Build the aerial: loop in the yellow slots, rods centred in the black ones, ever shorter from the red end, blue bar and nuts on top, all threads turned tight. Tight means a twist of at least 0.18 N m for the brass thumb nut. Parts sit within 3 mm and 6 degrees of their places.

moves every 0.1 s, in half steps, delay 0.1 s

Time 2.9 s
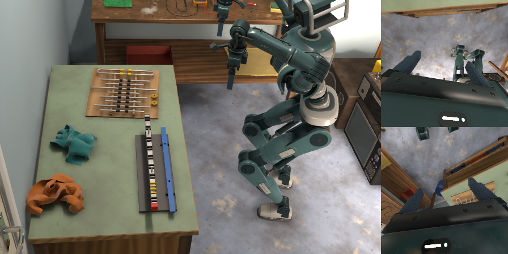C543 R563788722500600500483500401110e610746779 L566780621500600499517501599110e634745599

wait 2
B502503502
B504506505
B506510507
B507513509
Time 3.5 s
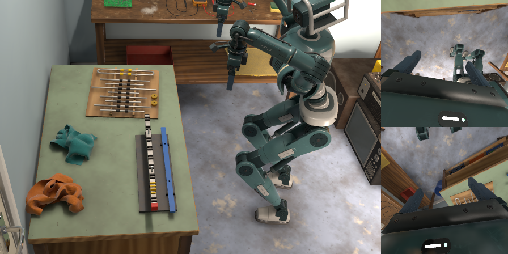C543 R561788720500600500484500401110e609746778 L565780619500600499516501599110e634745598

B509516510
B511519513
B512521515
B514524517
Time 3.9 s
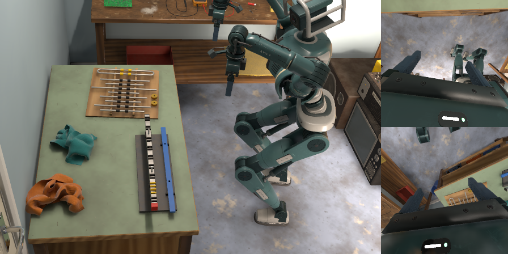C543 R556788710500600500487500401110e602746770 L563780610500600499513501599110e633745591

B515526518
B517529520
B518532522
B519534523
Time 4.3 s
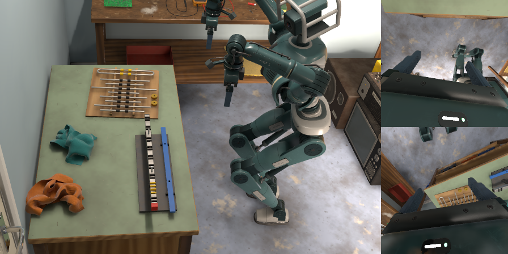C543 R547788694500600500493500400110e591746757 L560780594500600499507501600110e631745580

B519535524
B520536525
B521538526
B522540528
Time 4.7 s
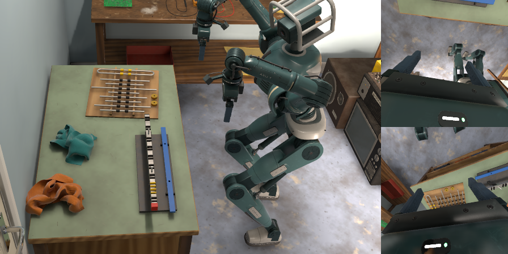C543 R538788672500600500500500400110e577746739 L558780574500600499500501600110e630745565

B523541528
B523541529
B523541529
B523542529
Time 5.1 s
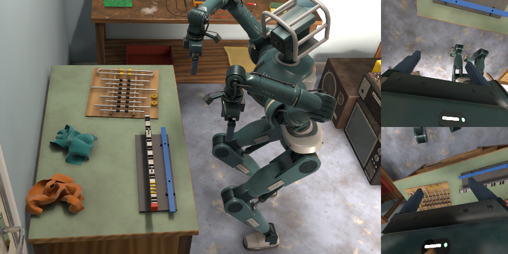C543 R529788646500600500508500400110e563746716 L557780550500600499492501600110e629745547

B524542528
B523541528
B523540528
B522540528
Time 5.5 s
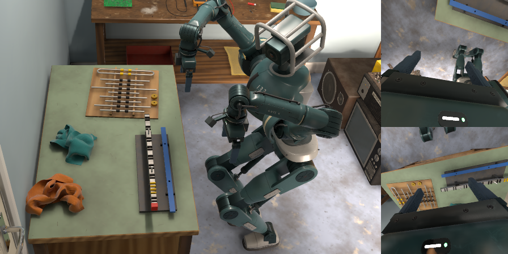C543 R522788619500600501516500401110e550746692 L558780526500600499484500599110e630745529

B522539527
B521538526
B520536525
B519534524
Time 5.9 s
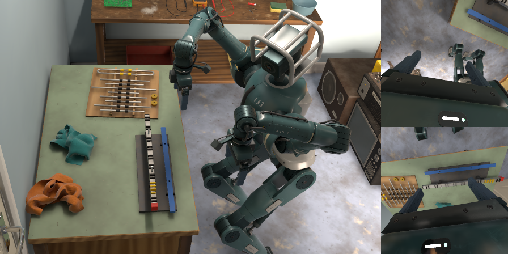C543 R518788597500600501523501403110e539746668 L561780506500600500477500597110e633745512

B518532522
B517530521
B516528519
B515525518
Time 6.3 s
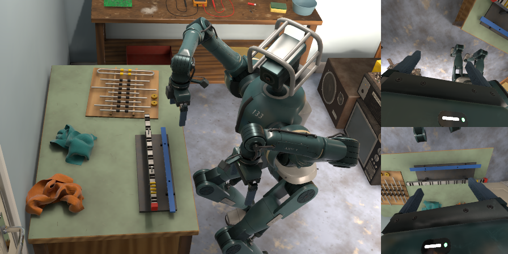C543 R516788575500600501530500404110e532746647 L565780487500600499470500595110e636745498

B513522516
B511520514
B510517511
B508514509
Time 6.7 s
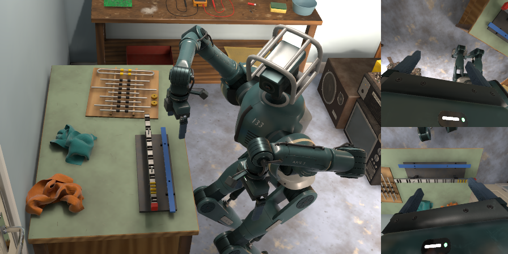C543 R515788558500600501535501406110e528746633 L568780472500600500465500594110e639745488

B506511508
B504508506
B503505503
hold
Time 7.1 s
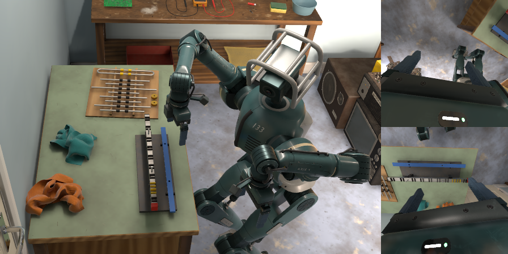C543 R515788551500600501536501407110e526746625 L570780467500600500464500593110e640745483

hold
hold
hold
hold
R494508520500514500460
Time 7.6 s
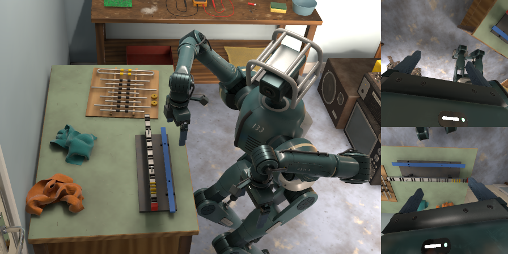C543 R515788551500600501537500407110e526746624 L570780467500600499463501593110e640745483

R488516541500528498460
R479526568500536498460
R474534586500538498460e490502585
R471540598500544496465e495504596
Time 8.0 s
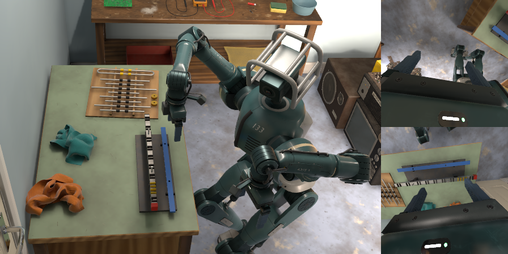C543 R513791559501600501521500402089e525746632 L570780466500600499463500593110e640745482

R470540604500548496500e499510598
R470542604500552496500e501514597
R470542602500554496500e507518595
R470542604500556496500e511522593
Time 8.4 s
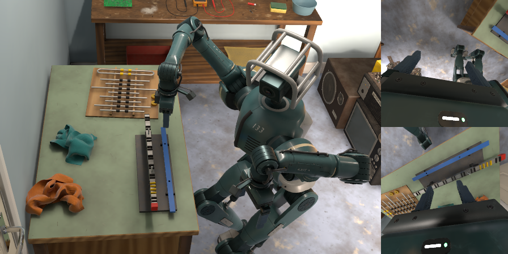C543 R507798577503600500492500400057e524747653 L570780467500600500463500593110e640745482

R470540602500558498500e507538593
R468540603498562498500e505554595
R468540603498564496500e505568595
R468540603498566496500e512570589
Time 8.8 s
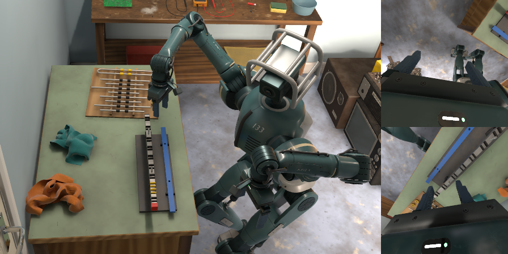C543 R500808601505600497447500415054e526755673 L570780466500600500463500593110e640745482

R468538601498568498500e518574584
R468536603498568498500
R466534605498570498500
R466530605498570498500e534576564
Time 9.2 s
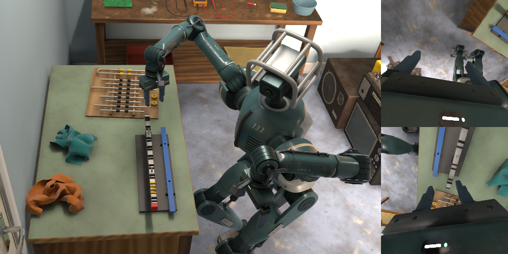C543 R493816623504600492413500450054e529771691 L570780466500600500463500593110e640745482

R466528607498570500500e537576556
R466528607498570500500
R464526607496570500500
R464526607496568500500
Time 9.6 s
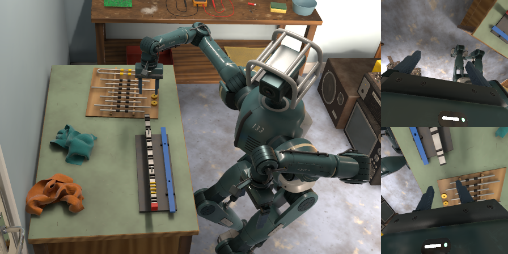C543 R486822645500599489400500499054e537786703 L570780467500600500463500593110e640745482

R464526609498568502500
R466526609500566502500
R466528609500564502500
R466528609498562502500
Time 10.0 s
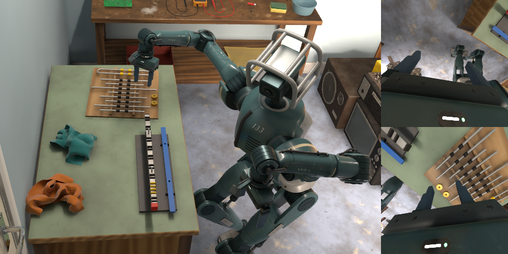C543 R478828667494599487412501547054e545797709 L570780467500600500463500593110e640745483

R464526607498560504500
R464526609500558504500
R464524607500556502500
R464524609500552502500
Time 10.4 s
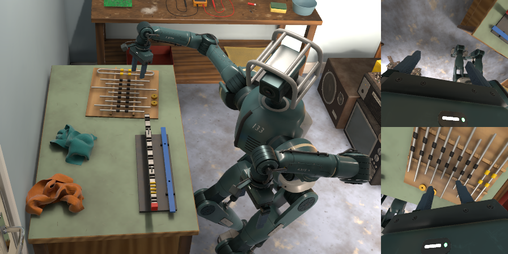C543 R472833687488599489436501577054e548803711 L570780467500600499463500593110e640745483

R464524609502550504500
R466526603502544504500
R469526592502540504500
R475522568502538504500
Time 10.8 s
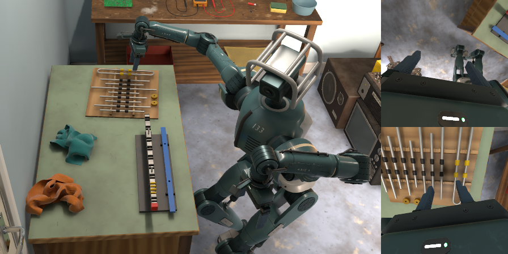C543 R464839713483598494473501596054e547801710 L570780467500600499463500593110e640745483

R482516542502532504500
R490508519502518502500
R495502506
hold
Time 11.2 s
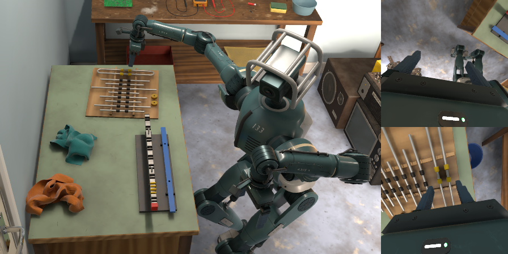C543 R460843723480598498495501600054e545799709 L570780467500600499463500593110e640745483

hold
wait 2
R502518498
R504540496500502500500
R504552496
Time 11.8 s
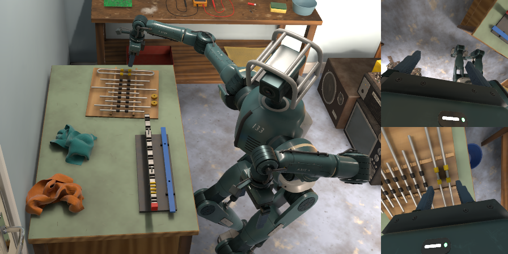C543 R460843723480598499495500600054e545800709 L570780467500600499463501593110e640745483

R505552494
R502544496
R502536498
R500528500502500502500
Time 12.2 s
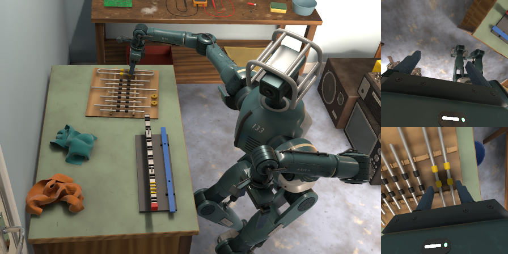C543 R461855722480598499496500600054e546802710 L570780467500600499463501593110e640745483

R500524500
R502516502500500500500
hold
hold
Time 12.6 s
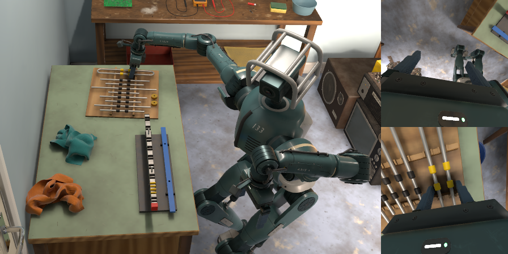C543 R461860722480598500496500600054e547802710 L570780467500600499463501593110e640745483

R500500500500500500460
R500500500500500500460
R500500500500500500460
R500500500500500500490
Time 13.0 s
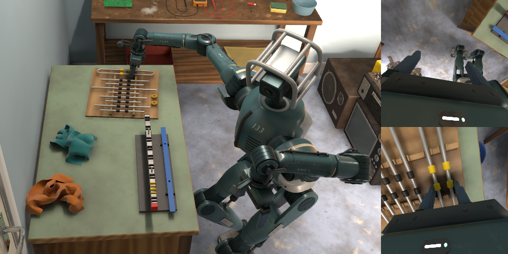C543 R461860722480598499496500600043e547802710 L570780467500600499463501593110e640745483

R500496498500500500490
R500478498500500500490
R501460490
R506450462
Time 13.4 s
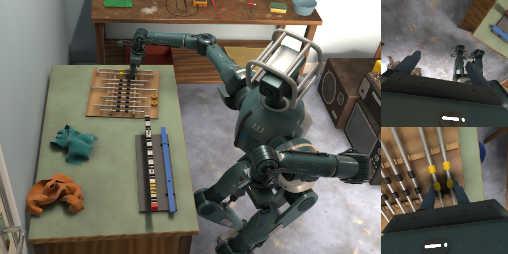C543 R461859722480598499496500600043e547802710 L570780467500600499463501593110e640745483

R515450431
R519456407
R524466398
R524470392
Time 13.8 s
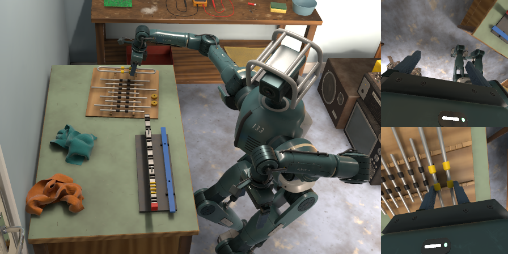C543 R464848710480598500496499600043e550804711 L570780467500600499463501593110e640745483

R524472390498498500500
R524470390
R524470390
R523470390
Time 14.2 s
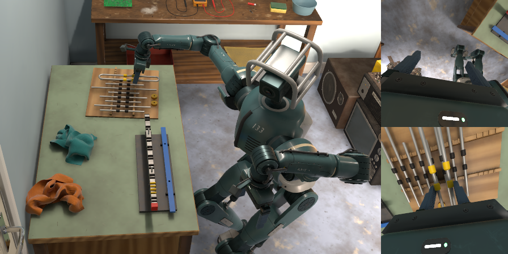C543 R469842687479598500495499600043e551804712 L570780467500600499463501593110e640745483

R523470390498498498500
R524470392498496500500
R524470392
R524470392500498500500e454460472
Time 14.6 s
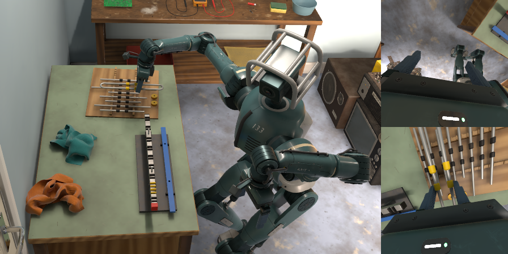C543 R475836664480598499494500600043e545799709 L570780467500600499463501593110e640745483

R522470392e451452467
R522472392500498500500e449450461
R524478390498498500500e448452455
R525486388498496500500e447454447
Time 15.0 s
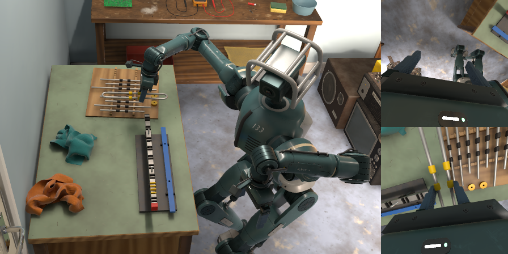C543 R479830645480598499493499600043e535790702 L570780467500600499463501593110e640745482

R525494388e446454439
R525498388e446456431
R525498388498498500500e447460423
R525500388e450462415
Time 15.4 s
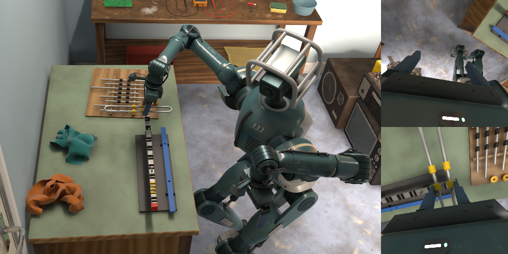C543 R485828618480598499492499600043e523780689 L570780467500600499463501593110e640745482

R525500388498498500500e456462411
R525500388500498500500
R525498388500498500500
R525498388
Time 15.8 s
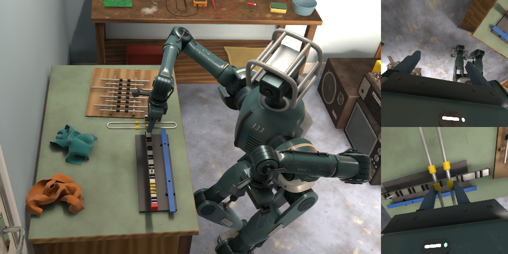C543 R491828595480598499490499600043e513772670 L570780467500600499463501593110e640745482

R525500388498496500500
R525500388
R524500390e494486393
R526498390
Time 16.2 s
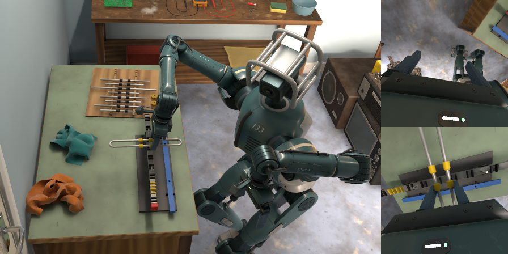C543 R496828571481598498489499599043e508769648 L570780467500600499463501593110e640745483

R527498388
R525500388498498502500
R524502390
R521510402
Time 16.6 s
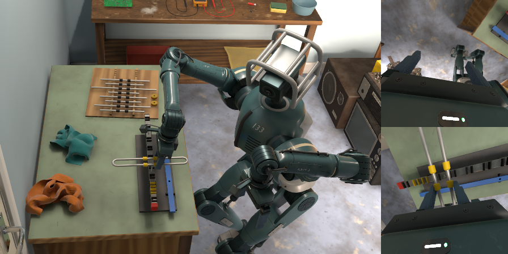C543 R501828551481598498488499599043e510768624 L570780467500600499463501593110e640745482

R518522415
R511532449
R504534480
R498520500500500500500
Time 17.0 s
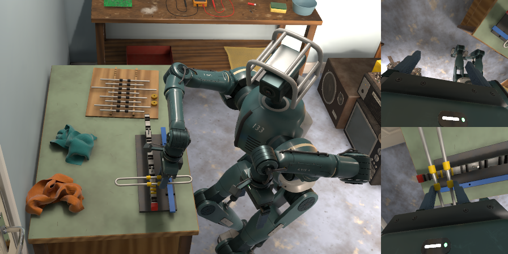C543 R506832531480598498488500599043e514772607 L570780466500600499463501593110e640745482

R498508502
hold
hold
R499512506
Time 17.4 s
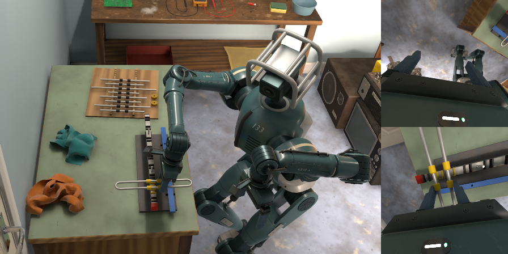C543 R506835530480598498488500599043e514773607 L570780466500600499463501593110e640745482

R499524510
R499530512
R499526508
R500522504
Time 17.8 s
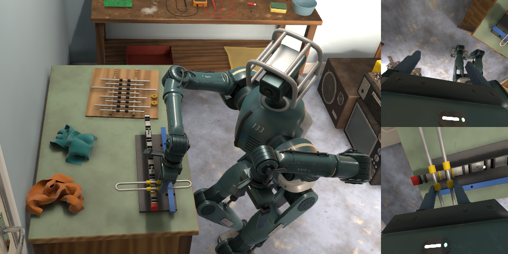C543 R506838532480598498488500599043e512775608 L570780467500600499463501593110e640745482

R500518502500500500510
R500510500
hold
hold
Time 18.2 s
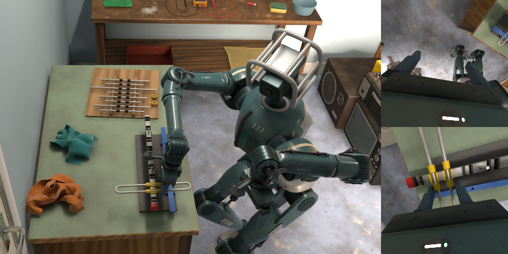C543 R506842533480598498488500599049e512776608 L570780466500600499463500593110e640745482

R500500500
hold
hold
R500478500
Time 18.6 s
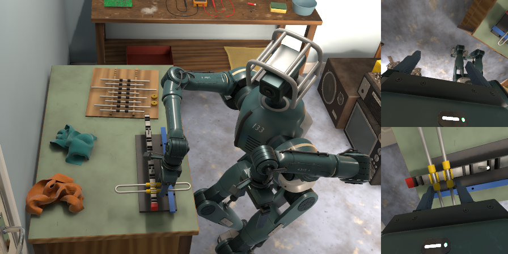C543 R506843533480598498488500599053e512776608 L570780467500600499463501593110e640745482

R500456504500500500468
R494440524
R487438549
R479460578500502500500
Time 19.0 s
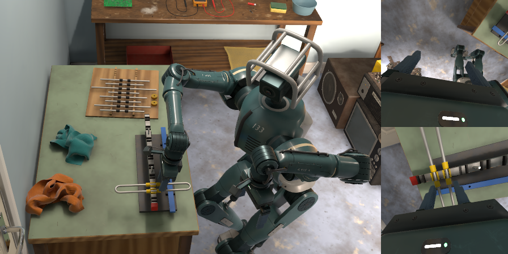C543 R506837533480598498488500599043e512773611 L570780466500600499463500593110e640745482

R472486602e483480599
R469500612
R471502614
R471502614500502500500
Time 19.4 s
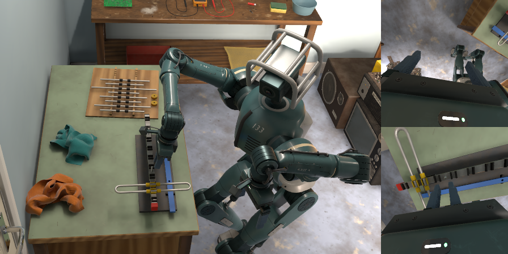C543 R500830554480598498489500599021e509768630 L570780466500600500463500593110e640745482

R471502612
R469500614
R469500614502502500500
R471502612e526514603
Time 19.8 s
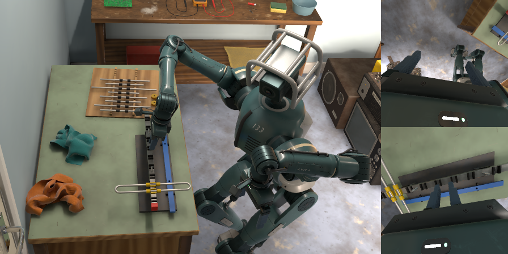C543 R493830577480598497489501599021e509770654 L570780466500600500463500593110e640745482

R471502614
R471502612500502498500
R469502614
R469502612502502500500
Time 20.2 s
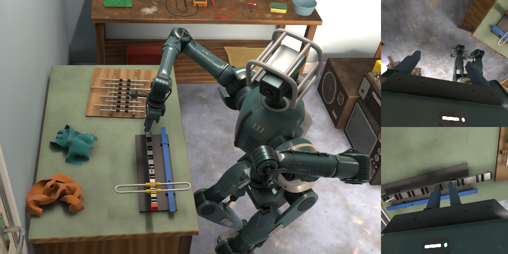C543 R487830601480598498490501600021e515775676 L570780467500600500463500593110e640745482

R471500614502504500500
R471504614e554532571
R469508612
R471514612
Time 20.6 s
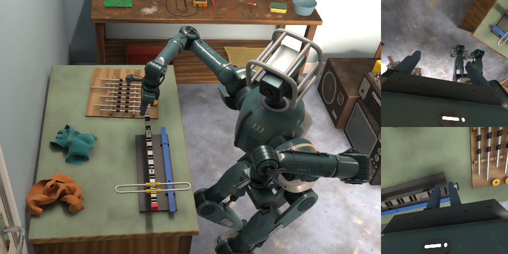C543 R481831624480598498492500600021e525783693 L570780467500600500463500593110e640745482

R471522612502502500500
R472530610
R472536608500504500500
R472536606
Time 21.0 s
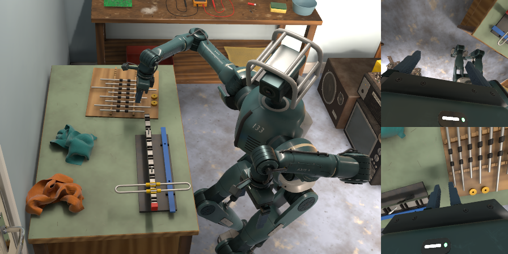C543 R474835648480598498493500600021e536792703 L570780467500600500463500593110e640745482

R474536606
R474538606502502500500
R472538606
R474538600
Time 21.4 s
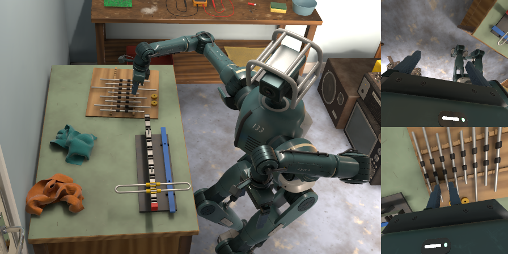C543 R469843670481598498495501600021e544799709 L570780467500600500463500593110e640745482

R477536590
R484530565
R490524539502502500500
R494514518
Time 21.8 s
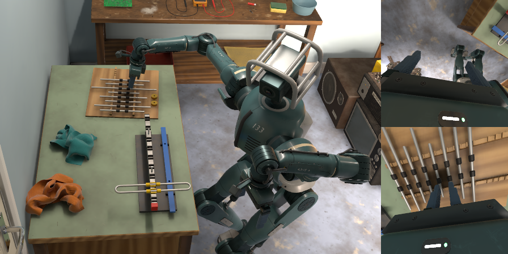C543 R464850688481598498495501600021e547801710 L570780467500600499463501593110e640745482

hold
hold
hold
R500498500
hold
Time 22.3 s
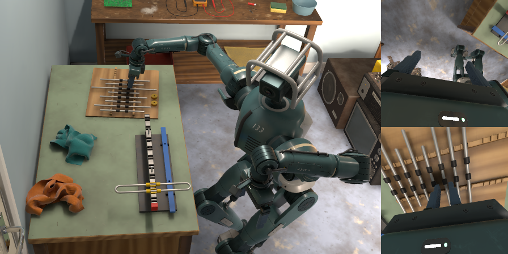C543 R463852690481598499496500600021e547801710 L570780467500600499463501593110e640745482

R500498502
hold
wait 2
R500512500
R500526500498500502500
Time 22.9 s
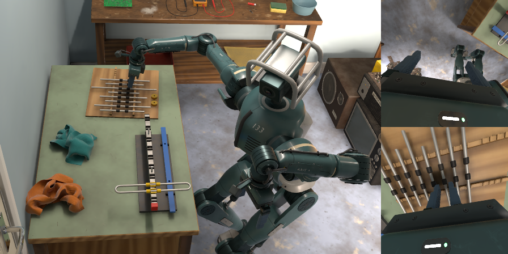C543 R463852691480598499496500600021e547801710 L570780467500600499463501593110e640745483

R500532500
R500528500500500500500
R500524500
R500522500
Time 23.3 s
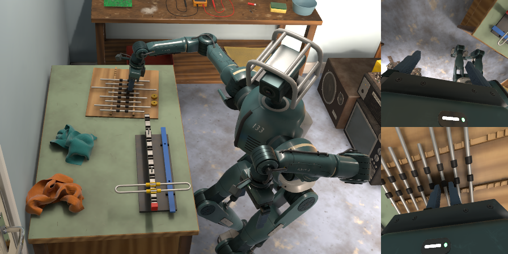C543 R463857691480598498496501600021e547802710 L570780467500600499463501593110e640745483

hold
R500504500
hold
R500500500500500500479
hold
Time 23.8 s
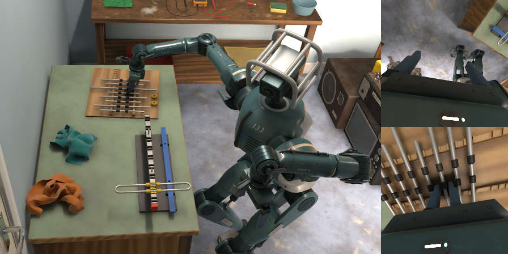C543 R463860691480598499496500600021e547802710 L570780466500600499463501593110e640745483

hold
hold
hold
hold
R500488500
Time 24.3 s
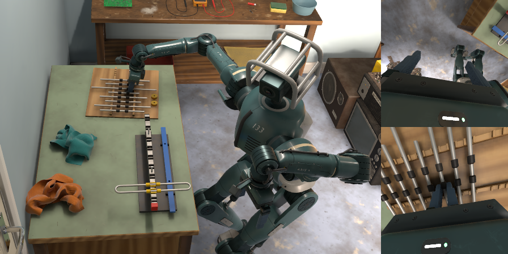C543 R463860691480598499496500600013e547802710 L570780467500600499463501593110e640745482

R500470498
R504454480
R510444453
R517444425
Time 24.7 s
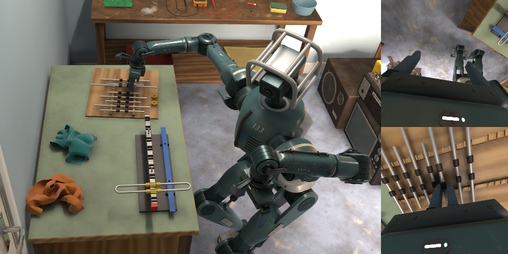C543 R464853688480598499496500600013e547802710 L570780467500600499463501593110e640745482

R523450410
R525458402
R524460398498498500500
R524460398e469470483 Le502500500
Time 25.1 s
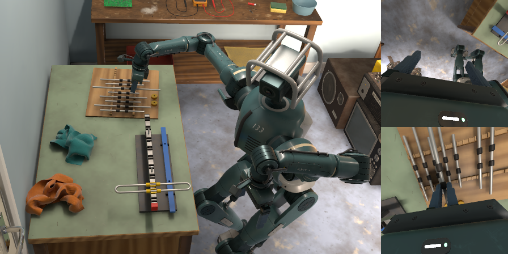C543 R468843669480598499496500600013e544800709 L570780467500600499463501593110e640745483

R526458398
R526456398500498500500
R526462396
R524468398
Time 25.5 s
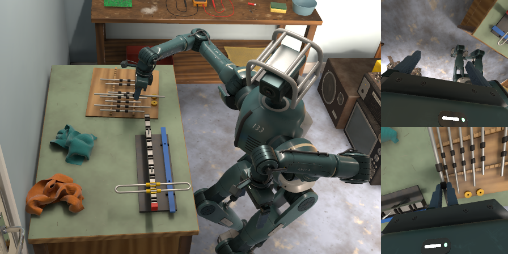C543 R474834648480598499495500600013e537793704 L570780466500600499463501593110e640745483

R526478396498498500500
R526486392e453458449
R526494392498496500500e453454441
R526498390
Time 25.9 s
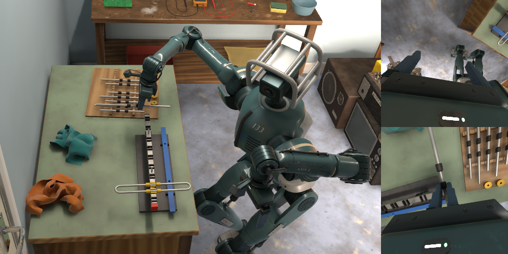C543 R479831629480598499494500600013e527785695 L570780467500600499463501593110e640745483

R528500390500498500500
R526500392
R526500392498498500500
R526500392
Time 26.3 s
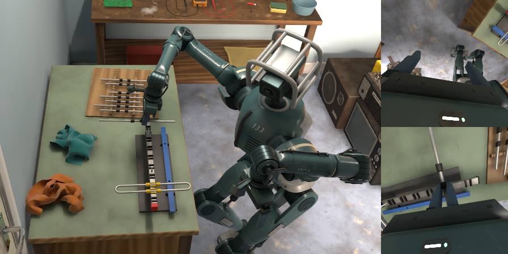C543 R486830603480598499492500600013e517776679 L570780467500600499463501593110e640745483

R526498392498496500500e471470407
R528498392
R528498392500498502500
R528500392
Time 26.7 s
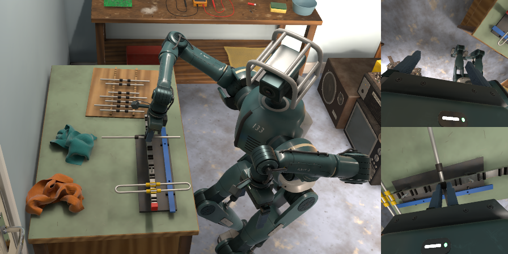C543 R491830581480598498490500600013e510771660 L570780467500600499463501593110e640745483

R526500390500498500500
R526500392
R526500394498498500500
R526500392
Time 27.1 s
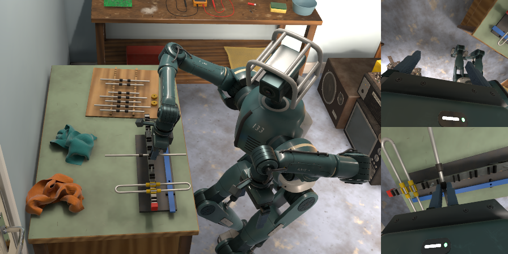C543 R497830558480598498490500599013e508769637 L570780466500600499463501593110e640745483

R526498392
R528500392500498502500
R526500392
R524508400
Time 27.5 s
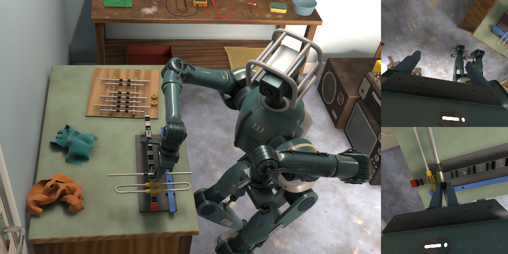C543 R503830538480598498489500599013e512771614 L570780467500600499463501593110e640745483

R520522414
R513532443
R507536473
R501528494
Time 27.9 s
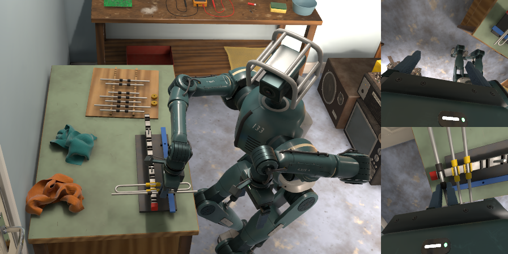C543 R507835520480598498488500599013e519776597 L570780466500600499463501593110e640745483

hold
hold
hold
R498510502500498500500
R498520502500496500500
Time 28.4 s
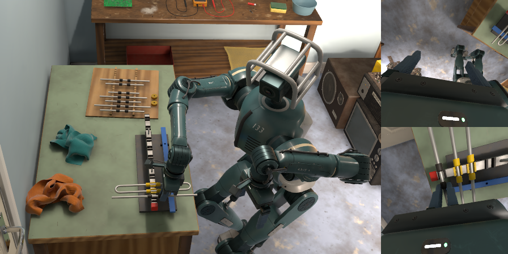C543 R507838519480598498488500599013e518777596 L570780467500600499463501593110e640745483

R498524502
R498518502500500500510e498504502
R500512500e502498498
R500504500
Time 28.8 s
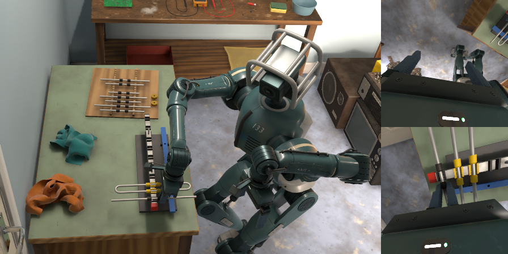C543 R507842520480598497487500599013e518779596 L570780467500600499463501593110e640745483

hold
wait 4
R500502500
hold
hold
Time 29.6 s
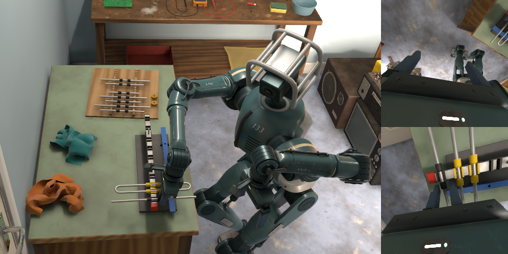C543 R507843520480598497487500599023e518779596 L570780467500600499463501593110e640745483

hold
R500480500
R498458504500500500497
R492438521
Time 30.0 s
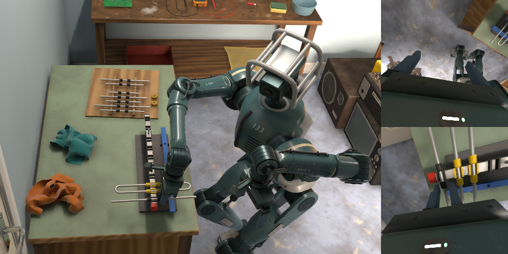C543 R507840520480598497487500599023e518778596 L570780466500600499463501593110e640745483

R486434545
R479456574500500498500
R473484598
R466502609500502496500
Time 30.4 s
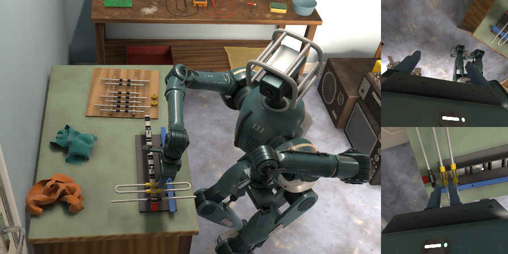C543 R504830531480598497487500599020e515771605 L570780466500600500463500593110e640745483

R465504611500502496500
R467502611500502496500
R467500611502502496500
R467502611503502494500
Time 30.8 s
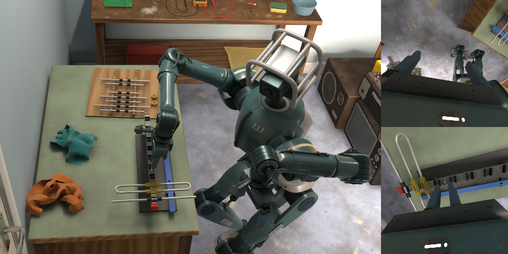C543 R496830554482598497488501599020e508770629 L570780466500600500463500593110e640745482

R468502609503502494500
R468502609501502494500e507508601
R468502609501502494500
R467502611503502494500
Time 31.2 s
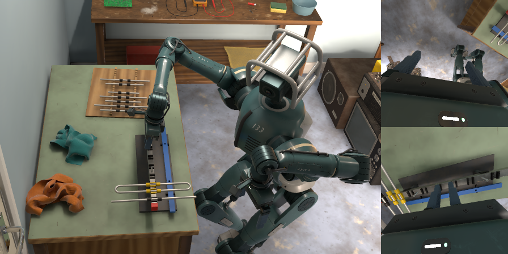C543 R489830577486599498490501599020e508772651 L570780466500600500463500593110e640745482

R467502611502502496500
R467500611502504496500
R470500610501504494500
R469502612503502494500
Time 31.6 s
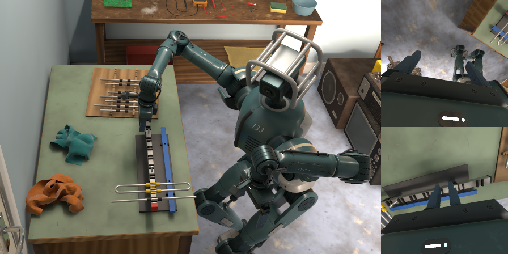C543 R482830600490599499492501600020e512776671 L570780467500600500463500593110e640745482

R467502611503502494500e538520570
R468504609501502494500
R468508609501502494500
R470520608502502496500
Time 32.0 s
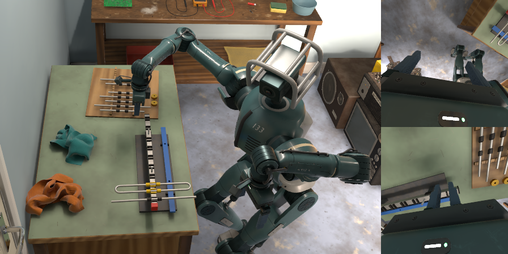C543 R476831624494600499493501600020e520781686 L570780466500600500463500593110e640745482

R470534604502504496500
R471550598
R473562594500502496500
R476564584500502496500
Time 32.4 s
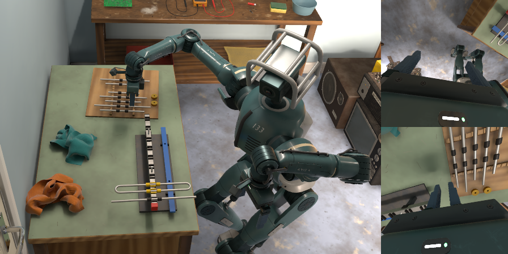C543 R469839645497600499495501600020e526788695 L570780467500600499463500593110e640745482

R479560574502502496500
R485548553
R491534531500500498500e502504502
R497518514e500498500
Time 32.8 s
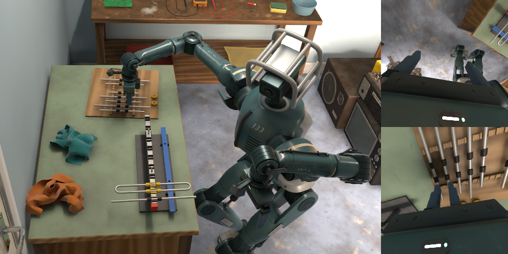C543 R465850658499600500496500600020e529793699 L570780467500600499463500593110e640745482

R498504504
hold
hold
R500512502502502500500
R500526502
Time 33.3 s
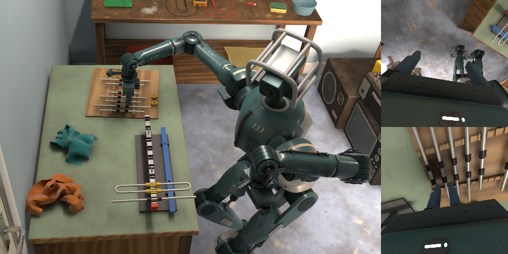C543 R465852659500600500496500600020e529793699 L570780467500600499463501593110e640745483

R500532502
R500528500
R500526500
R500522500
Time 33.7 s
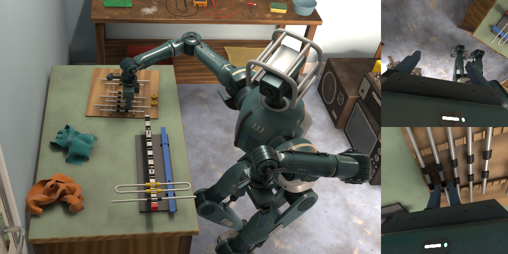C543 R465858660500600500497500600020e529794699 L570780467500600499463501593110e640745483

hold
R500504500
R500500500
R500500500500500500480
hold
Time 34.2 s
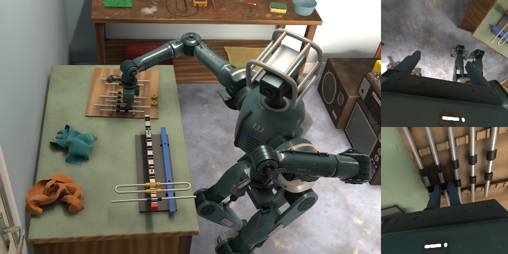C543 R465860660500600500497500600020e529795699 L570780466500600499463501593110e640745483

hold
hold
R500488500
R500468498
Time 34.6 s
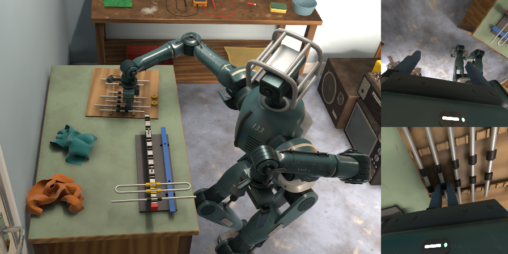C543 R465860660500600500497500600013e529795699 L570780467500600499463501593110e640745483

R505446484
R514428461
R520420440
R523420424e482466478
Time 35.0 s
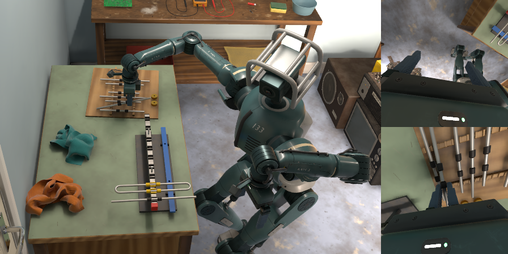C543 R466850656500600500497500600014e529793698 L570780467500600499463501593110e640745483

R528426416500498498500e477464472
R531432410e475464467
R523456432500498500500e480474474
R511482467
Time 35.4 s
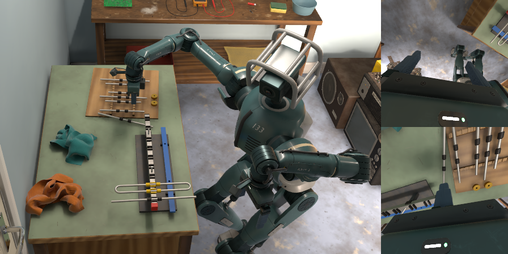C543 R472833638500600501495499600000e525786693 L570780467500600499463501593110e640745483

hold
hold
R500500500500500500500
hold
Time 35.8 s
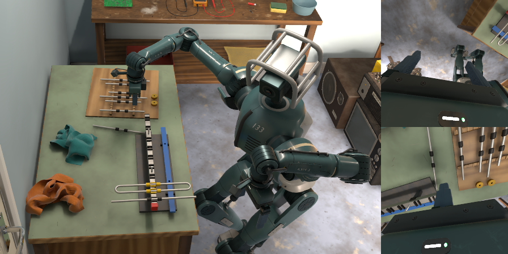C543 R473832636500600501495499600000e523785691 L570780467500600499463501593110e640745482

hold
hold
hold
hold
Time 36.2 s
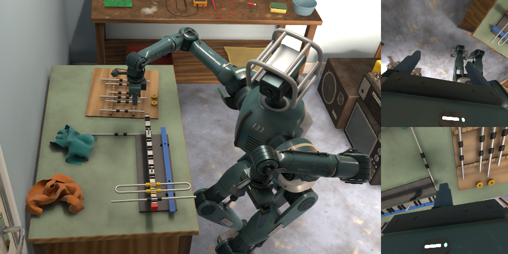C543 R473832635500600501495499600000e523785691 L570780467500600499463501593110e640745482

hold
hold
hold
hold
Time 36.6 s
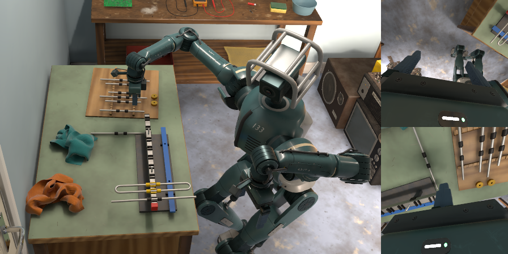C543 R473832635500600501495499600000e523785691 L570780467500600499463501593110e640745482

hold
hold
R495516491500500500524
R490534481
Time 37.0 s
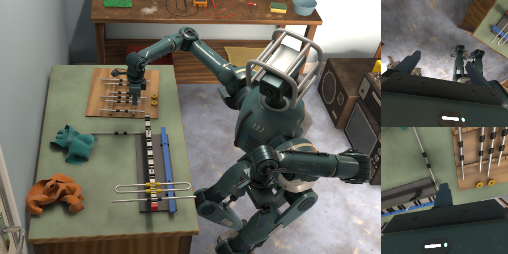C543 R473832635500600501495499600000e523785691 L570780467500600499463501593110e640745482

R485558468
R482574460
R480580456500498500500
R480574460498496500500
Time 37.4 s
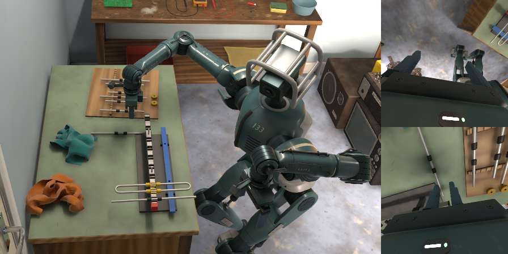C543 R470845628500600501495499600024e519786687 L570780466500600499463501593110e640745482

R485556468498494500500
R490536481498494500500
R495516489
hold
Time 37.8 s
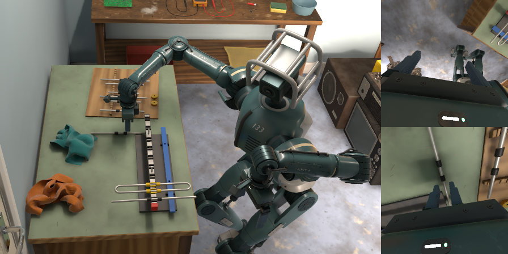C543 R467856623500600500491500600024e514790681 L570780467500600499463501593110e640745482

hold
hold
R500512500
R498524500500498502500
R498530500e498504498
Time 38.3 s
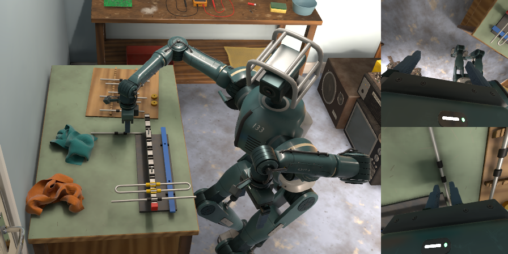C543 R467858622500600500491500600024e514790681 L570780466500600499463501593110e640745482

R500528500e496504496
R500524500e498504498
R500522500
R500514500
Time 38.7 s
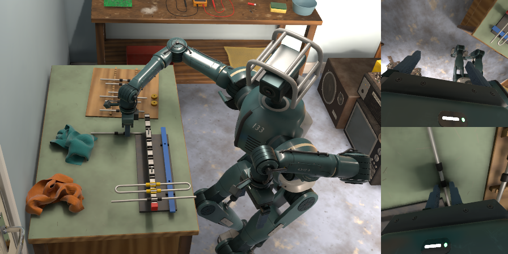C543 R467863622499600500490500600024e513791680 L570780466500600499463501593110e640745482

hold
hold
R500498500500500500476
hold
hold
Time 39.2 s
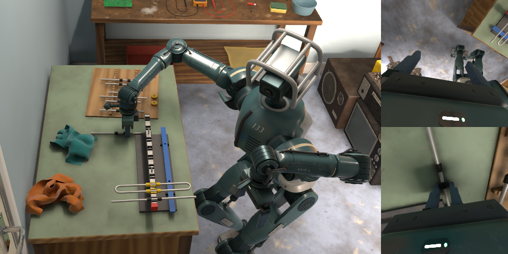C543 R467864622499600500490500600023e513792680 L570780467500600499463501593110e640745482

hold
R498498500
R490482499
R478462496
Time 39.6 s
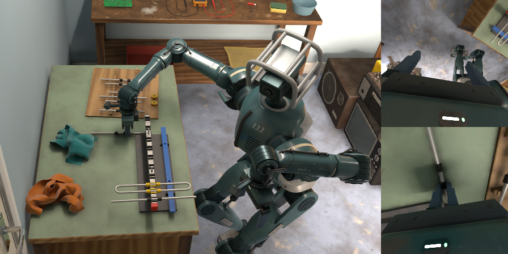C543 R467864622499600500490500600012e513792680 L570780467500600499463501593110e640745482

R456444494
R442430493
R456410494
R484394495
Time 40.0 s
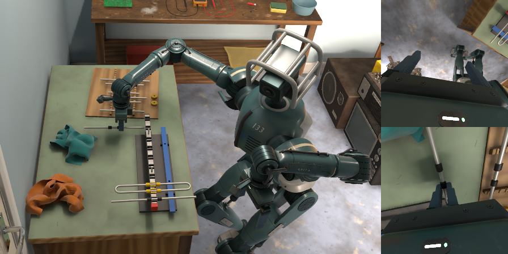C543 R460856622500600500490500600012e511789675 L570780467500600499463501593110e640745482

R510394481
R526410460e502460482
R541446432e497464472
R555478411
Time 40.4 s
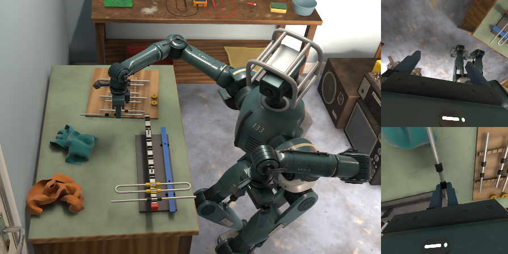C543 R458835618499600500490500600012e511781672 L570780467500600499463501593110e640745482

R562498401
R562500399
R562502401498498500500
R562500401
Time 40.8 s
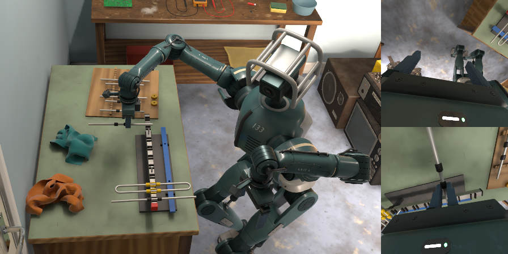C543 R471830597499600500490499600012e509777663 L570780467500600499463501593110e640745482

R562500401500498500500e490482433
R562500399500498500500e493480425
R562500399500496500500e495484421
R562500401e500488420
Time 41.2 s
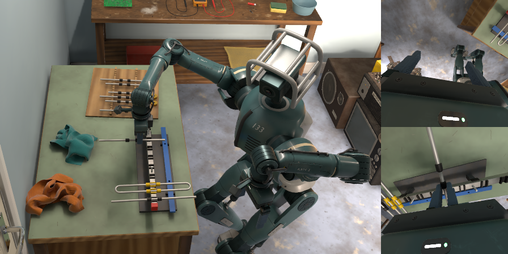C543 R484830577499600501489499599012e506774649 L570780467500600499463501593110e640745482

R562500401
R561500403498498500500
R556512413
R547526424
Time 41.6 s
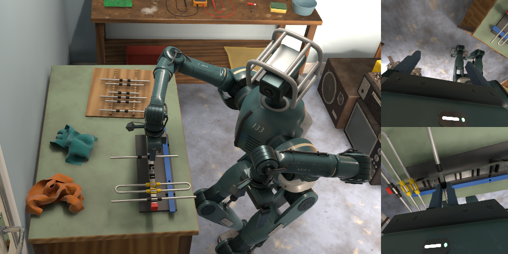C543 R498830557499600501487499599012e507772631 L570780466500600499463501593110e640745482

R526534456
R510534483
R500522500
hold
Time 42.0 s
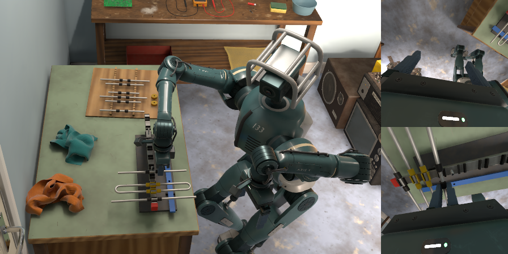C543 R504836546499600500487500599012e508774621 L570780466500600499463501593110e640745482

hold
R500500500
R500502500
R500510500500502500500
R500518498
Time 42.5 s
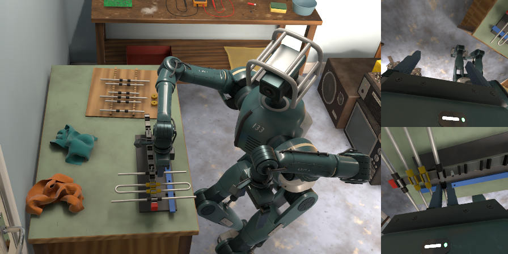C543 R504837546499600500487500599012e508775622 L570780467500600499463501593110e640745482

R500520498
R500518500500500500510
hold
R500504500
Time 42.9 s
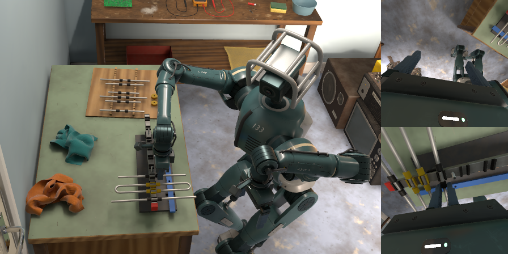C543 R504841546499600500487500599019e507776621 L570780466500600499463501593110e640745482

hold
hold
hold
R500478500
R499456506500500500497
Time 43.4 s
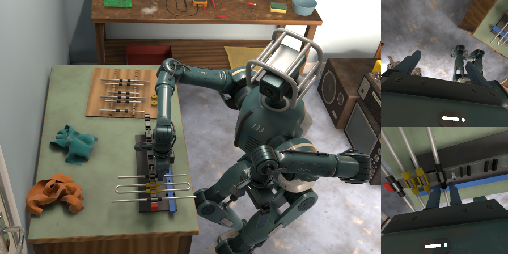C543 R504842546499600500487500599022e507777621 L570780467500600499463501593110e640745482

R493442527
R487446557
R478466586
R474490604
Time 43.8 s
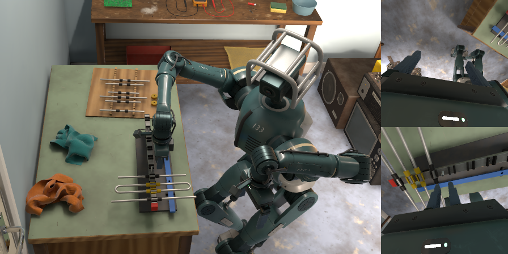C543 R502830554499600500488500599019e507772627 L570780466500600499463500593110e640745482

R471502614500502498500e500500608
R471502612
R471500614
R471502614502502500500
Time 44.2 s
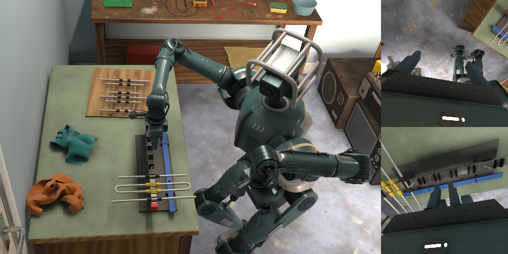C543 R496830577500600499488501599019e507772650 L570780466500600500463500593110e640745482

R471502614
R473502612
R471502614502502500500
R471500614e542522586
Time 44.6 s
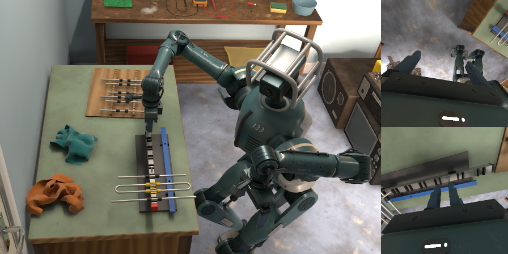C543 R491830598500600499489501599019e512776671 L570780466500600500463500593110e640745482

R473500612e545520577
R471500614500502500500
R471506614
R471510614502502498500
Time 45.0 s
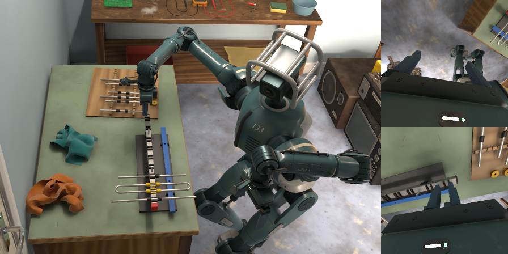C543 R484831624499600499491501600019e521782688 L570780466500600500463500593110e640745482

R473516612502502498500
R471520612
R472526610502502500500
R474528610502504500500
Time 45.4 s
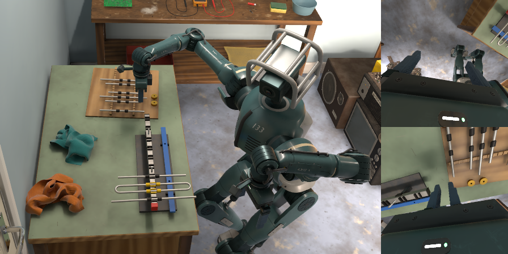C543 R479833645500600499492501600019e530789699 L570780466500600500463500593110e640745482

R474530608
R474530610
R472530610
R472530608500502500500
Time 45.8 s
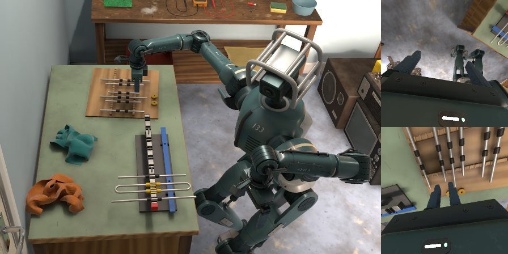C543 R472840671500600500493500600019e538795705 L570780467500600499463500593110e640745482

R474530608
R474530610502502500500
R474530602
R477530590e493496493
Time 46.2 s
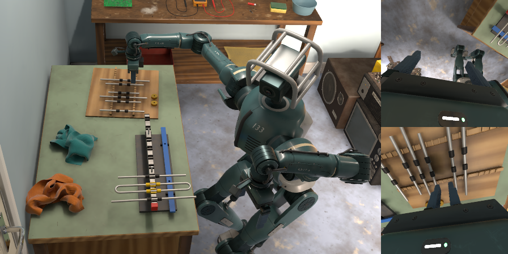C543 R466847694501600499495501600019e540798707 L570780467500600499463500593110e640745482

R484528567e491494493
R488520543500502502500e492494495
R494510520
hold
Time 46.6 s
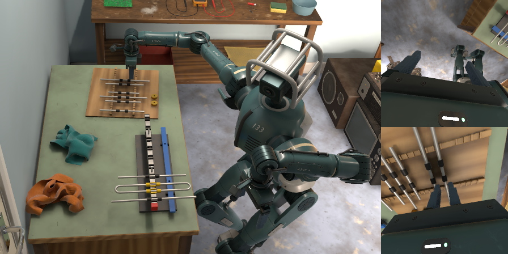C543 R463852706500600499496501600019e538797706 L570780466500600499463501593110e641745482

R500500498502500500500
hold
hold
R498512500
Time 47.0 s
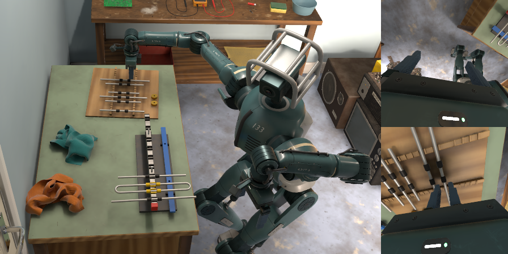C543 R463852706500600500496500600019e538797706 L570780466500600499463501593110e641745482

R496526500
R496530500
R500528498
R500524500
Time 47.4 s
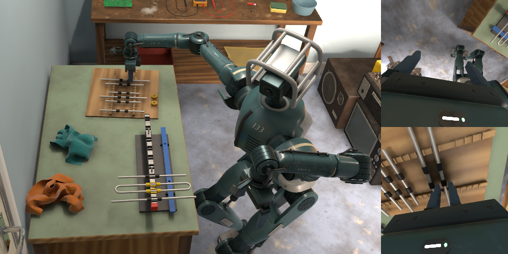C543 R462856706500600500496500600019e538797705 L570780467500600499463501593110e641745482

R500522500
R500512500
R500504500
R500500500
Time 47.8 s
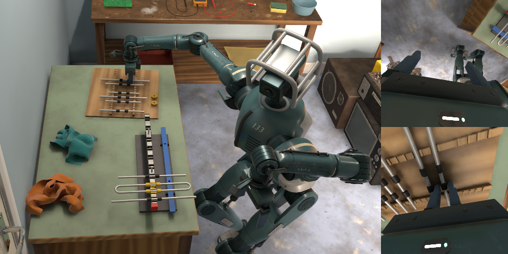C543 R462860706500600500496500600019e537798705 L570780467500600499463501593110e641745482

R500500500500500500481
R500500500
hold
hold
R500496500
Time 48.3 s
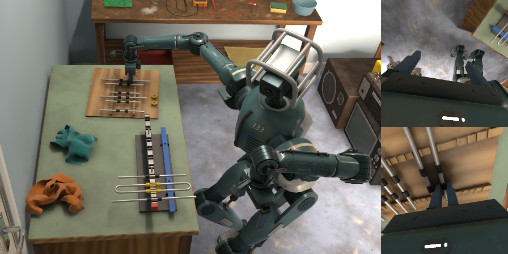C543 R462860706500600500496500600013e537798705 L570780467500600499463501593110e641745482

R500480498
R503462492
R509452467
R516448437
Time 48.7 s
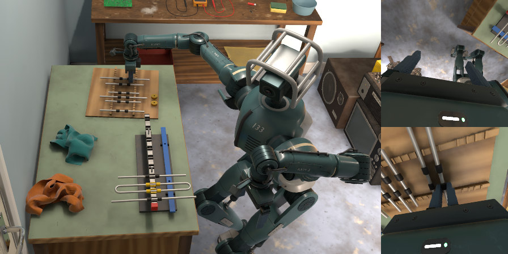C543 R463857706500600500496500600013e538798705 L570780467500600499463501593110e640745482

R522454414
R525464402
R526468396498498500500
R526468396
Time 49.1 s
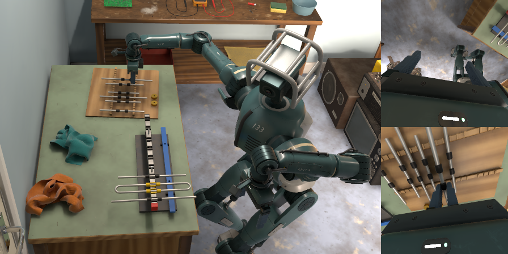C543 R466848692500600501496499600013e540798707 L570780467500600499463501593110e640745482

R526468396
R528468394
R528468396500498500500e479476484
R526468398498496500500e474468479
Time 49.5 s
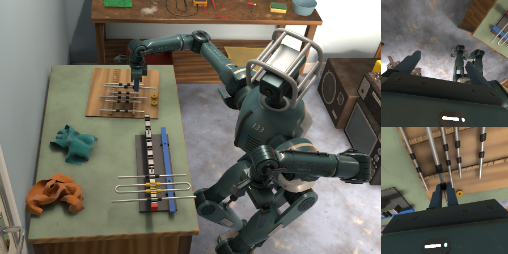C543 R473840668500600500495500600013e538796705 L570780466500600499463501593110e640745482

R526466398
R526470396
R526476396500498500500
R528480394500496500500
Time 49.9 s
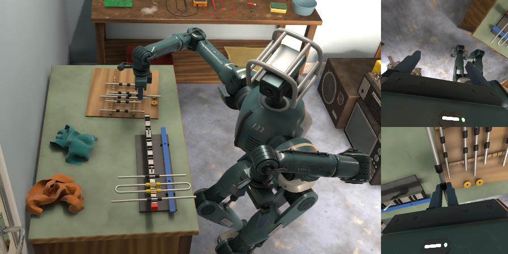C543 R479834646500600500493500600013e531789700 L570780467500600499463501593110e640745482

R528488394
R528496394498498500500e459464446
R528500394498498500500
R528498392498496500500
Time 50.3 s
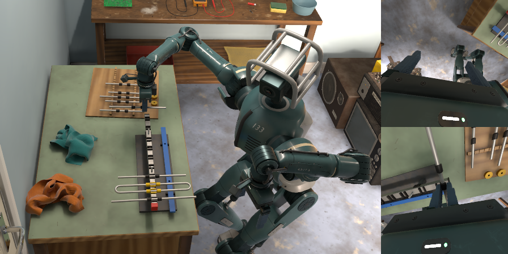C543 R484831627500600501491499600013e522783690 L570780466500600499463501593110e640745482

R528500392
R526500392
R526500392500498500500
R528498392e470474409
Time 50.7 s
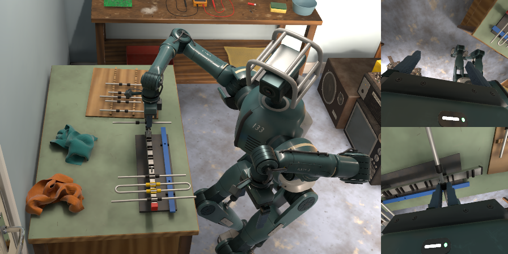C543 R491831602500600500490500599013e513777674 L570780467500600499463501593110e640745482

R528498394498498500500e477476407
R528498394498498500500
R528500392
R528504396
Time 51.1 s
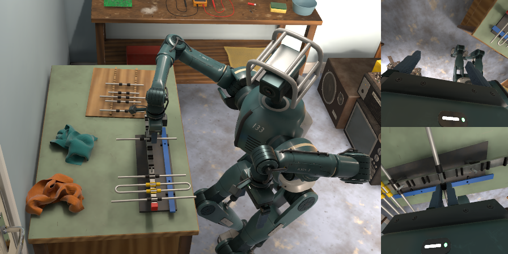C543 R497831580500600500488500599013e508772654 L570780467500600499463501593110e640745482

R525514406
R519526425
R510534457
R503534484
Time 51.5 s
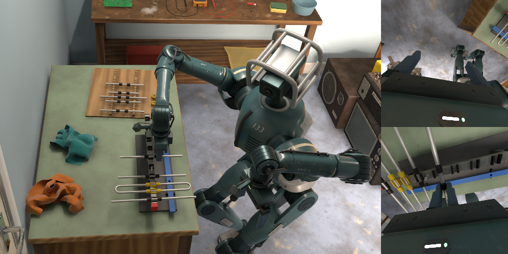C543 R502833562500600500488500599013e506772635 L570780466500600499463501593110e640745482

R500520498
hold
hold
R498510502
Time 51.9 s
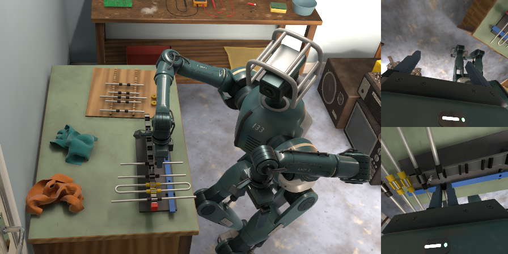C543 R503838558500600500488500599013e506775633 L570780466500600499463501593110e640745482

R496518502
R496522502
R498516500500500500510
R500510500
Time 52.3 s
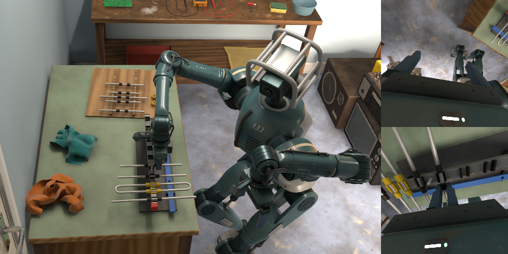C543 R502842558500600500488500599013e505776633 L570780466500600499463501593110e640745482

hold
hold
hold
hold
R500478500
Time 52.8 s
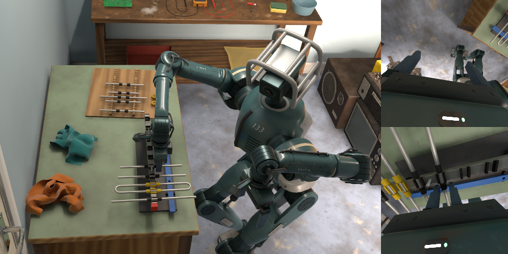C543 R502843558500600500488500599023e505777633 L570780467500600499463501593110e640745482

R500458504500500500496
R492440523
R486440547e510470547
R477460576e509480573
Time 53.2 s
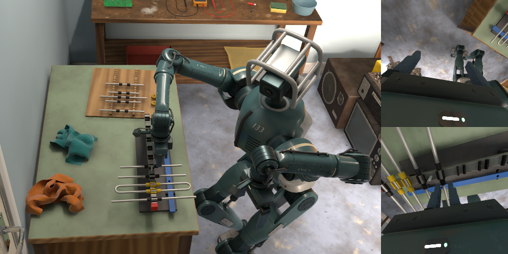C543 R502837559500600500488500599019e506774635 L570780466500600499463500593110e640745482

R471486598
R466502609
R464502609500502500500
R466500609
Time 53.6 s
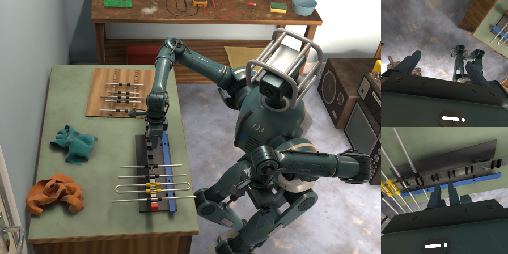C543 R497830576500600500488500599019e508772653 L570780466500600500463500593110e640745482

R466502609502502500500
R466502609502502500500
R466502609e536518582
R468502609500502500500
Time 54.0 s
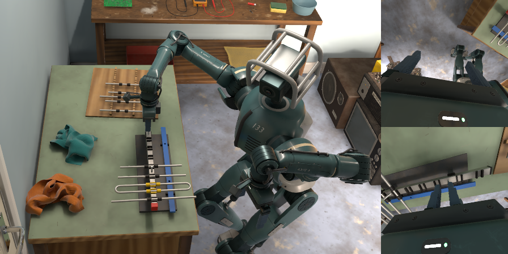C543 R488830601500600500490500599019e513777673 L570780467500600500463500593110e640745482

R466502609500504500500
R465506611
R466510609502502500500
R466518607502502500500
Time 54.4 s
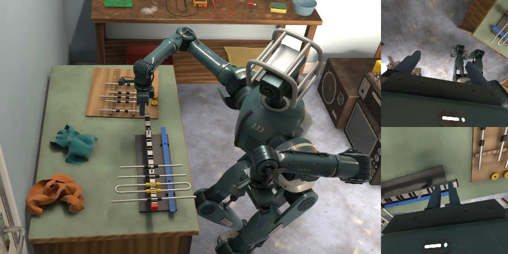C543 R481831624500600499491501600019e521783688 L570780466500600500463500593110e640745482

R466528605502504500500
R468538603
R470544600e529522529
R471548598502502500500
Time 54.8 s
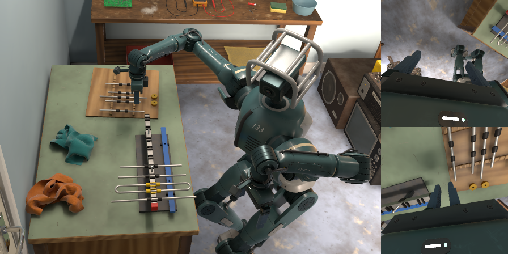C543 R474836646500600499493501600019e529790698 L570780467500600500463500593110e640745482

R469548597
R471548594500502500500
R474544584500502500500
R482536561
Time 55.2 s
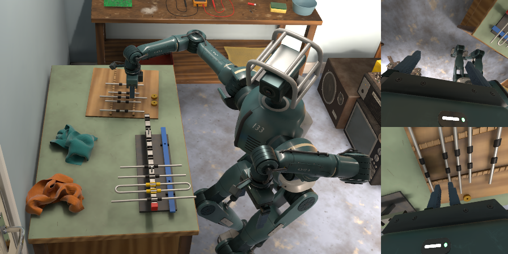C543 R467846666500600500494500600019e534794702 L570780467500600499463500593110e640745482

R488526537
R495514516
hold
hold
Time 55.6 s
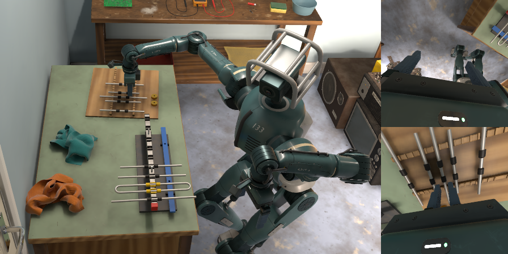C543 R464852675500600500495500600019e535796703 L570780467500600499463500593110e640745482

hold
R500498500500502500500
R498500500
R498512500
R498524498502502502500
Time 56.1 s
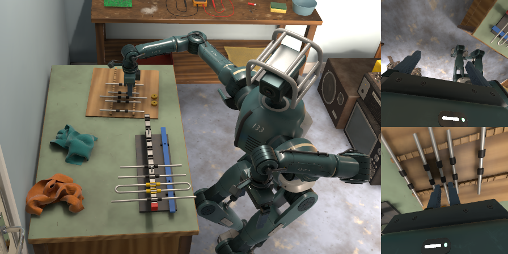C543 R464852676500600500496500600019e535796703 L570780467500600499463501593110e640745482

R498528500
R498528500
R500526500
R500520500
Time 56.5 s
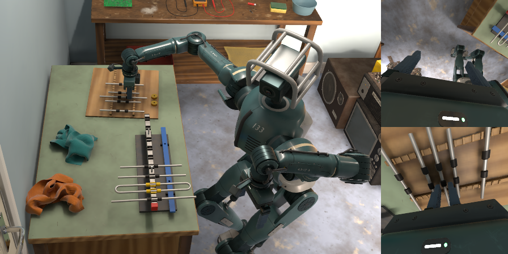C543 R464857675499600501497499600019e534797703 L570780467500600499463501593110e640745482

R500512500
hold
hold
R500500500500500500481
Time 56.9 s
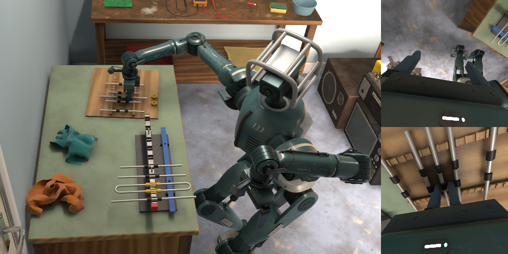C543 R464860675499600500497499600019e534797703 L570780467500600499463501593110e640745482

hold
hold
hold
R500496500
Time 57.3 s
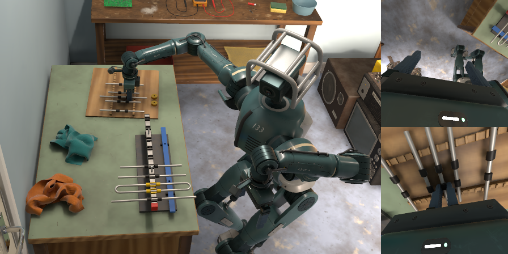C543 R464860675499600500497499600013e534797703 L570780467500600499463501593110e640745482

R500478498
R503458490
R511442467
R522434438
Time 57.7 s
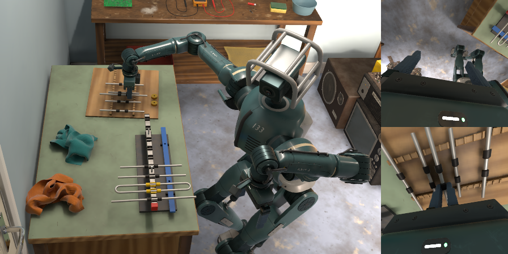C543 R464855674499600500497500600013e534796703 L570780467500600499463501593110e640745482

R528436416e491478491
R531442407498498498500e483470484
R533446403
R533448403500496500500
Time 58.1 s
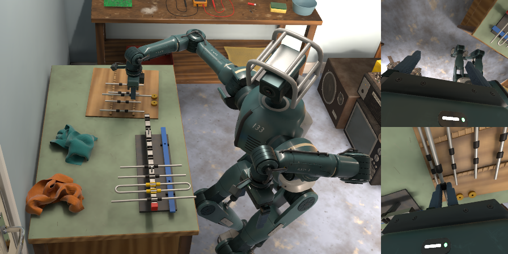C543 R471842657500600500496500600013e533792701 L570780467500600499463501593110e640745482

R534450401500496500500
R534456397
R536470393498496498500
R538486391e464464452
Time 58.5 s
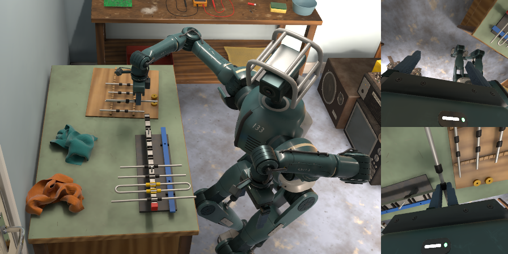C543 R477833639499600501494499600013e526786695 L570780467500600499463501593110e640745482

R539496389498496500500e461466444
R536498391
R537500389500496500500
R537500389500496500500
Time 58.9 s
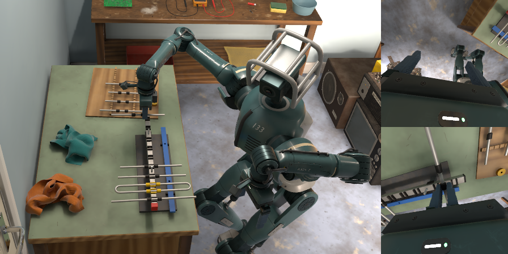C543 R486831613500600501492499600013e518780683 L570780467500600499463501593110e640745482

R539500389498496500500
R538500391498496500500e472472415
R538500391
R536500393
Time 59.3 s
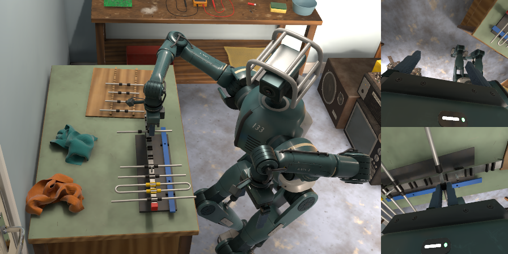C543 R493831593500600501489499599013e511775666 L570780467500600499463501593110e640745482

R534512401
R528526418
R517534449
R506534480
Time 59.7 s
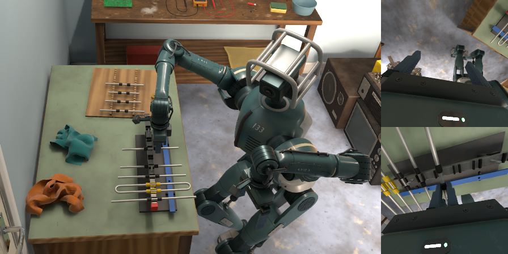C543 R501835571500600501488499599013e507772647 L570780466500600499463501593110e640745482

R498520498
R500508502
hold
hold
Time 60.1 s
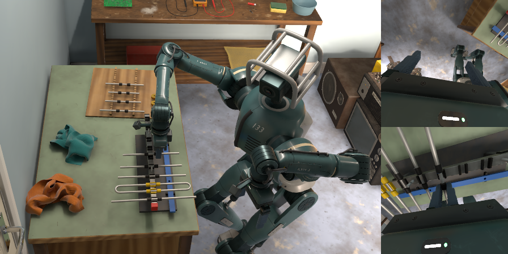C543 R501838570500600500488500599013e506774645 L570780467500600499463501593110e640745482

R498510502500498500500
R496518502
R496522502
R498516500500500500510
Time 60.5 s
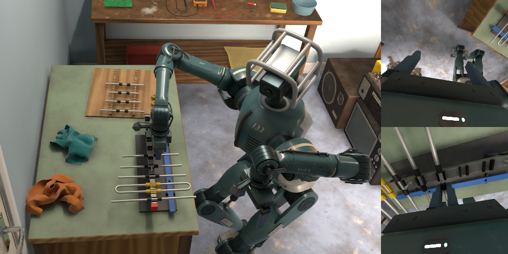C543 R501841570500600500488500599013e505775645 L570780467500600499463501593110e640745482

R500510500
hold
hold
hold
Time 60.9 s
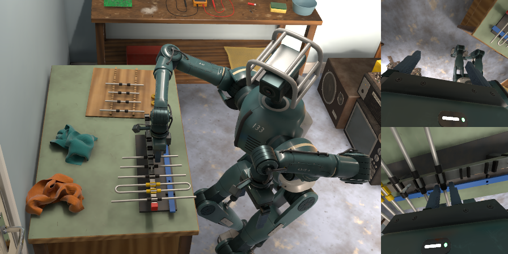C543 R501842570500600500488500599023e505776645 L570780467500600499463501593110e640745482

hold
R500480500
R500460504
R492442517
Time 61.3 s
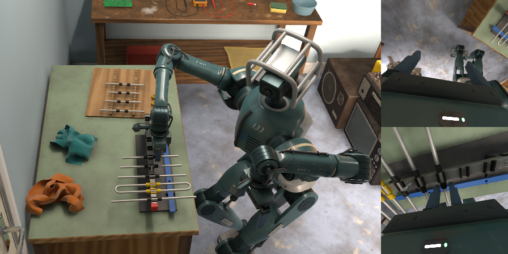C543 R501840570500600500487500599023e505776645 L570780466500600499463501593110e640745482

R484438537
R472458566e516484562
R461484589500502500500
R456500600
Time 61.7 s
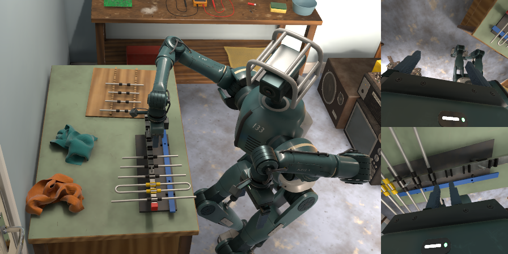C543 R496830580500600500488500599023e508772652 L570780466500600500463500593110e640745482

R458504603500502500500
R458504601500502500500
R458502603502504500500
R456502600
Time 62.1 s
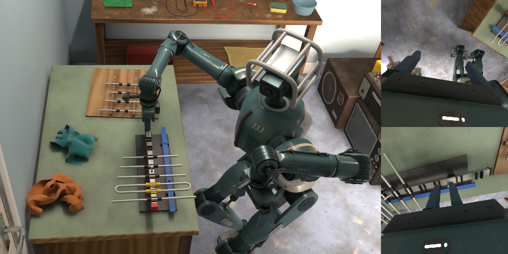C543 R487830601500600500489500599023e512776671 L570780467500600500463500593110e640745482

R457502598500502500500
R457502598500504500500e533520557
R458506601e532516549
R459516599502504500500
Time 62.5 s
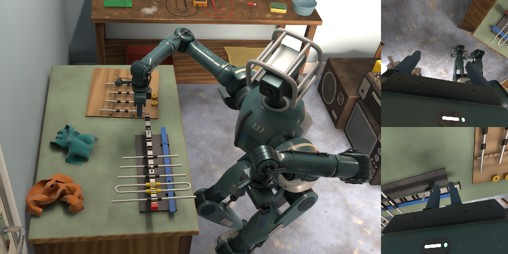C543 R478831622500600499492501600023e518781684 L570780467500600499463500593110e640745482

R461530595
R464550587
R467564577500502500500
R471570568500504500500
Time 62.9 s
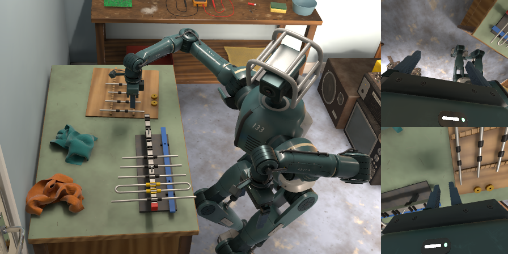C543 R470838641500600500493500600023e524787693 L570780467500600499463500593110e641745482

R477566556
R484552539502502500500
R490534521
R495516510
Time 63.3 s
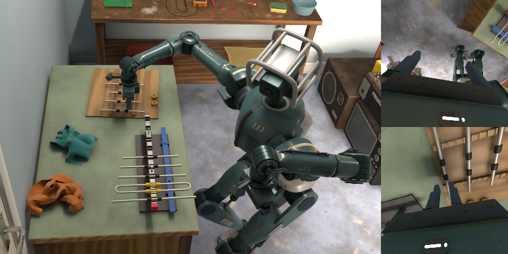C543 R465851651501600500495500600023e526792696 L570780467500600499463500593110e641745482

hold
hold
hold
R500514500500502502500
R500526500
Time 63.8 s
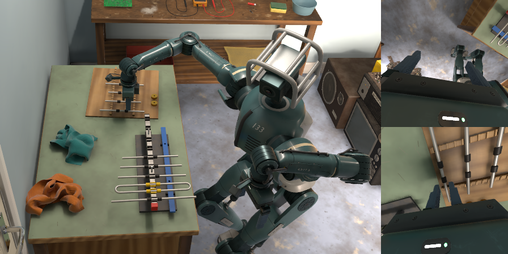C543 R465852652500600500496500600023e526792696 L570780466500600499463501593110e641745482

R502530500
R500528500
R500526500
R500522500
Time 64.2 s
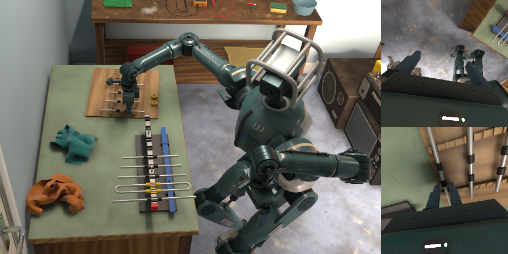C543 R465858652500600500496500600023e526794696 L570780466500600499463501593110e641745482

R500512500
hold
hold
R500500500500500500477
hold
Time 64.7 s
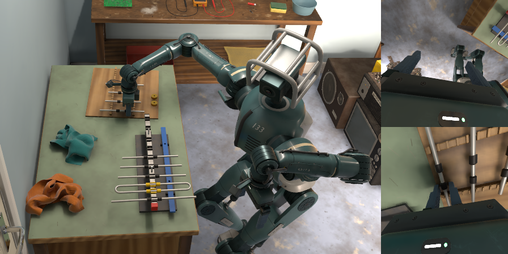C543 R465861652500600500496500600023e526795696 L570780467500600499463501593110e641745482

hold
hold
R500496500
R500480500e502488500
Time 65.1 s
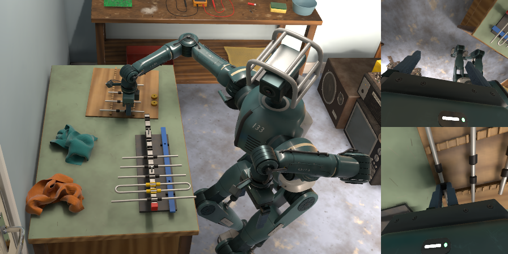C543 R465861652500600500496500600013e526795696 L570780467500600499463501593110e641745482

R502458496
R508432481
R516416463
R523410448500498500500
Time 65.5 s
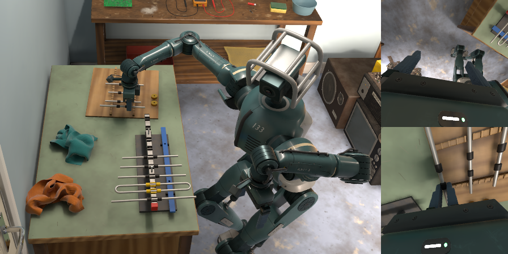C543 R466850650499600500496500600013e526792696 L570780467500600499463501593110e641745482

R530412439
R535426427500496498500
R540444417500496498500e481466470
R545468406500496500500e477464464
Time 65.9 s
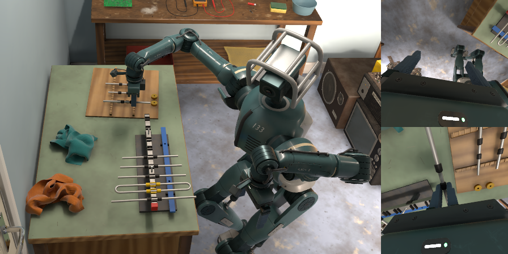C543 R472835638499600500495500600013e524787693 L570780467500600499463501593110e640745482

R548488400498496500500
R548498400498496500500
R548500398498496500500
R550500396500494500500
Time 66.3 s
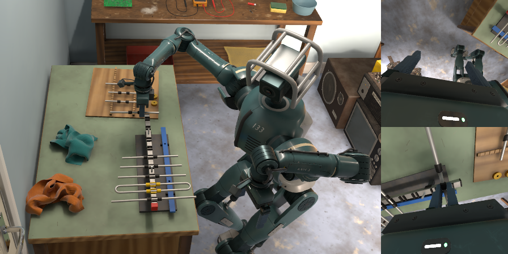C543 R482831619499600500492500600013e519781684 L570780467500600499463501593110e640745482

R550500396e468474433
R548500398498496500500e471472425
R548502400e475476423
R545514410e477486425
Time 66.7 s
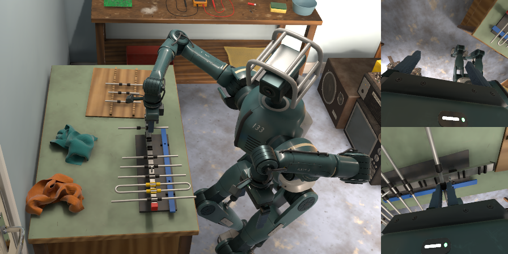C543 R494831595499600500488500599013e512775670 L570780467500600499463501593110e640745482

R535526427
R520534458
R507534485
R500522498
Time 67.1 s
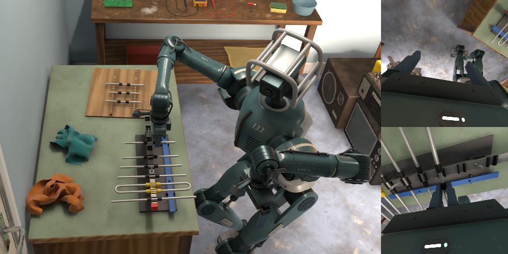C543 R500836582499600500488500599013e508774657 L570780466500600499463501593110e640745482

hold
hold
hold
R498508502
R498518502500498500500
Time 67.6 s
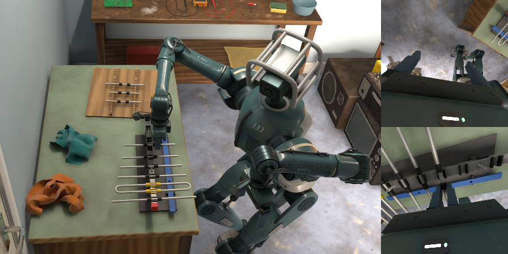C543 R500838582499600500488500599013e507775657 L570780467500600499463501593110e640745482

R500522502
R500518500500500500510
R500510500
hold
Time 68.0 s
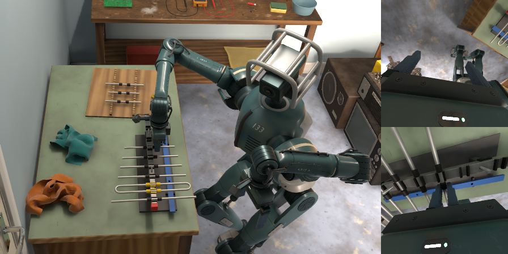C543 R500842582499600500488500599013e507777657 L570780467500600499463501593110e640745482

hold
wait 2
R500480500
R500458504
R494440520
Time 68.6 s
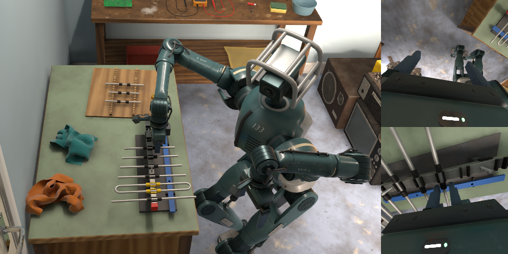C543 R500841582499600500488500599023e507777657 L570780467500600499463501593110e640745482

R486438543
R477460572
R471486596e530510583
R468502607500502498500e536520590
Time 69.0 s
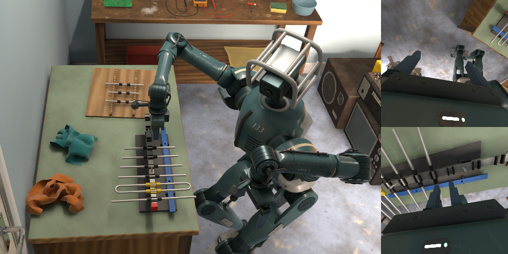C543 R498830588499600500488500599023e510774665 L570780466500600499463500593110e640745482

R468502609e538526584
R468504609502502500500e541528578
R468504609
R468504609502502500500
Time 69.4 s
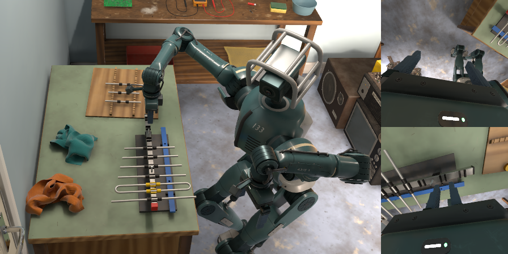C543 R490830613500600499489501599023e518779683 L570780467500600500463500593110e640745482

R468506607
R468512607500504500500
R468518607
R468524605502502500500
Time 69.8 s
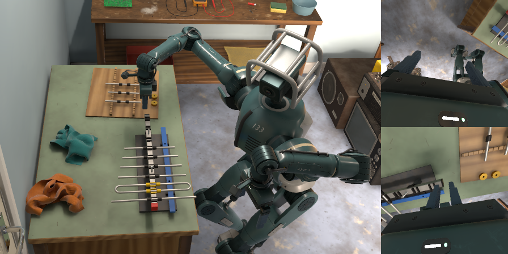C543 R484831633500600500490500599023e528787696 L570780467500600500463500593110e640745482

R468530603502502500500
R468532603502504500500
R470532604
R470532604
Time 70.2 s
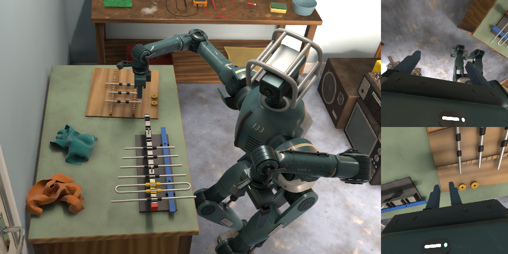C543 R476837657500600499492501600023e535793703 L570780467500600500463500593110e640745482

R468532603500502500500
R468532603
R470532602502502500500
R471534596
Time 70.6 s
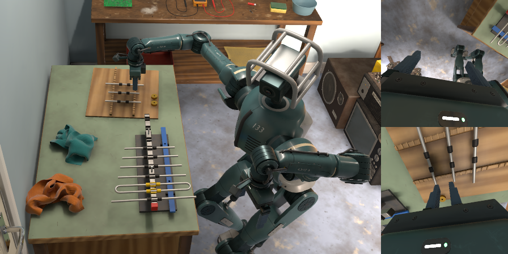C543 R469844679501600499494501600023e539797706 L570780467500600499463500593110e640745482

R474532586502502500500
R480528562e495496493
R488520537e496494496
R495510516500502502500
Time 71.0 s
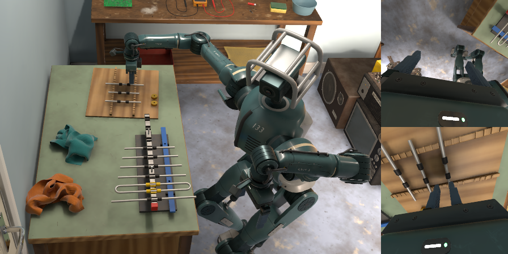C543 R464851697501600500495500600023e539798706 L570780467500600499463501593110e640745482

hold
R500500500
hold
R500502500
R498512500
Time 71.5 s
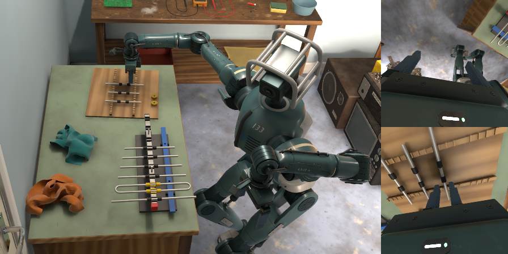C543 R463852699500600500496500600023e539797706 L570780467500600499463501593110e640745482

R498524498502500500500
R498530498
R498528500
R500524500
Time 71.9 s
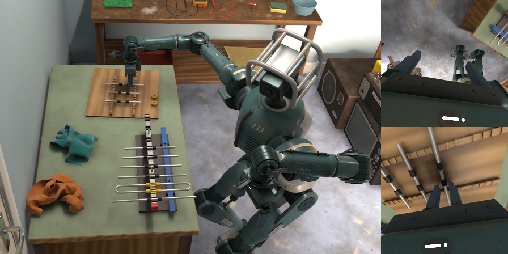C543 R463857698500600501496499600023e538798705 L570780466500600499463501593110e640745482

R500520500
R500512500
hold
hold
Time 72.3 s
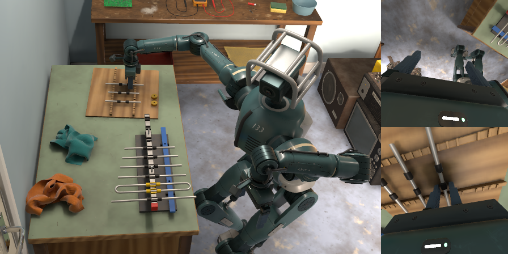C543 R463860698500600501496499600023e538798705 L570780467500600499463501593110e640745482

R500500500500500500477
hold
R500500500
hold
hold
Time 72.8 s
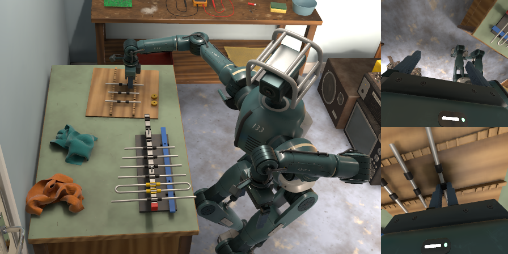C543 R463860698500600500496500600013e538798705 L570780467500600499463501593110e640745482

hold
R500488498
R500470498
R506454480
R517448449
R525446422
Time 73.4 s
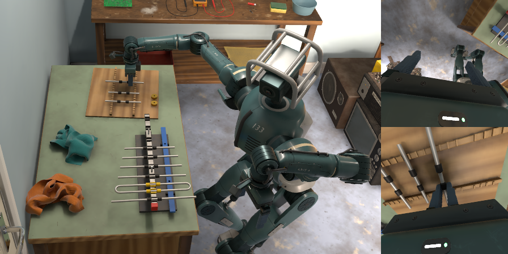C543 R463855697500600500496500600013e538798706 L570780467500600499463501593110e640745482

R531454407
R532462399498498498500
R534464397498496498500
R534462395
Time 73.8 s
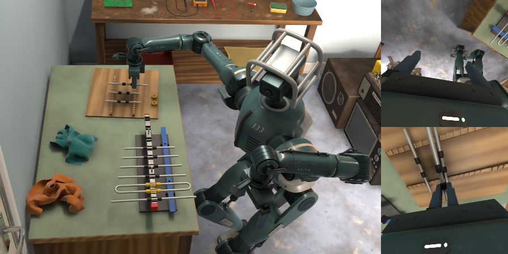C543 R469845679500600501495499600013e540797706 L570780467500600499463501593110e640745482

R534462397500498500500e483474486
R532464397498496500500
R532462397
R534468397
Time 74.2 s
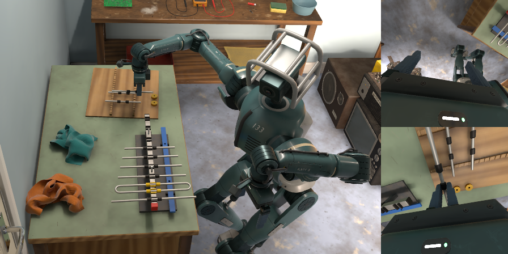C543 R476838660500600501494499600013e536793703 L570780467500600499463501593110e640745482

R534472395500496500500
R534478393
R534488393498496500500
R534496393e459464448
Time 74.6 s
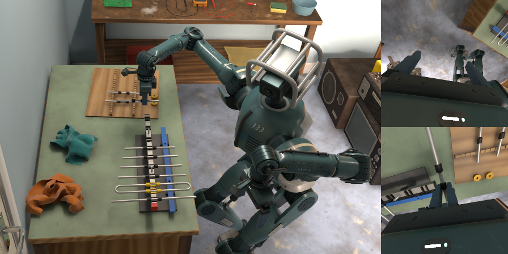C543 R483832638500600501491499600013e528786696 L570780467500600499463501593110e640745482

R536500391498498500500
R536498391500498500500
R536500391
R532508399498498500500
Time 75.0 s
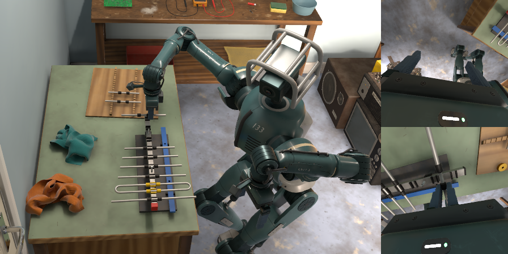C543 R492831613500600501489499599013e518779683 L570780467500600499463501593110e640745482

R529520410e468482431
R520530438
R509534471
R503528492
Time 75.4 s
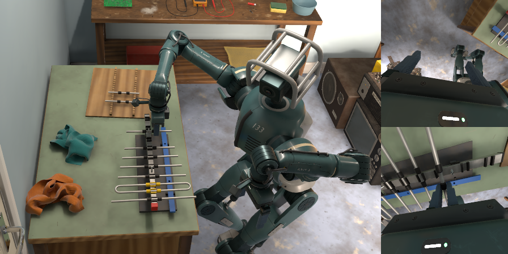C543 R498834595500600501488499599013e511775669 L570780466500600499463501593110e640745482

R500514500
hold
hold
hold
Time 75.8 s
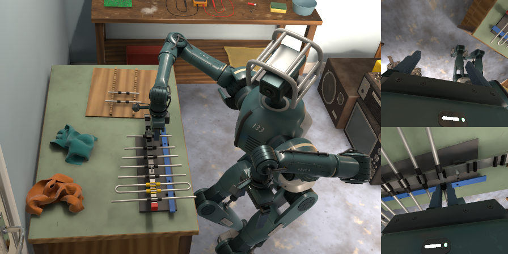C543 R498838594500600500488500599013e510777668 L570780466500600499463501593110e640745482

R500510502
R500520502500498500500
R500524500
R500518500500500500510
R500510500
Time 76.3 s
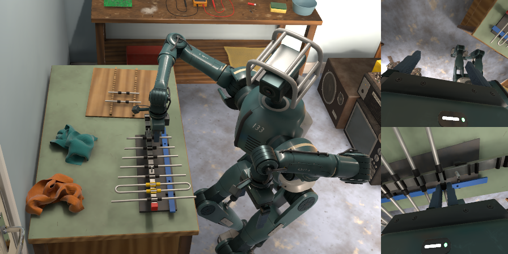C543 R498841594500600500488500599013e510778668 L570780467500600499463501593110e640745482

hold
hold
hold
hold
R500480500
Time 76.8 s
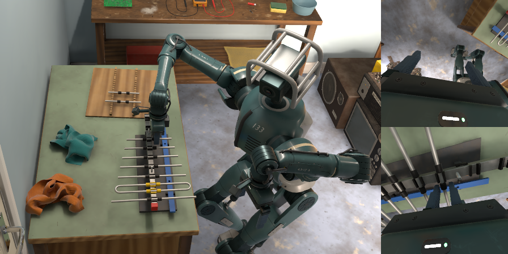C543 R498843594500600500488500599023e510779668 L570780467500600499463501593110e640745482

R498460502
R492440517
R484438537
R470456565
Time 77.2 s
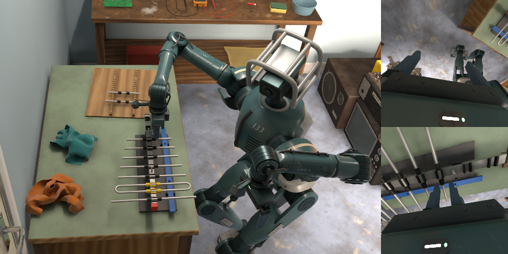C543 R497834596500600500488500599023e511777669 L570780466500600499463500593110e640745482

R461486589e532512563
R456502600500502500500
R456504600
R456504600502504500500
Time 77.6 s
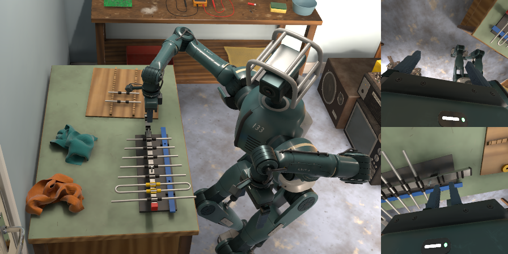C543 R489830614500600499489501599023e518779682 L570780467500600499463500593110e640745482

R454508600
R456516600502504500500
R457524598
R459536595500504500500
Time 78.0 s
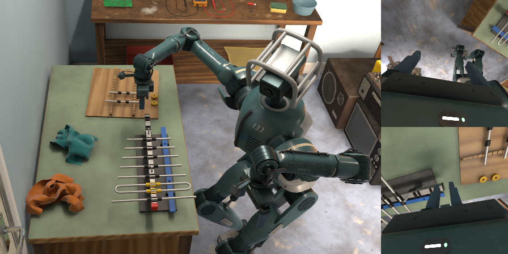C543 R480832635500600500491500600023e525785693 L570780467500600500463500593110e640745482

R459546591e526522527
R461550589502504500500
R462550587
R466552579500504500500
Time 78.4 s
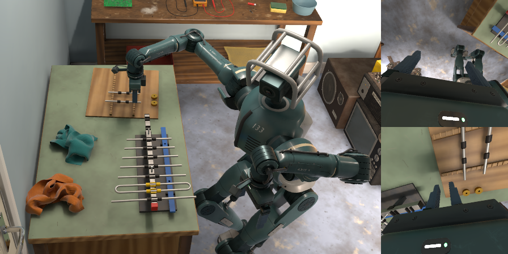C543 R471842654500600500493500600023e530791699 L570780467500600499463500593110e640745482

R469550571
R477538552
R487526531502502500500
R493514511
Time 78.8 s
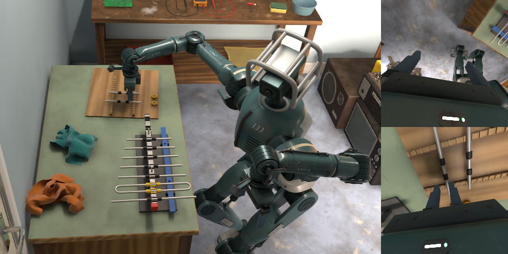C543 R465851667500600499495501600023e532794701 L570780467500600499463501593110e640745482

hold
hold
hold
hold
R500512500500500502500
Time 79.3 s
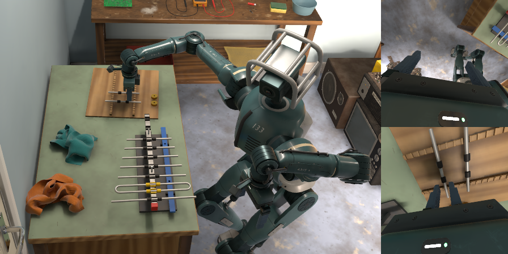C543 R465852668500600500496500600023e532795701 L570780467500600499463501593110e640745482

R498524500
R500530500
R500528500
R500524500
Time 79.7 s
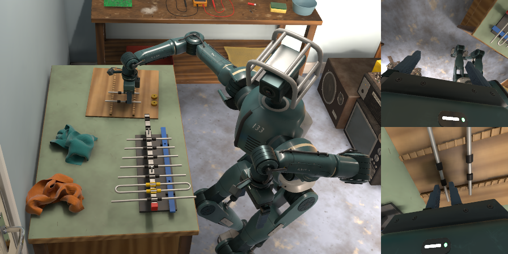C543 R464857668500600500496500600023e532796701 L570780467500600499463501593110e640745482

R500522500
hold
R500504500
hold
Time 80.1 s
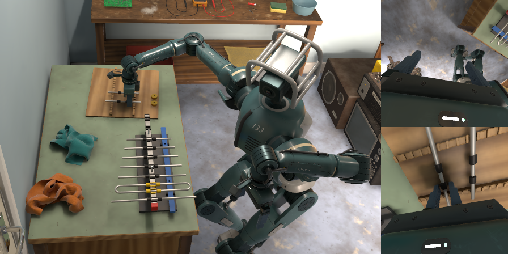C543 R464860668500600500496500600023e532796701 L570780467500600499463501593110e640745482

R500500500500500500477
hold
hold
hold
hold
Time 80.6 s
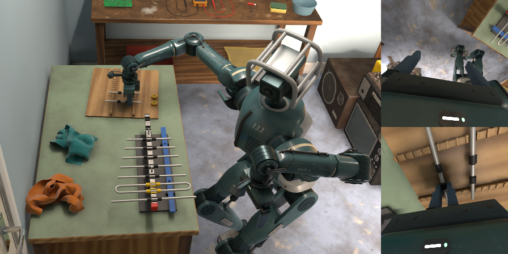C543 R464860668500600500496500600013e532796701 L570780467500600499463501593110e640745482

hold
R500488500
R500468498
R510450483
R522438456e504480500
R534434433
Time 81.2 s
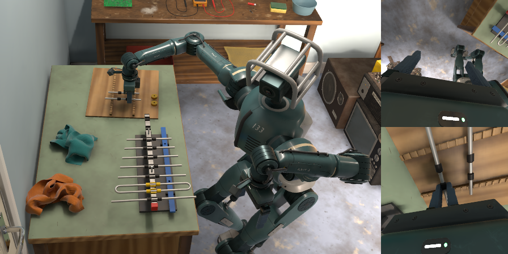C543 R465855666500600500496500600013e532796701 L570780467500600499463501593110e640745482

R544436418500498500500
R549442410498496500500
R549448410498494498500
R549454406498492498500
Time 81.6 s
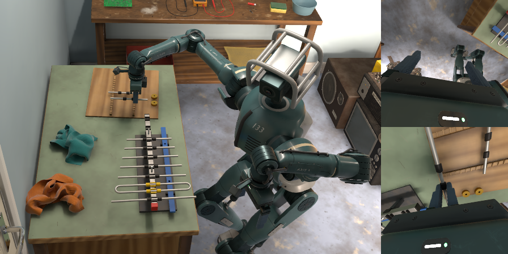C543 R473843653499600500495500600013e531791700 L570780466500600499463501593110e640745482

R551466404500494500500
R554480401500494500500e471470467
R556490397498494500500e466466457
R552498400
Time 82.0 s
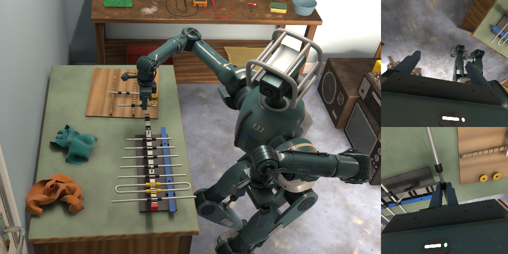C543 R483834634499600500490500600013e526786694 L570780467500600499463501593110e640745482

R549506408
R539514429
R522522456
R510524483
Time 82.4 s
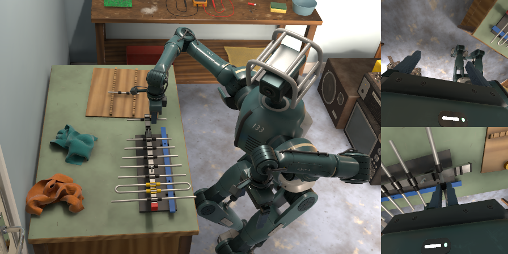C543 R494835614499600500488500599013e519781684 L570780467500600499463501593110e640745482

R502514496
hold
hold
R498510500500498500500
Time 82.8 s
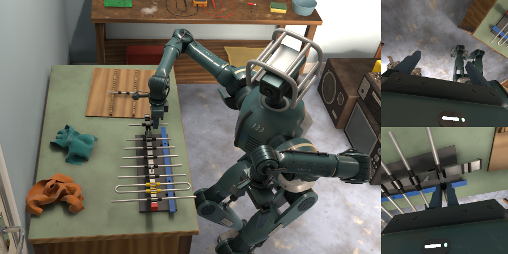C543 R496838610499600499488500599013e517782683 L570780467500600499463501593110e640745482

R498520500
R498522500
R500518502500500500510
hold
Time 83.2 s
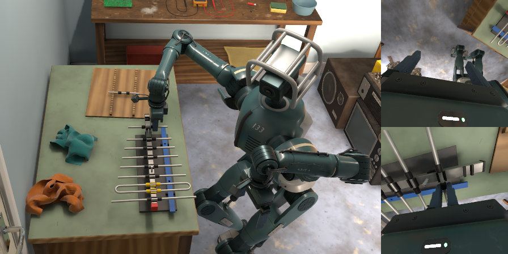C543 R496842610499600499487500599013e517783683 L570780467500600499463501593110e640745482

R500504500
hold
hold
hold
R500480500
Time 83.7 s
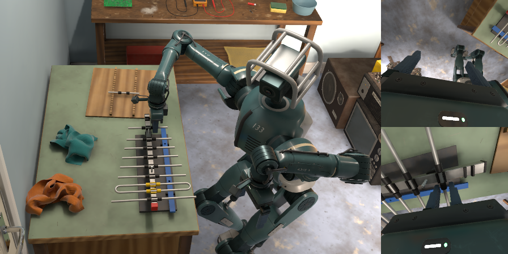C543 R496843610500600499487500599023e517783683 L570780467500600499463501593110e640745482

R500460502
R495442516e515478511
R485438533
R472458562
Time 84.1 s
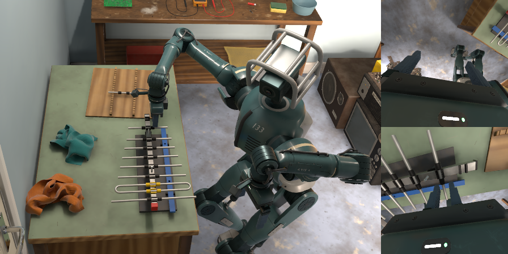C543 R496836611499600499487501599023e518781684 L570780466500600499463500593110e640745482

R464486587
R459506599502502500500
R459510599502504500500
R459518597
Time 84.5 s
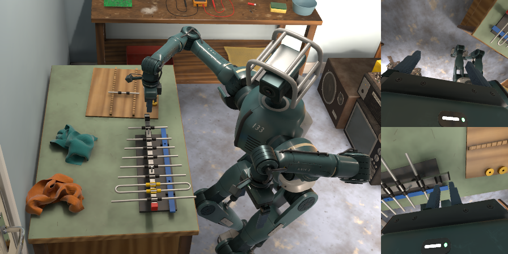C543 R487831630499600499488500599023e525784693 L570780467500600499463500593110e640745482

R459526597500504500500
R461534595
R461536593502504500500
R461538593502504500500
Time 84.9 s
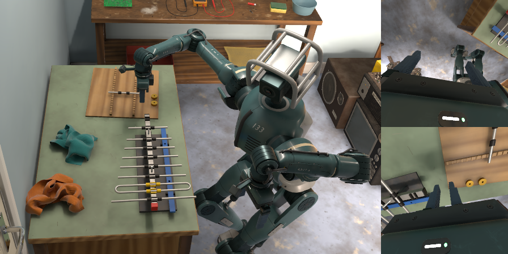C543 R479836649500600499490501600023e532791701 L570780467500600499463500593110e640745482

R461538593502504500500
R461538591502504500500
R461538591e510504505
R464538583500502500500
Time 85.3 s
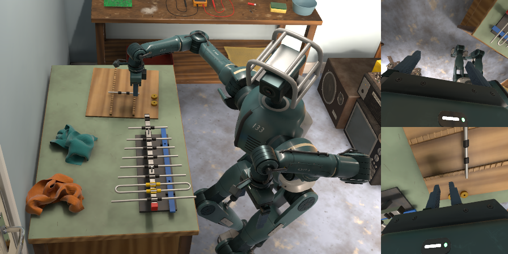C543 R472843666500600500493500600023e537796704 L570780467500600499463500593110e640745482

R467534573500504500500
R477530554
R485522533
R495512514
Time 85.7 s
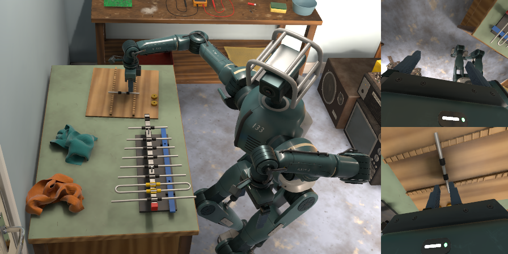C543 R464851682501600500495500600023e537796704 L570780467500600499463501593110e640745482

hold
hold
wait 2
R498512498500502502500
R496524498
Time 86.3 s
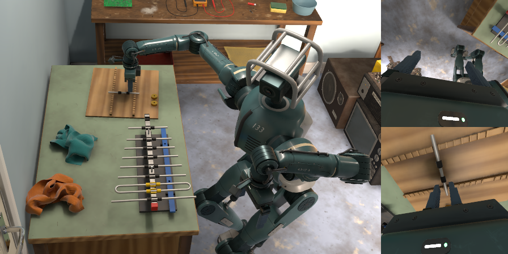C543 R464852683500600500495500600023e537796704 L570780467500600499463501593110e640745482

R498530498
R498528500
R500524500
R500520500
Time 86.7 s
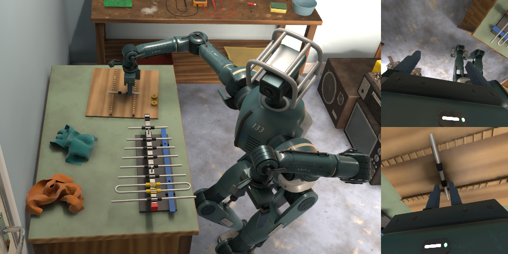C543 R464858683500600500496500600023e536797704 L570780467500600499463501593110e640745482

R500512500
hold
R500500500
R500500500500500500477
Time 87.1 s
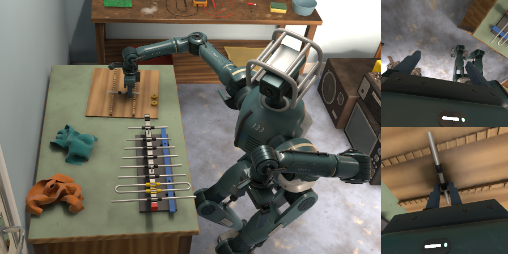C543 R463860683500600500496500600023e536797704 L570780467500600499463501593110e640745482

hold
R500500500
hold
R500496500
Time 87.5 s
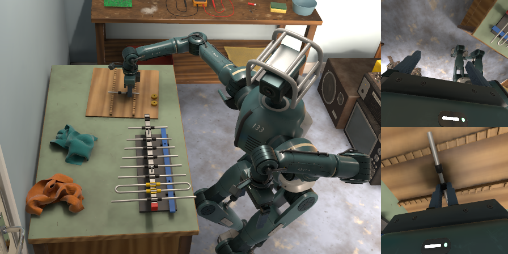C543 R463860683499600500496500600013e536797704 L570780467500600499463501593110e640745482

R500480498
R503460492
R517446467
R532442439
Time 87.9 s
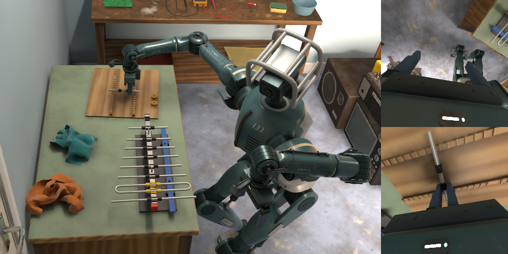C543 R464857682499600500496500600013e536797704 L570780467500600499463501593110e640745482

R542448418
R547456406500496498500
R549460402500494498500
R549460402498492500500e487480489
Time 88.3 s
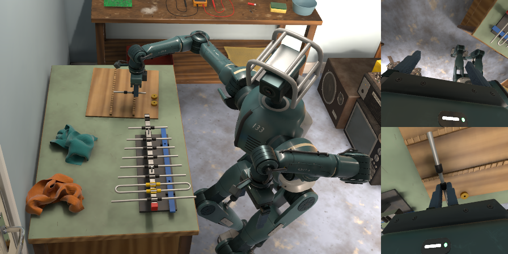C543 R473845664499600501494499600013e537796705 L570780467500600499463501593110e640745482

R549460404498492500500
R549460402498492500500
R550468400500494498500
R550476400500496498500
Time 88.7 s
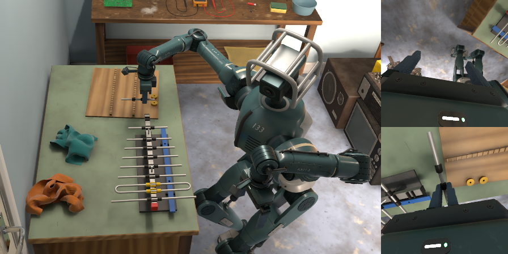C543 R484836644499600500489500599013e534792702 L570780467500600499463501593110e640745482

R547490406e465466465
R542502416498498500500
R530516443
R515524471
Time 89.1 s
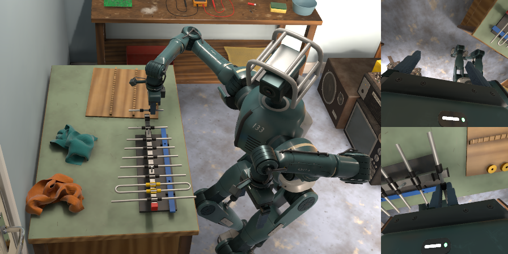C543 R494835626499600501487499599013e526785695 L570780466500600499463501593110e640745482

R505520490
hold
hold
hold
R496510500
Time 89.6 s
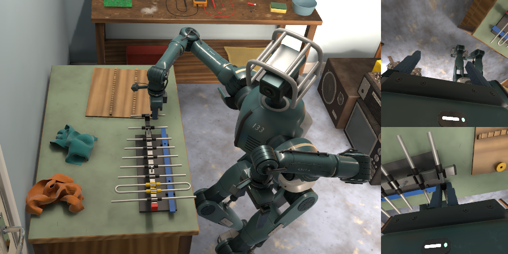C543 R495838624500600500487500599013e525785693 L570780466500600499463501593110e640745482

R496522500
R498526500
R500520500500498500510
R500510500
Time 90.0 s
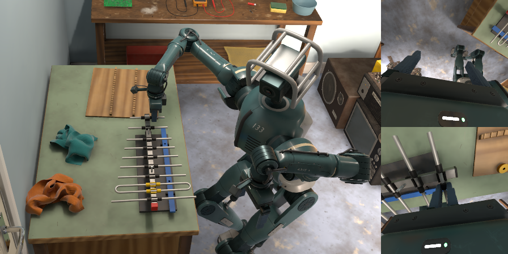C543 R494841624500600500487500599013e524786693 L570780466500600499463501593110e640745482

R500504500500500500500
hold
hold
hold
R500480500
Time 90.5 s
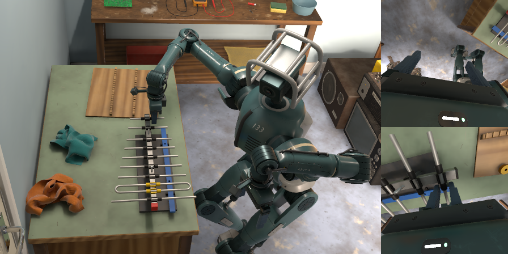C543 R494843624500600500487500599023e524787693 L570780467500600499463501593110e640745482

R500460496500500500513
R504440480
R512436461500496500500
R523458432500478500500e470460451
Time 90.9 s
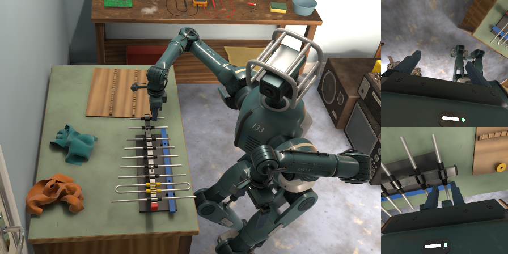C543 R494836622500600500487500599034e524785692 L570780467500600499463501593110e640745482

R529484406500458500500e460460434
R532500395500440500500
R532502395500430500500
R534502395500420500500
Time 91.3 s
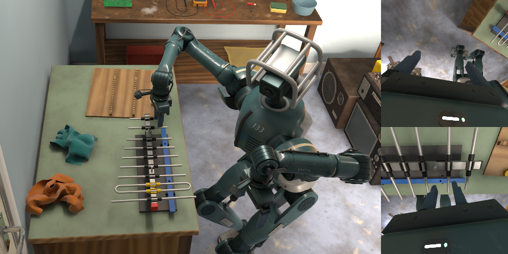C543 R500830605500600500461500592036e516777679 L570780466500600499463501593110e640745482

R534502395500416500500
R534502395498414500500
R532502397498412500500e477494401
R529508404500416500500
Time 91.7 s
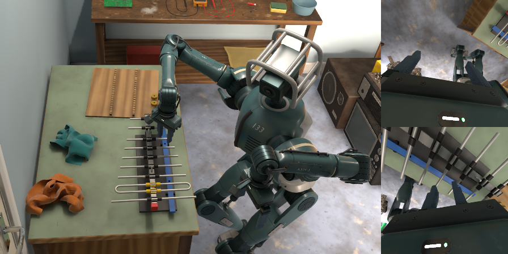C543 R506831586500600501420499561036e508775658 L570780467500600499463501593110e640745482

R526514416500422500500
R517522447500434500500
R508526477498446500500
R503520494498468500500
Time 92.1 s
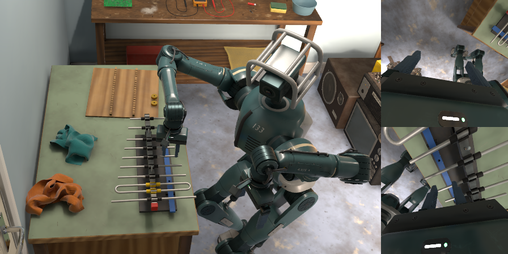C543 R513833567500600501400500506036e505776641 L570780466500600499463501593110e640745482

R500508500
hold
hold
R496514504500502500500
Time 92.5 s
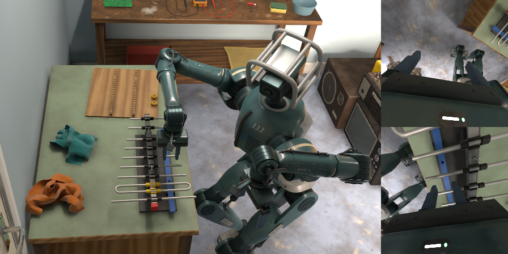C543 R513836565500600500401500487036e504778640 L570780466500600499463501593110e640745482

R493532505500504500500
R496550504
R498558502
R500560500
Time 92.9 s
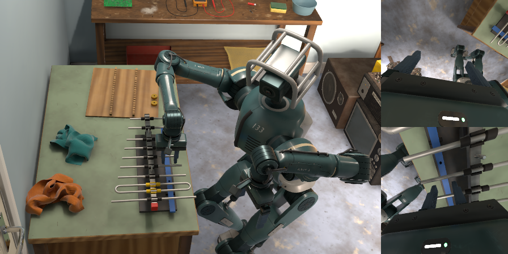C543 R512843566500600500401500488036e503781641 L570780467500600499463501593110e640745482

R500558500e495522493
R500548500e497516494
R500538500
R502530500
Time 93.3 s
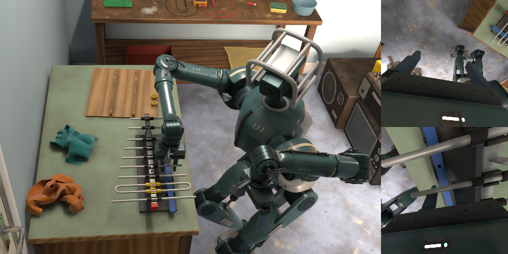C543 R512854566500600500401500488036e502786640 L570780466500600499463501593110e640745482

R500520500
R500512500
hold
hold
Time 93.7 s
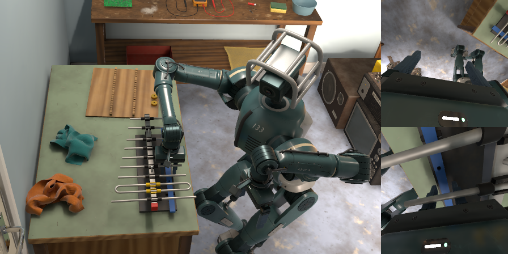C543 R512858566500600500401500488036e502788640 L570780467500600499463500593110e640745482

R500498500502500500464
hold
R500500500500500500500
hold
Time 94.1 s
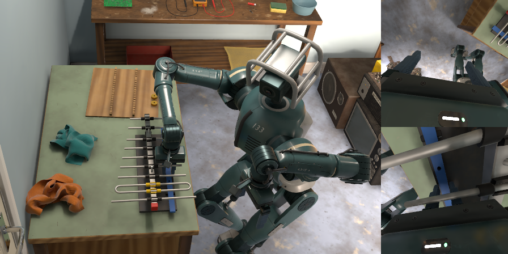C543 R512858566500600501401500488020e502788639 L570780466500600499463501593110e640745482

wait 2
R502498500
R512490501
R528480503
R562482508500498500500
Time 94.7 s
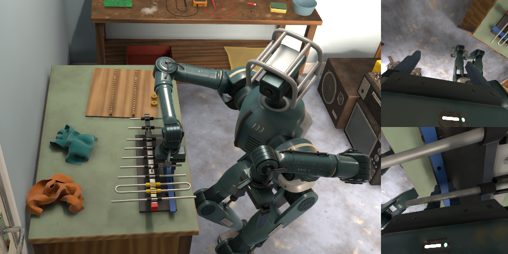C543 R513858566500600500401500488019e502788639 L570780467500600499463501593110e640745482

R591488511
R603482512
R593464511
R558432507e511456493
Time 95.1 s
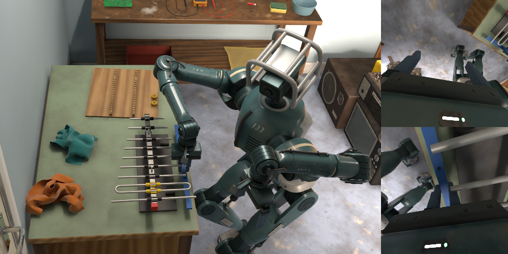C543 R530854568500600500401500488019e503785637 L570780467500600499463501593110e640745482

R518404502e515444507
R472402495
R439420490
R409456487
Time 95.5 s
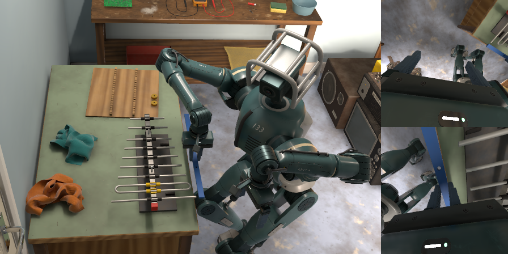C543 R535837569500600500401500488019e505775638 L570780467500600499463501593110e640745482

R393484484
R391502484
R401504485
R425504489
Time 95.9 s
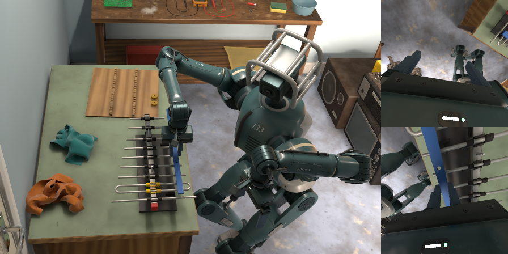C543 R515831566501600500401501487019e505777640 L570780467500600499463501593110e640745482

R450502493
R476500496
hold
hold
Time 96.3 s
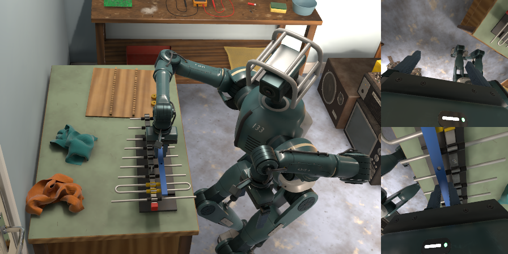C543 R503832564500600500401500487019e504779639 L570780467500600499463501593110e640745482

hold
hold
R482500498
R464500495
R460504494
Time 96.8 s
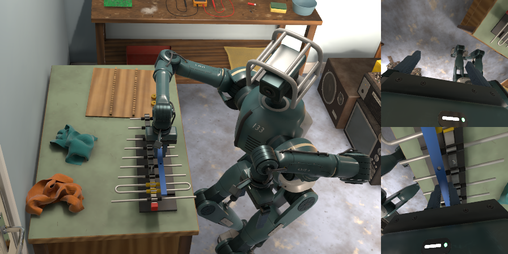C543 R503832564500600500401500487019e504779639 L570780467500600499463501593110e640745482

R468504497
R480508498
R492512499
R500518500
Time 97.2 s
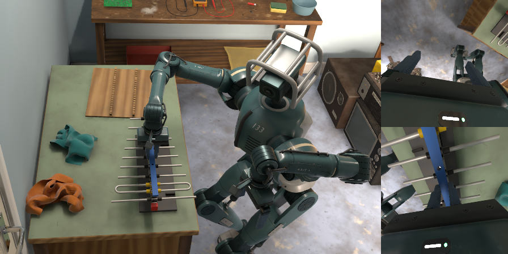C543 R495833563500600500401500487019e504781638 L570780467500600499463501593110e640745482

R502522500e500500502
R500524500e498506500
R500522500e498508500
R500516500
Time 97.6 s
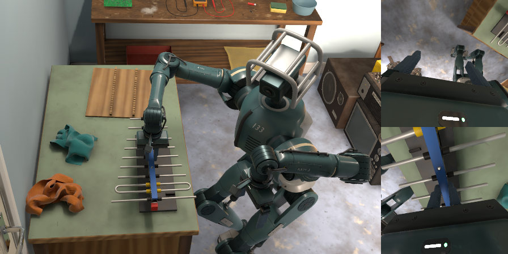C543 R495837562500600500401500487019e503782638 L570780467500600499463501593110e640745482

hold
hold
hold
R500504500500500500513
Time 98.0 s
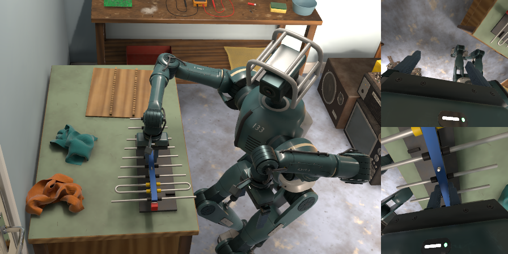C543 R495839562500600500401500488019e503782638 L570780467500600499463500593110e640745482

hold
hold
hold
R500488500
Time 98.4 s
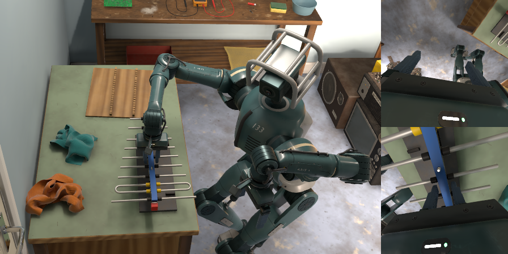C543 R495839562500600500401500488032e503783638 L570780467500600499463501593110e640745482

R500470500
R500458518500496500507
R499458550500490500500
R498468582500484500500
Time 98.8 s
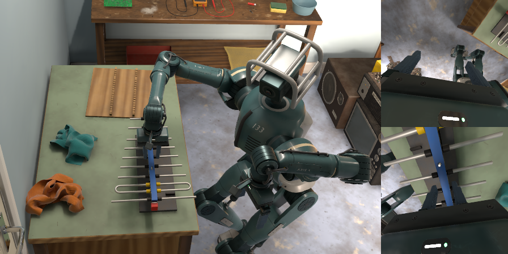C543 R495833565500600500401500485039e504781639 L570780466500600500463500593110e640745482

R499484598500480500500
R498498608502476500500
R498502610502474500500
R498502610500472500500e533514602
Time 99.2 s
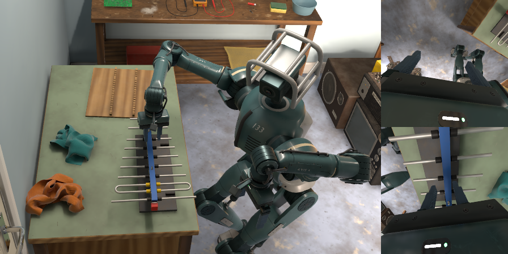C543 R495830583500600500404500473039e506781658 L570780466500600500463500593110e640745482

R500502610500470500500e541516602
R500502610500470498500e545520595
R500502610502468498500
R500502610502468500500
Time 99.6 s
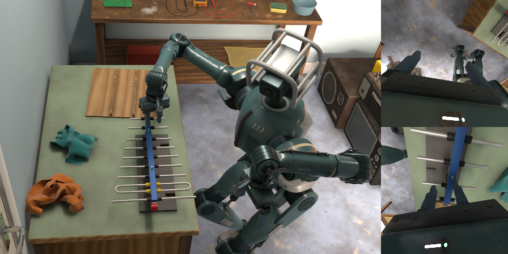C543 R494830609500600499413500451039e514785679 L570780467500600500463500593110e640745482

R498502610502468500500
R498508610502466500500
R498518606502466500500
R500530604502468498500
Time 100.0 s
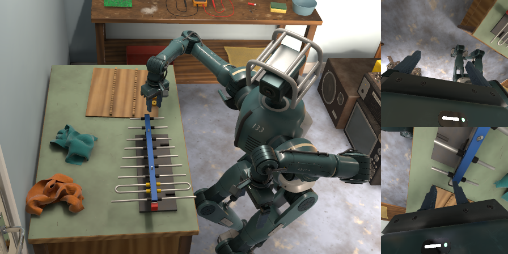C543 R494832632499600500427499431039e526791696 L570780467500600500463500593110e640745482

R498542602502468498500
R499552596500470500500
R499558592500470500500
R500560586502472500500
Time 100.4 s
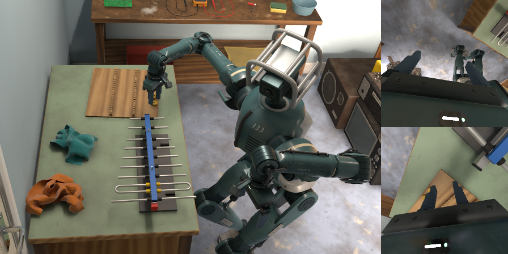C543 R493841653500600499444500417039e541798707 L570780467500600500463500593110e640745482

R498558580502474500500
R500548564500478500500
R500536544500482500500
R500522522502486500500
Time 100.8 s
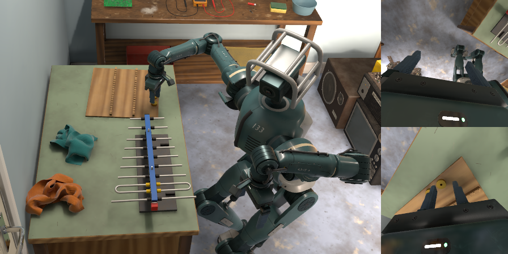C543 R493852668500600499460500409039e553802712 L570780467500600499463500593110e640745482

R499510508
hold
hold
R498506500500512500500
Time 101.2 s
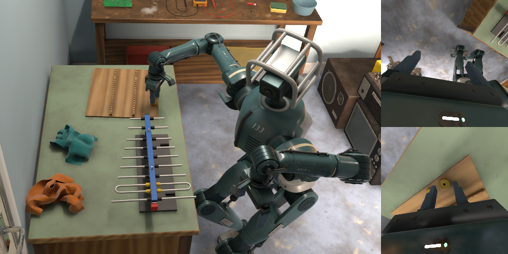C543 R493854670500600500464500407039e555802713 L570780467500600499463501593110e640745482

R498512502500522502500
R498518502500528502500
R500522502500526500500
R500524502500516500500
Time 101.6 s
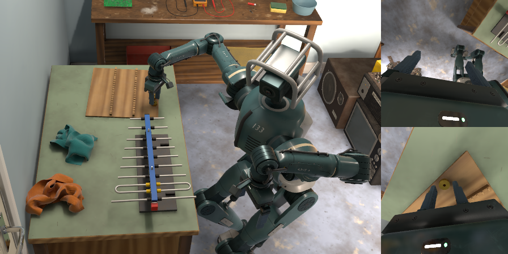C543 R493857670500600500450500413039e555802713 L570780467500600499463501593110e640745482

R500524500500506500461
R500516500
hold
hold
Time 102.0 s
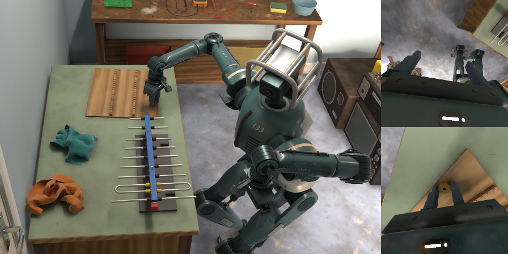C543 R492861670500600500446500416027e555802713 L570780467500600499463501593110e640745482

R500500500
hold
R500498500500498500500
R500482498500494500500
R499460492500488500500
R497440472500478500500
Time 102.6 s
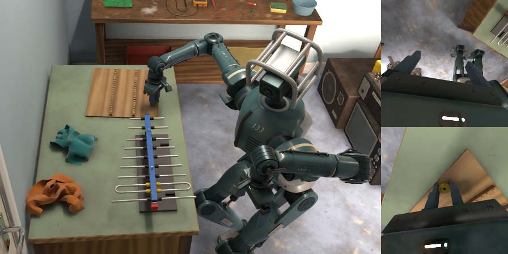C543 R492860670500600500447500415026e555802713 L570780467500600499463501593110e640745482

R495430447500470500500
R493428427500464500500
R492430417498462500500
R490432411498458500500e429470463 Le500500498
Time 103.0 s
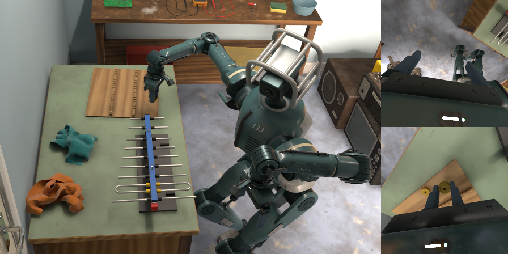C543 R492846660499600500465500406026e548801710 L570780467500600499463501593110e640745482

R490436411500456500500
R491440407500454500500
R491454403500452498500
R490470397500452500500
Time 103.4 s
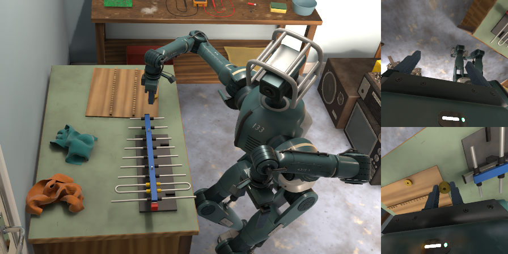C543 R490832642499600500496500400026e533794702 L570780466500600499463501593110e640745482

R490484393500452500500
R490494391498456500500e439474426
R490500393498458500500e443476420
R490504397500460500500e449482421
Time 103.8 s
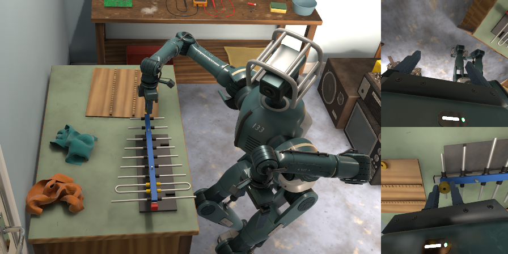C543 R488828623500600500526500404026e519788687 L570780466500600499463501593110e640745482

R491508409500464502500e459490428
R492510433498468502500e471498445
R496512459498474500500e485500468
R498508482498486500500
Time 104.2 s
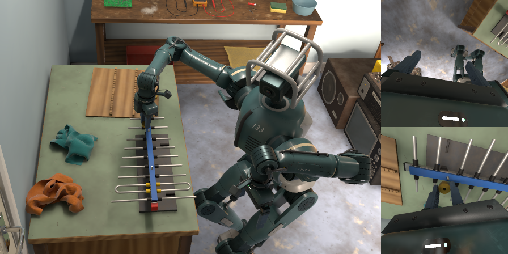C543 R487829602500600500552500415026e510785672 L570780466500600499463501593110e640745482

R501504494500496500500
R500500500
R500500502500500500500
hold
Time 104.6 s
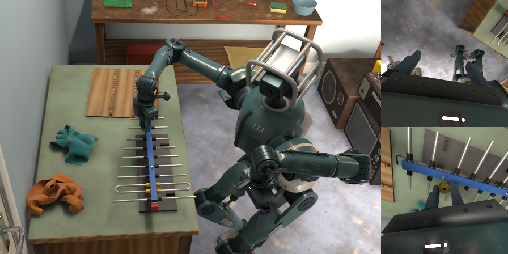C543 R486831598500600500560500420026e509785670 L570780467500600499463501593110e640745482

R500500500500498500500
R504500500500490500500
R506500503500480500500
R509500507500466500500
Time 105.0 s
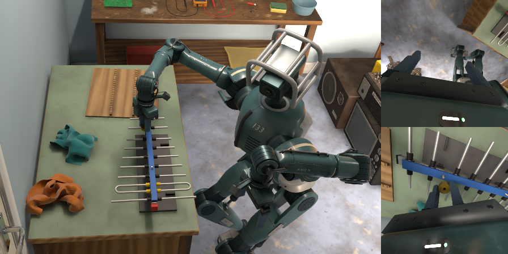C543 R486831598500600500562500422026e509785670 L570780466500600499463501593110e640745482

R513500509500456500500
R513500509500454500500
R511500507500458500500
R510502505500468500500
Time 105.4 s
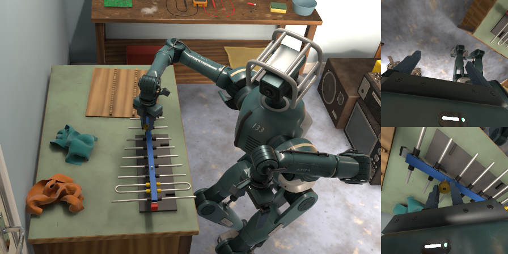C543 R489831600500600499581500442026e510787672 L570780467500600499463501593110e640745482

R506504503502480500500
R502510502
R500514500500498500500
R500516500
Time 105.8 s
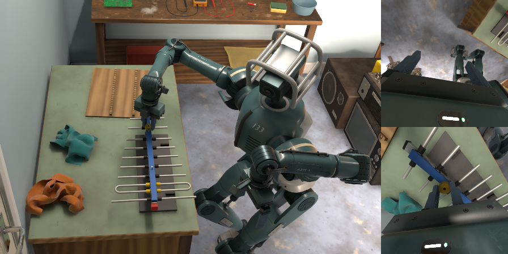C543 R490831601500600500590500456026e510788673 L570780467500600499463501593110e640745482

R500514500
R500508500
R498504500500500500500
hold
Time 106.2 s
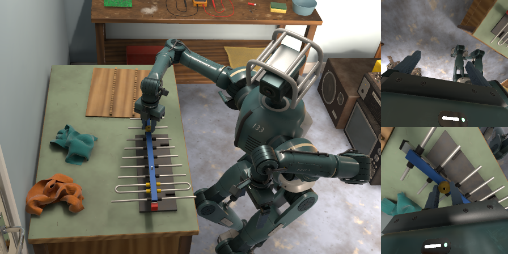C543 R490834601500600499590500456026e510789674 L570780466500600499463500593110e640745482

hold
R500504500500546500500
R500502502500594500500e504490504
R500502502500616500500
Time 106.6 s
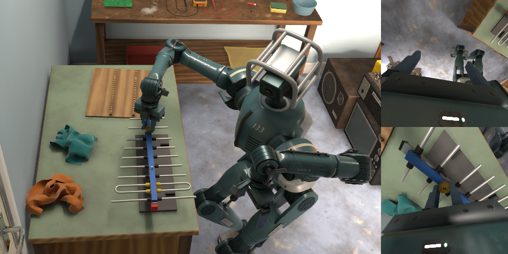C543 R490834601500600499589500454025e510789673 L570780466500600499463501593110e640745482

R500502502500618498500
R500502502500618498500e502492500
R502502502500618498500
R502502502500616500500
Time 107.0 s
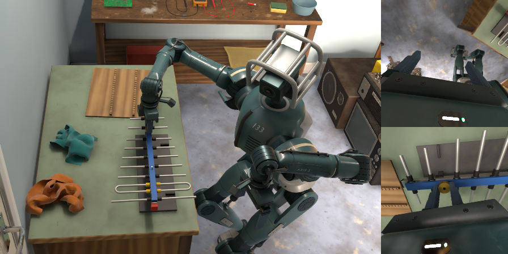C543 R490834601500600500517500402025e510787674 L570780466500600499463500593110e640745482

R502502502500614498500e504488502
R502502502498616498500
R502502502500618500500
R502502502500616498500
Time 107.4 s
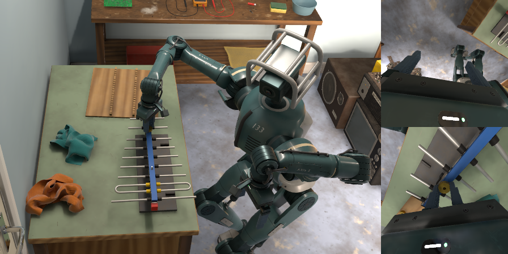C543 R490834601500600500438500421025e511784674 L570780466500600499463500593110e640745482

R502502502500616498500
R502502502500616500500e504488502
R502502500500616500500
R502502500500618498500
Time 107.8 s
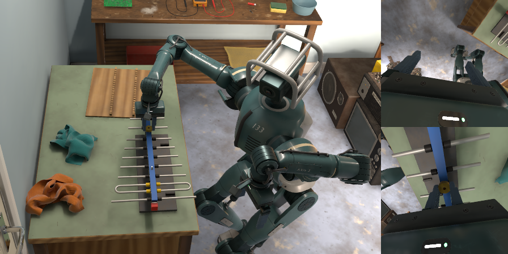C543 R490834601500600500400500492025e511783674 L570780466500600499463501593110e640745482

R502502500498616498500e504488500
R502502500498616498500
R502500500500616498500
R502500500500616498500
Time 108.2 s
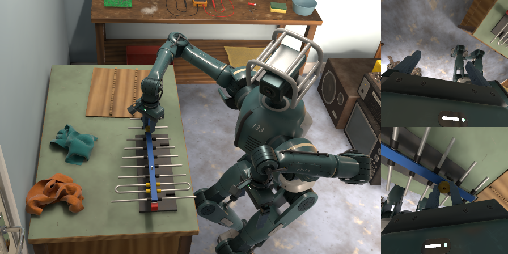C543 R490834601500600500428500570025e512781674 L570780466500600499463501593110e640745482

R502500500498618498500e504488498
R502500500498616498500
R502500498498616498500
R502500498500616498500
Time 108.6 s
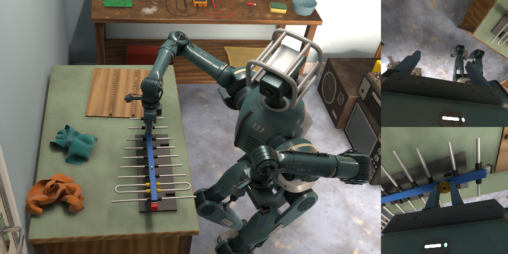C543 R490834601500600500493500600025e513778673 L570780466500600499463500593110e640745482

R500500500498616498500e504484498
R500500500498616498500
R500500500500616498500
R500500500500616500500
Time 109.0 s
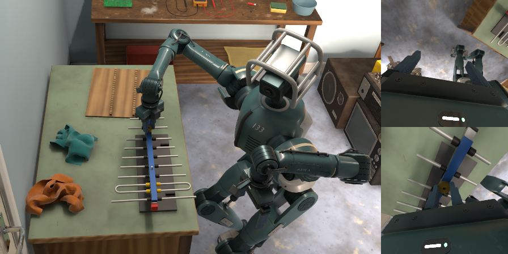C543 R490835601500600499569500572025e513776673 L570780466500600499463501593110e640745482

R500500500500608500500e504486496
R500500500500570498500
hold
hold
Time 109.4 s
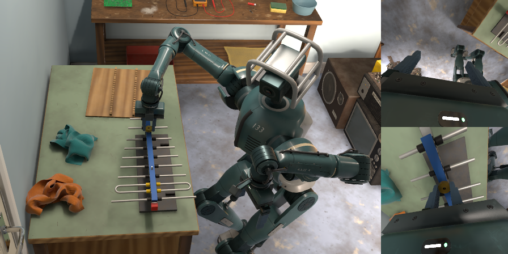C543 R490835601500600500600500503025e514773672 L570780466500600499463501593110e640745482

hold
R502500500500500500512
hold
hold
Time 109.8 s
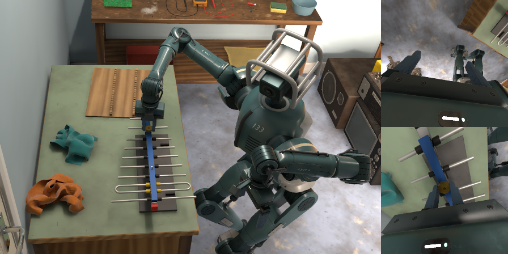C543 R490835601500600500600500497031e514773672 L570780467500600499463501593110e640745482

hold
R498500500500476500500
R500500500500432500500
R500500502500398500500
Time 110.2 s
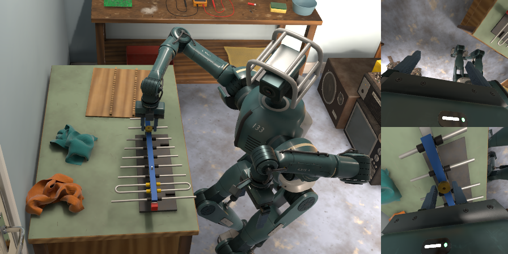C543 R490835601500600500600500510037e514774673 L570780466500600499463501593110e640745482

R500500502500386500500e498510504
R500500500500384500500
R500500500500384500500
R500500500500382500500
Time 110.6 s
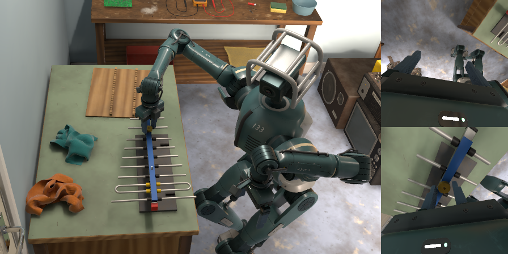C543 R490834601500600500569500572037e513776673 L570780467500600499463501593110e640745482

R500500500500384502500
R500500500500384502500e498510502
R500500500500384500500
R500500500500384500500
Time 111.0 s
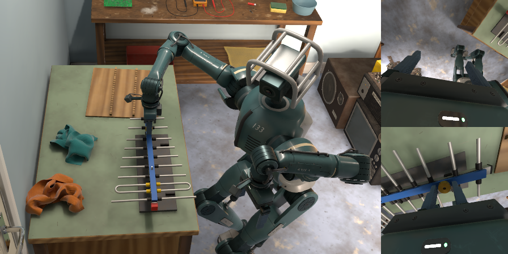C543 R490834601500600500482500598037e512779674 L570780467500600499463500593110e640745482

R500500500500386502500e500504502
R500500502500384502500
R500500500500382500500
R500502500500384500500
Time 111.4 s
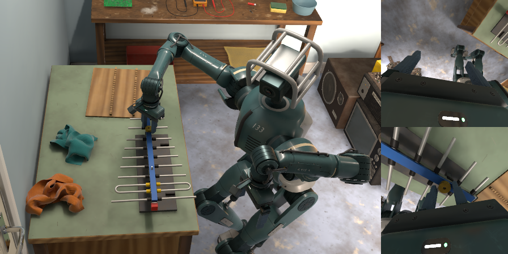C543 R490834601500600499415500552037e512781674 L570780466500600499463500593110e640745482

R500500500500384502500
R500500500500384502500e498508500
R500500500502384500500
R500500500502384500500
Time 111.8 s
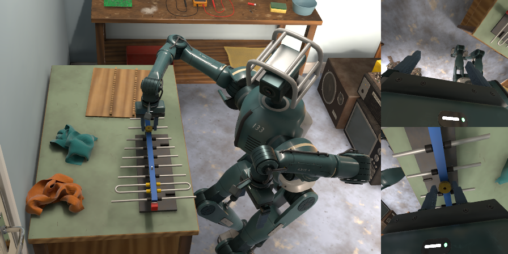C543 R490834601500600499402500482037e511784674 L570780467500600499463501593110e640745482

R500500500500384500500e498508500
R500500500500384500500
R500500500500384500500
R500500500500384500500e500504502
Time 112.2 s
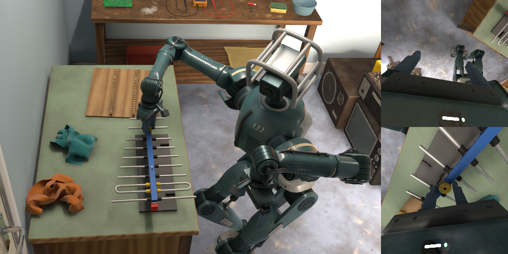C543 R490835601500600500456500410037e511785674 L570780467500600499463501593110e640745482

R500500500500382500500
R500500500500384500500
R500502500500384500500
R500500500500410502500
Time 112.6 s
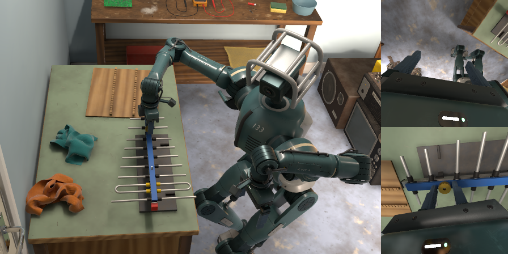C543 R490834601501600500538499407037e510787674 L570780466500600499463501593110e640745482

R500500500500452502500
hold
hold
R500500500500502500463
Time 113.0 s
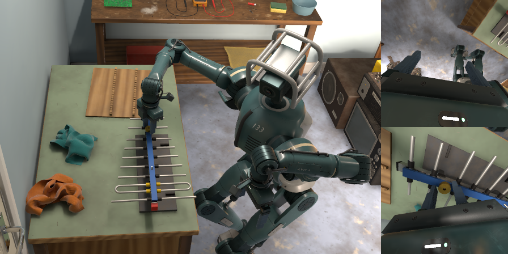C543 R490835601500600499565500424037e510788674 L570780467500600499463501593110e640745482

hold
hold
hold
R500500500500524498500
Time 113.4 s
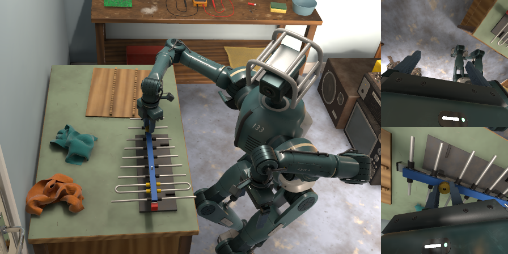C543 R490835601500600499564500423025e510788674 L570780467500600499463501593110e640745482

R500500500500570498500e502488500
R500500500500604500500
R500500500500614500500
R500500500500616500500
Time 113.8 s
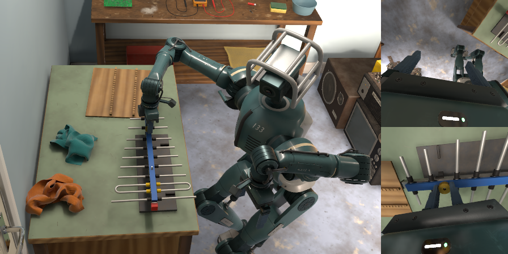C543 R490835601500600500527500404025e510787674 L570780466500600499463501593110e641745482

R500500500500614500500e502492500
R500500502498616500500
R500500502498616498500e504490502
R500500502498618498500
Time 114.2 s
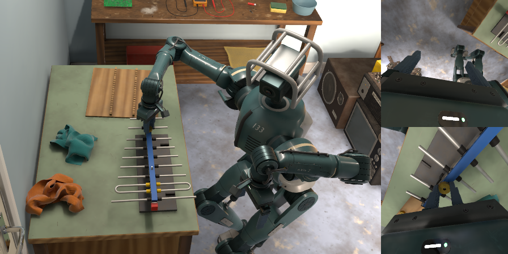C543 R490835601500600500439500421025e511785674 L570780466500600500463500593110e641745482

R500500502500618500500
R500500502500616500500e504486500
R502500502500616500500
R502500502500616498500
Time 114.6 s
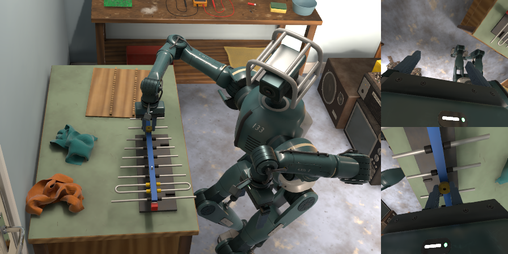C543 R490835601500600499400500493025e511783674 L570780466500600499463501593110e640745482

R502500502500616498500
R502500502500618498500e504488500
R502500502500618498500
R502500502500616498500
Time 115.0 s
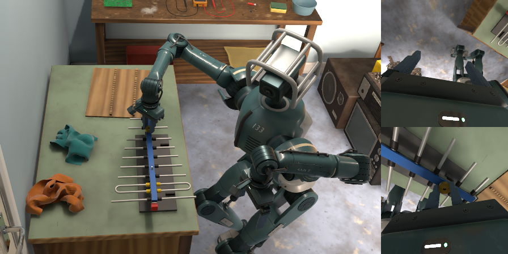C543 R490835601500600500421500562025e512781674 L570780466500600499463501593110e640745482

R504500502500616498500
R504500500498616498500e504486500
R504500500498616498500
R504500500498616498500
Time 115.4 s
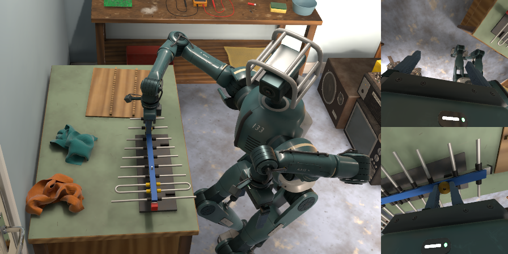C543 R490835601500600500504500600025e512779673 L570780467500600499464501593110e640745482

R504500500498614498500
R504500500498616498500e506486501
R504500500498616498500
R502500498498616498500
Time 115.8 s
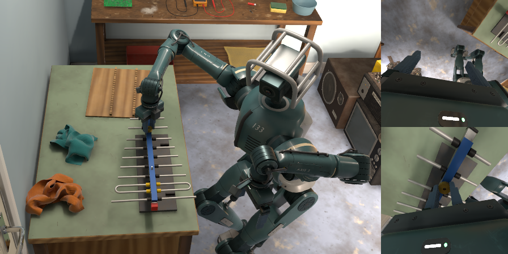C543 R490835601500600500576500565025e513777673 L570780466500600499463501593110e640745482

R502500498498616498500
R502500498498592500500e504486498
R502500498498546500500
R502500498500514500500
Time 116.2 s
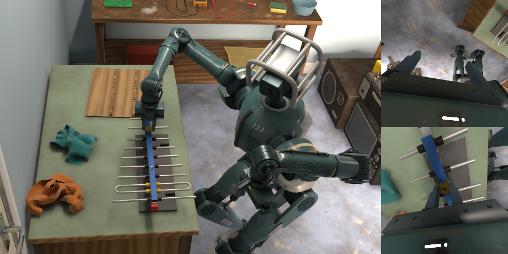C543 R490835601500600500600500499025e514774673 L570780467500600499464501593110e640745482

hold
hold
R502500498498498500512
hold
hold
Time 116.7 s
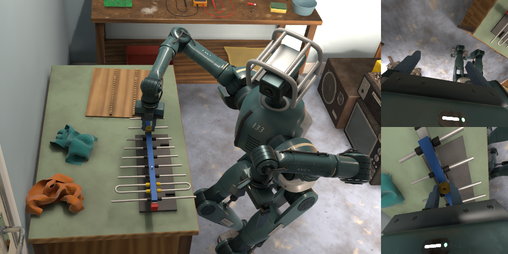C543 R490835601500600500600500497025e514774673 L570780467500600499463501593110e641745482

hold
hold
hold
hold
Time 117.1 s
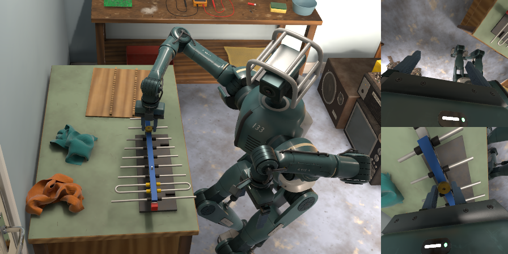C543 R491835601500600499600500497037e514774673 L570780466500600499463500593110e641745482

hold
R500500500500476500500
R500500500500430500500
R500500500502396500500
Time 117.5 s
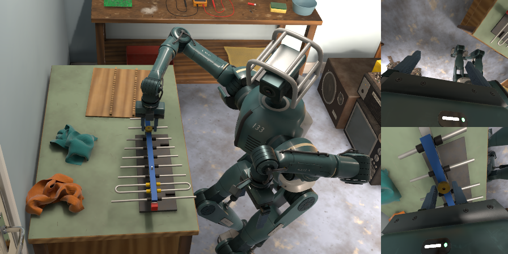C543 R491835601500600499600500509037e514774673 L570780466500600499463501593110e641745482

R500500502502386500500
R500500500500384502500e498510502
R500500500500384502500
R500500500500384500500
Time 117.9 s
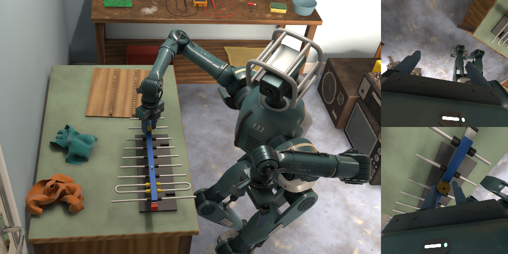C543 R491835601500600499561500579037e513777673 L570780466500600499463501593110e641745482

R500500502500384500500
R498500502500384500500e498508502
R500500500500384502500
R500500498500384502500
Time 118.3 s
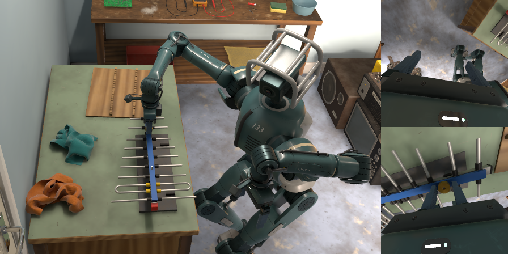C543 R490835601500600500482500598037e512779674 L570780467500600499463501593110e640745482

R500500500500384500500
R500500500500384500500e498508500
R500500500500384500500
R500500500500382502500
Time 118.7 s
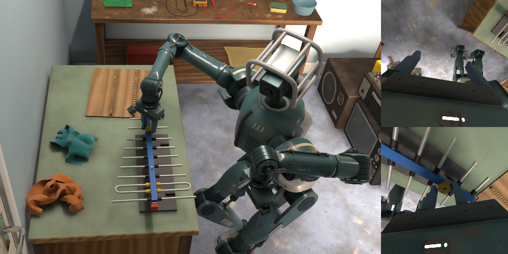C543 R490835601501600499415501553037e512782674 L570780466500600499463501593110e641745482

R500500500500382502500
R500500500500384500500e498506500
R500500500502386500500
R500500500500384500500
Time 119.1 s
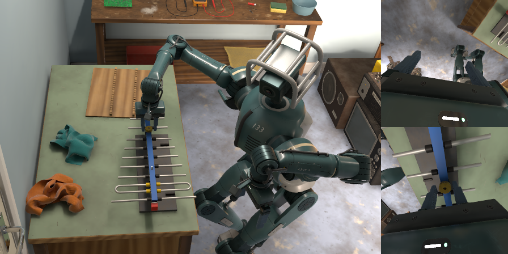C543 R491835601500600499402500482037e511784674 L570780467500600499463501593110e640745482

R500502500500384500500
R500500502500384502500e500506502
R500500500500384502500
R500500500500386500500
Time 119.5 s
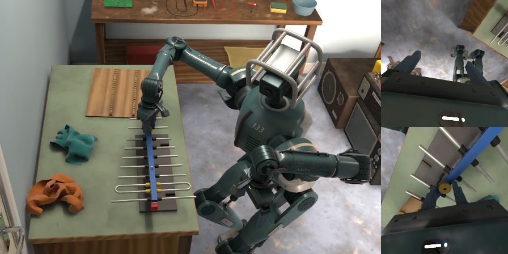C543 R490835601500600500448500415037e511786674 L570780467500600499463501593110e641745482

R500500500500384500500
R500500500500384500500e500502500
R500500500500384502500
R500500500500408502500
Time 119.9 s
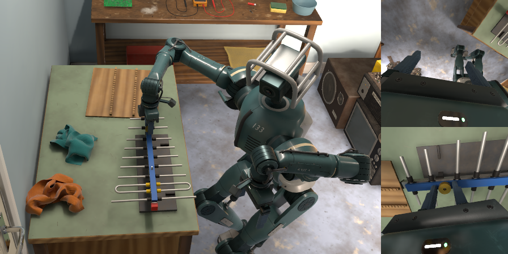C543 R491835601500600499528499404037e510787674 L570780467500600499463501593110e640745482

R500500500502452500500
hold
hold
R500500500500500500463
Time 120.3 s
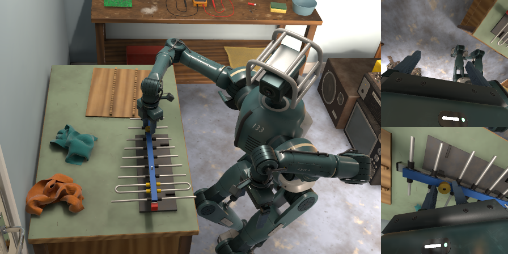C543 R491835601500600500564500423037e510788674 L570780466500600499463501593110e640745482

hold
hold
hold
R500500500
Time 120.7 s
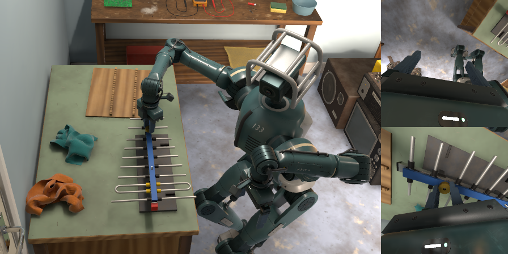C543 R490835601500600500564500424025e510788674 L570780467500600499463501593110e640745482

hold
R500500500500526500500
R500500500498570500500
R500500500498604500500e502492500
R500500500500614500500
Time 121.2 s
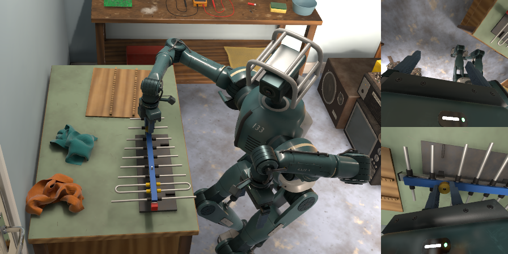C543 R490835601500600500537500407025e510788674 L570780466500600499463501593110e640745482

R500500500500616500500
R500500500498616500500e504490502
R500500502498616500500
R500500502498616498500
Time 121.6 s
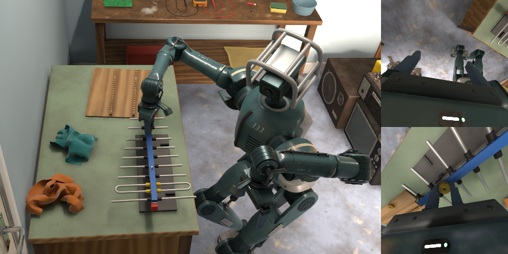C543 R490835601500600500457500410025e511786674 L570780466500600499463500593110e640745482

R500500502498618498500
R500500502500618500500e502488498
R500500502500618500500
R502500502500616500500
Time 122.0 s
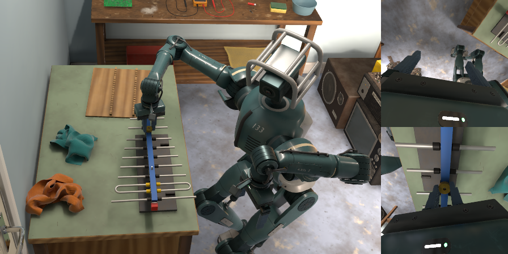C543 R490835601500600500407500462025e511784674 L570780466500600499463500593110e640745482

R502500502500616498500e504486500
R502500502500616498500
R502500502500618498500
R502500502500616498500
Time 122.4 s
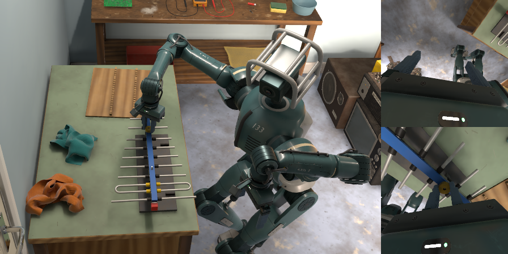C543 R490835601500600500415500553025e512782674 L570780466500600499463501593110e640745482

R504500502500616498500
R504500502498616498500e504486498
R504500502498616498500
R504500500498618498500
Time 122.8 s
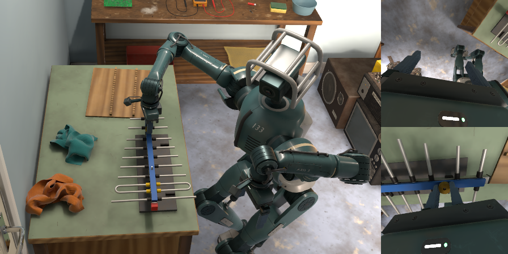C543 R490835601499600500482500598025e512780674 L570780466500600499463501593110e640745482

R504500500498618498500
R504500500498616498500e504486498
R504500500498616498500
R504500498498616498500
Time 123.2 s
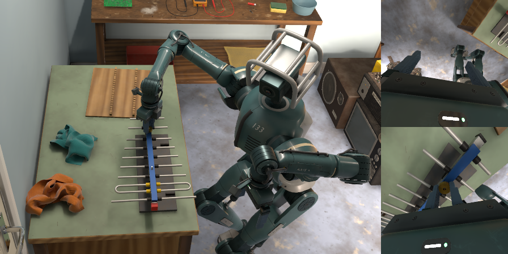C543 R490835601499600500553500585025e513777673 L570780467500600499463501593110e640745482

R504500498498614498500e504486498
R502500498498616498500
R502500498498590498500
R502500498498548500500
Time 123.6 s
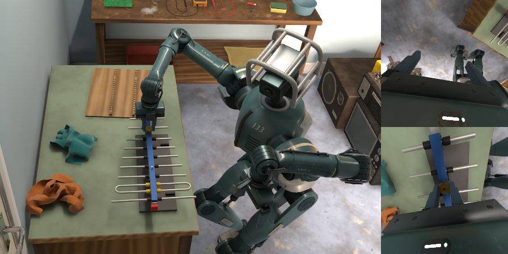C543 R490835601500600500600500509025e514775673 L570780467500600499463501593110e640745482

hold
hold
hold
R502500498498498500512
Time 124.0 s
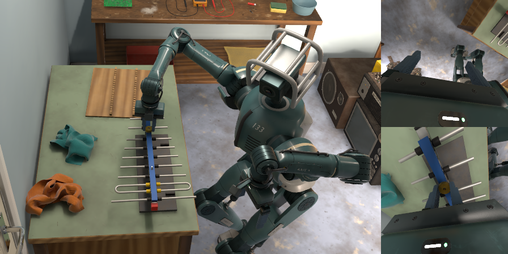C543 R490835601500600500600500496025e514774673 L570780467500600499463501593110e641745482

hold
hold
R500500500500500500500
R500500500500474500500
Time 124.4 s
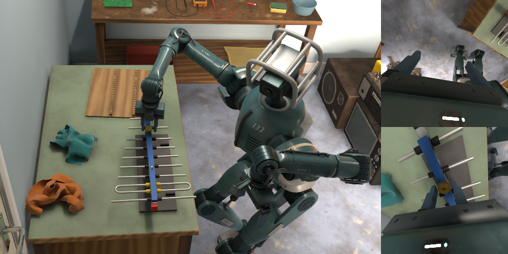C543 R491835601500600499600500497037e514774673 L570780466500600499463500593110e641745482

R500500500500430500500
R498500500500398500500
R498500500500386500500e498508500
R500500500500384502500
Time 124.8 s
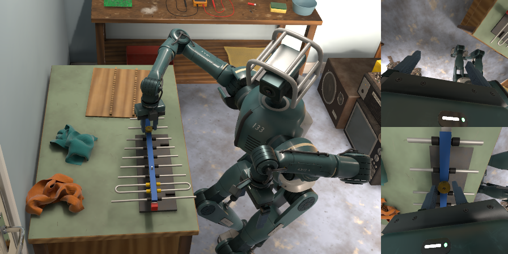C543 R490835601500600499588500548037e513776673 L570780467500600499463501593110e641745482

R500500500500384502500
R500500502502382502500
R500500502502382500500
R500500500500384500500e498506502
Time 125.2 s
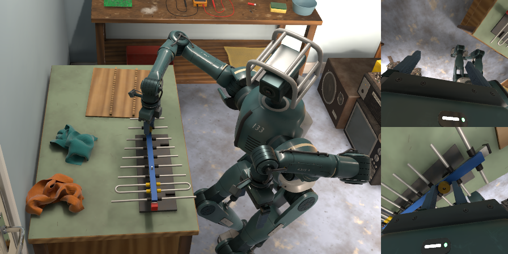C543 R490835601500600500524500597037e513778674 L570780467500600499463501593110e640745482

R500500500500384500500
R500500500500386502500
R500500500500384500500
R500500500500384500500
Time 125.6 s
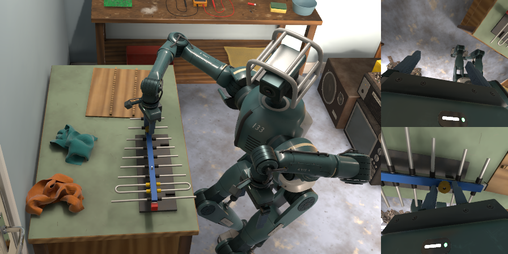C543 R490835601500600500443500582037e512780674 L570780466500600499463501593110e641745482

R500500500500384500500e500504502
R500502500500382500500
R500500500500384502500
R500500500500386502500
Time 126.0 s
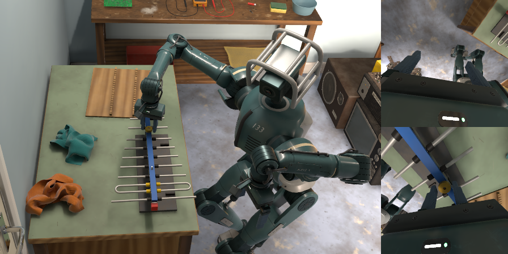C543 R490835601500600500401500513037e511782674 L570780466500600499463500593110e640745482

R500500500500384500500
R500500500500382500500e498508500
R500500500500384500500
R500500500500384500500
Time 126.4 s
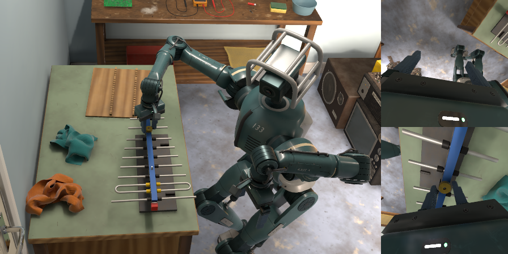C543 R490835601500600499424500435037e511785674 L570780466500600499463501593110e640745482

R500500500500384500500e498506498
R500500500500384502500
R500500500500384502500
R500500500502384500500
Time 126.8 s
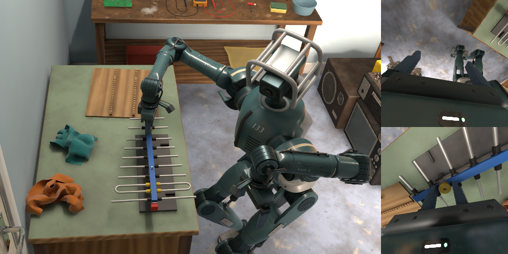C543 R490835601500600499487499401037e511786674 L570780466500600499463501593110e640745482

R500500500502384500500e498502498
R500500500500408500500
R500500500500454500500
hold
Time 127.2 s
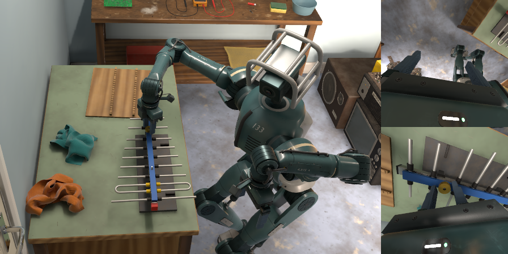C543 R490835601500600500563499422037e510788674 L570780466500600499463501593110e640745482

hold
R500500500500500500463
hold
hold
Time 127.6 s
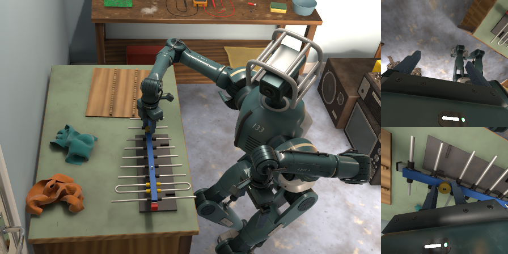C543 R490835601500600500565500424030e510788674 L570780467500600499463501593110e640745482

hold
hold
hold
R500500500500526500500
R500500500500570500500
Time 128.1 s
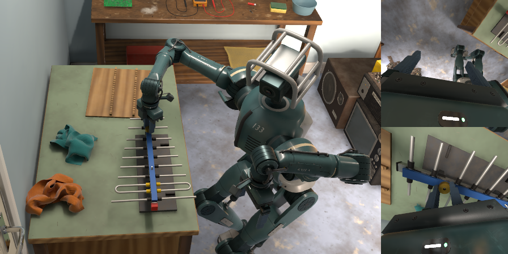C543 R490835601500600500564500423025e510788674 L570780466500600499463501593110e640745482

R500500500500604500500
R500500500500614500500e502490500
R500500500500616500500
R500500500500616500500
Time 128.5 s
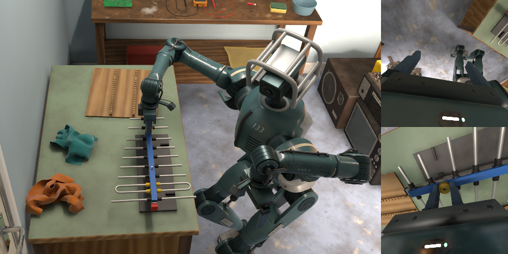C543 R490835601500600500507500400025e510787674 L570780466500600499463501593110e640745482

R500500502498618500500e504490502
R500500502498618500500
R500500502500618500500
R500500502500618500500
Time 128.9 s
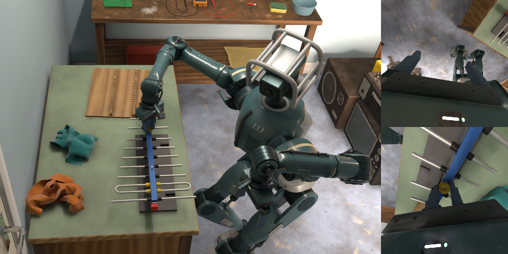C543 R490835601500600500423500436025e511785674 L570780466500600499463500593110e640745482

R502500502500616500500e504488502
R502500502498616500500
R502500502498616500500
R502500502500616498500e504488500
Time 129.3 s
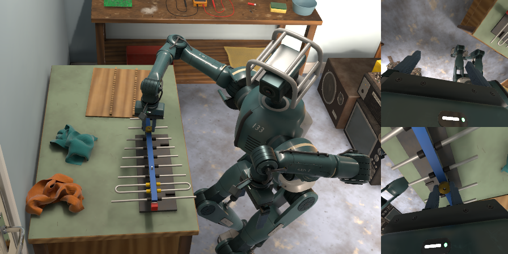C543 R490835601500600500400500503025e511783674 L570780466500600499463500593110e640745482

R502500502500616498500
R502500502500616498500
R502500502500616498500
R502500502498616498500e504486500
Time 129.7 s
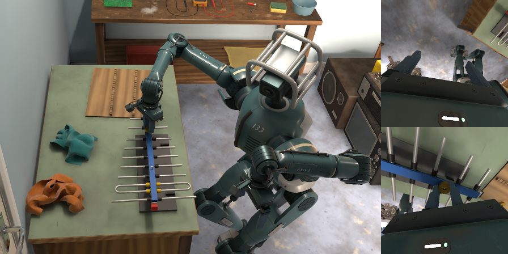C543 R490835601499600500444500583025e512781674 L570780466500600499463500593110e640745482

R504500500498616498500
R504500500498618498500
R504500500498616498500
R504500500498616498500e504488498
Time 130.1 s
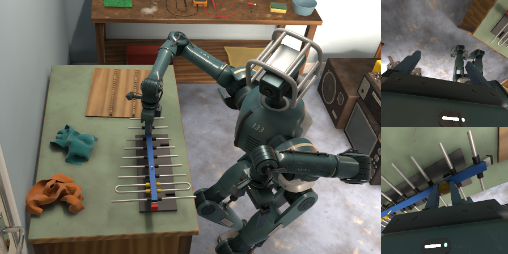C543 R490835601499600500524500597025e512779673 L570780466500600499463501593110e640745482

R502500500498616498500
R502500500498618498500
R502500500498616498500e504486498
R502500498498616498500
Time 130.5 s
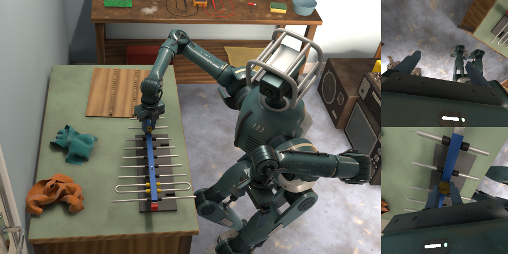C543 R490835601500600500588500547025e513777673 L570780467500600499463501593110e640745482

R502500498498592500500
R502500498498546500500
hold
hold
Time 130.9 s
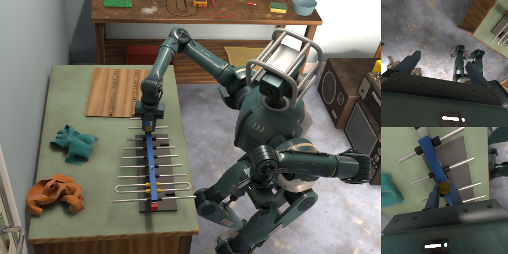C543 R490835601500600500600500497025e514774673 L570780467500600499463501593110e640745482

R502500498500500500512
hold
hold
hold
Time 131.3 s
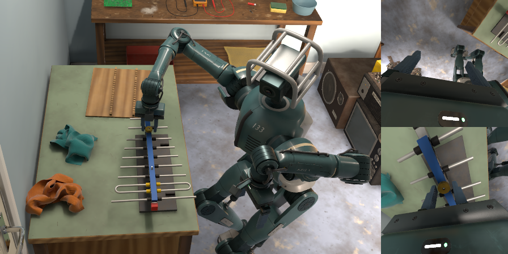C543 R491835601500600500600500497037e514774673 L570780466500600499463500593110e641745482

R500500502498492500500
R500500500500456500500
R500500500500416500500
R500500500500396500500e498508500
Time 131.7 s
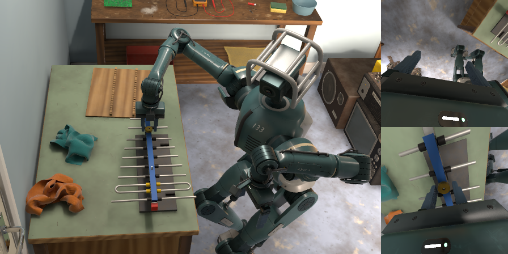C543 R491835601500600500598500518037e514775673 L570780467500600499463501593110e641745482

R500500500500392500500
R500500500500392500500
R498500500500390500500
R498500502500390502500
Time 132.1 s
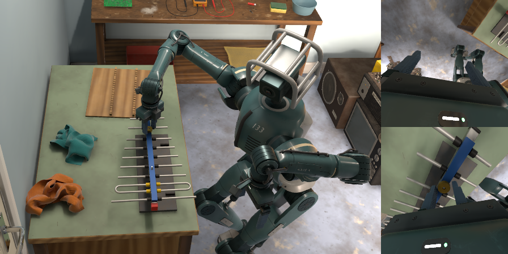C543 R491835601501600500558500581037e513777673 L570780466500600499463500593110e640745482

R500500500500390502500e498508502
R502500500500392502500
R500500500500392500500
R500500500500390500500
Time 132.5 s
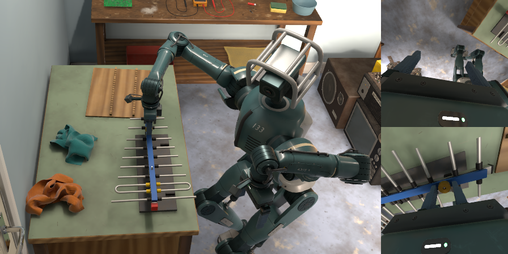C543 R491835601500600499483501599037e512780674 L570780466500600499463501593110e640745482

R500500500500392500500e498506500
R500500500500390502500
R500500500500390502500
R500500500500390500500
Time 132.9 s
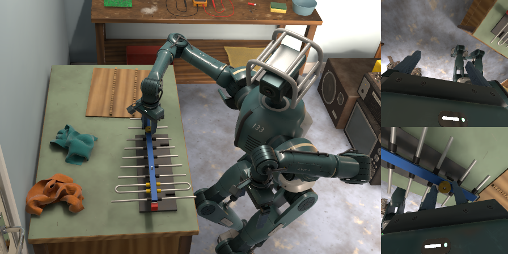C543 R490835601500600499418500558037e512782674 L570780466500600499463501593110e640745482

R500500500500392500500e498508500
R500500500500390500500
R500500500500390502500
R500500500500390502500e500504502
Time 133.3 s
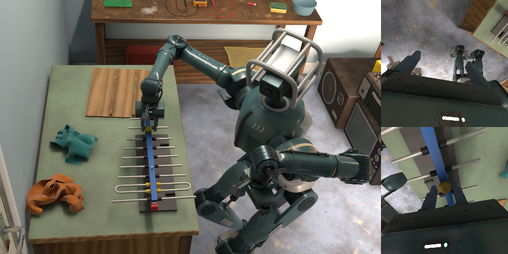C543 R491835601501600500401500483037e511784674 L570780466500600499463500593110e640745482

R500500500500392500500
R500500500502392500500
R500500500500392500500
R500500500500390500500
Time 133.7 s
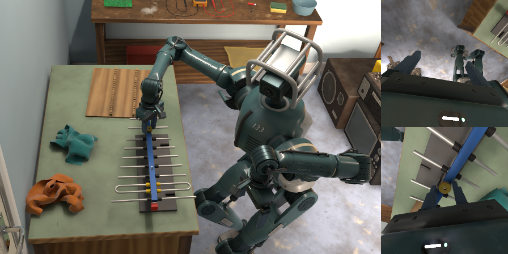C543 R490835601500600500442500419037e511785674 L570780466500600499463501593110e640745482

R500500500500398500500e500500500
R500502500500434500500
hold
R500500500500496500500
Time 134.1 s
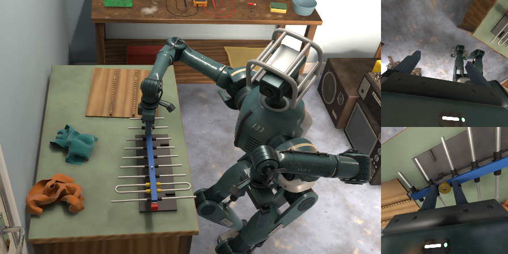C543 R491835601500600500497500400037e511786674 L570780466500600499463500593110e640745482

R500500500500500500463
hold
hold
hold
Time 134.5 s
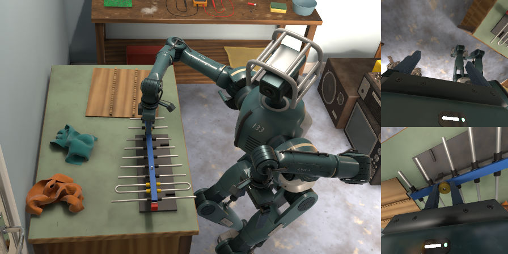C543 R491835601500600499497499400026e511786674 L570780466500600499463501593110e640745482

R500500502500508500500
R500500502500544500500
R500500502500584500500
R500500502500606500500
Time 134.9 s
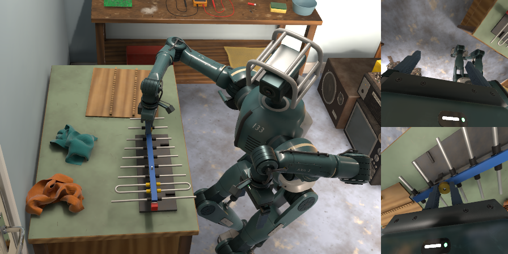C543 R491835601500600499477500403025e511786674 L570780466500600499463500593110e640745482

R500500502500608500500
R500500502500610500500e502488498
R500500502500610498500
R500500502500610498500
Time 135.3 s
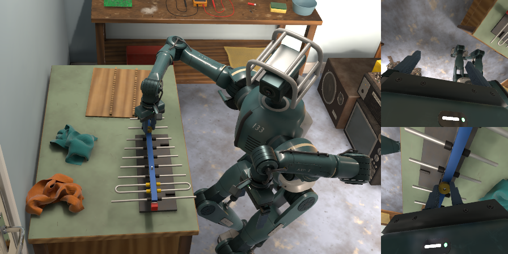C543 R490835601500600500416500446025e511785674 L570780466500600499463501593110e640745482

R500500502500610498500
R502500502500612498500e504488500
R502500502500610498500
R502500502500610498500
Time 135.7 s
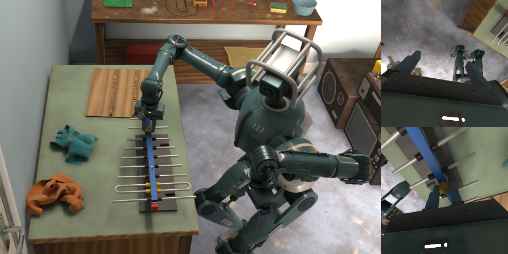C543 R490835601500600499402500521025e511783674 L570780466500600499463500593110e640745482

R502500502500610498500
R502500502500612498500e504486500
R504500502500610498500
R504500502500612498500
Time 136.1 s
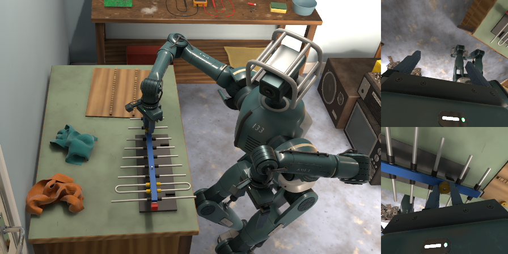C543 R490835601500600500446500584025e512781674 L570780466500600499463501593110e640745482

R504500502498610498500
R504500500498610498500e504488500
R504500500500612498500
R504500500500612498500
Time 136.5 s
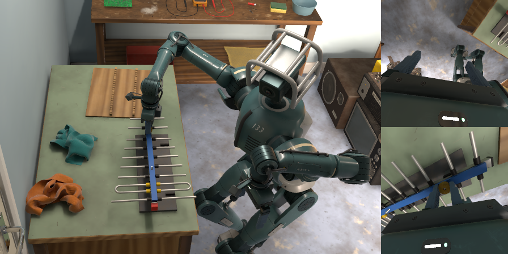C543 R490835601499600499510501599025e512779674 L570780466500600499463501593110e640745482

R504500500498606498500
R502500500498570498500
R500500502500532498500
hold
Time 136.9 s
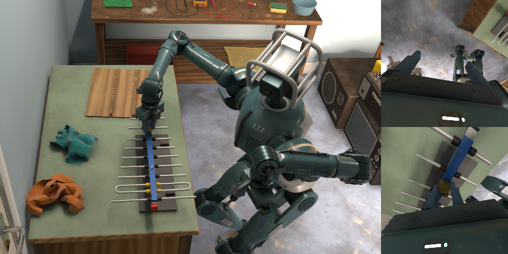C543 R490835601500600499569501573027e513778673 L570780466500600499463500593110e640745482

hold
R500500502500546500500e504486498
R500500502500582500500
R502500500500566500500
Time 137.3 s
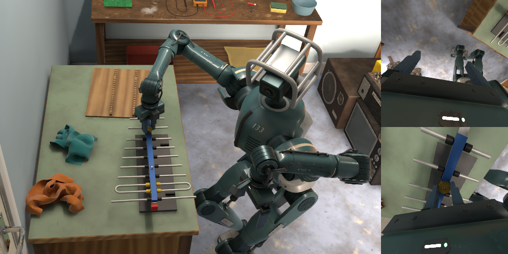C543 R490835601500600499583500555027e513777673 L570780466500600499463501593110e640745482

R502500500500528500500
hold
hold
R502500502500498498514
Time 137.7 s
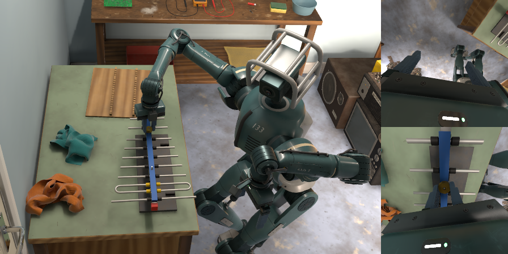C543 R490835601500600499593500536025e513776673 L570780466500600499463501593110e640745482

hold
hold
hold
R500496500
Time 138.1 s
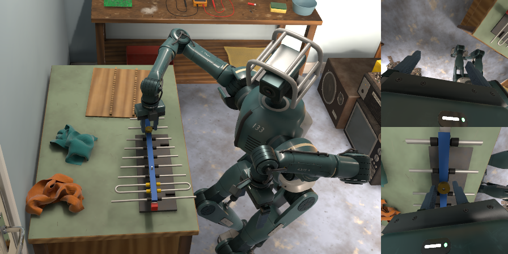C543 R491835601501600499593500537039e513776673 L570780467500600499463501593110e640745482

R499482506
R500468520500496502500
R501472554500476502500
R502486587500452500500
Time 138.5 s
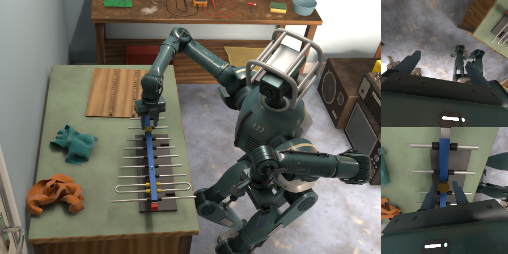C543 R491831604500600499592500539039e515775675 L570780466500600500463500593110e640745482

R502498607500432500500
R504502611502420500500
R505508613502408500500
R505516613502400500500
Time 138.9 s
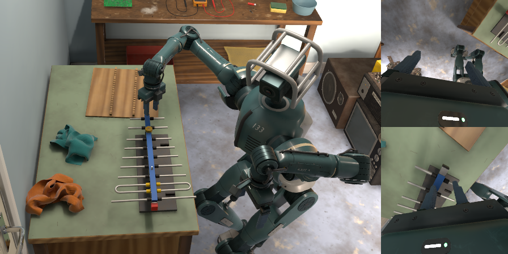C543 R491830626500600499561500579039e524782691 L570780467500600500463500593110e640745482

R504526611502394500500
R502534607502392500500
R503542601502392500500
R505548599502392500500
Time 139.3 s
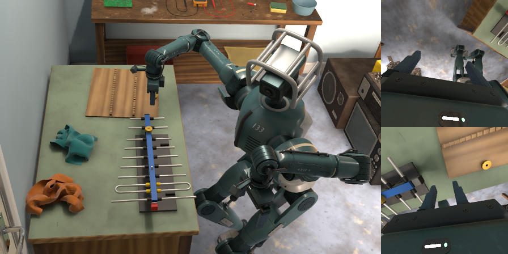C543 R491835646500600499500501600039e537794705 L570780467500600500463500593110e640745482

R503548599502392500500
R503548601500396500500
R503548597500402500500e560540520
R504546587500410500500e553536515
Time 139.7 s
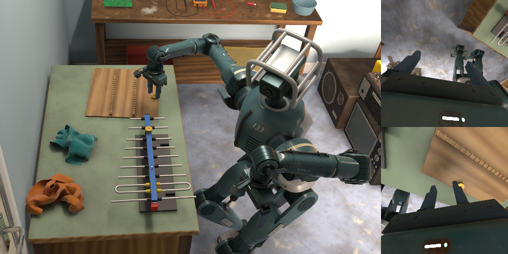C543 R492846669500600499425501566039e551803712 L570780466500600500463500593110e640745482

R502538562502420500500e533530507
R500528540502434500500e520514504
R500516518502460500500
R501506506500484500500
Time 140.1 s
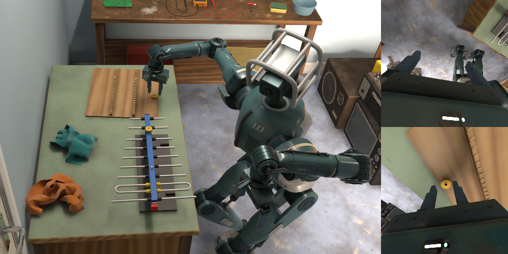C543 R492853681500600500403500524039e559809714 L570780467500600499463501593110e640745482

hold
hold
R496514502
R496528504500500502500
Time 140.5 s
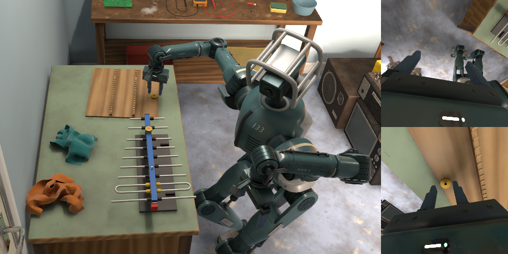C543 R492854682500600500401500517039e560809714 L570780466500600499463501593110e641745482

R498534504
R500528502500500500461
R500516500
hold
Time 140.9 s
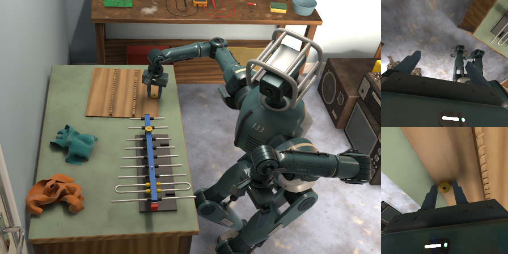C543 R492860682500600500401500517038e560809714 L570780467500600499463501593110e641745482

hold
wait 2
R500498500
R498480498500494500500
R499460490500488500500
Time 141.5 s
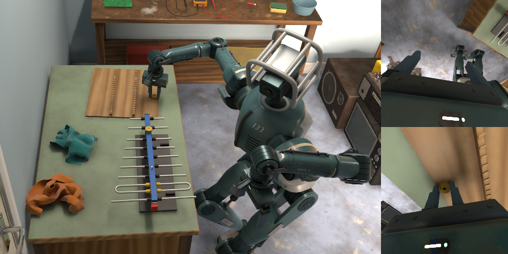C543 R492861682500600500401500517026e560809714 L570780467500600499463501593110e641745482

R499444464500478500500
R500436438500468500500
R500438416500460500500
R499442407500456500500
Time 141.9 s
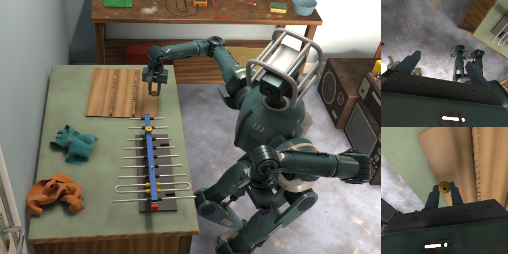C543 R492850675500600500400500502026e556806713 L570780467500600499463501593110e641745482

R499446401500450500500
R499446401500448500500
R501448402498444500500
R501448400498440500500e438444458
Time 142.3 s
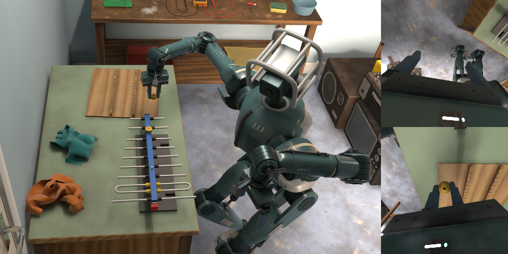C543 R492840658500600500404500472026e544798709 L570780467500600499463501593110e640745482

R500456398498440500500e436442450
R498464393500438500500
R500482392500436500500
R500492390500434500500
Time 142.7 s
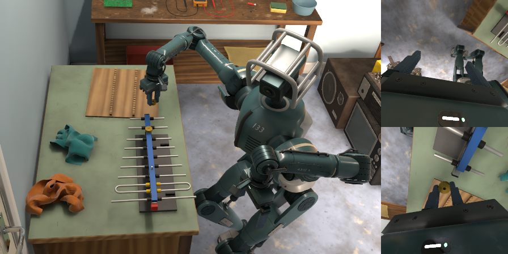C543 R492829634500600500428500430026e530787698 L570780467500600499463501593110e640745482

R501498388498434500500
R501498388498434500500e446466417
R501500388498434500500e450470411
R501500388500436500500e453478403
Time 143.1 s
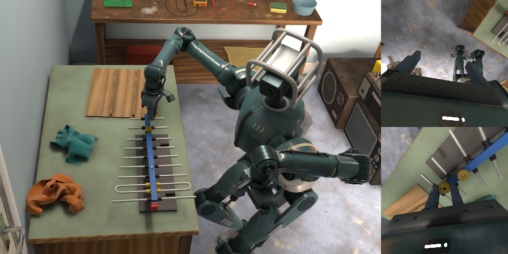C543 R493828613500600500463500407026e517779682 L570780466500600499463501593110e640745482

R500500390500438502500e459486404
R500498390498438502500e465490400
R500498390498440500500e473492399
R501500388500442500500
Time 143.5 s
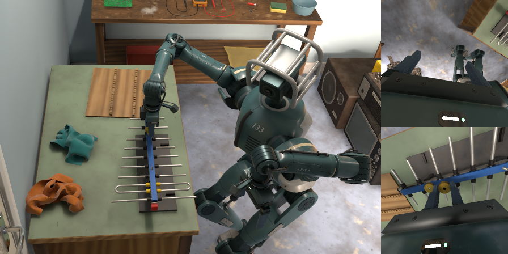C543 R493828587500600500515500401026e508775661 L570780466500600499463501593110e640745482

R500500390500446500500
R500502392500448500500
R500504396498452502500
R499506405498458502500
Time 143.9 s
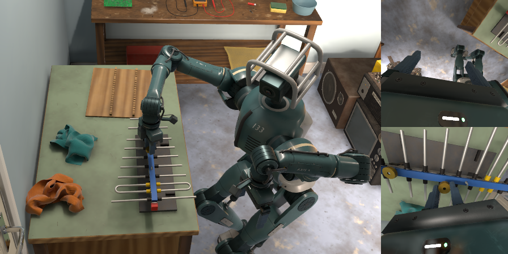C543 R493828564501600500553500415026e505776638 L570780467500600499463501593110e640745482

R498510432498462502500
R498512460500468500500
R500508482500480500500
hold
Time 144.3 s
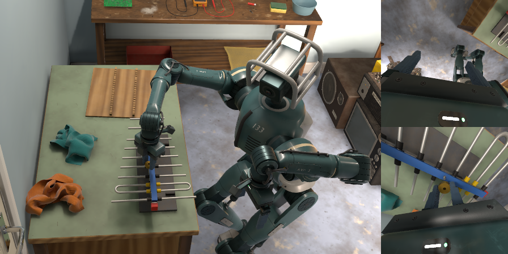C543 R494830549500600500573500431026e506779623 L570780466500600499463501593110e640745482

hold
R498500502
R498500502500500500500
R502500504500490500500
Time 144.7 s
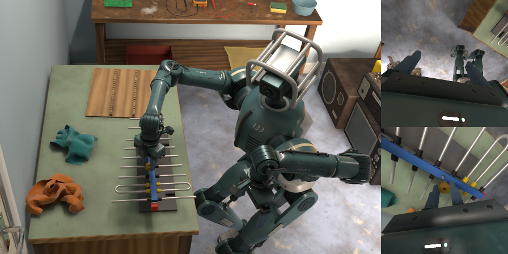C543 R494831548500600500577500436026e506779622 L570780467500600499463501593110e640745482

R505500507500478500500
R509500511500464500500
R511500513500456500500
R511502513500460500500e497500514
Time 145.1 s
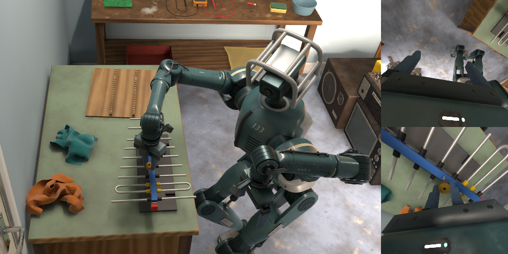C543 R494831549500600500583500444026e505779624 L570780467500600499463501593110e640745482

R507504509500470500500e499496510
R504508504500484500500
R502514502
R500518500
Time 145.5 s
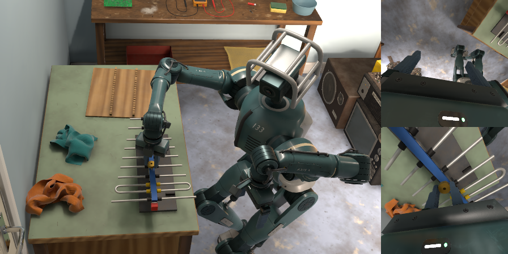C543 R496832551500600500595500468026e505779626 L570780467500600499463501593110e640745482

R498520500
R498512500
hold
hold
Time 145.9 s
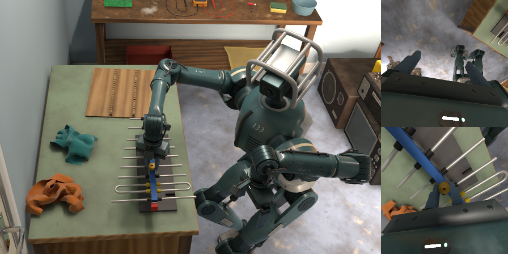C543 R496834551501600500595499468025e505781626 L570780467500600499463501593110e640745482

R496502500500548500500
R498502500500594500500
R498502502500616500500
R498502502500616500500e506480503
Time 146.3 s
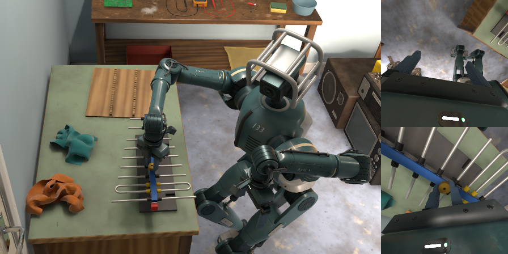C543 R496834551501600500580499440025e505780626 L570780467500600499463501593110e640745482

R498504502502616500500
R498504502502616500500
R498504502500618500500
R500502502500618500500
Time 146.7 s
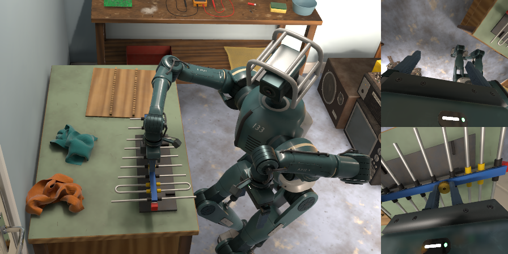C543 R496835551500600500500500400025e506777626 L570780467500600499463500593110e640745482

R500502502500618498500e508478499
R500502502500618498500
R500502502500618498500
R500502502502618500500
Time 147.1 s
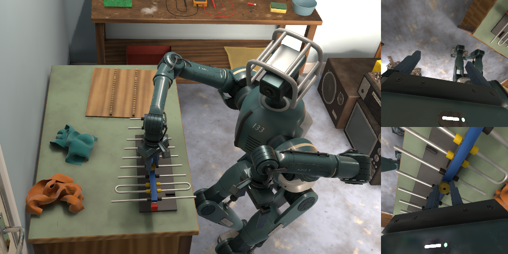C543 R496835551500600499425500433025e507773626 L570780466500600499463501593110e640745482

R500502502502616498500
R500502502500616498500e513476495
R502502502500618498500
R502502502502618498500
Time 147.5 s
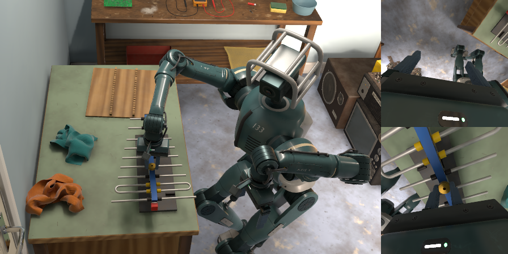C543 R496835551500600499400500500025e509769625 L570780466500600499463501593110e640745482

R502502502502618498500
R502502502500616498500e515474489
R502502500500616498500
R502500500500616498500
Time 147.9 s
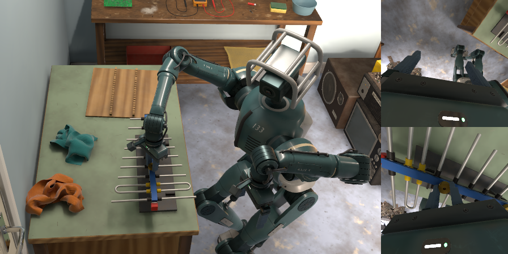C543 R496835551500600500442500582025e512764624 L570780466500600499463501593110e640745482

R502500500500616498500
R502500500500616498500
R500500500500616498500
R500500500500618498500e513486491
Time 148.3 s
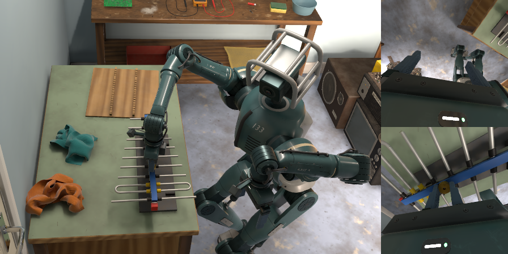C543 R496835551500600500511500599025e516759621 L570780466500600499463501593110e640745482

R500500500500616498500e502498498
R500500500500616498500
R500500500500616498500
R500500500500608498500
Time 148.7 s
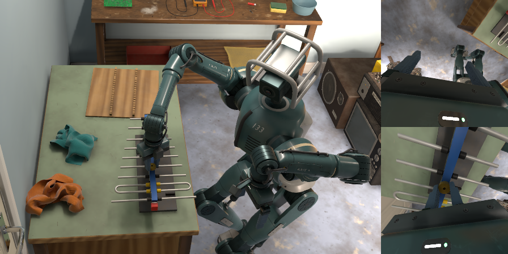C543 R496835551500600500581500558025e518756620 L570780467500600499463501593110e640745482

R500500500500570498500
hold
hold
R500500500500500498500
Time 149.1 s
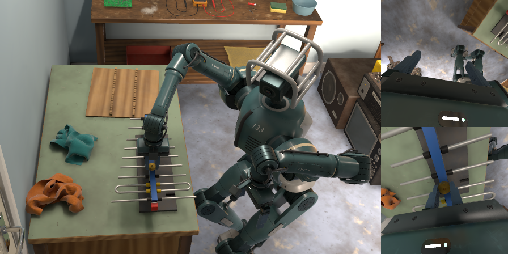C543 R496835551500600500599500510025e521754618 L570780467500600499463501593110e640745482

R500500500500500500512
hold
hold
hold
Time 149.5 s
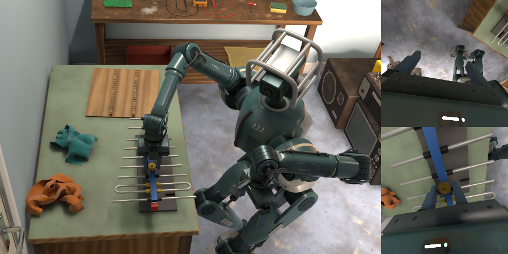C543 R496835551500600500599500510037e521753618 L570780467500600499463501593110e640745482

R500500500500492500500
R500500500500454500500
R502500500500412500500
R500500500500390500500
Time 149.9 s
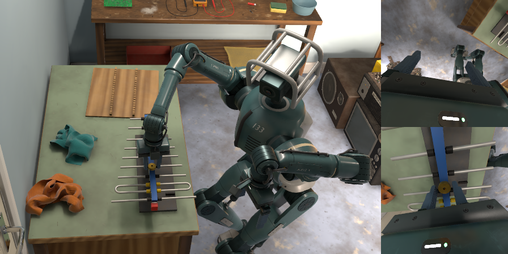C543 R496835551500600500595500531037e520754618 L570780466500600499463501593110e640745482

R500500502500384500500
R500500500500384500500
R500500500500384500500
R500500500500384502500
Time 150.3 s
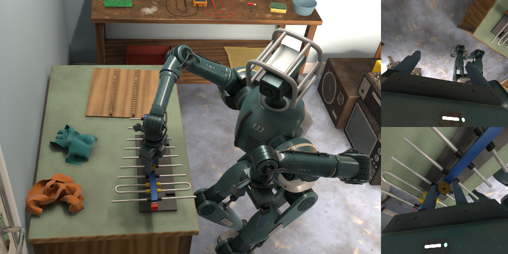C543 R496835551501600500541500591037e515760622 L570780467500600499463501593110e640745482

R500500500500384502500
R500500500500384500500
R500502500500384500500
R500502500500384500500e489520507
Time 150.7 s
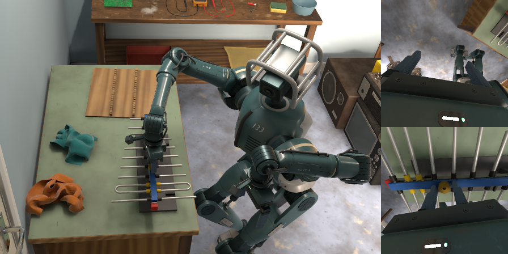C543 R496835551501600500460500592037e511765624 L570780466500600499463500593110e640745482

R500500500500384500500
R500500500500384500500
R500500500500384500500
R500500502500384500500
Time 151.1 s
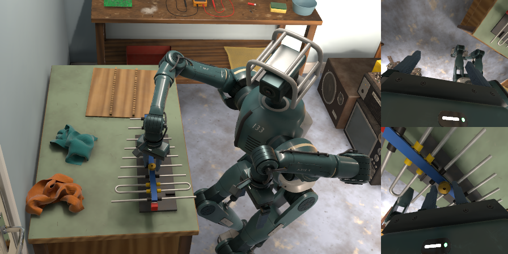C543 R496835551500600500405500531037e509770625 L570780467500600499463500593110e640745482

R500500500500384500500e493514505
R500500500500384500500
R500500500500384500500
R500502500500382500500
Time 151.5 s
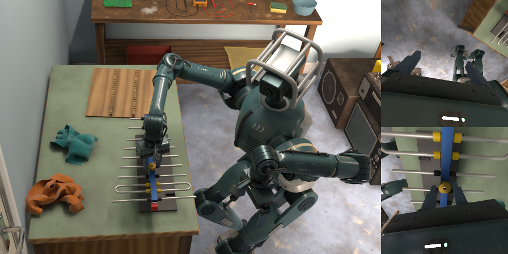C543 R497835551500600500413500451037e507774626 L570780467500600499463501593110e640745482

R500500500500382500500
R500500500500384500500
R500500500500384500500e496512502
R500502500500384500500
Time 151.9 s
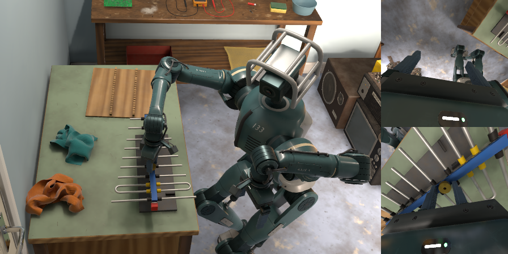C543 R496835551500600500469500405037e505778626 L570780466500600499463501593110e640745482

R500500500500382500500
R500500500500384500500
R500500500500394500500
R500500500500432500500
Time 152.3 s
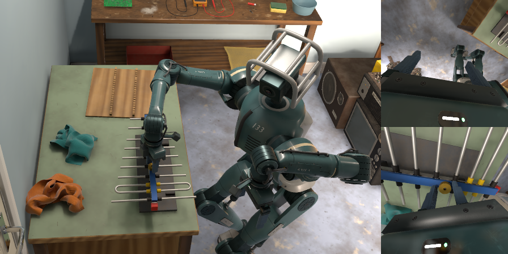C543 R496835551500600500558500419037e504781627 L570780466500600499463501593110e641745482

R500500500500474500500
hold
R500500500500500500463
hold
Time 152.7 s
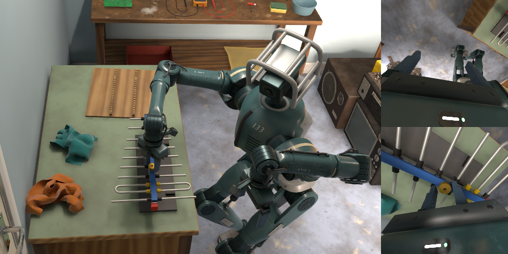C543 R496835551501600500574500432037e504783627 L570780467500600499463501593110e641745482

hold
hold
hold
hold
R498500502500508500500
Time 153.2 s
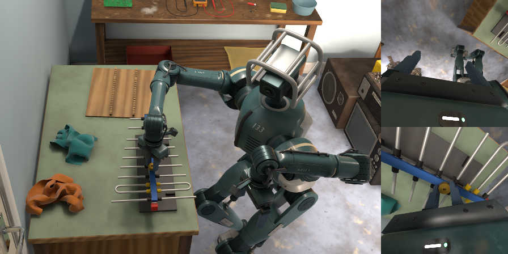C543 R497835551501600500574499432025e504783626 L570780466500600499463500593110e641745482

R498500502500546500500e504486502
R498500502500588500500
R498500502500612500500
R498500502500618500500
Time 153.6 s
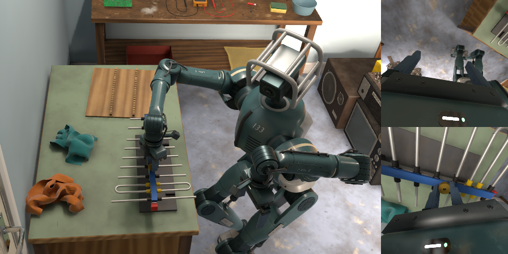C543 R497835551501600500558499419025e505781627 L570780466500600499463500593110e640745482

R498500502500618500500
R498500502500620500500
R498500502500618500500e506480499
R498500502500618500500
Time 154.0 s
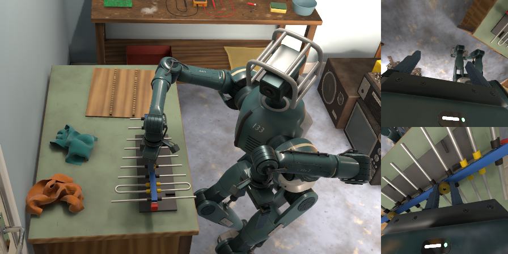C543 R497835551500600500469500405025e505778626 L570780466500600499463500593110e640745482

R498500502500618500500
R500500502500618498500
R500500502500618498500e508478499
R500500504500618500500
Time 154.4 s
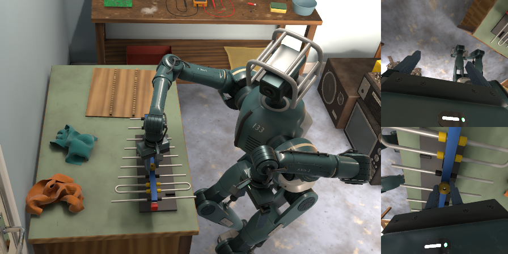C543 R497835551500600500413500450025e506775626 L570780466500600499463501593110e640745482

R500500504500618500500
R500500504500618498500
R500500502500618498500e513476493
R502500502500616498500
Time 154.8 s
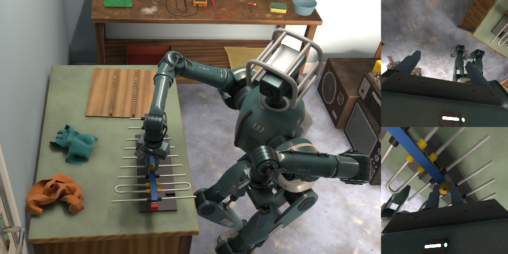C543 R496835551500600499409500541025e508771626 L570780466500600499463500593110e640745482

R502500502500616498500
R502500502500618498500
R502500502500618498500
R502500502500618498500e517472490
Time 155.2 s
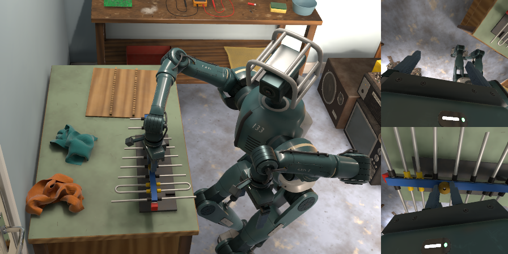C543 R496835551500600500459500591025e511766624 L570780466500600499463500593110e640745482

R502500500500618498500
R502500500500618498500
R502500500498616498500
R502500500498616498500
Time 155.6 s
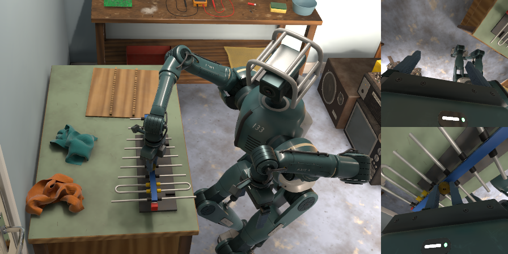C543 R496835551500600500551500586025e515760622 L570780467500600499463501593110e640745482

R502498500500616498500
R502498500500610498500e526472482
R502498500500568498500
R502498500500526500500
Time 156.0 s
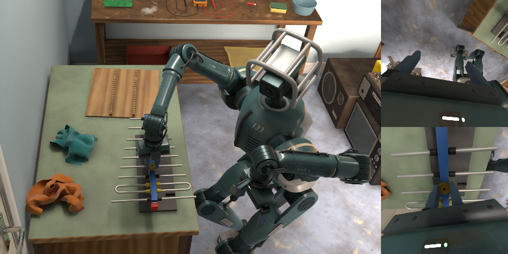C543 R496835551500600500598500521025e519755619 L570780467500600499463501593110e640745482

hold
hold
R502498500500500500512
hold
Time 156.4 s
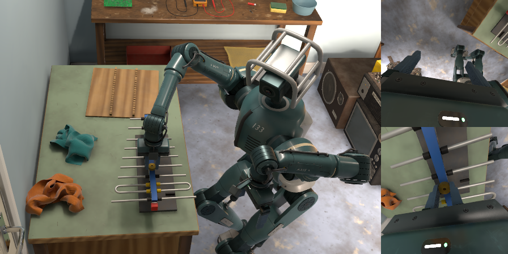C543 R496835551500600500600500509025e520754618 L570780466500600499463501593110e640745482

hold
R498500500
R498500500500490500500
R500502500500452500500
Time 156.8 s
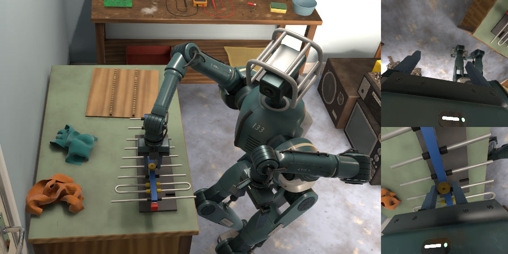C543 R497835551500600500600500509037e520754618 L570780466500600499463501593110e641745482

R500502500500412500500
R498500500500390500500
R498500500500386500500
R500500500500384500500
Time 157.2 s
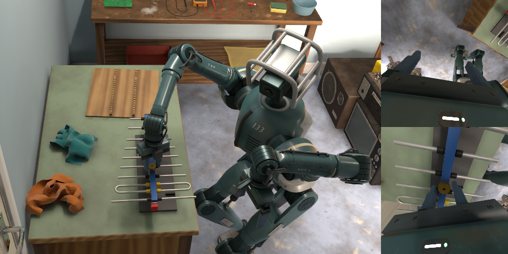C543 R496835551500600500581500558037e517758621 L570780467500600499463501593110e641745482

R500500500500384500500
R500500500500384502500
R500502500500384502500
R500502500500384500500
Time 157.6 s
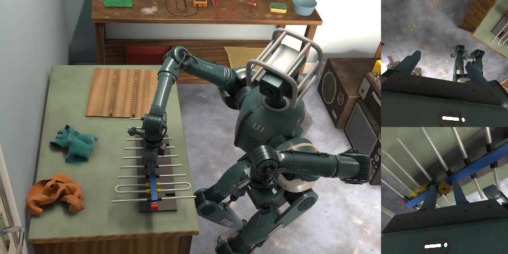C543 R496835551500600500510500599037e512763623 L570780467500600499463500593110e641745482

R500500500500384500500e489520507
R500500502500384500500
R500500500500386500500
R500500500500384500500
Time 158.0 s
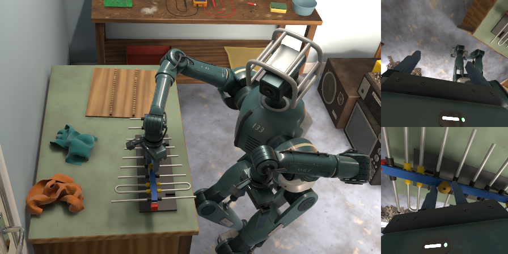C543 R496835551500600500433500575037e509768625 L570780466500600499463500593110e640745482

R500500500500384500500
R500500500500384500500e493516505
R500502500500384500500
R500500500498384500500
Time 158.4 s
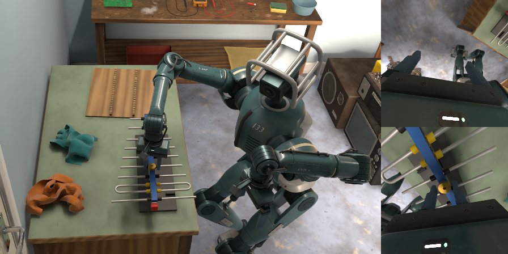C543 R497835551501600500401501511037e507773626 L570780467500600499463501593110e640745482

R500500500500384500500
R500500502500384502500
R500500500500384502500
R500500500500384500500e496512502
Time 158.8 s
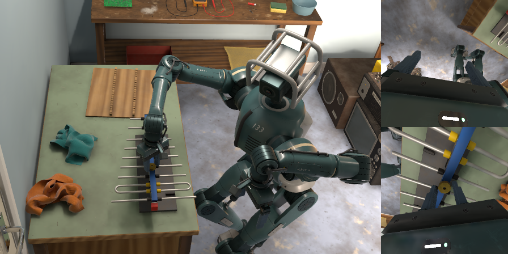C543 R496835551500600500433500426037e506777626 L570780467500600499463501593110e640745482

R500502500500384500500
R500500500500384500500
R500500500500384500500
R500500500500384500500
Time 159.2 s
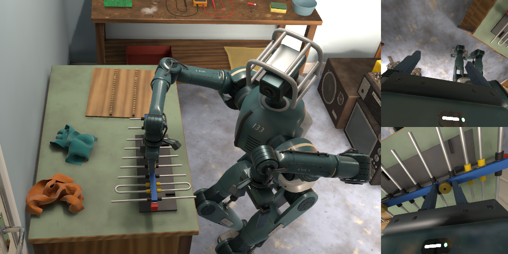C543 R496835551500600500499500400037e505780627 L570780466500600499463501593110e640745482

R500500500500392500500
R500500500500430500500e500500498
R500500500500472500500
R500500500
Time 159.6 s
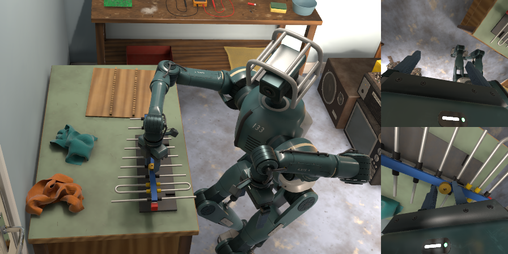C543 R496835551501600500572499431037e504783627 L570780467500600499463501593110e640745482

R500502500500500500463
hold
R500500500
hold
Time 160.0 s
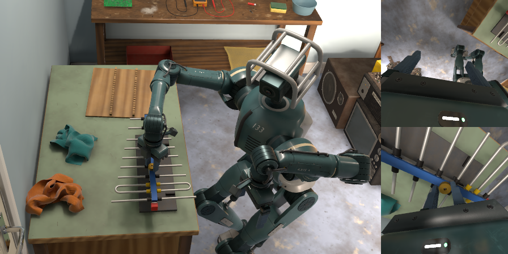C543 R496835551501600500574499433030e504782627 L570780467500600499463501593110e640745482

R500500502500508500500
R500500502500546500500
R500500502500590500500
R500500502500612500500
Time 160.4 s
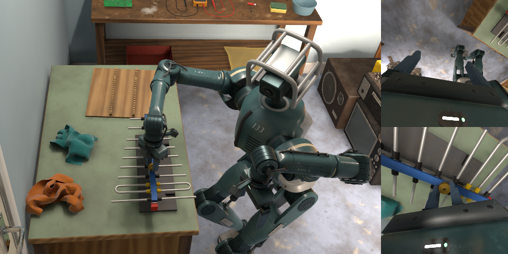C543 R497835551501600500565499424025e504782627 L570780466500600499463500593110e640745482

R498500502500618500500
R498500502500618498500
R498500502500620498500e506480499
R500500502500618498500
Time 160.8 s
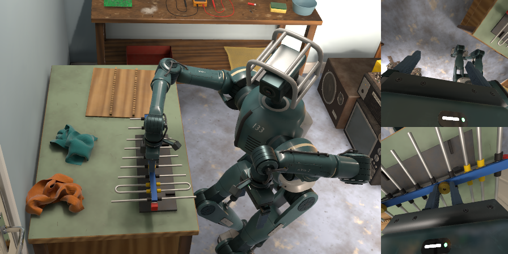C543 R497835551500600500490500401025e505780627 L570780466500600499463500593110e640745482

R500500502502618500500
R500500502502618500500
R500500502500618498500
R500498502500618498500e508476497
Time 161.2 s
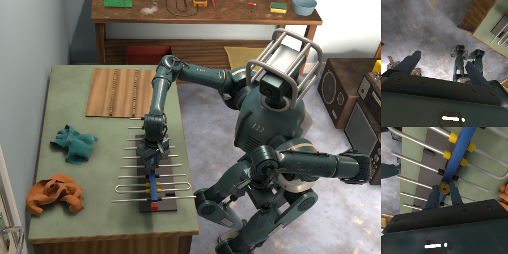C543 R497835551500600500419500441025e506776626 L570780466500600499463500593110e640745482

R500498502502618498500
R500498502502618498500
R500498502502618498500
R500498502500616498500
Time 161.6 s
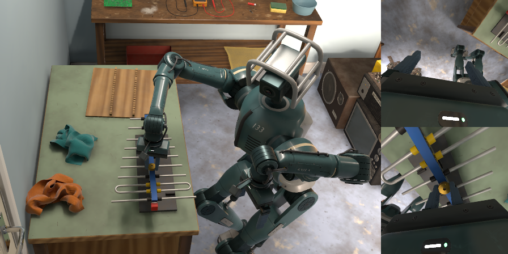C543 R496835551500600500402500522025e508772626 L570780466500600499463501593110e640745482

R500498502500616498500e513474495
R502498502500616498500
R502498502500618498500
R502498502500618498500
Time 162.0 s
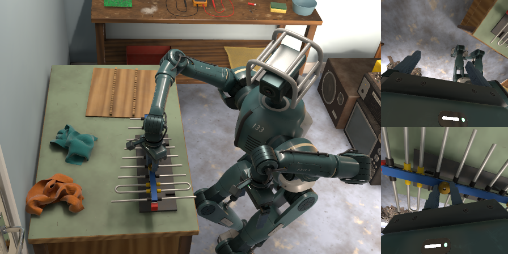C543 R496835551500600500450500587025e510767625 L570780466500600499463501593110e640745482

R502498502500618498500
R502498500500616498500e519472490
R502498500500616498500
R502498500500616498500
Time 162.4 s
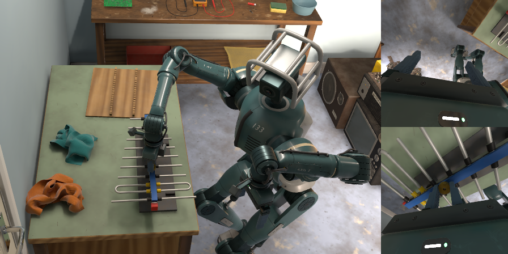C543 R496835551500600500531500595025e513762623 L570780466500600499463501593110e640745482

R502498500500616498500
R502498500500616498500
R502498500500608498500
R502498500500570498500
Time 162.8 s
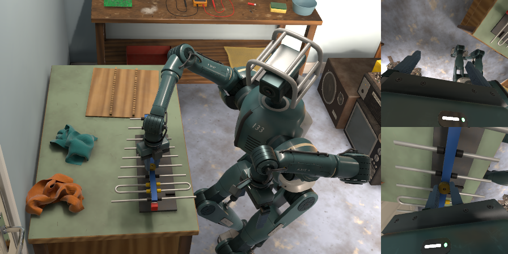C543 R496835551500600500592500540025e517757620 L570780467500600499463501593110e640745482

hold
hold
R502498500500500500500
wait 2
R502498500500500500512
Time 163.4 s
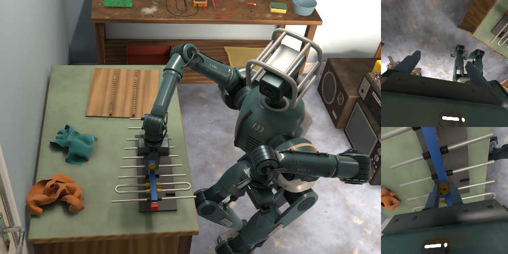C543 R496835551500600500600500510025e519755619 L570780466500600499463501593110e640745482

hold
R500498500
hold
R498500500500492500500
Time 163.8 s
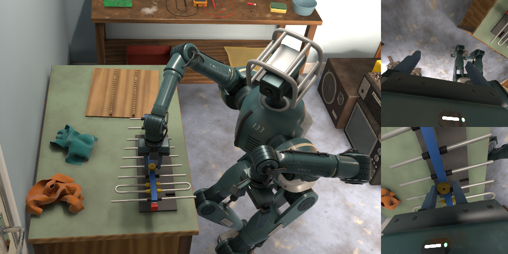C543 R497835551500600500600500510037e519755619 L570780467500600499463501593110e641745482

R500500500500452500500
R500500500500410500500
R500502502500388500500
R498502500500386500500e483522512
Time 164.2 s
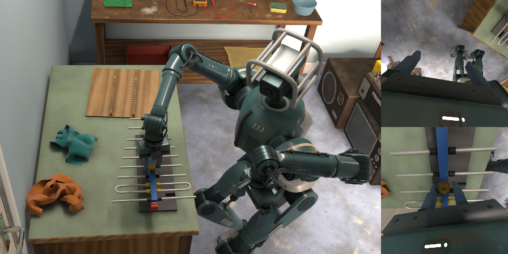C543 R497835551500600500591500541037e517757620 L570780467500600499463501593110e640745482

R500500500500386500500
R500500500500384502500
R500500500500384502500
R500502500500382500500
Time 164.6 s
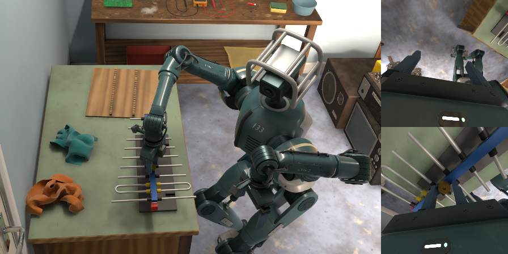C543 R496835551501600500532500595037e513762623 L570780466500600499463500593110e640745482

R498500500500384500500
R500500502500384502500
R500500502500384502500
R500502500500384500500e492518503
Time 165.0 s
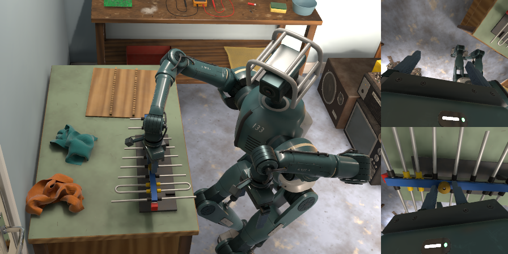C543 R496835551500600500450500587037e510768625 L570780466500600499463500593110e640745482

R498500500500384500500
R500500500500384500500
R500500500500384500500
R500502500500384500500
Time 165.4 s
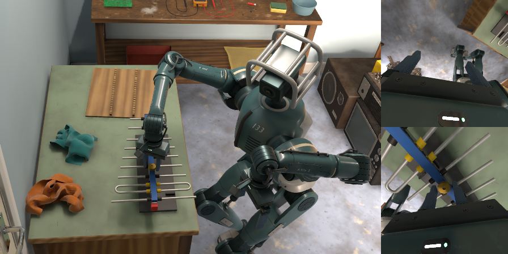C543 R496835551500600500402500521037e508772626 L570780466500600499463500593110e640745482

R500500500500384500500
R500500500500384500500e496512504
R500500500500384500500
R500500500500384502500
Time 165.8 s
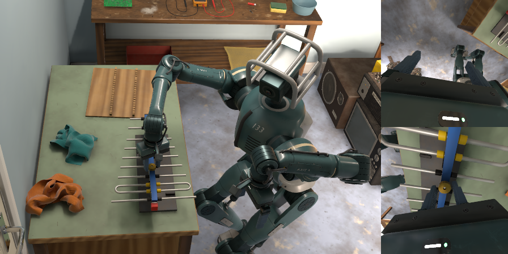C543 R496835551501600500419501442037e506776626 L570780467500600499463501593110e640745482

R500500500500384500500
R500500500500382500500
R500500500500384500500
R500500500500384500500
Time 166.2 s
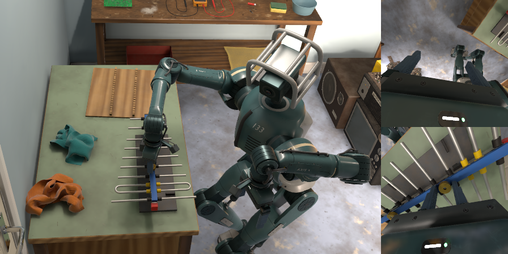C543 R496835551500600500489500401037e505780627 L570780467500600499463501593110e640745482

R500502500500384500500e498508500
R500500500500392500500
R500500500500430500500
hold
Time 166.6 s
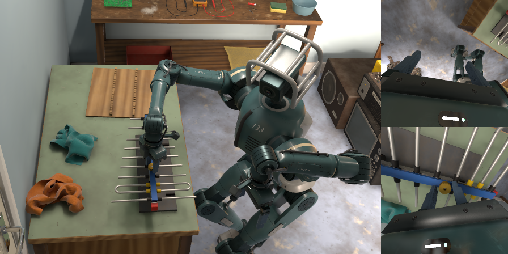C543 R496835551500600500565500424037e504782627 L570780467500600499463500593110e640745482

hold
R500500500500500500463
hold
hold
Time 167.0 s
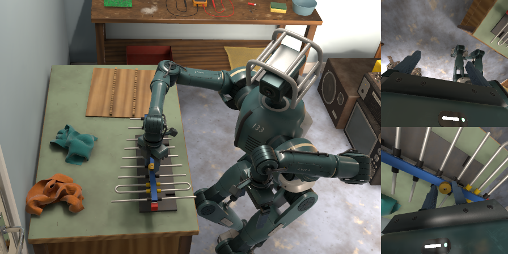C543 R496835551501600500574500432031e504783627 L570780467500600499463500593110e640745482

hold
R500500502500508500500
R500500502500548500500
R500500502500590500500
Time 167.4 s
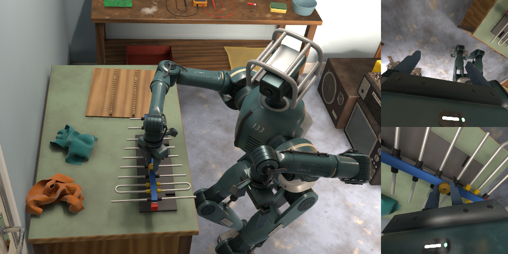C543 R497835551501600500573499431025e504783627 L570780466500600499463500593110e640745482

R500500502500612500500
R500500502500618500500e504482500
R498500502500618500500
R500500502500618500500
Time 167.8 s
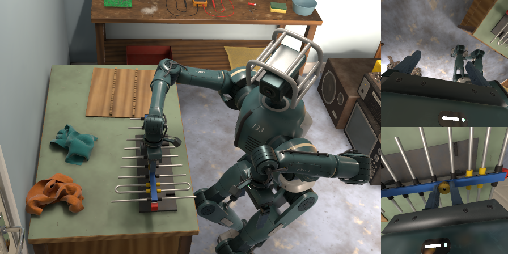C543 R497835551500600500510500400025e505780627 L570780466500600499463501593110e640745482

R500500502500618500500
R500500502500618498500e506482499
R500500502500618498500
R500500502500618500500
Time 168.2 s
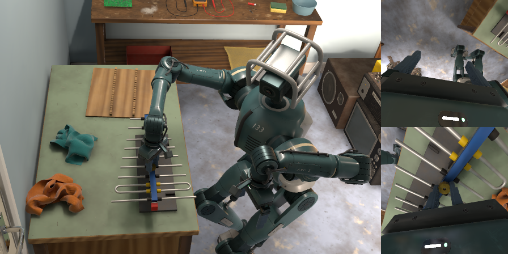C543 R497835551500600500433500426025e506777626 L570780466500600499463500593110e640745482

R500500502500618500500
R500500502500618498500e508478497
R500500502500618498500
R500500502500618498500
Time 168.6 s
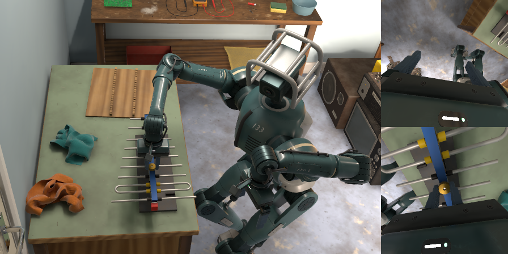C543 R496835551500600500401500490025e507774626 L570780466500600499463500593110e640745482

R500500502500618498500
R500500502500620498500
R502498502500618498500e513474491
R502498502500618498500
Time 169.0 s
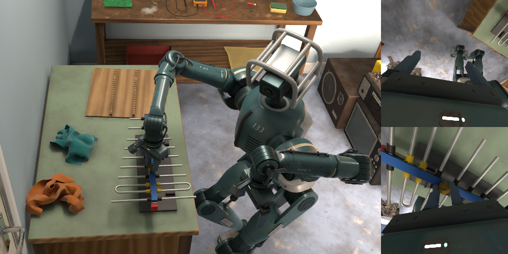C543 R496835551500600500433500575025e509770625 L570780466500600499463501593110e640745482

R502498502500618498500
R502498502500618498500
R502498500500618498500e517474490
R502498500500618498500
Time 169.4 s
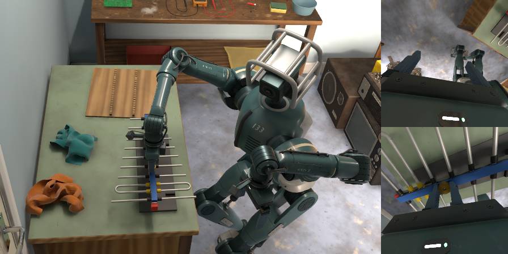C543 R496836551500600500510500599025e512764624 L570780466500600499463501593110e640745482

R502498500500618498500
R502498500500618498500
R502498500500616498500
R502498500500608498500e524472484
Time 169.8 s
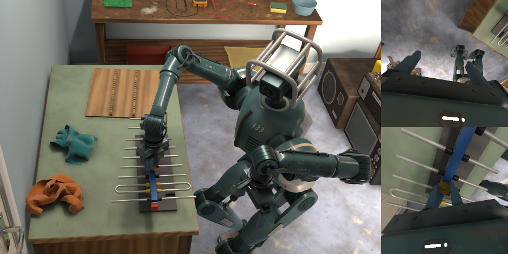C543 R496836551500600500582500558025e515759621 L570780467500600499463501593110e640745482

R502498500500570500500
hold
R502498500500504500500
hold
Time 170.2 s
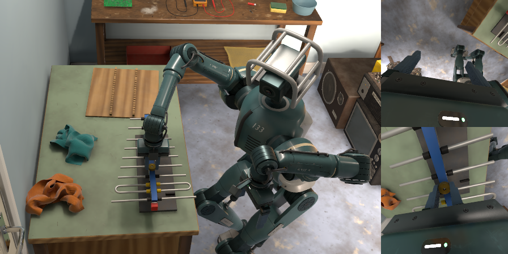C543 R496836551500600500600500510025e519755619 L570780466500600499463501593110e640745482

R500498500500500500512
hold
hold
R500500500
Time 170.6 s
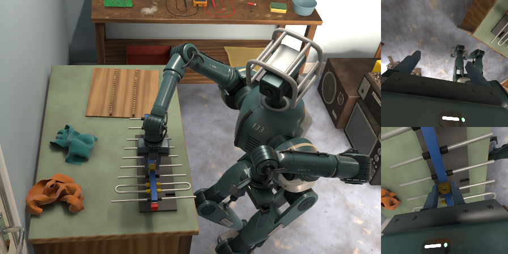C543 R496836551500600500600500509030e519755619 L570780466500600499463501593110e641745482

R500500500500492500500
R500500500500456500500
R500502500500416500500
R500502502500396500500
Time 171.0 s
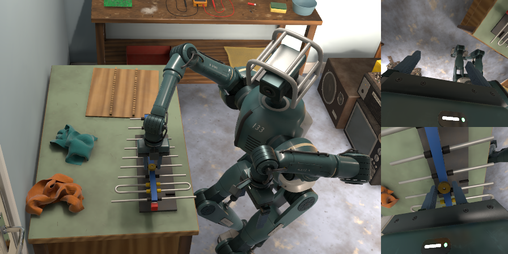C543 R497835551500600500598500522037e518756619 L570780466500600499463500593110e641745482

R500500500500392500500
R500500500500390500500
R498500500500392500500
R500500500500392502500
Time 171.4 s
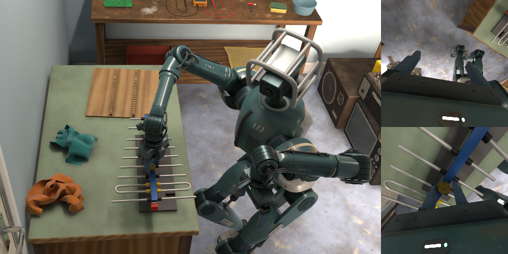C543 R497835551501600500563500578037e514761622 L570780467500600499463501593110e641745482

R500500500500392502500
R500502500500392500500
R500500500500390500500
R500500502500390500500e491516507
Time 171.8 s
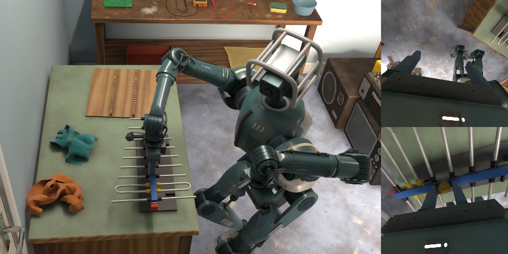C543 R496835551500600500490500600037e510767624 L570780467500600499463500593110e641745482

R500500502500390500500
R500500500500392500500
R500502500500392500500
R500500500500392500500
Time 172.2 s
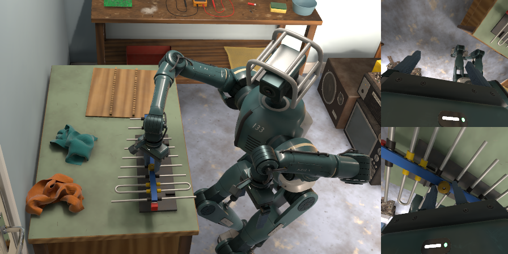C543 R496835551501600500417501555037e508771625 L570780467500600499463500593110e641745482

R500500500500390500500
R500500500500390500500
R500502500498390500500e496512504
R500500500498392500500
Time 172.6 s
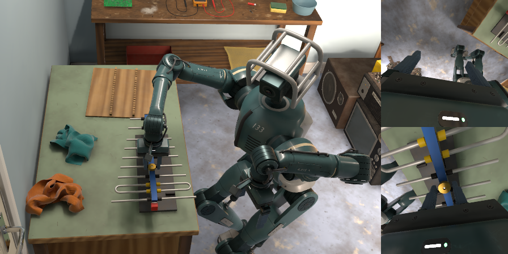C543 R496835551501600500401501490037e506775626 L570780466500600499463501593110e641745482

R500500500500392502500
R500500500500390502500
R500500500500390500500
R500500500500390500500
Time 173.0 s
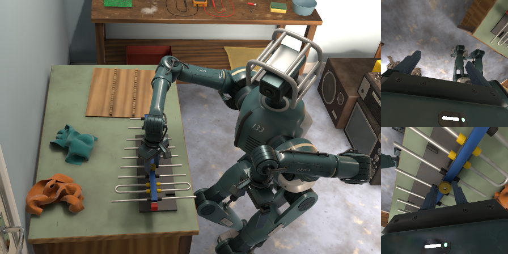C543 R496835551500600500444500417037e505778627 L570780466500600499463501593110e640745482

R500500500500398500500
R500500500500434500500
hold
hold
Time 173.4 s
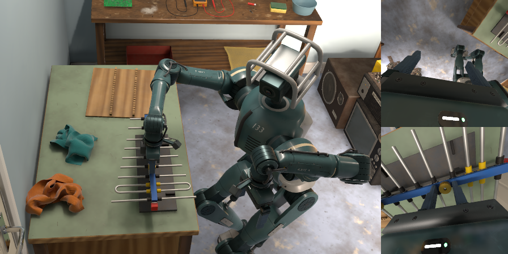C543 R497835551501600500508500400037e504781627 L570780467500600499463501593110e640745482

R500500500500500500463
hold
hold
hold
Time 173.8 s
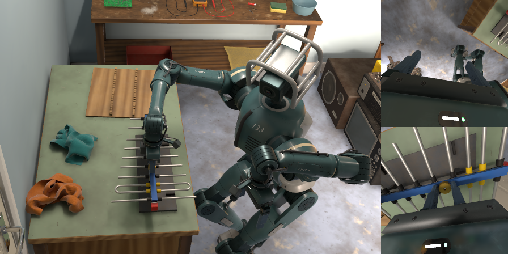C543 R496835551501600499510499401027e504781627 L570780467500600499463501593110e640745482

R500500502502508500500
R500500502502544500500e504486498
R500500502500584500500
R500500502500604500500
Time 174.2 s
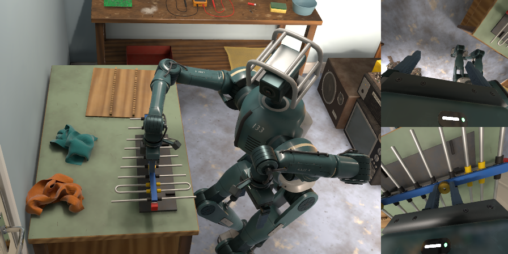C543 R496835551501600500498500400025e505780627 L570780466500600499463501593110e640745482

R500500502500608500500
R500500502500610500500
R500500502500612498500e506480499
R500500502500610498500
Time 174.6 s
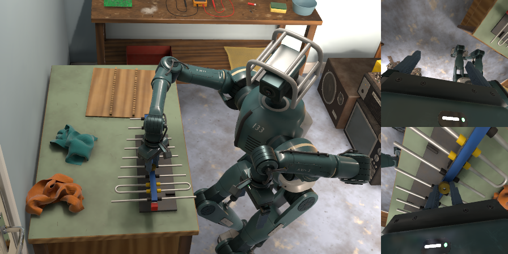C543 R496835551500600500430500429025e505778626 L570780466500600499463500593110e640745482

R500500502500610498500
R500500502502610498500
R500500502502610498500
R500500502500610498500
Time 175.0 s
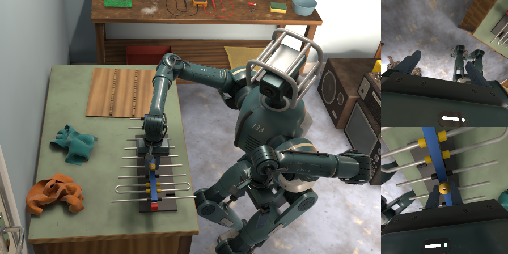C543 R496836551500600500400500499025e507774626 L570780466500600499463501593110e640745482

R500500502500610498500e511476495
R500500502500610498500
R500500502500608498500
R500500502500610498500
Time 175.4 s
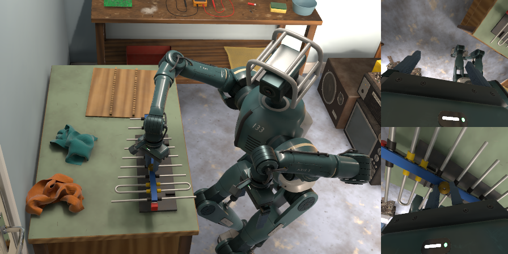C543 R496836551500600500429500570025e509770625 L570780466500600499463500593110e641745482

R500500502500612498500
R500500502500610498500
R500500500500610498500e517474492
R500498500500608498500
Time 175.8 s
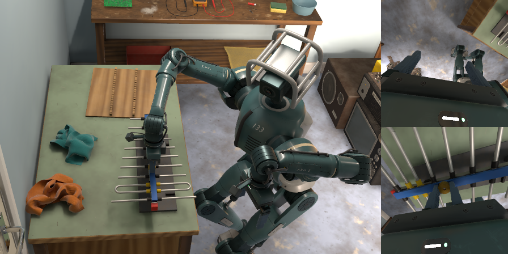C543 R496836551500600500499500600025e511766624 L570780466500600499463500593110e640745482

R500498500500602498500
R500498502500566500500
R500498502500528500500
hold
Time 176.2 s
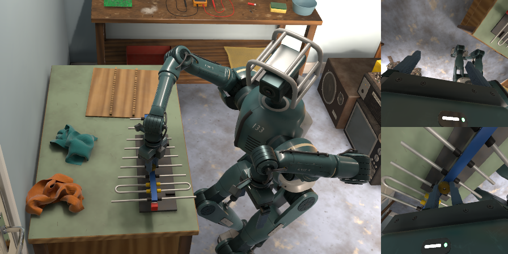C543 R496836551500600499560500580025e514762622 L570780466500600499463501593110e640745482

hold
R500498500500546500500
R502498500500582500500
R500498500500566500500
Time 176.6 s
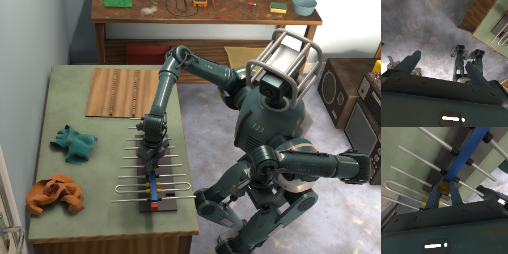C543 R496836551500600499569500572025e514761622 L570780466500600499463501593110e640745482

R500498500500530500500
hold
hold
hold
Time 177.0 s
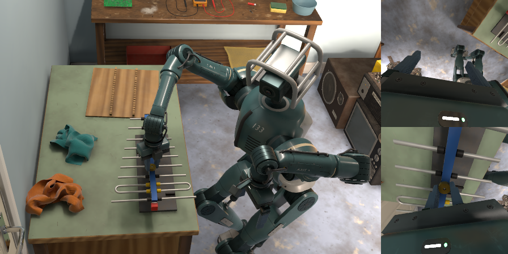C543 R496836551500600499587500549026e516759621 L570780466500600499463501593110e640745482

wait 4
R502496500500524500500
R502496500500542500500
R502498500500534498500
hold
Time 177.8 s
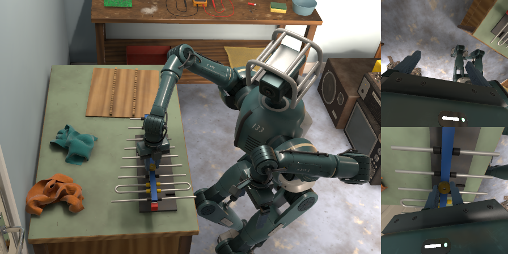C543 R496836551500600500593500537027e516758621 L570780466500600499463501593110e640745482

R500498500500506500500
hold
hold
R500498500500500500512
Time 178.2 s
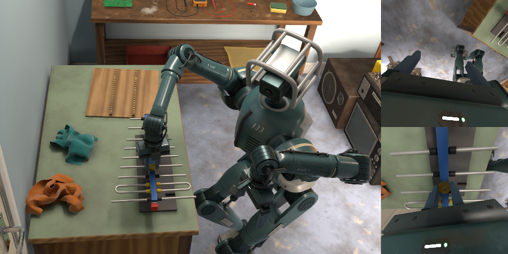C543 R496836551500600500595500531027e517758620 L570780466500600499463501593110e640745482

hold
hold
hold
R500498500
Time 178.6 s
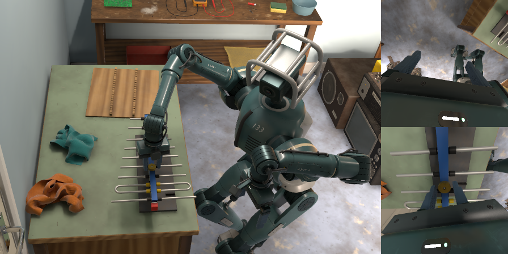C543 R496835551500600500595500531039e517758620 L570780467500600499463501593110e640745482

R502484500
R502464502500500500511
R505438507
R513420515
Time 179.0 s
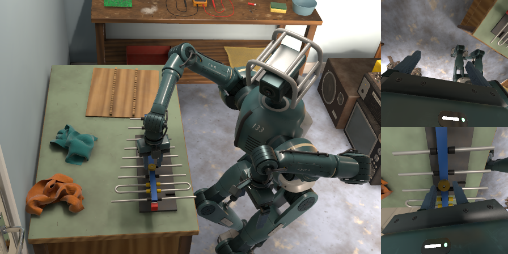C543 R497832551500600500595500531043e517756621 L570780466500600499463501593110e640745482

R529420531
R542428544
R549440551e533456557
R548452549e531462553
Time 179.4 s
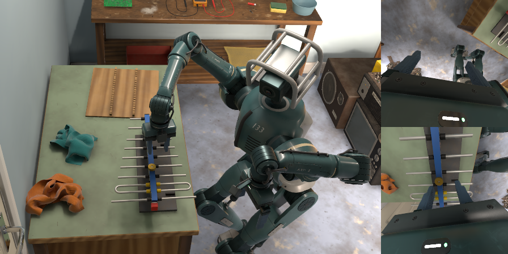C543 R502816557500600499595500531050e522748629 L570780466500600499463500593110e640745482

R536468540
R524480524
R511490511
hold
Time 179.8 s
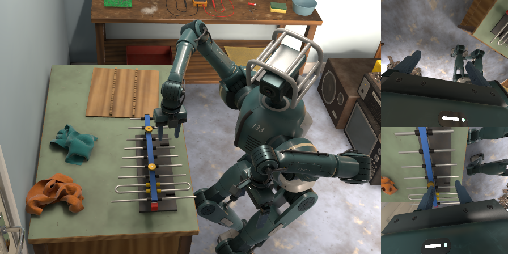C543 R509809565500600499595500531050e527742638 L570780467500600499463500593110e640745482

hold
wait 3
R500502500
hold
hold
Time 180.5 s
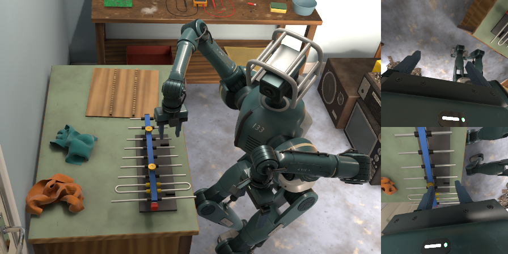C543 R510808566500600500595500531050e527742639 L570780467500600499463501593110e640745482

hold
hold
hold
hold
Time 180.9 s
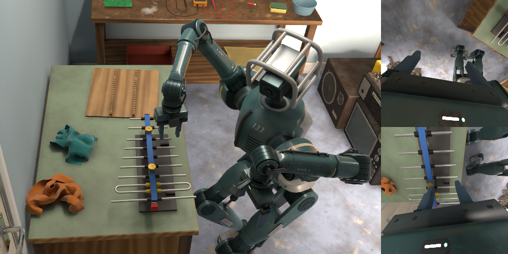C543 R510808566500600500595500531050e527742639 L570780467500600499463501593110e640745482

hold
hold
hold
hold
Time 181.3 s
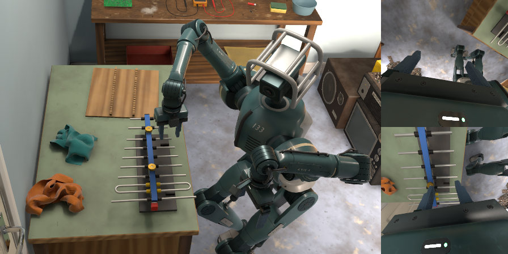C543 R510808566500600500595500531050e527742639 L570780467500600499463501593110e640745482

done
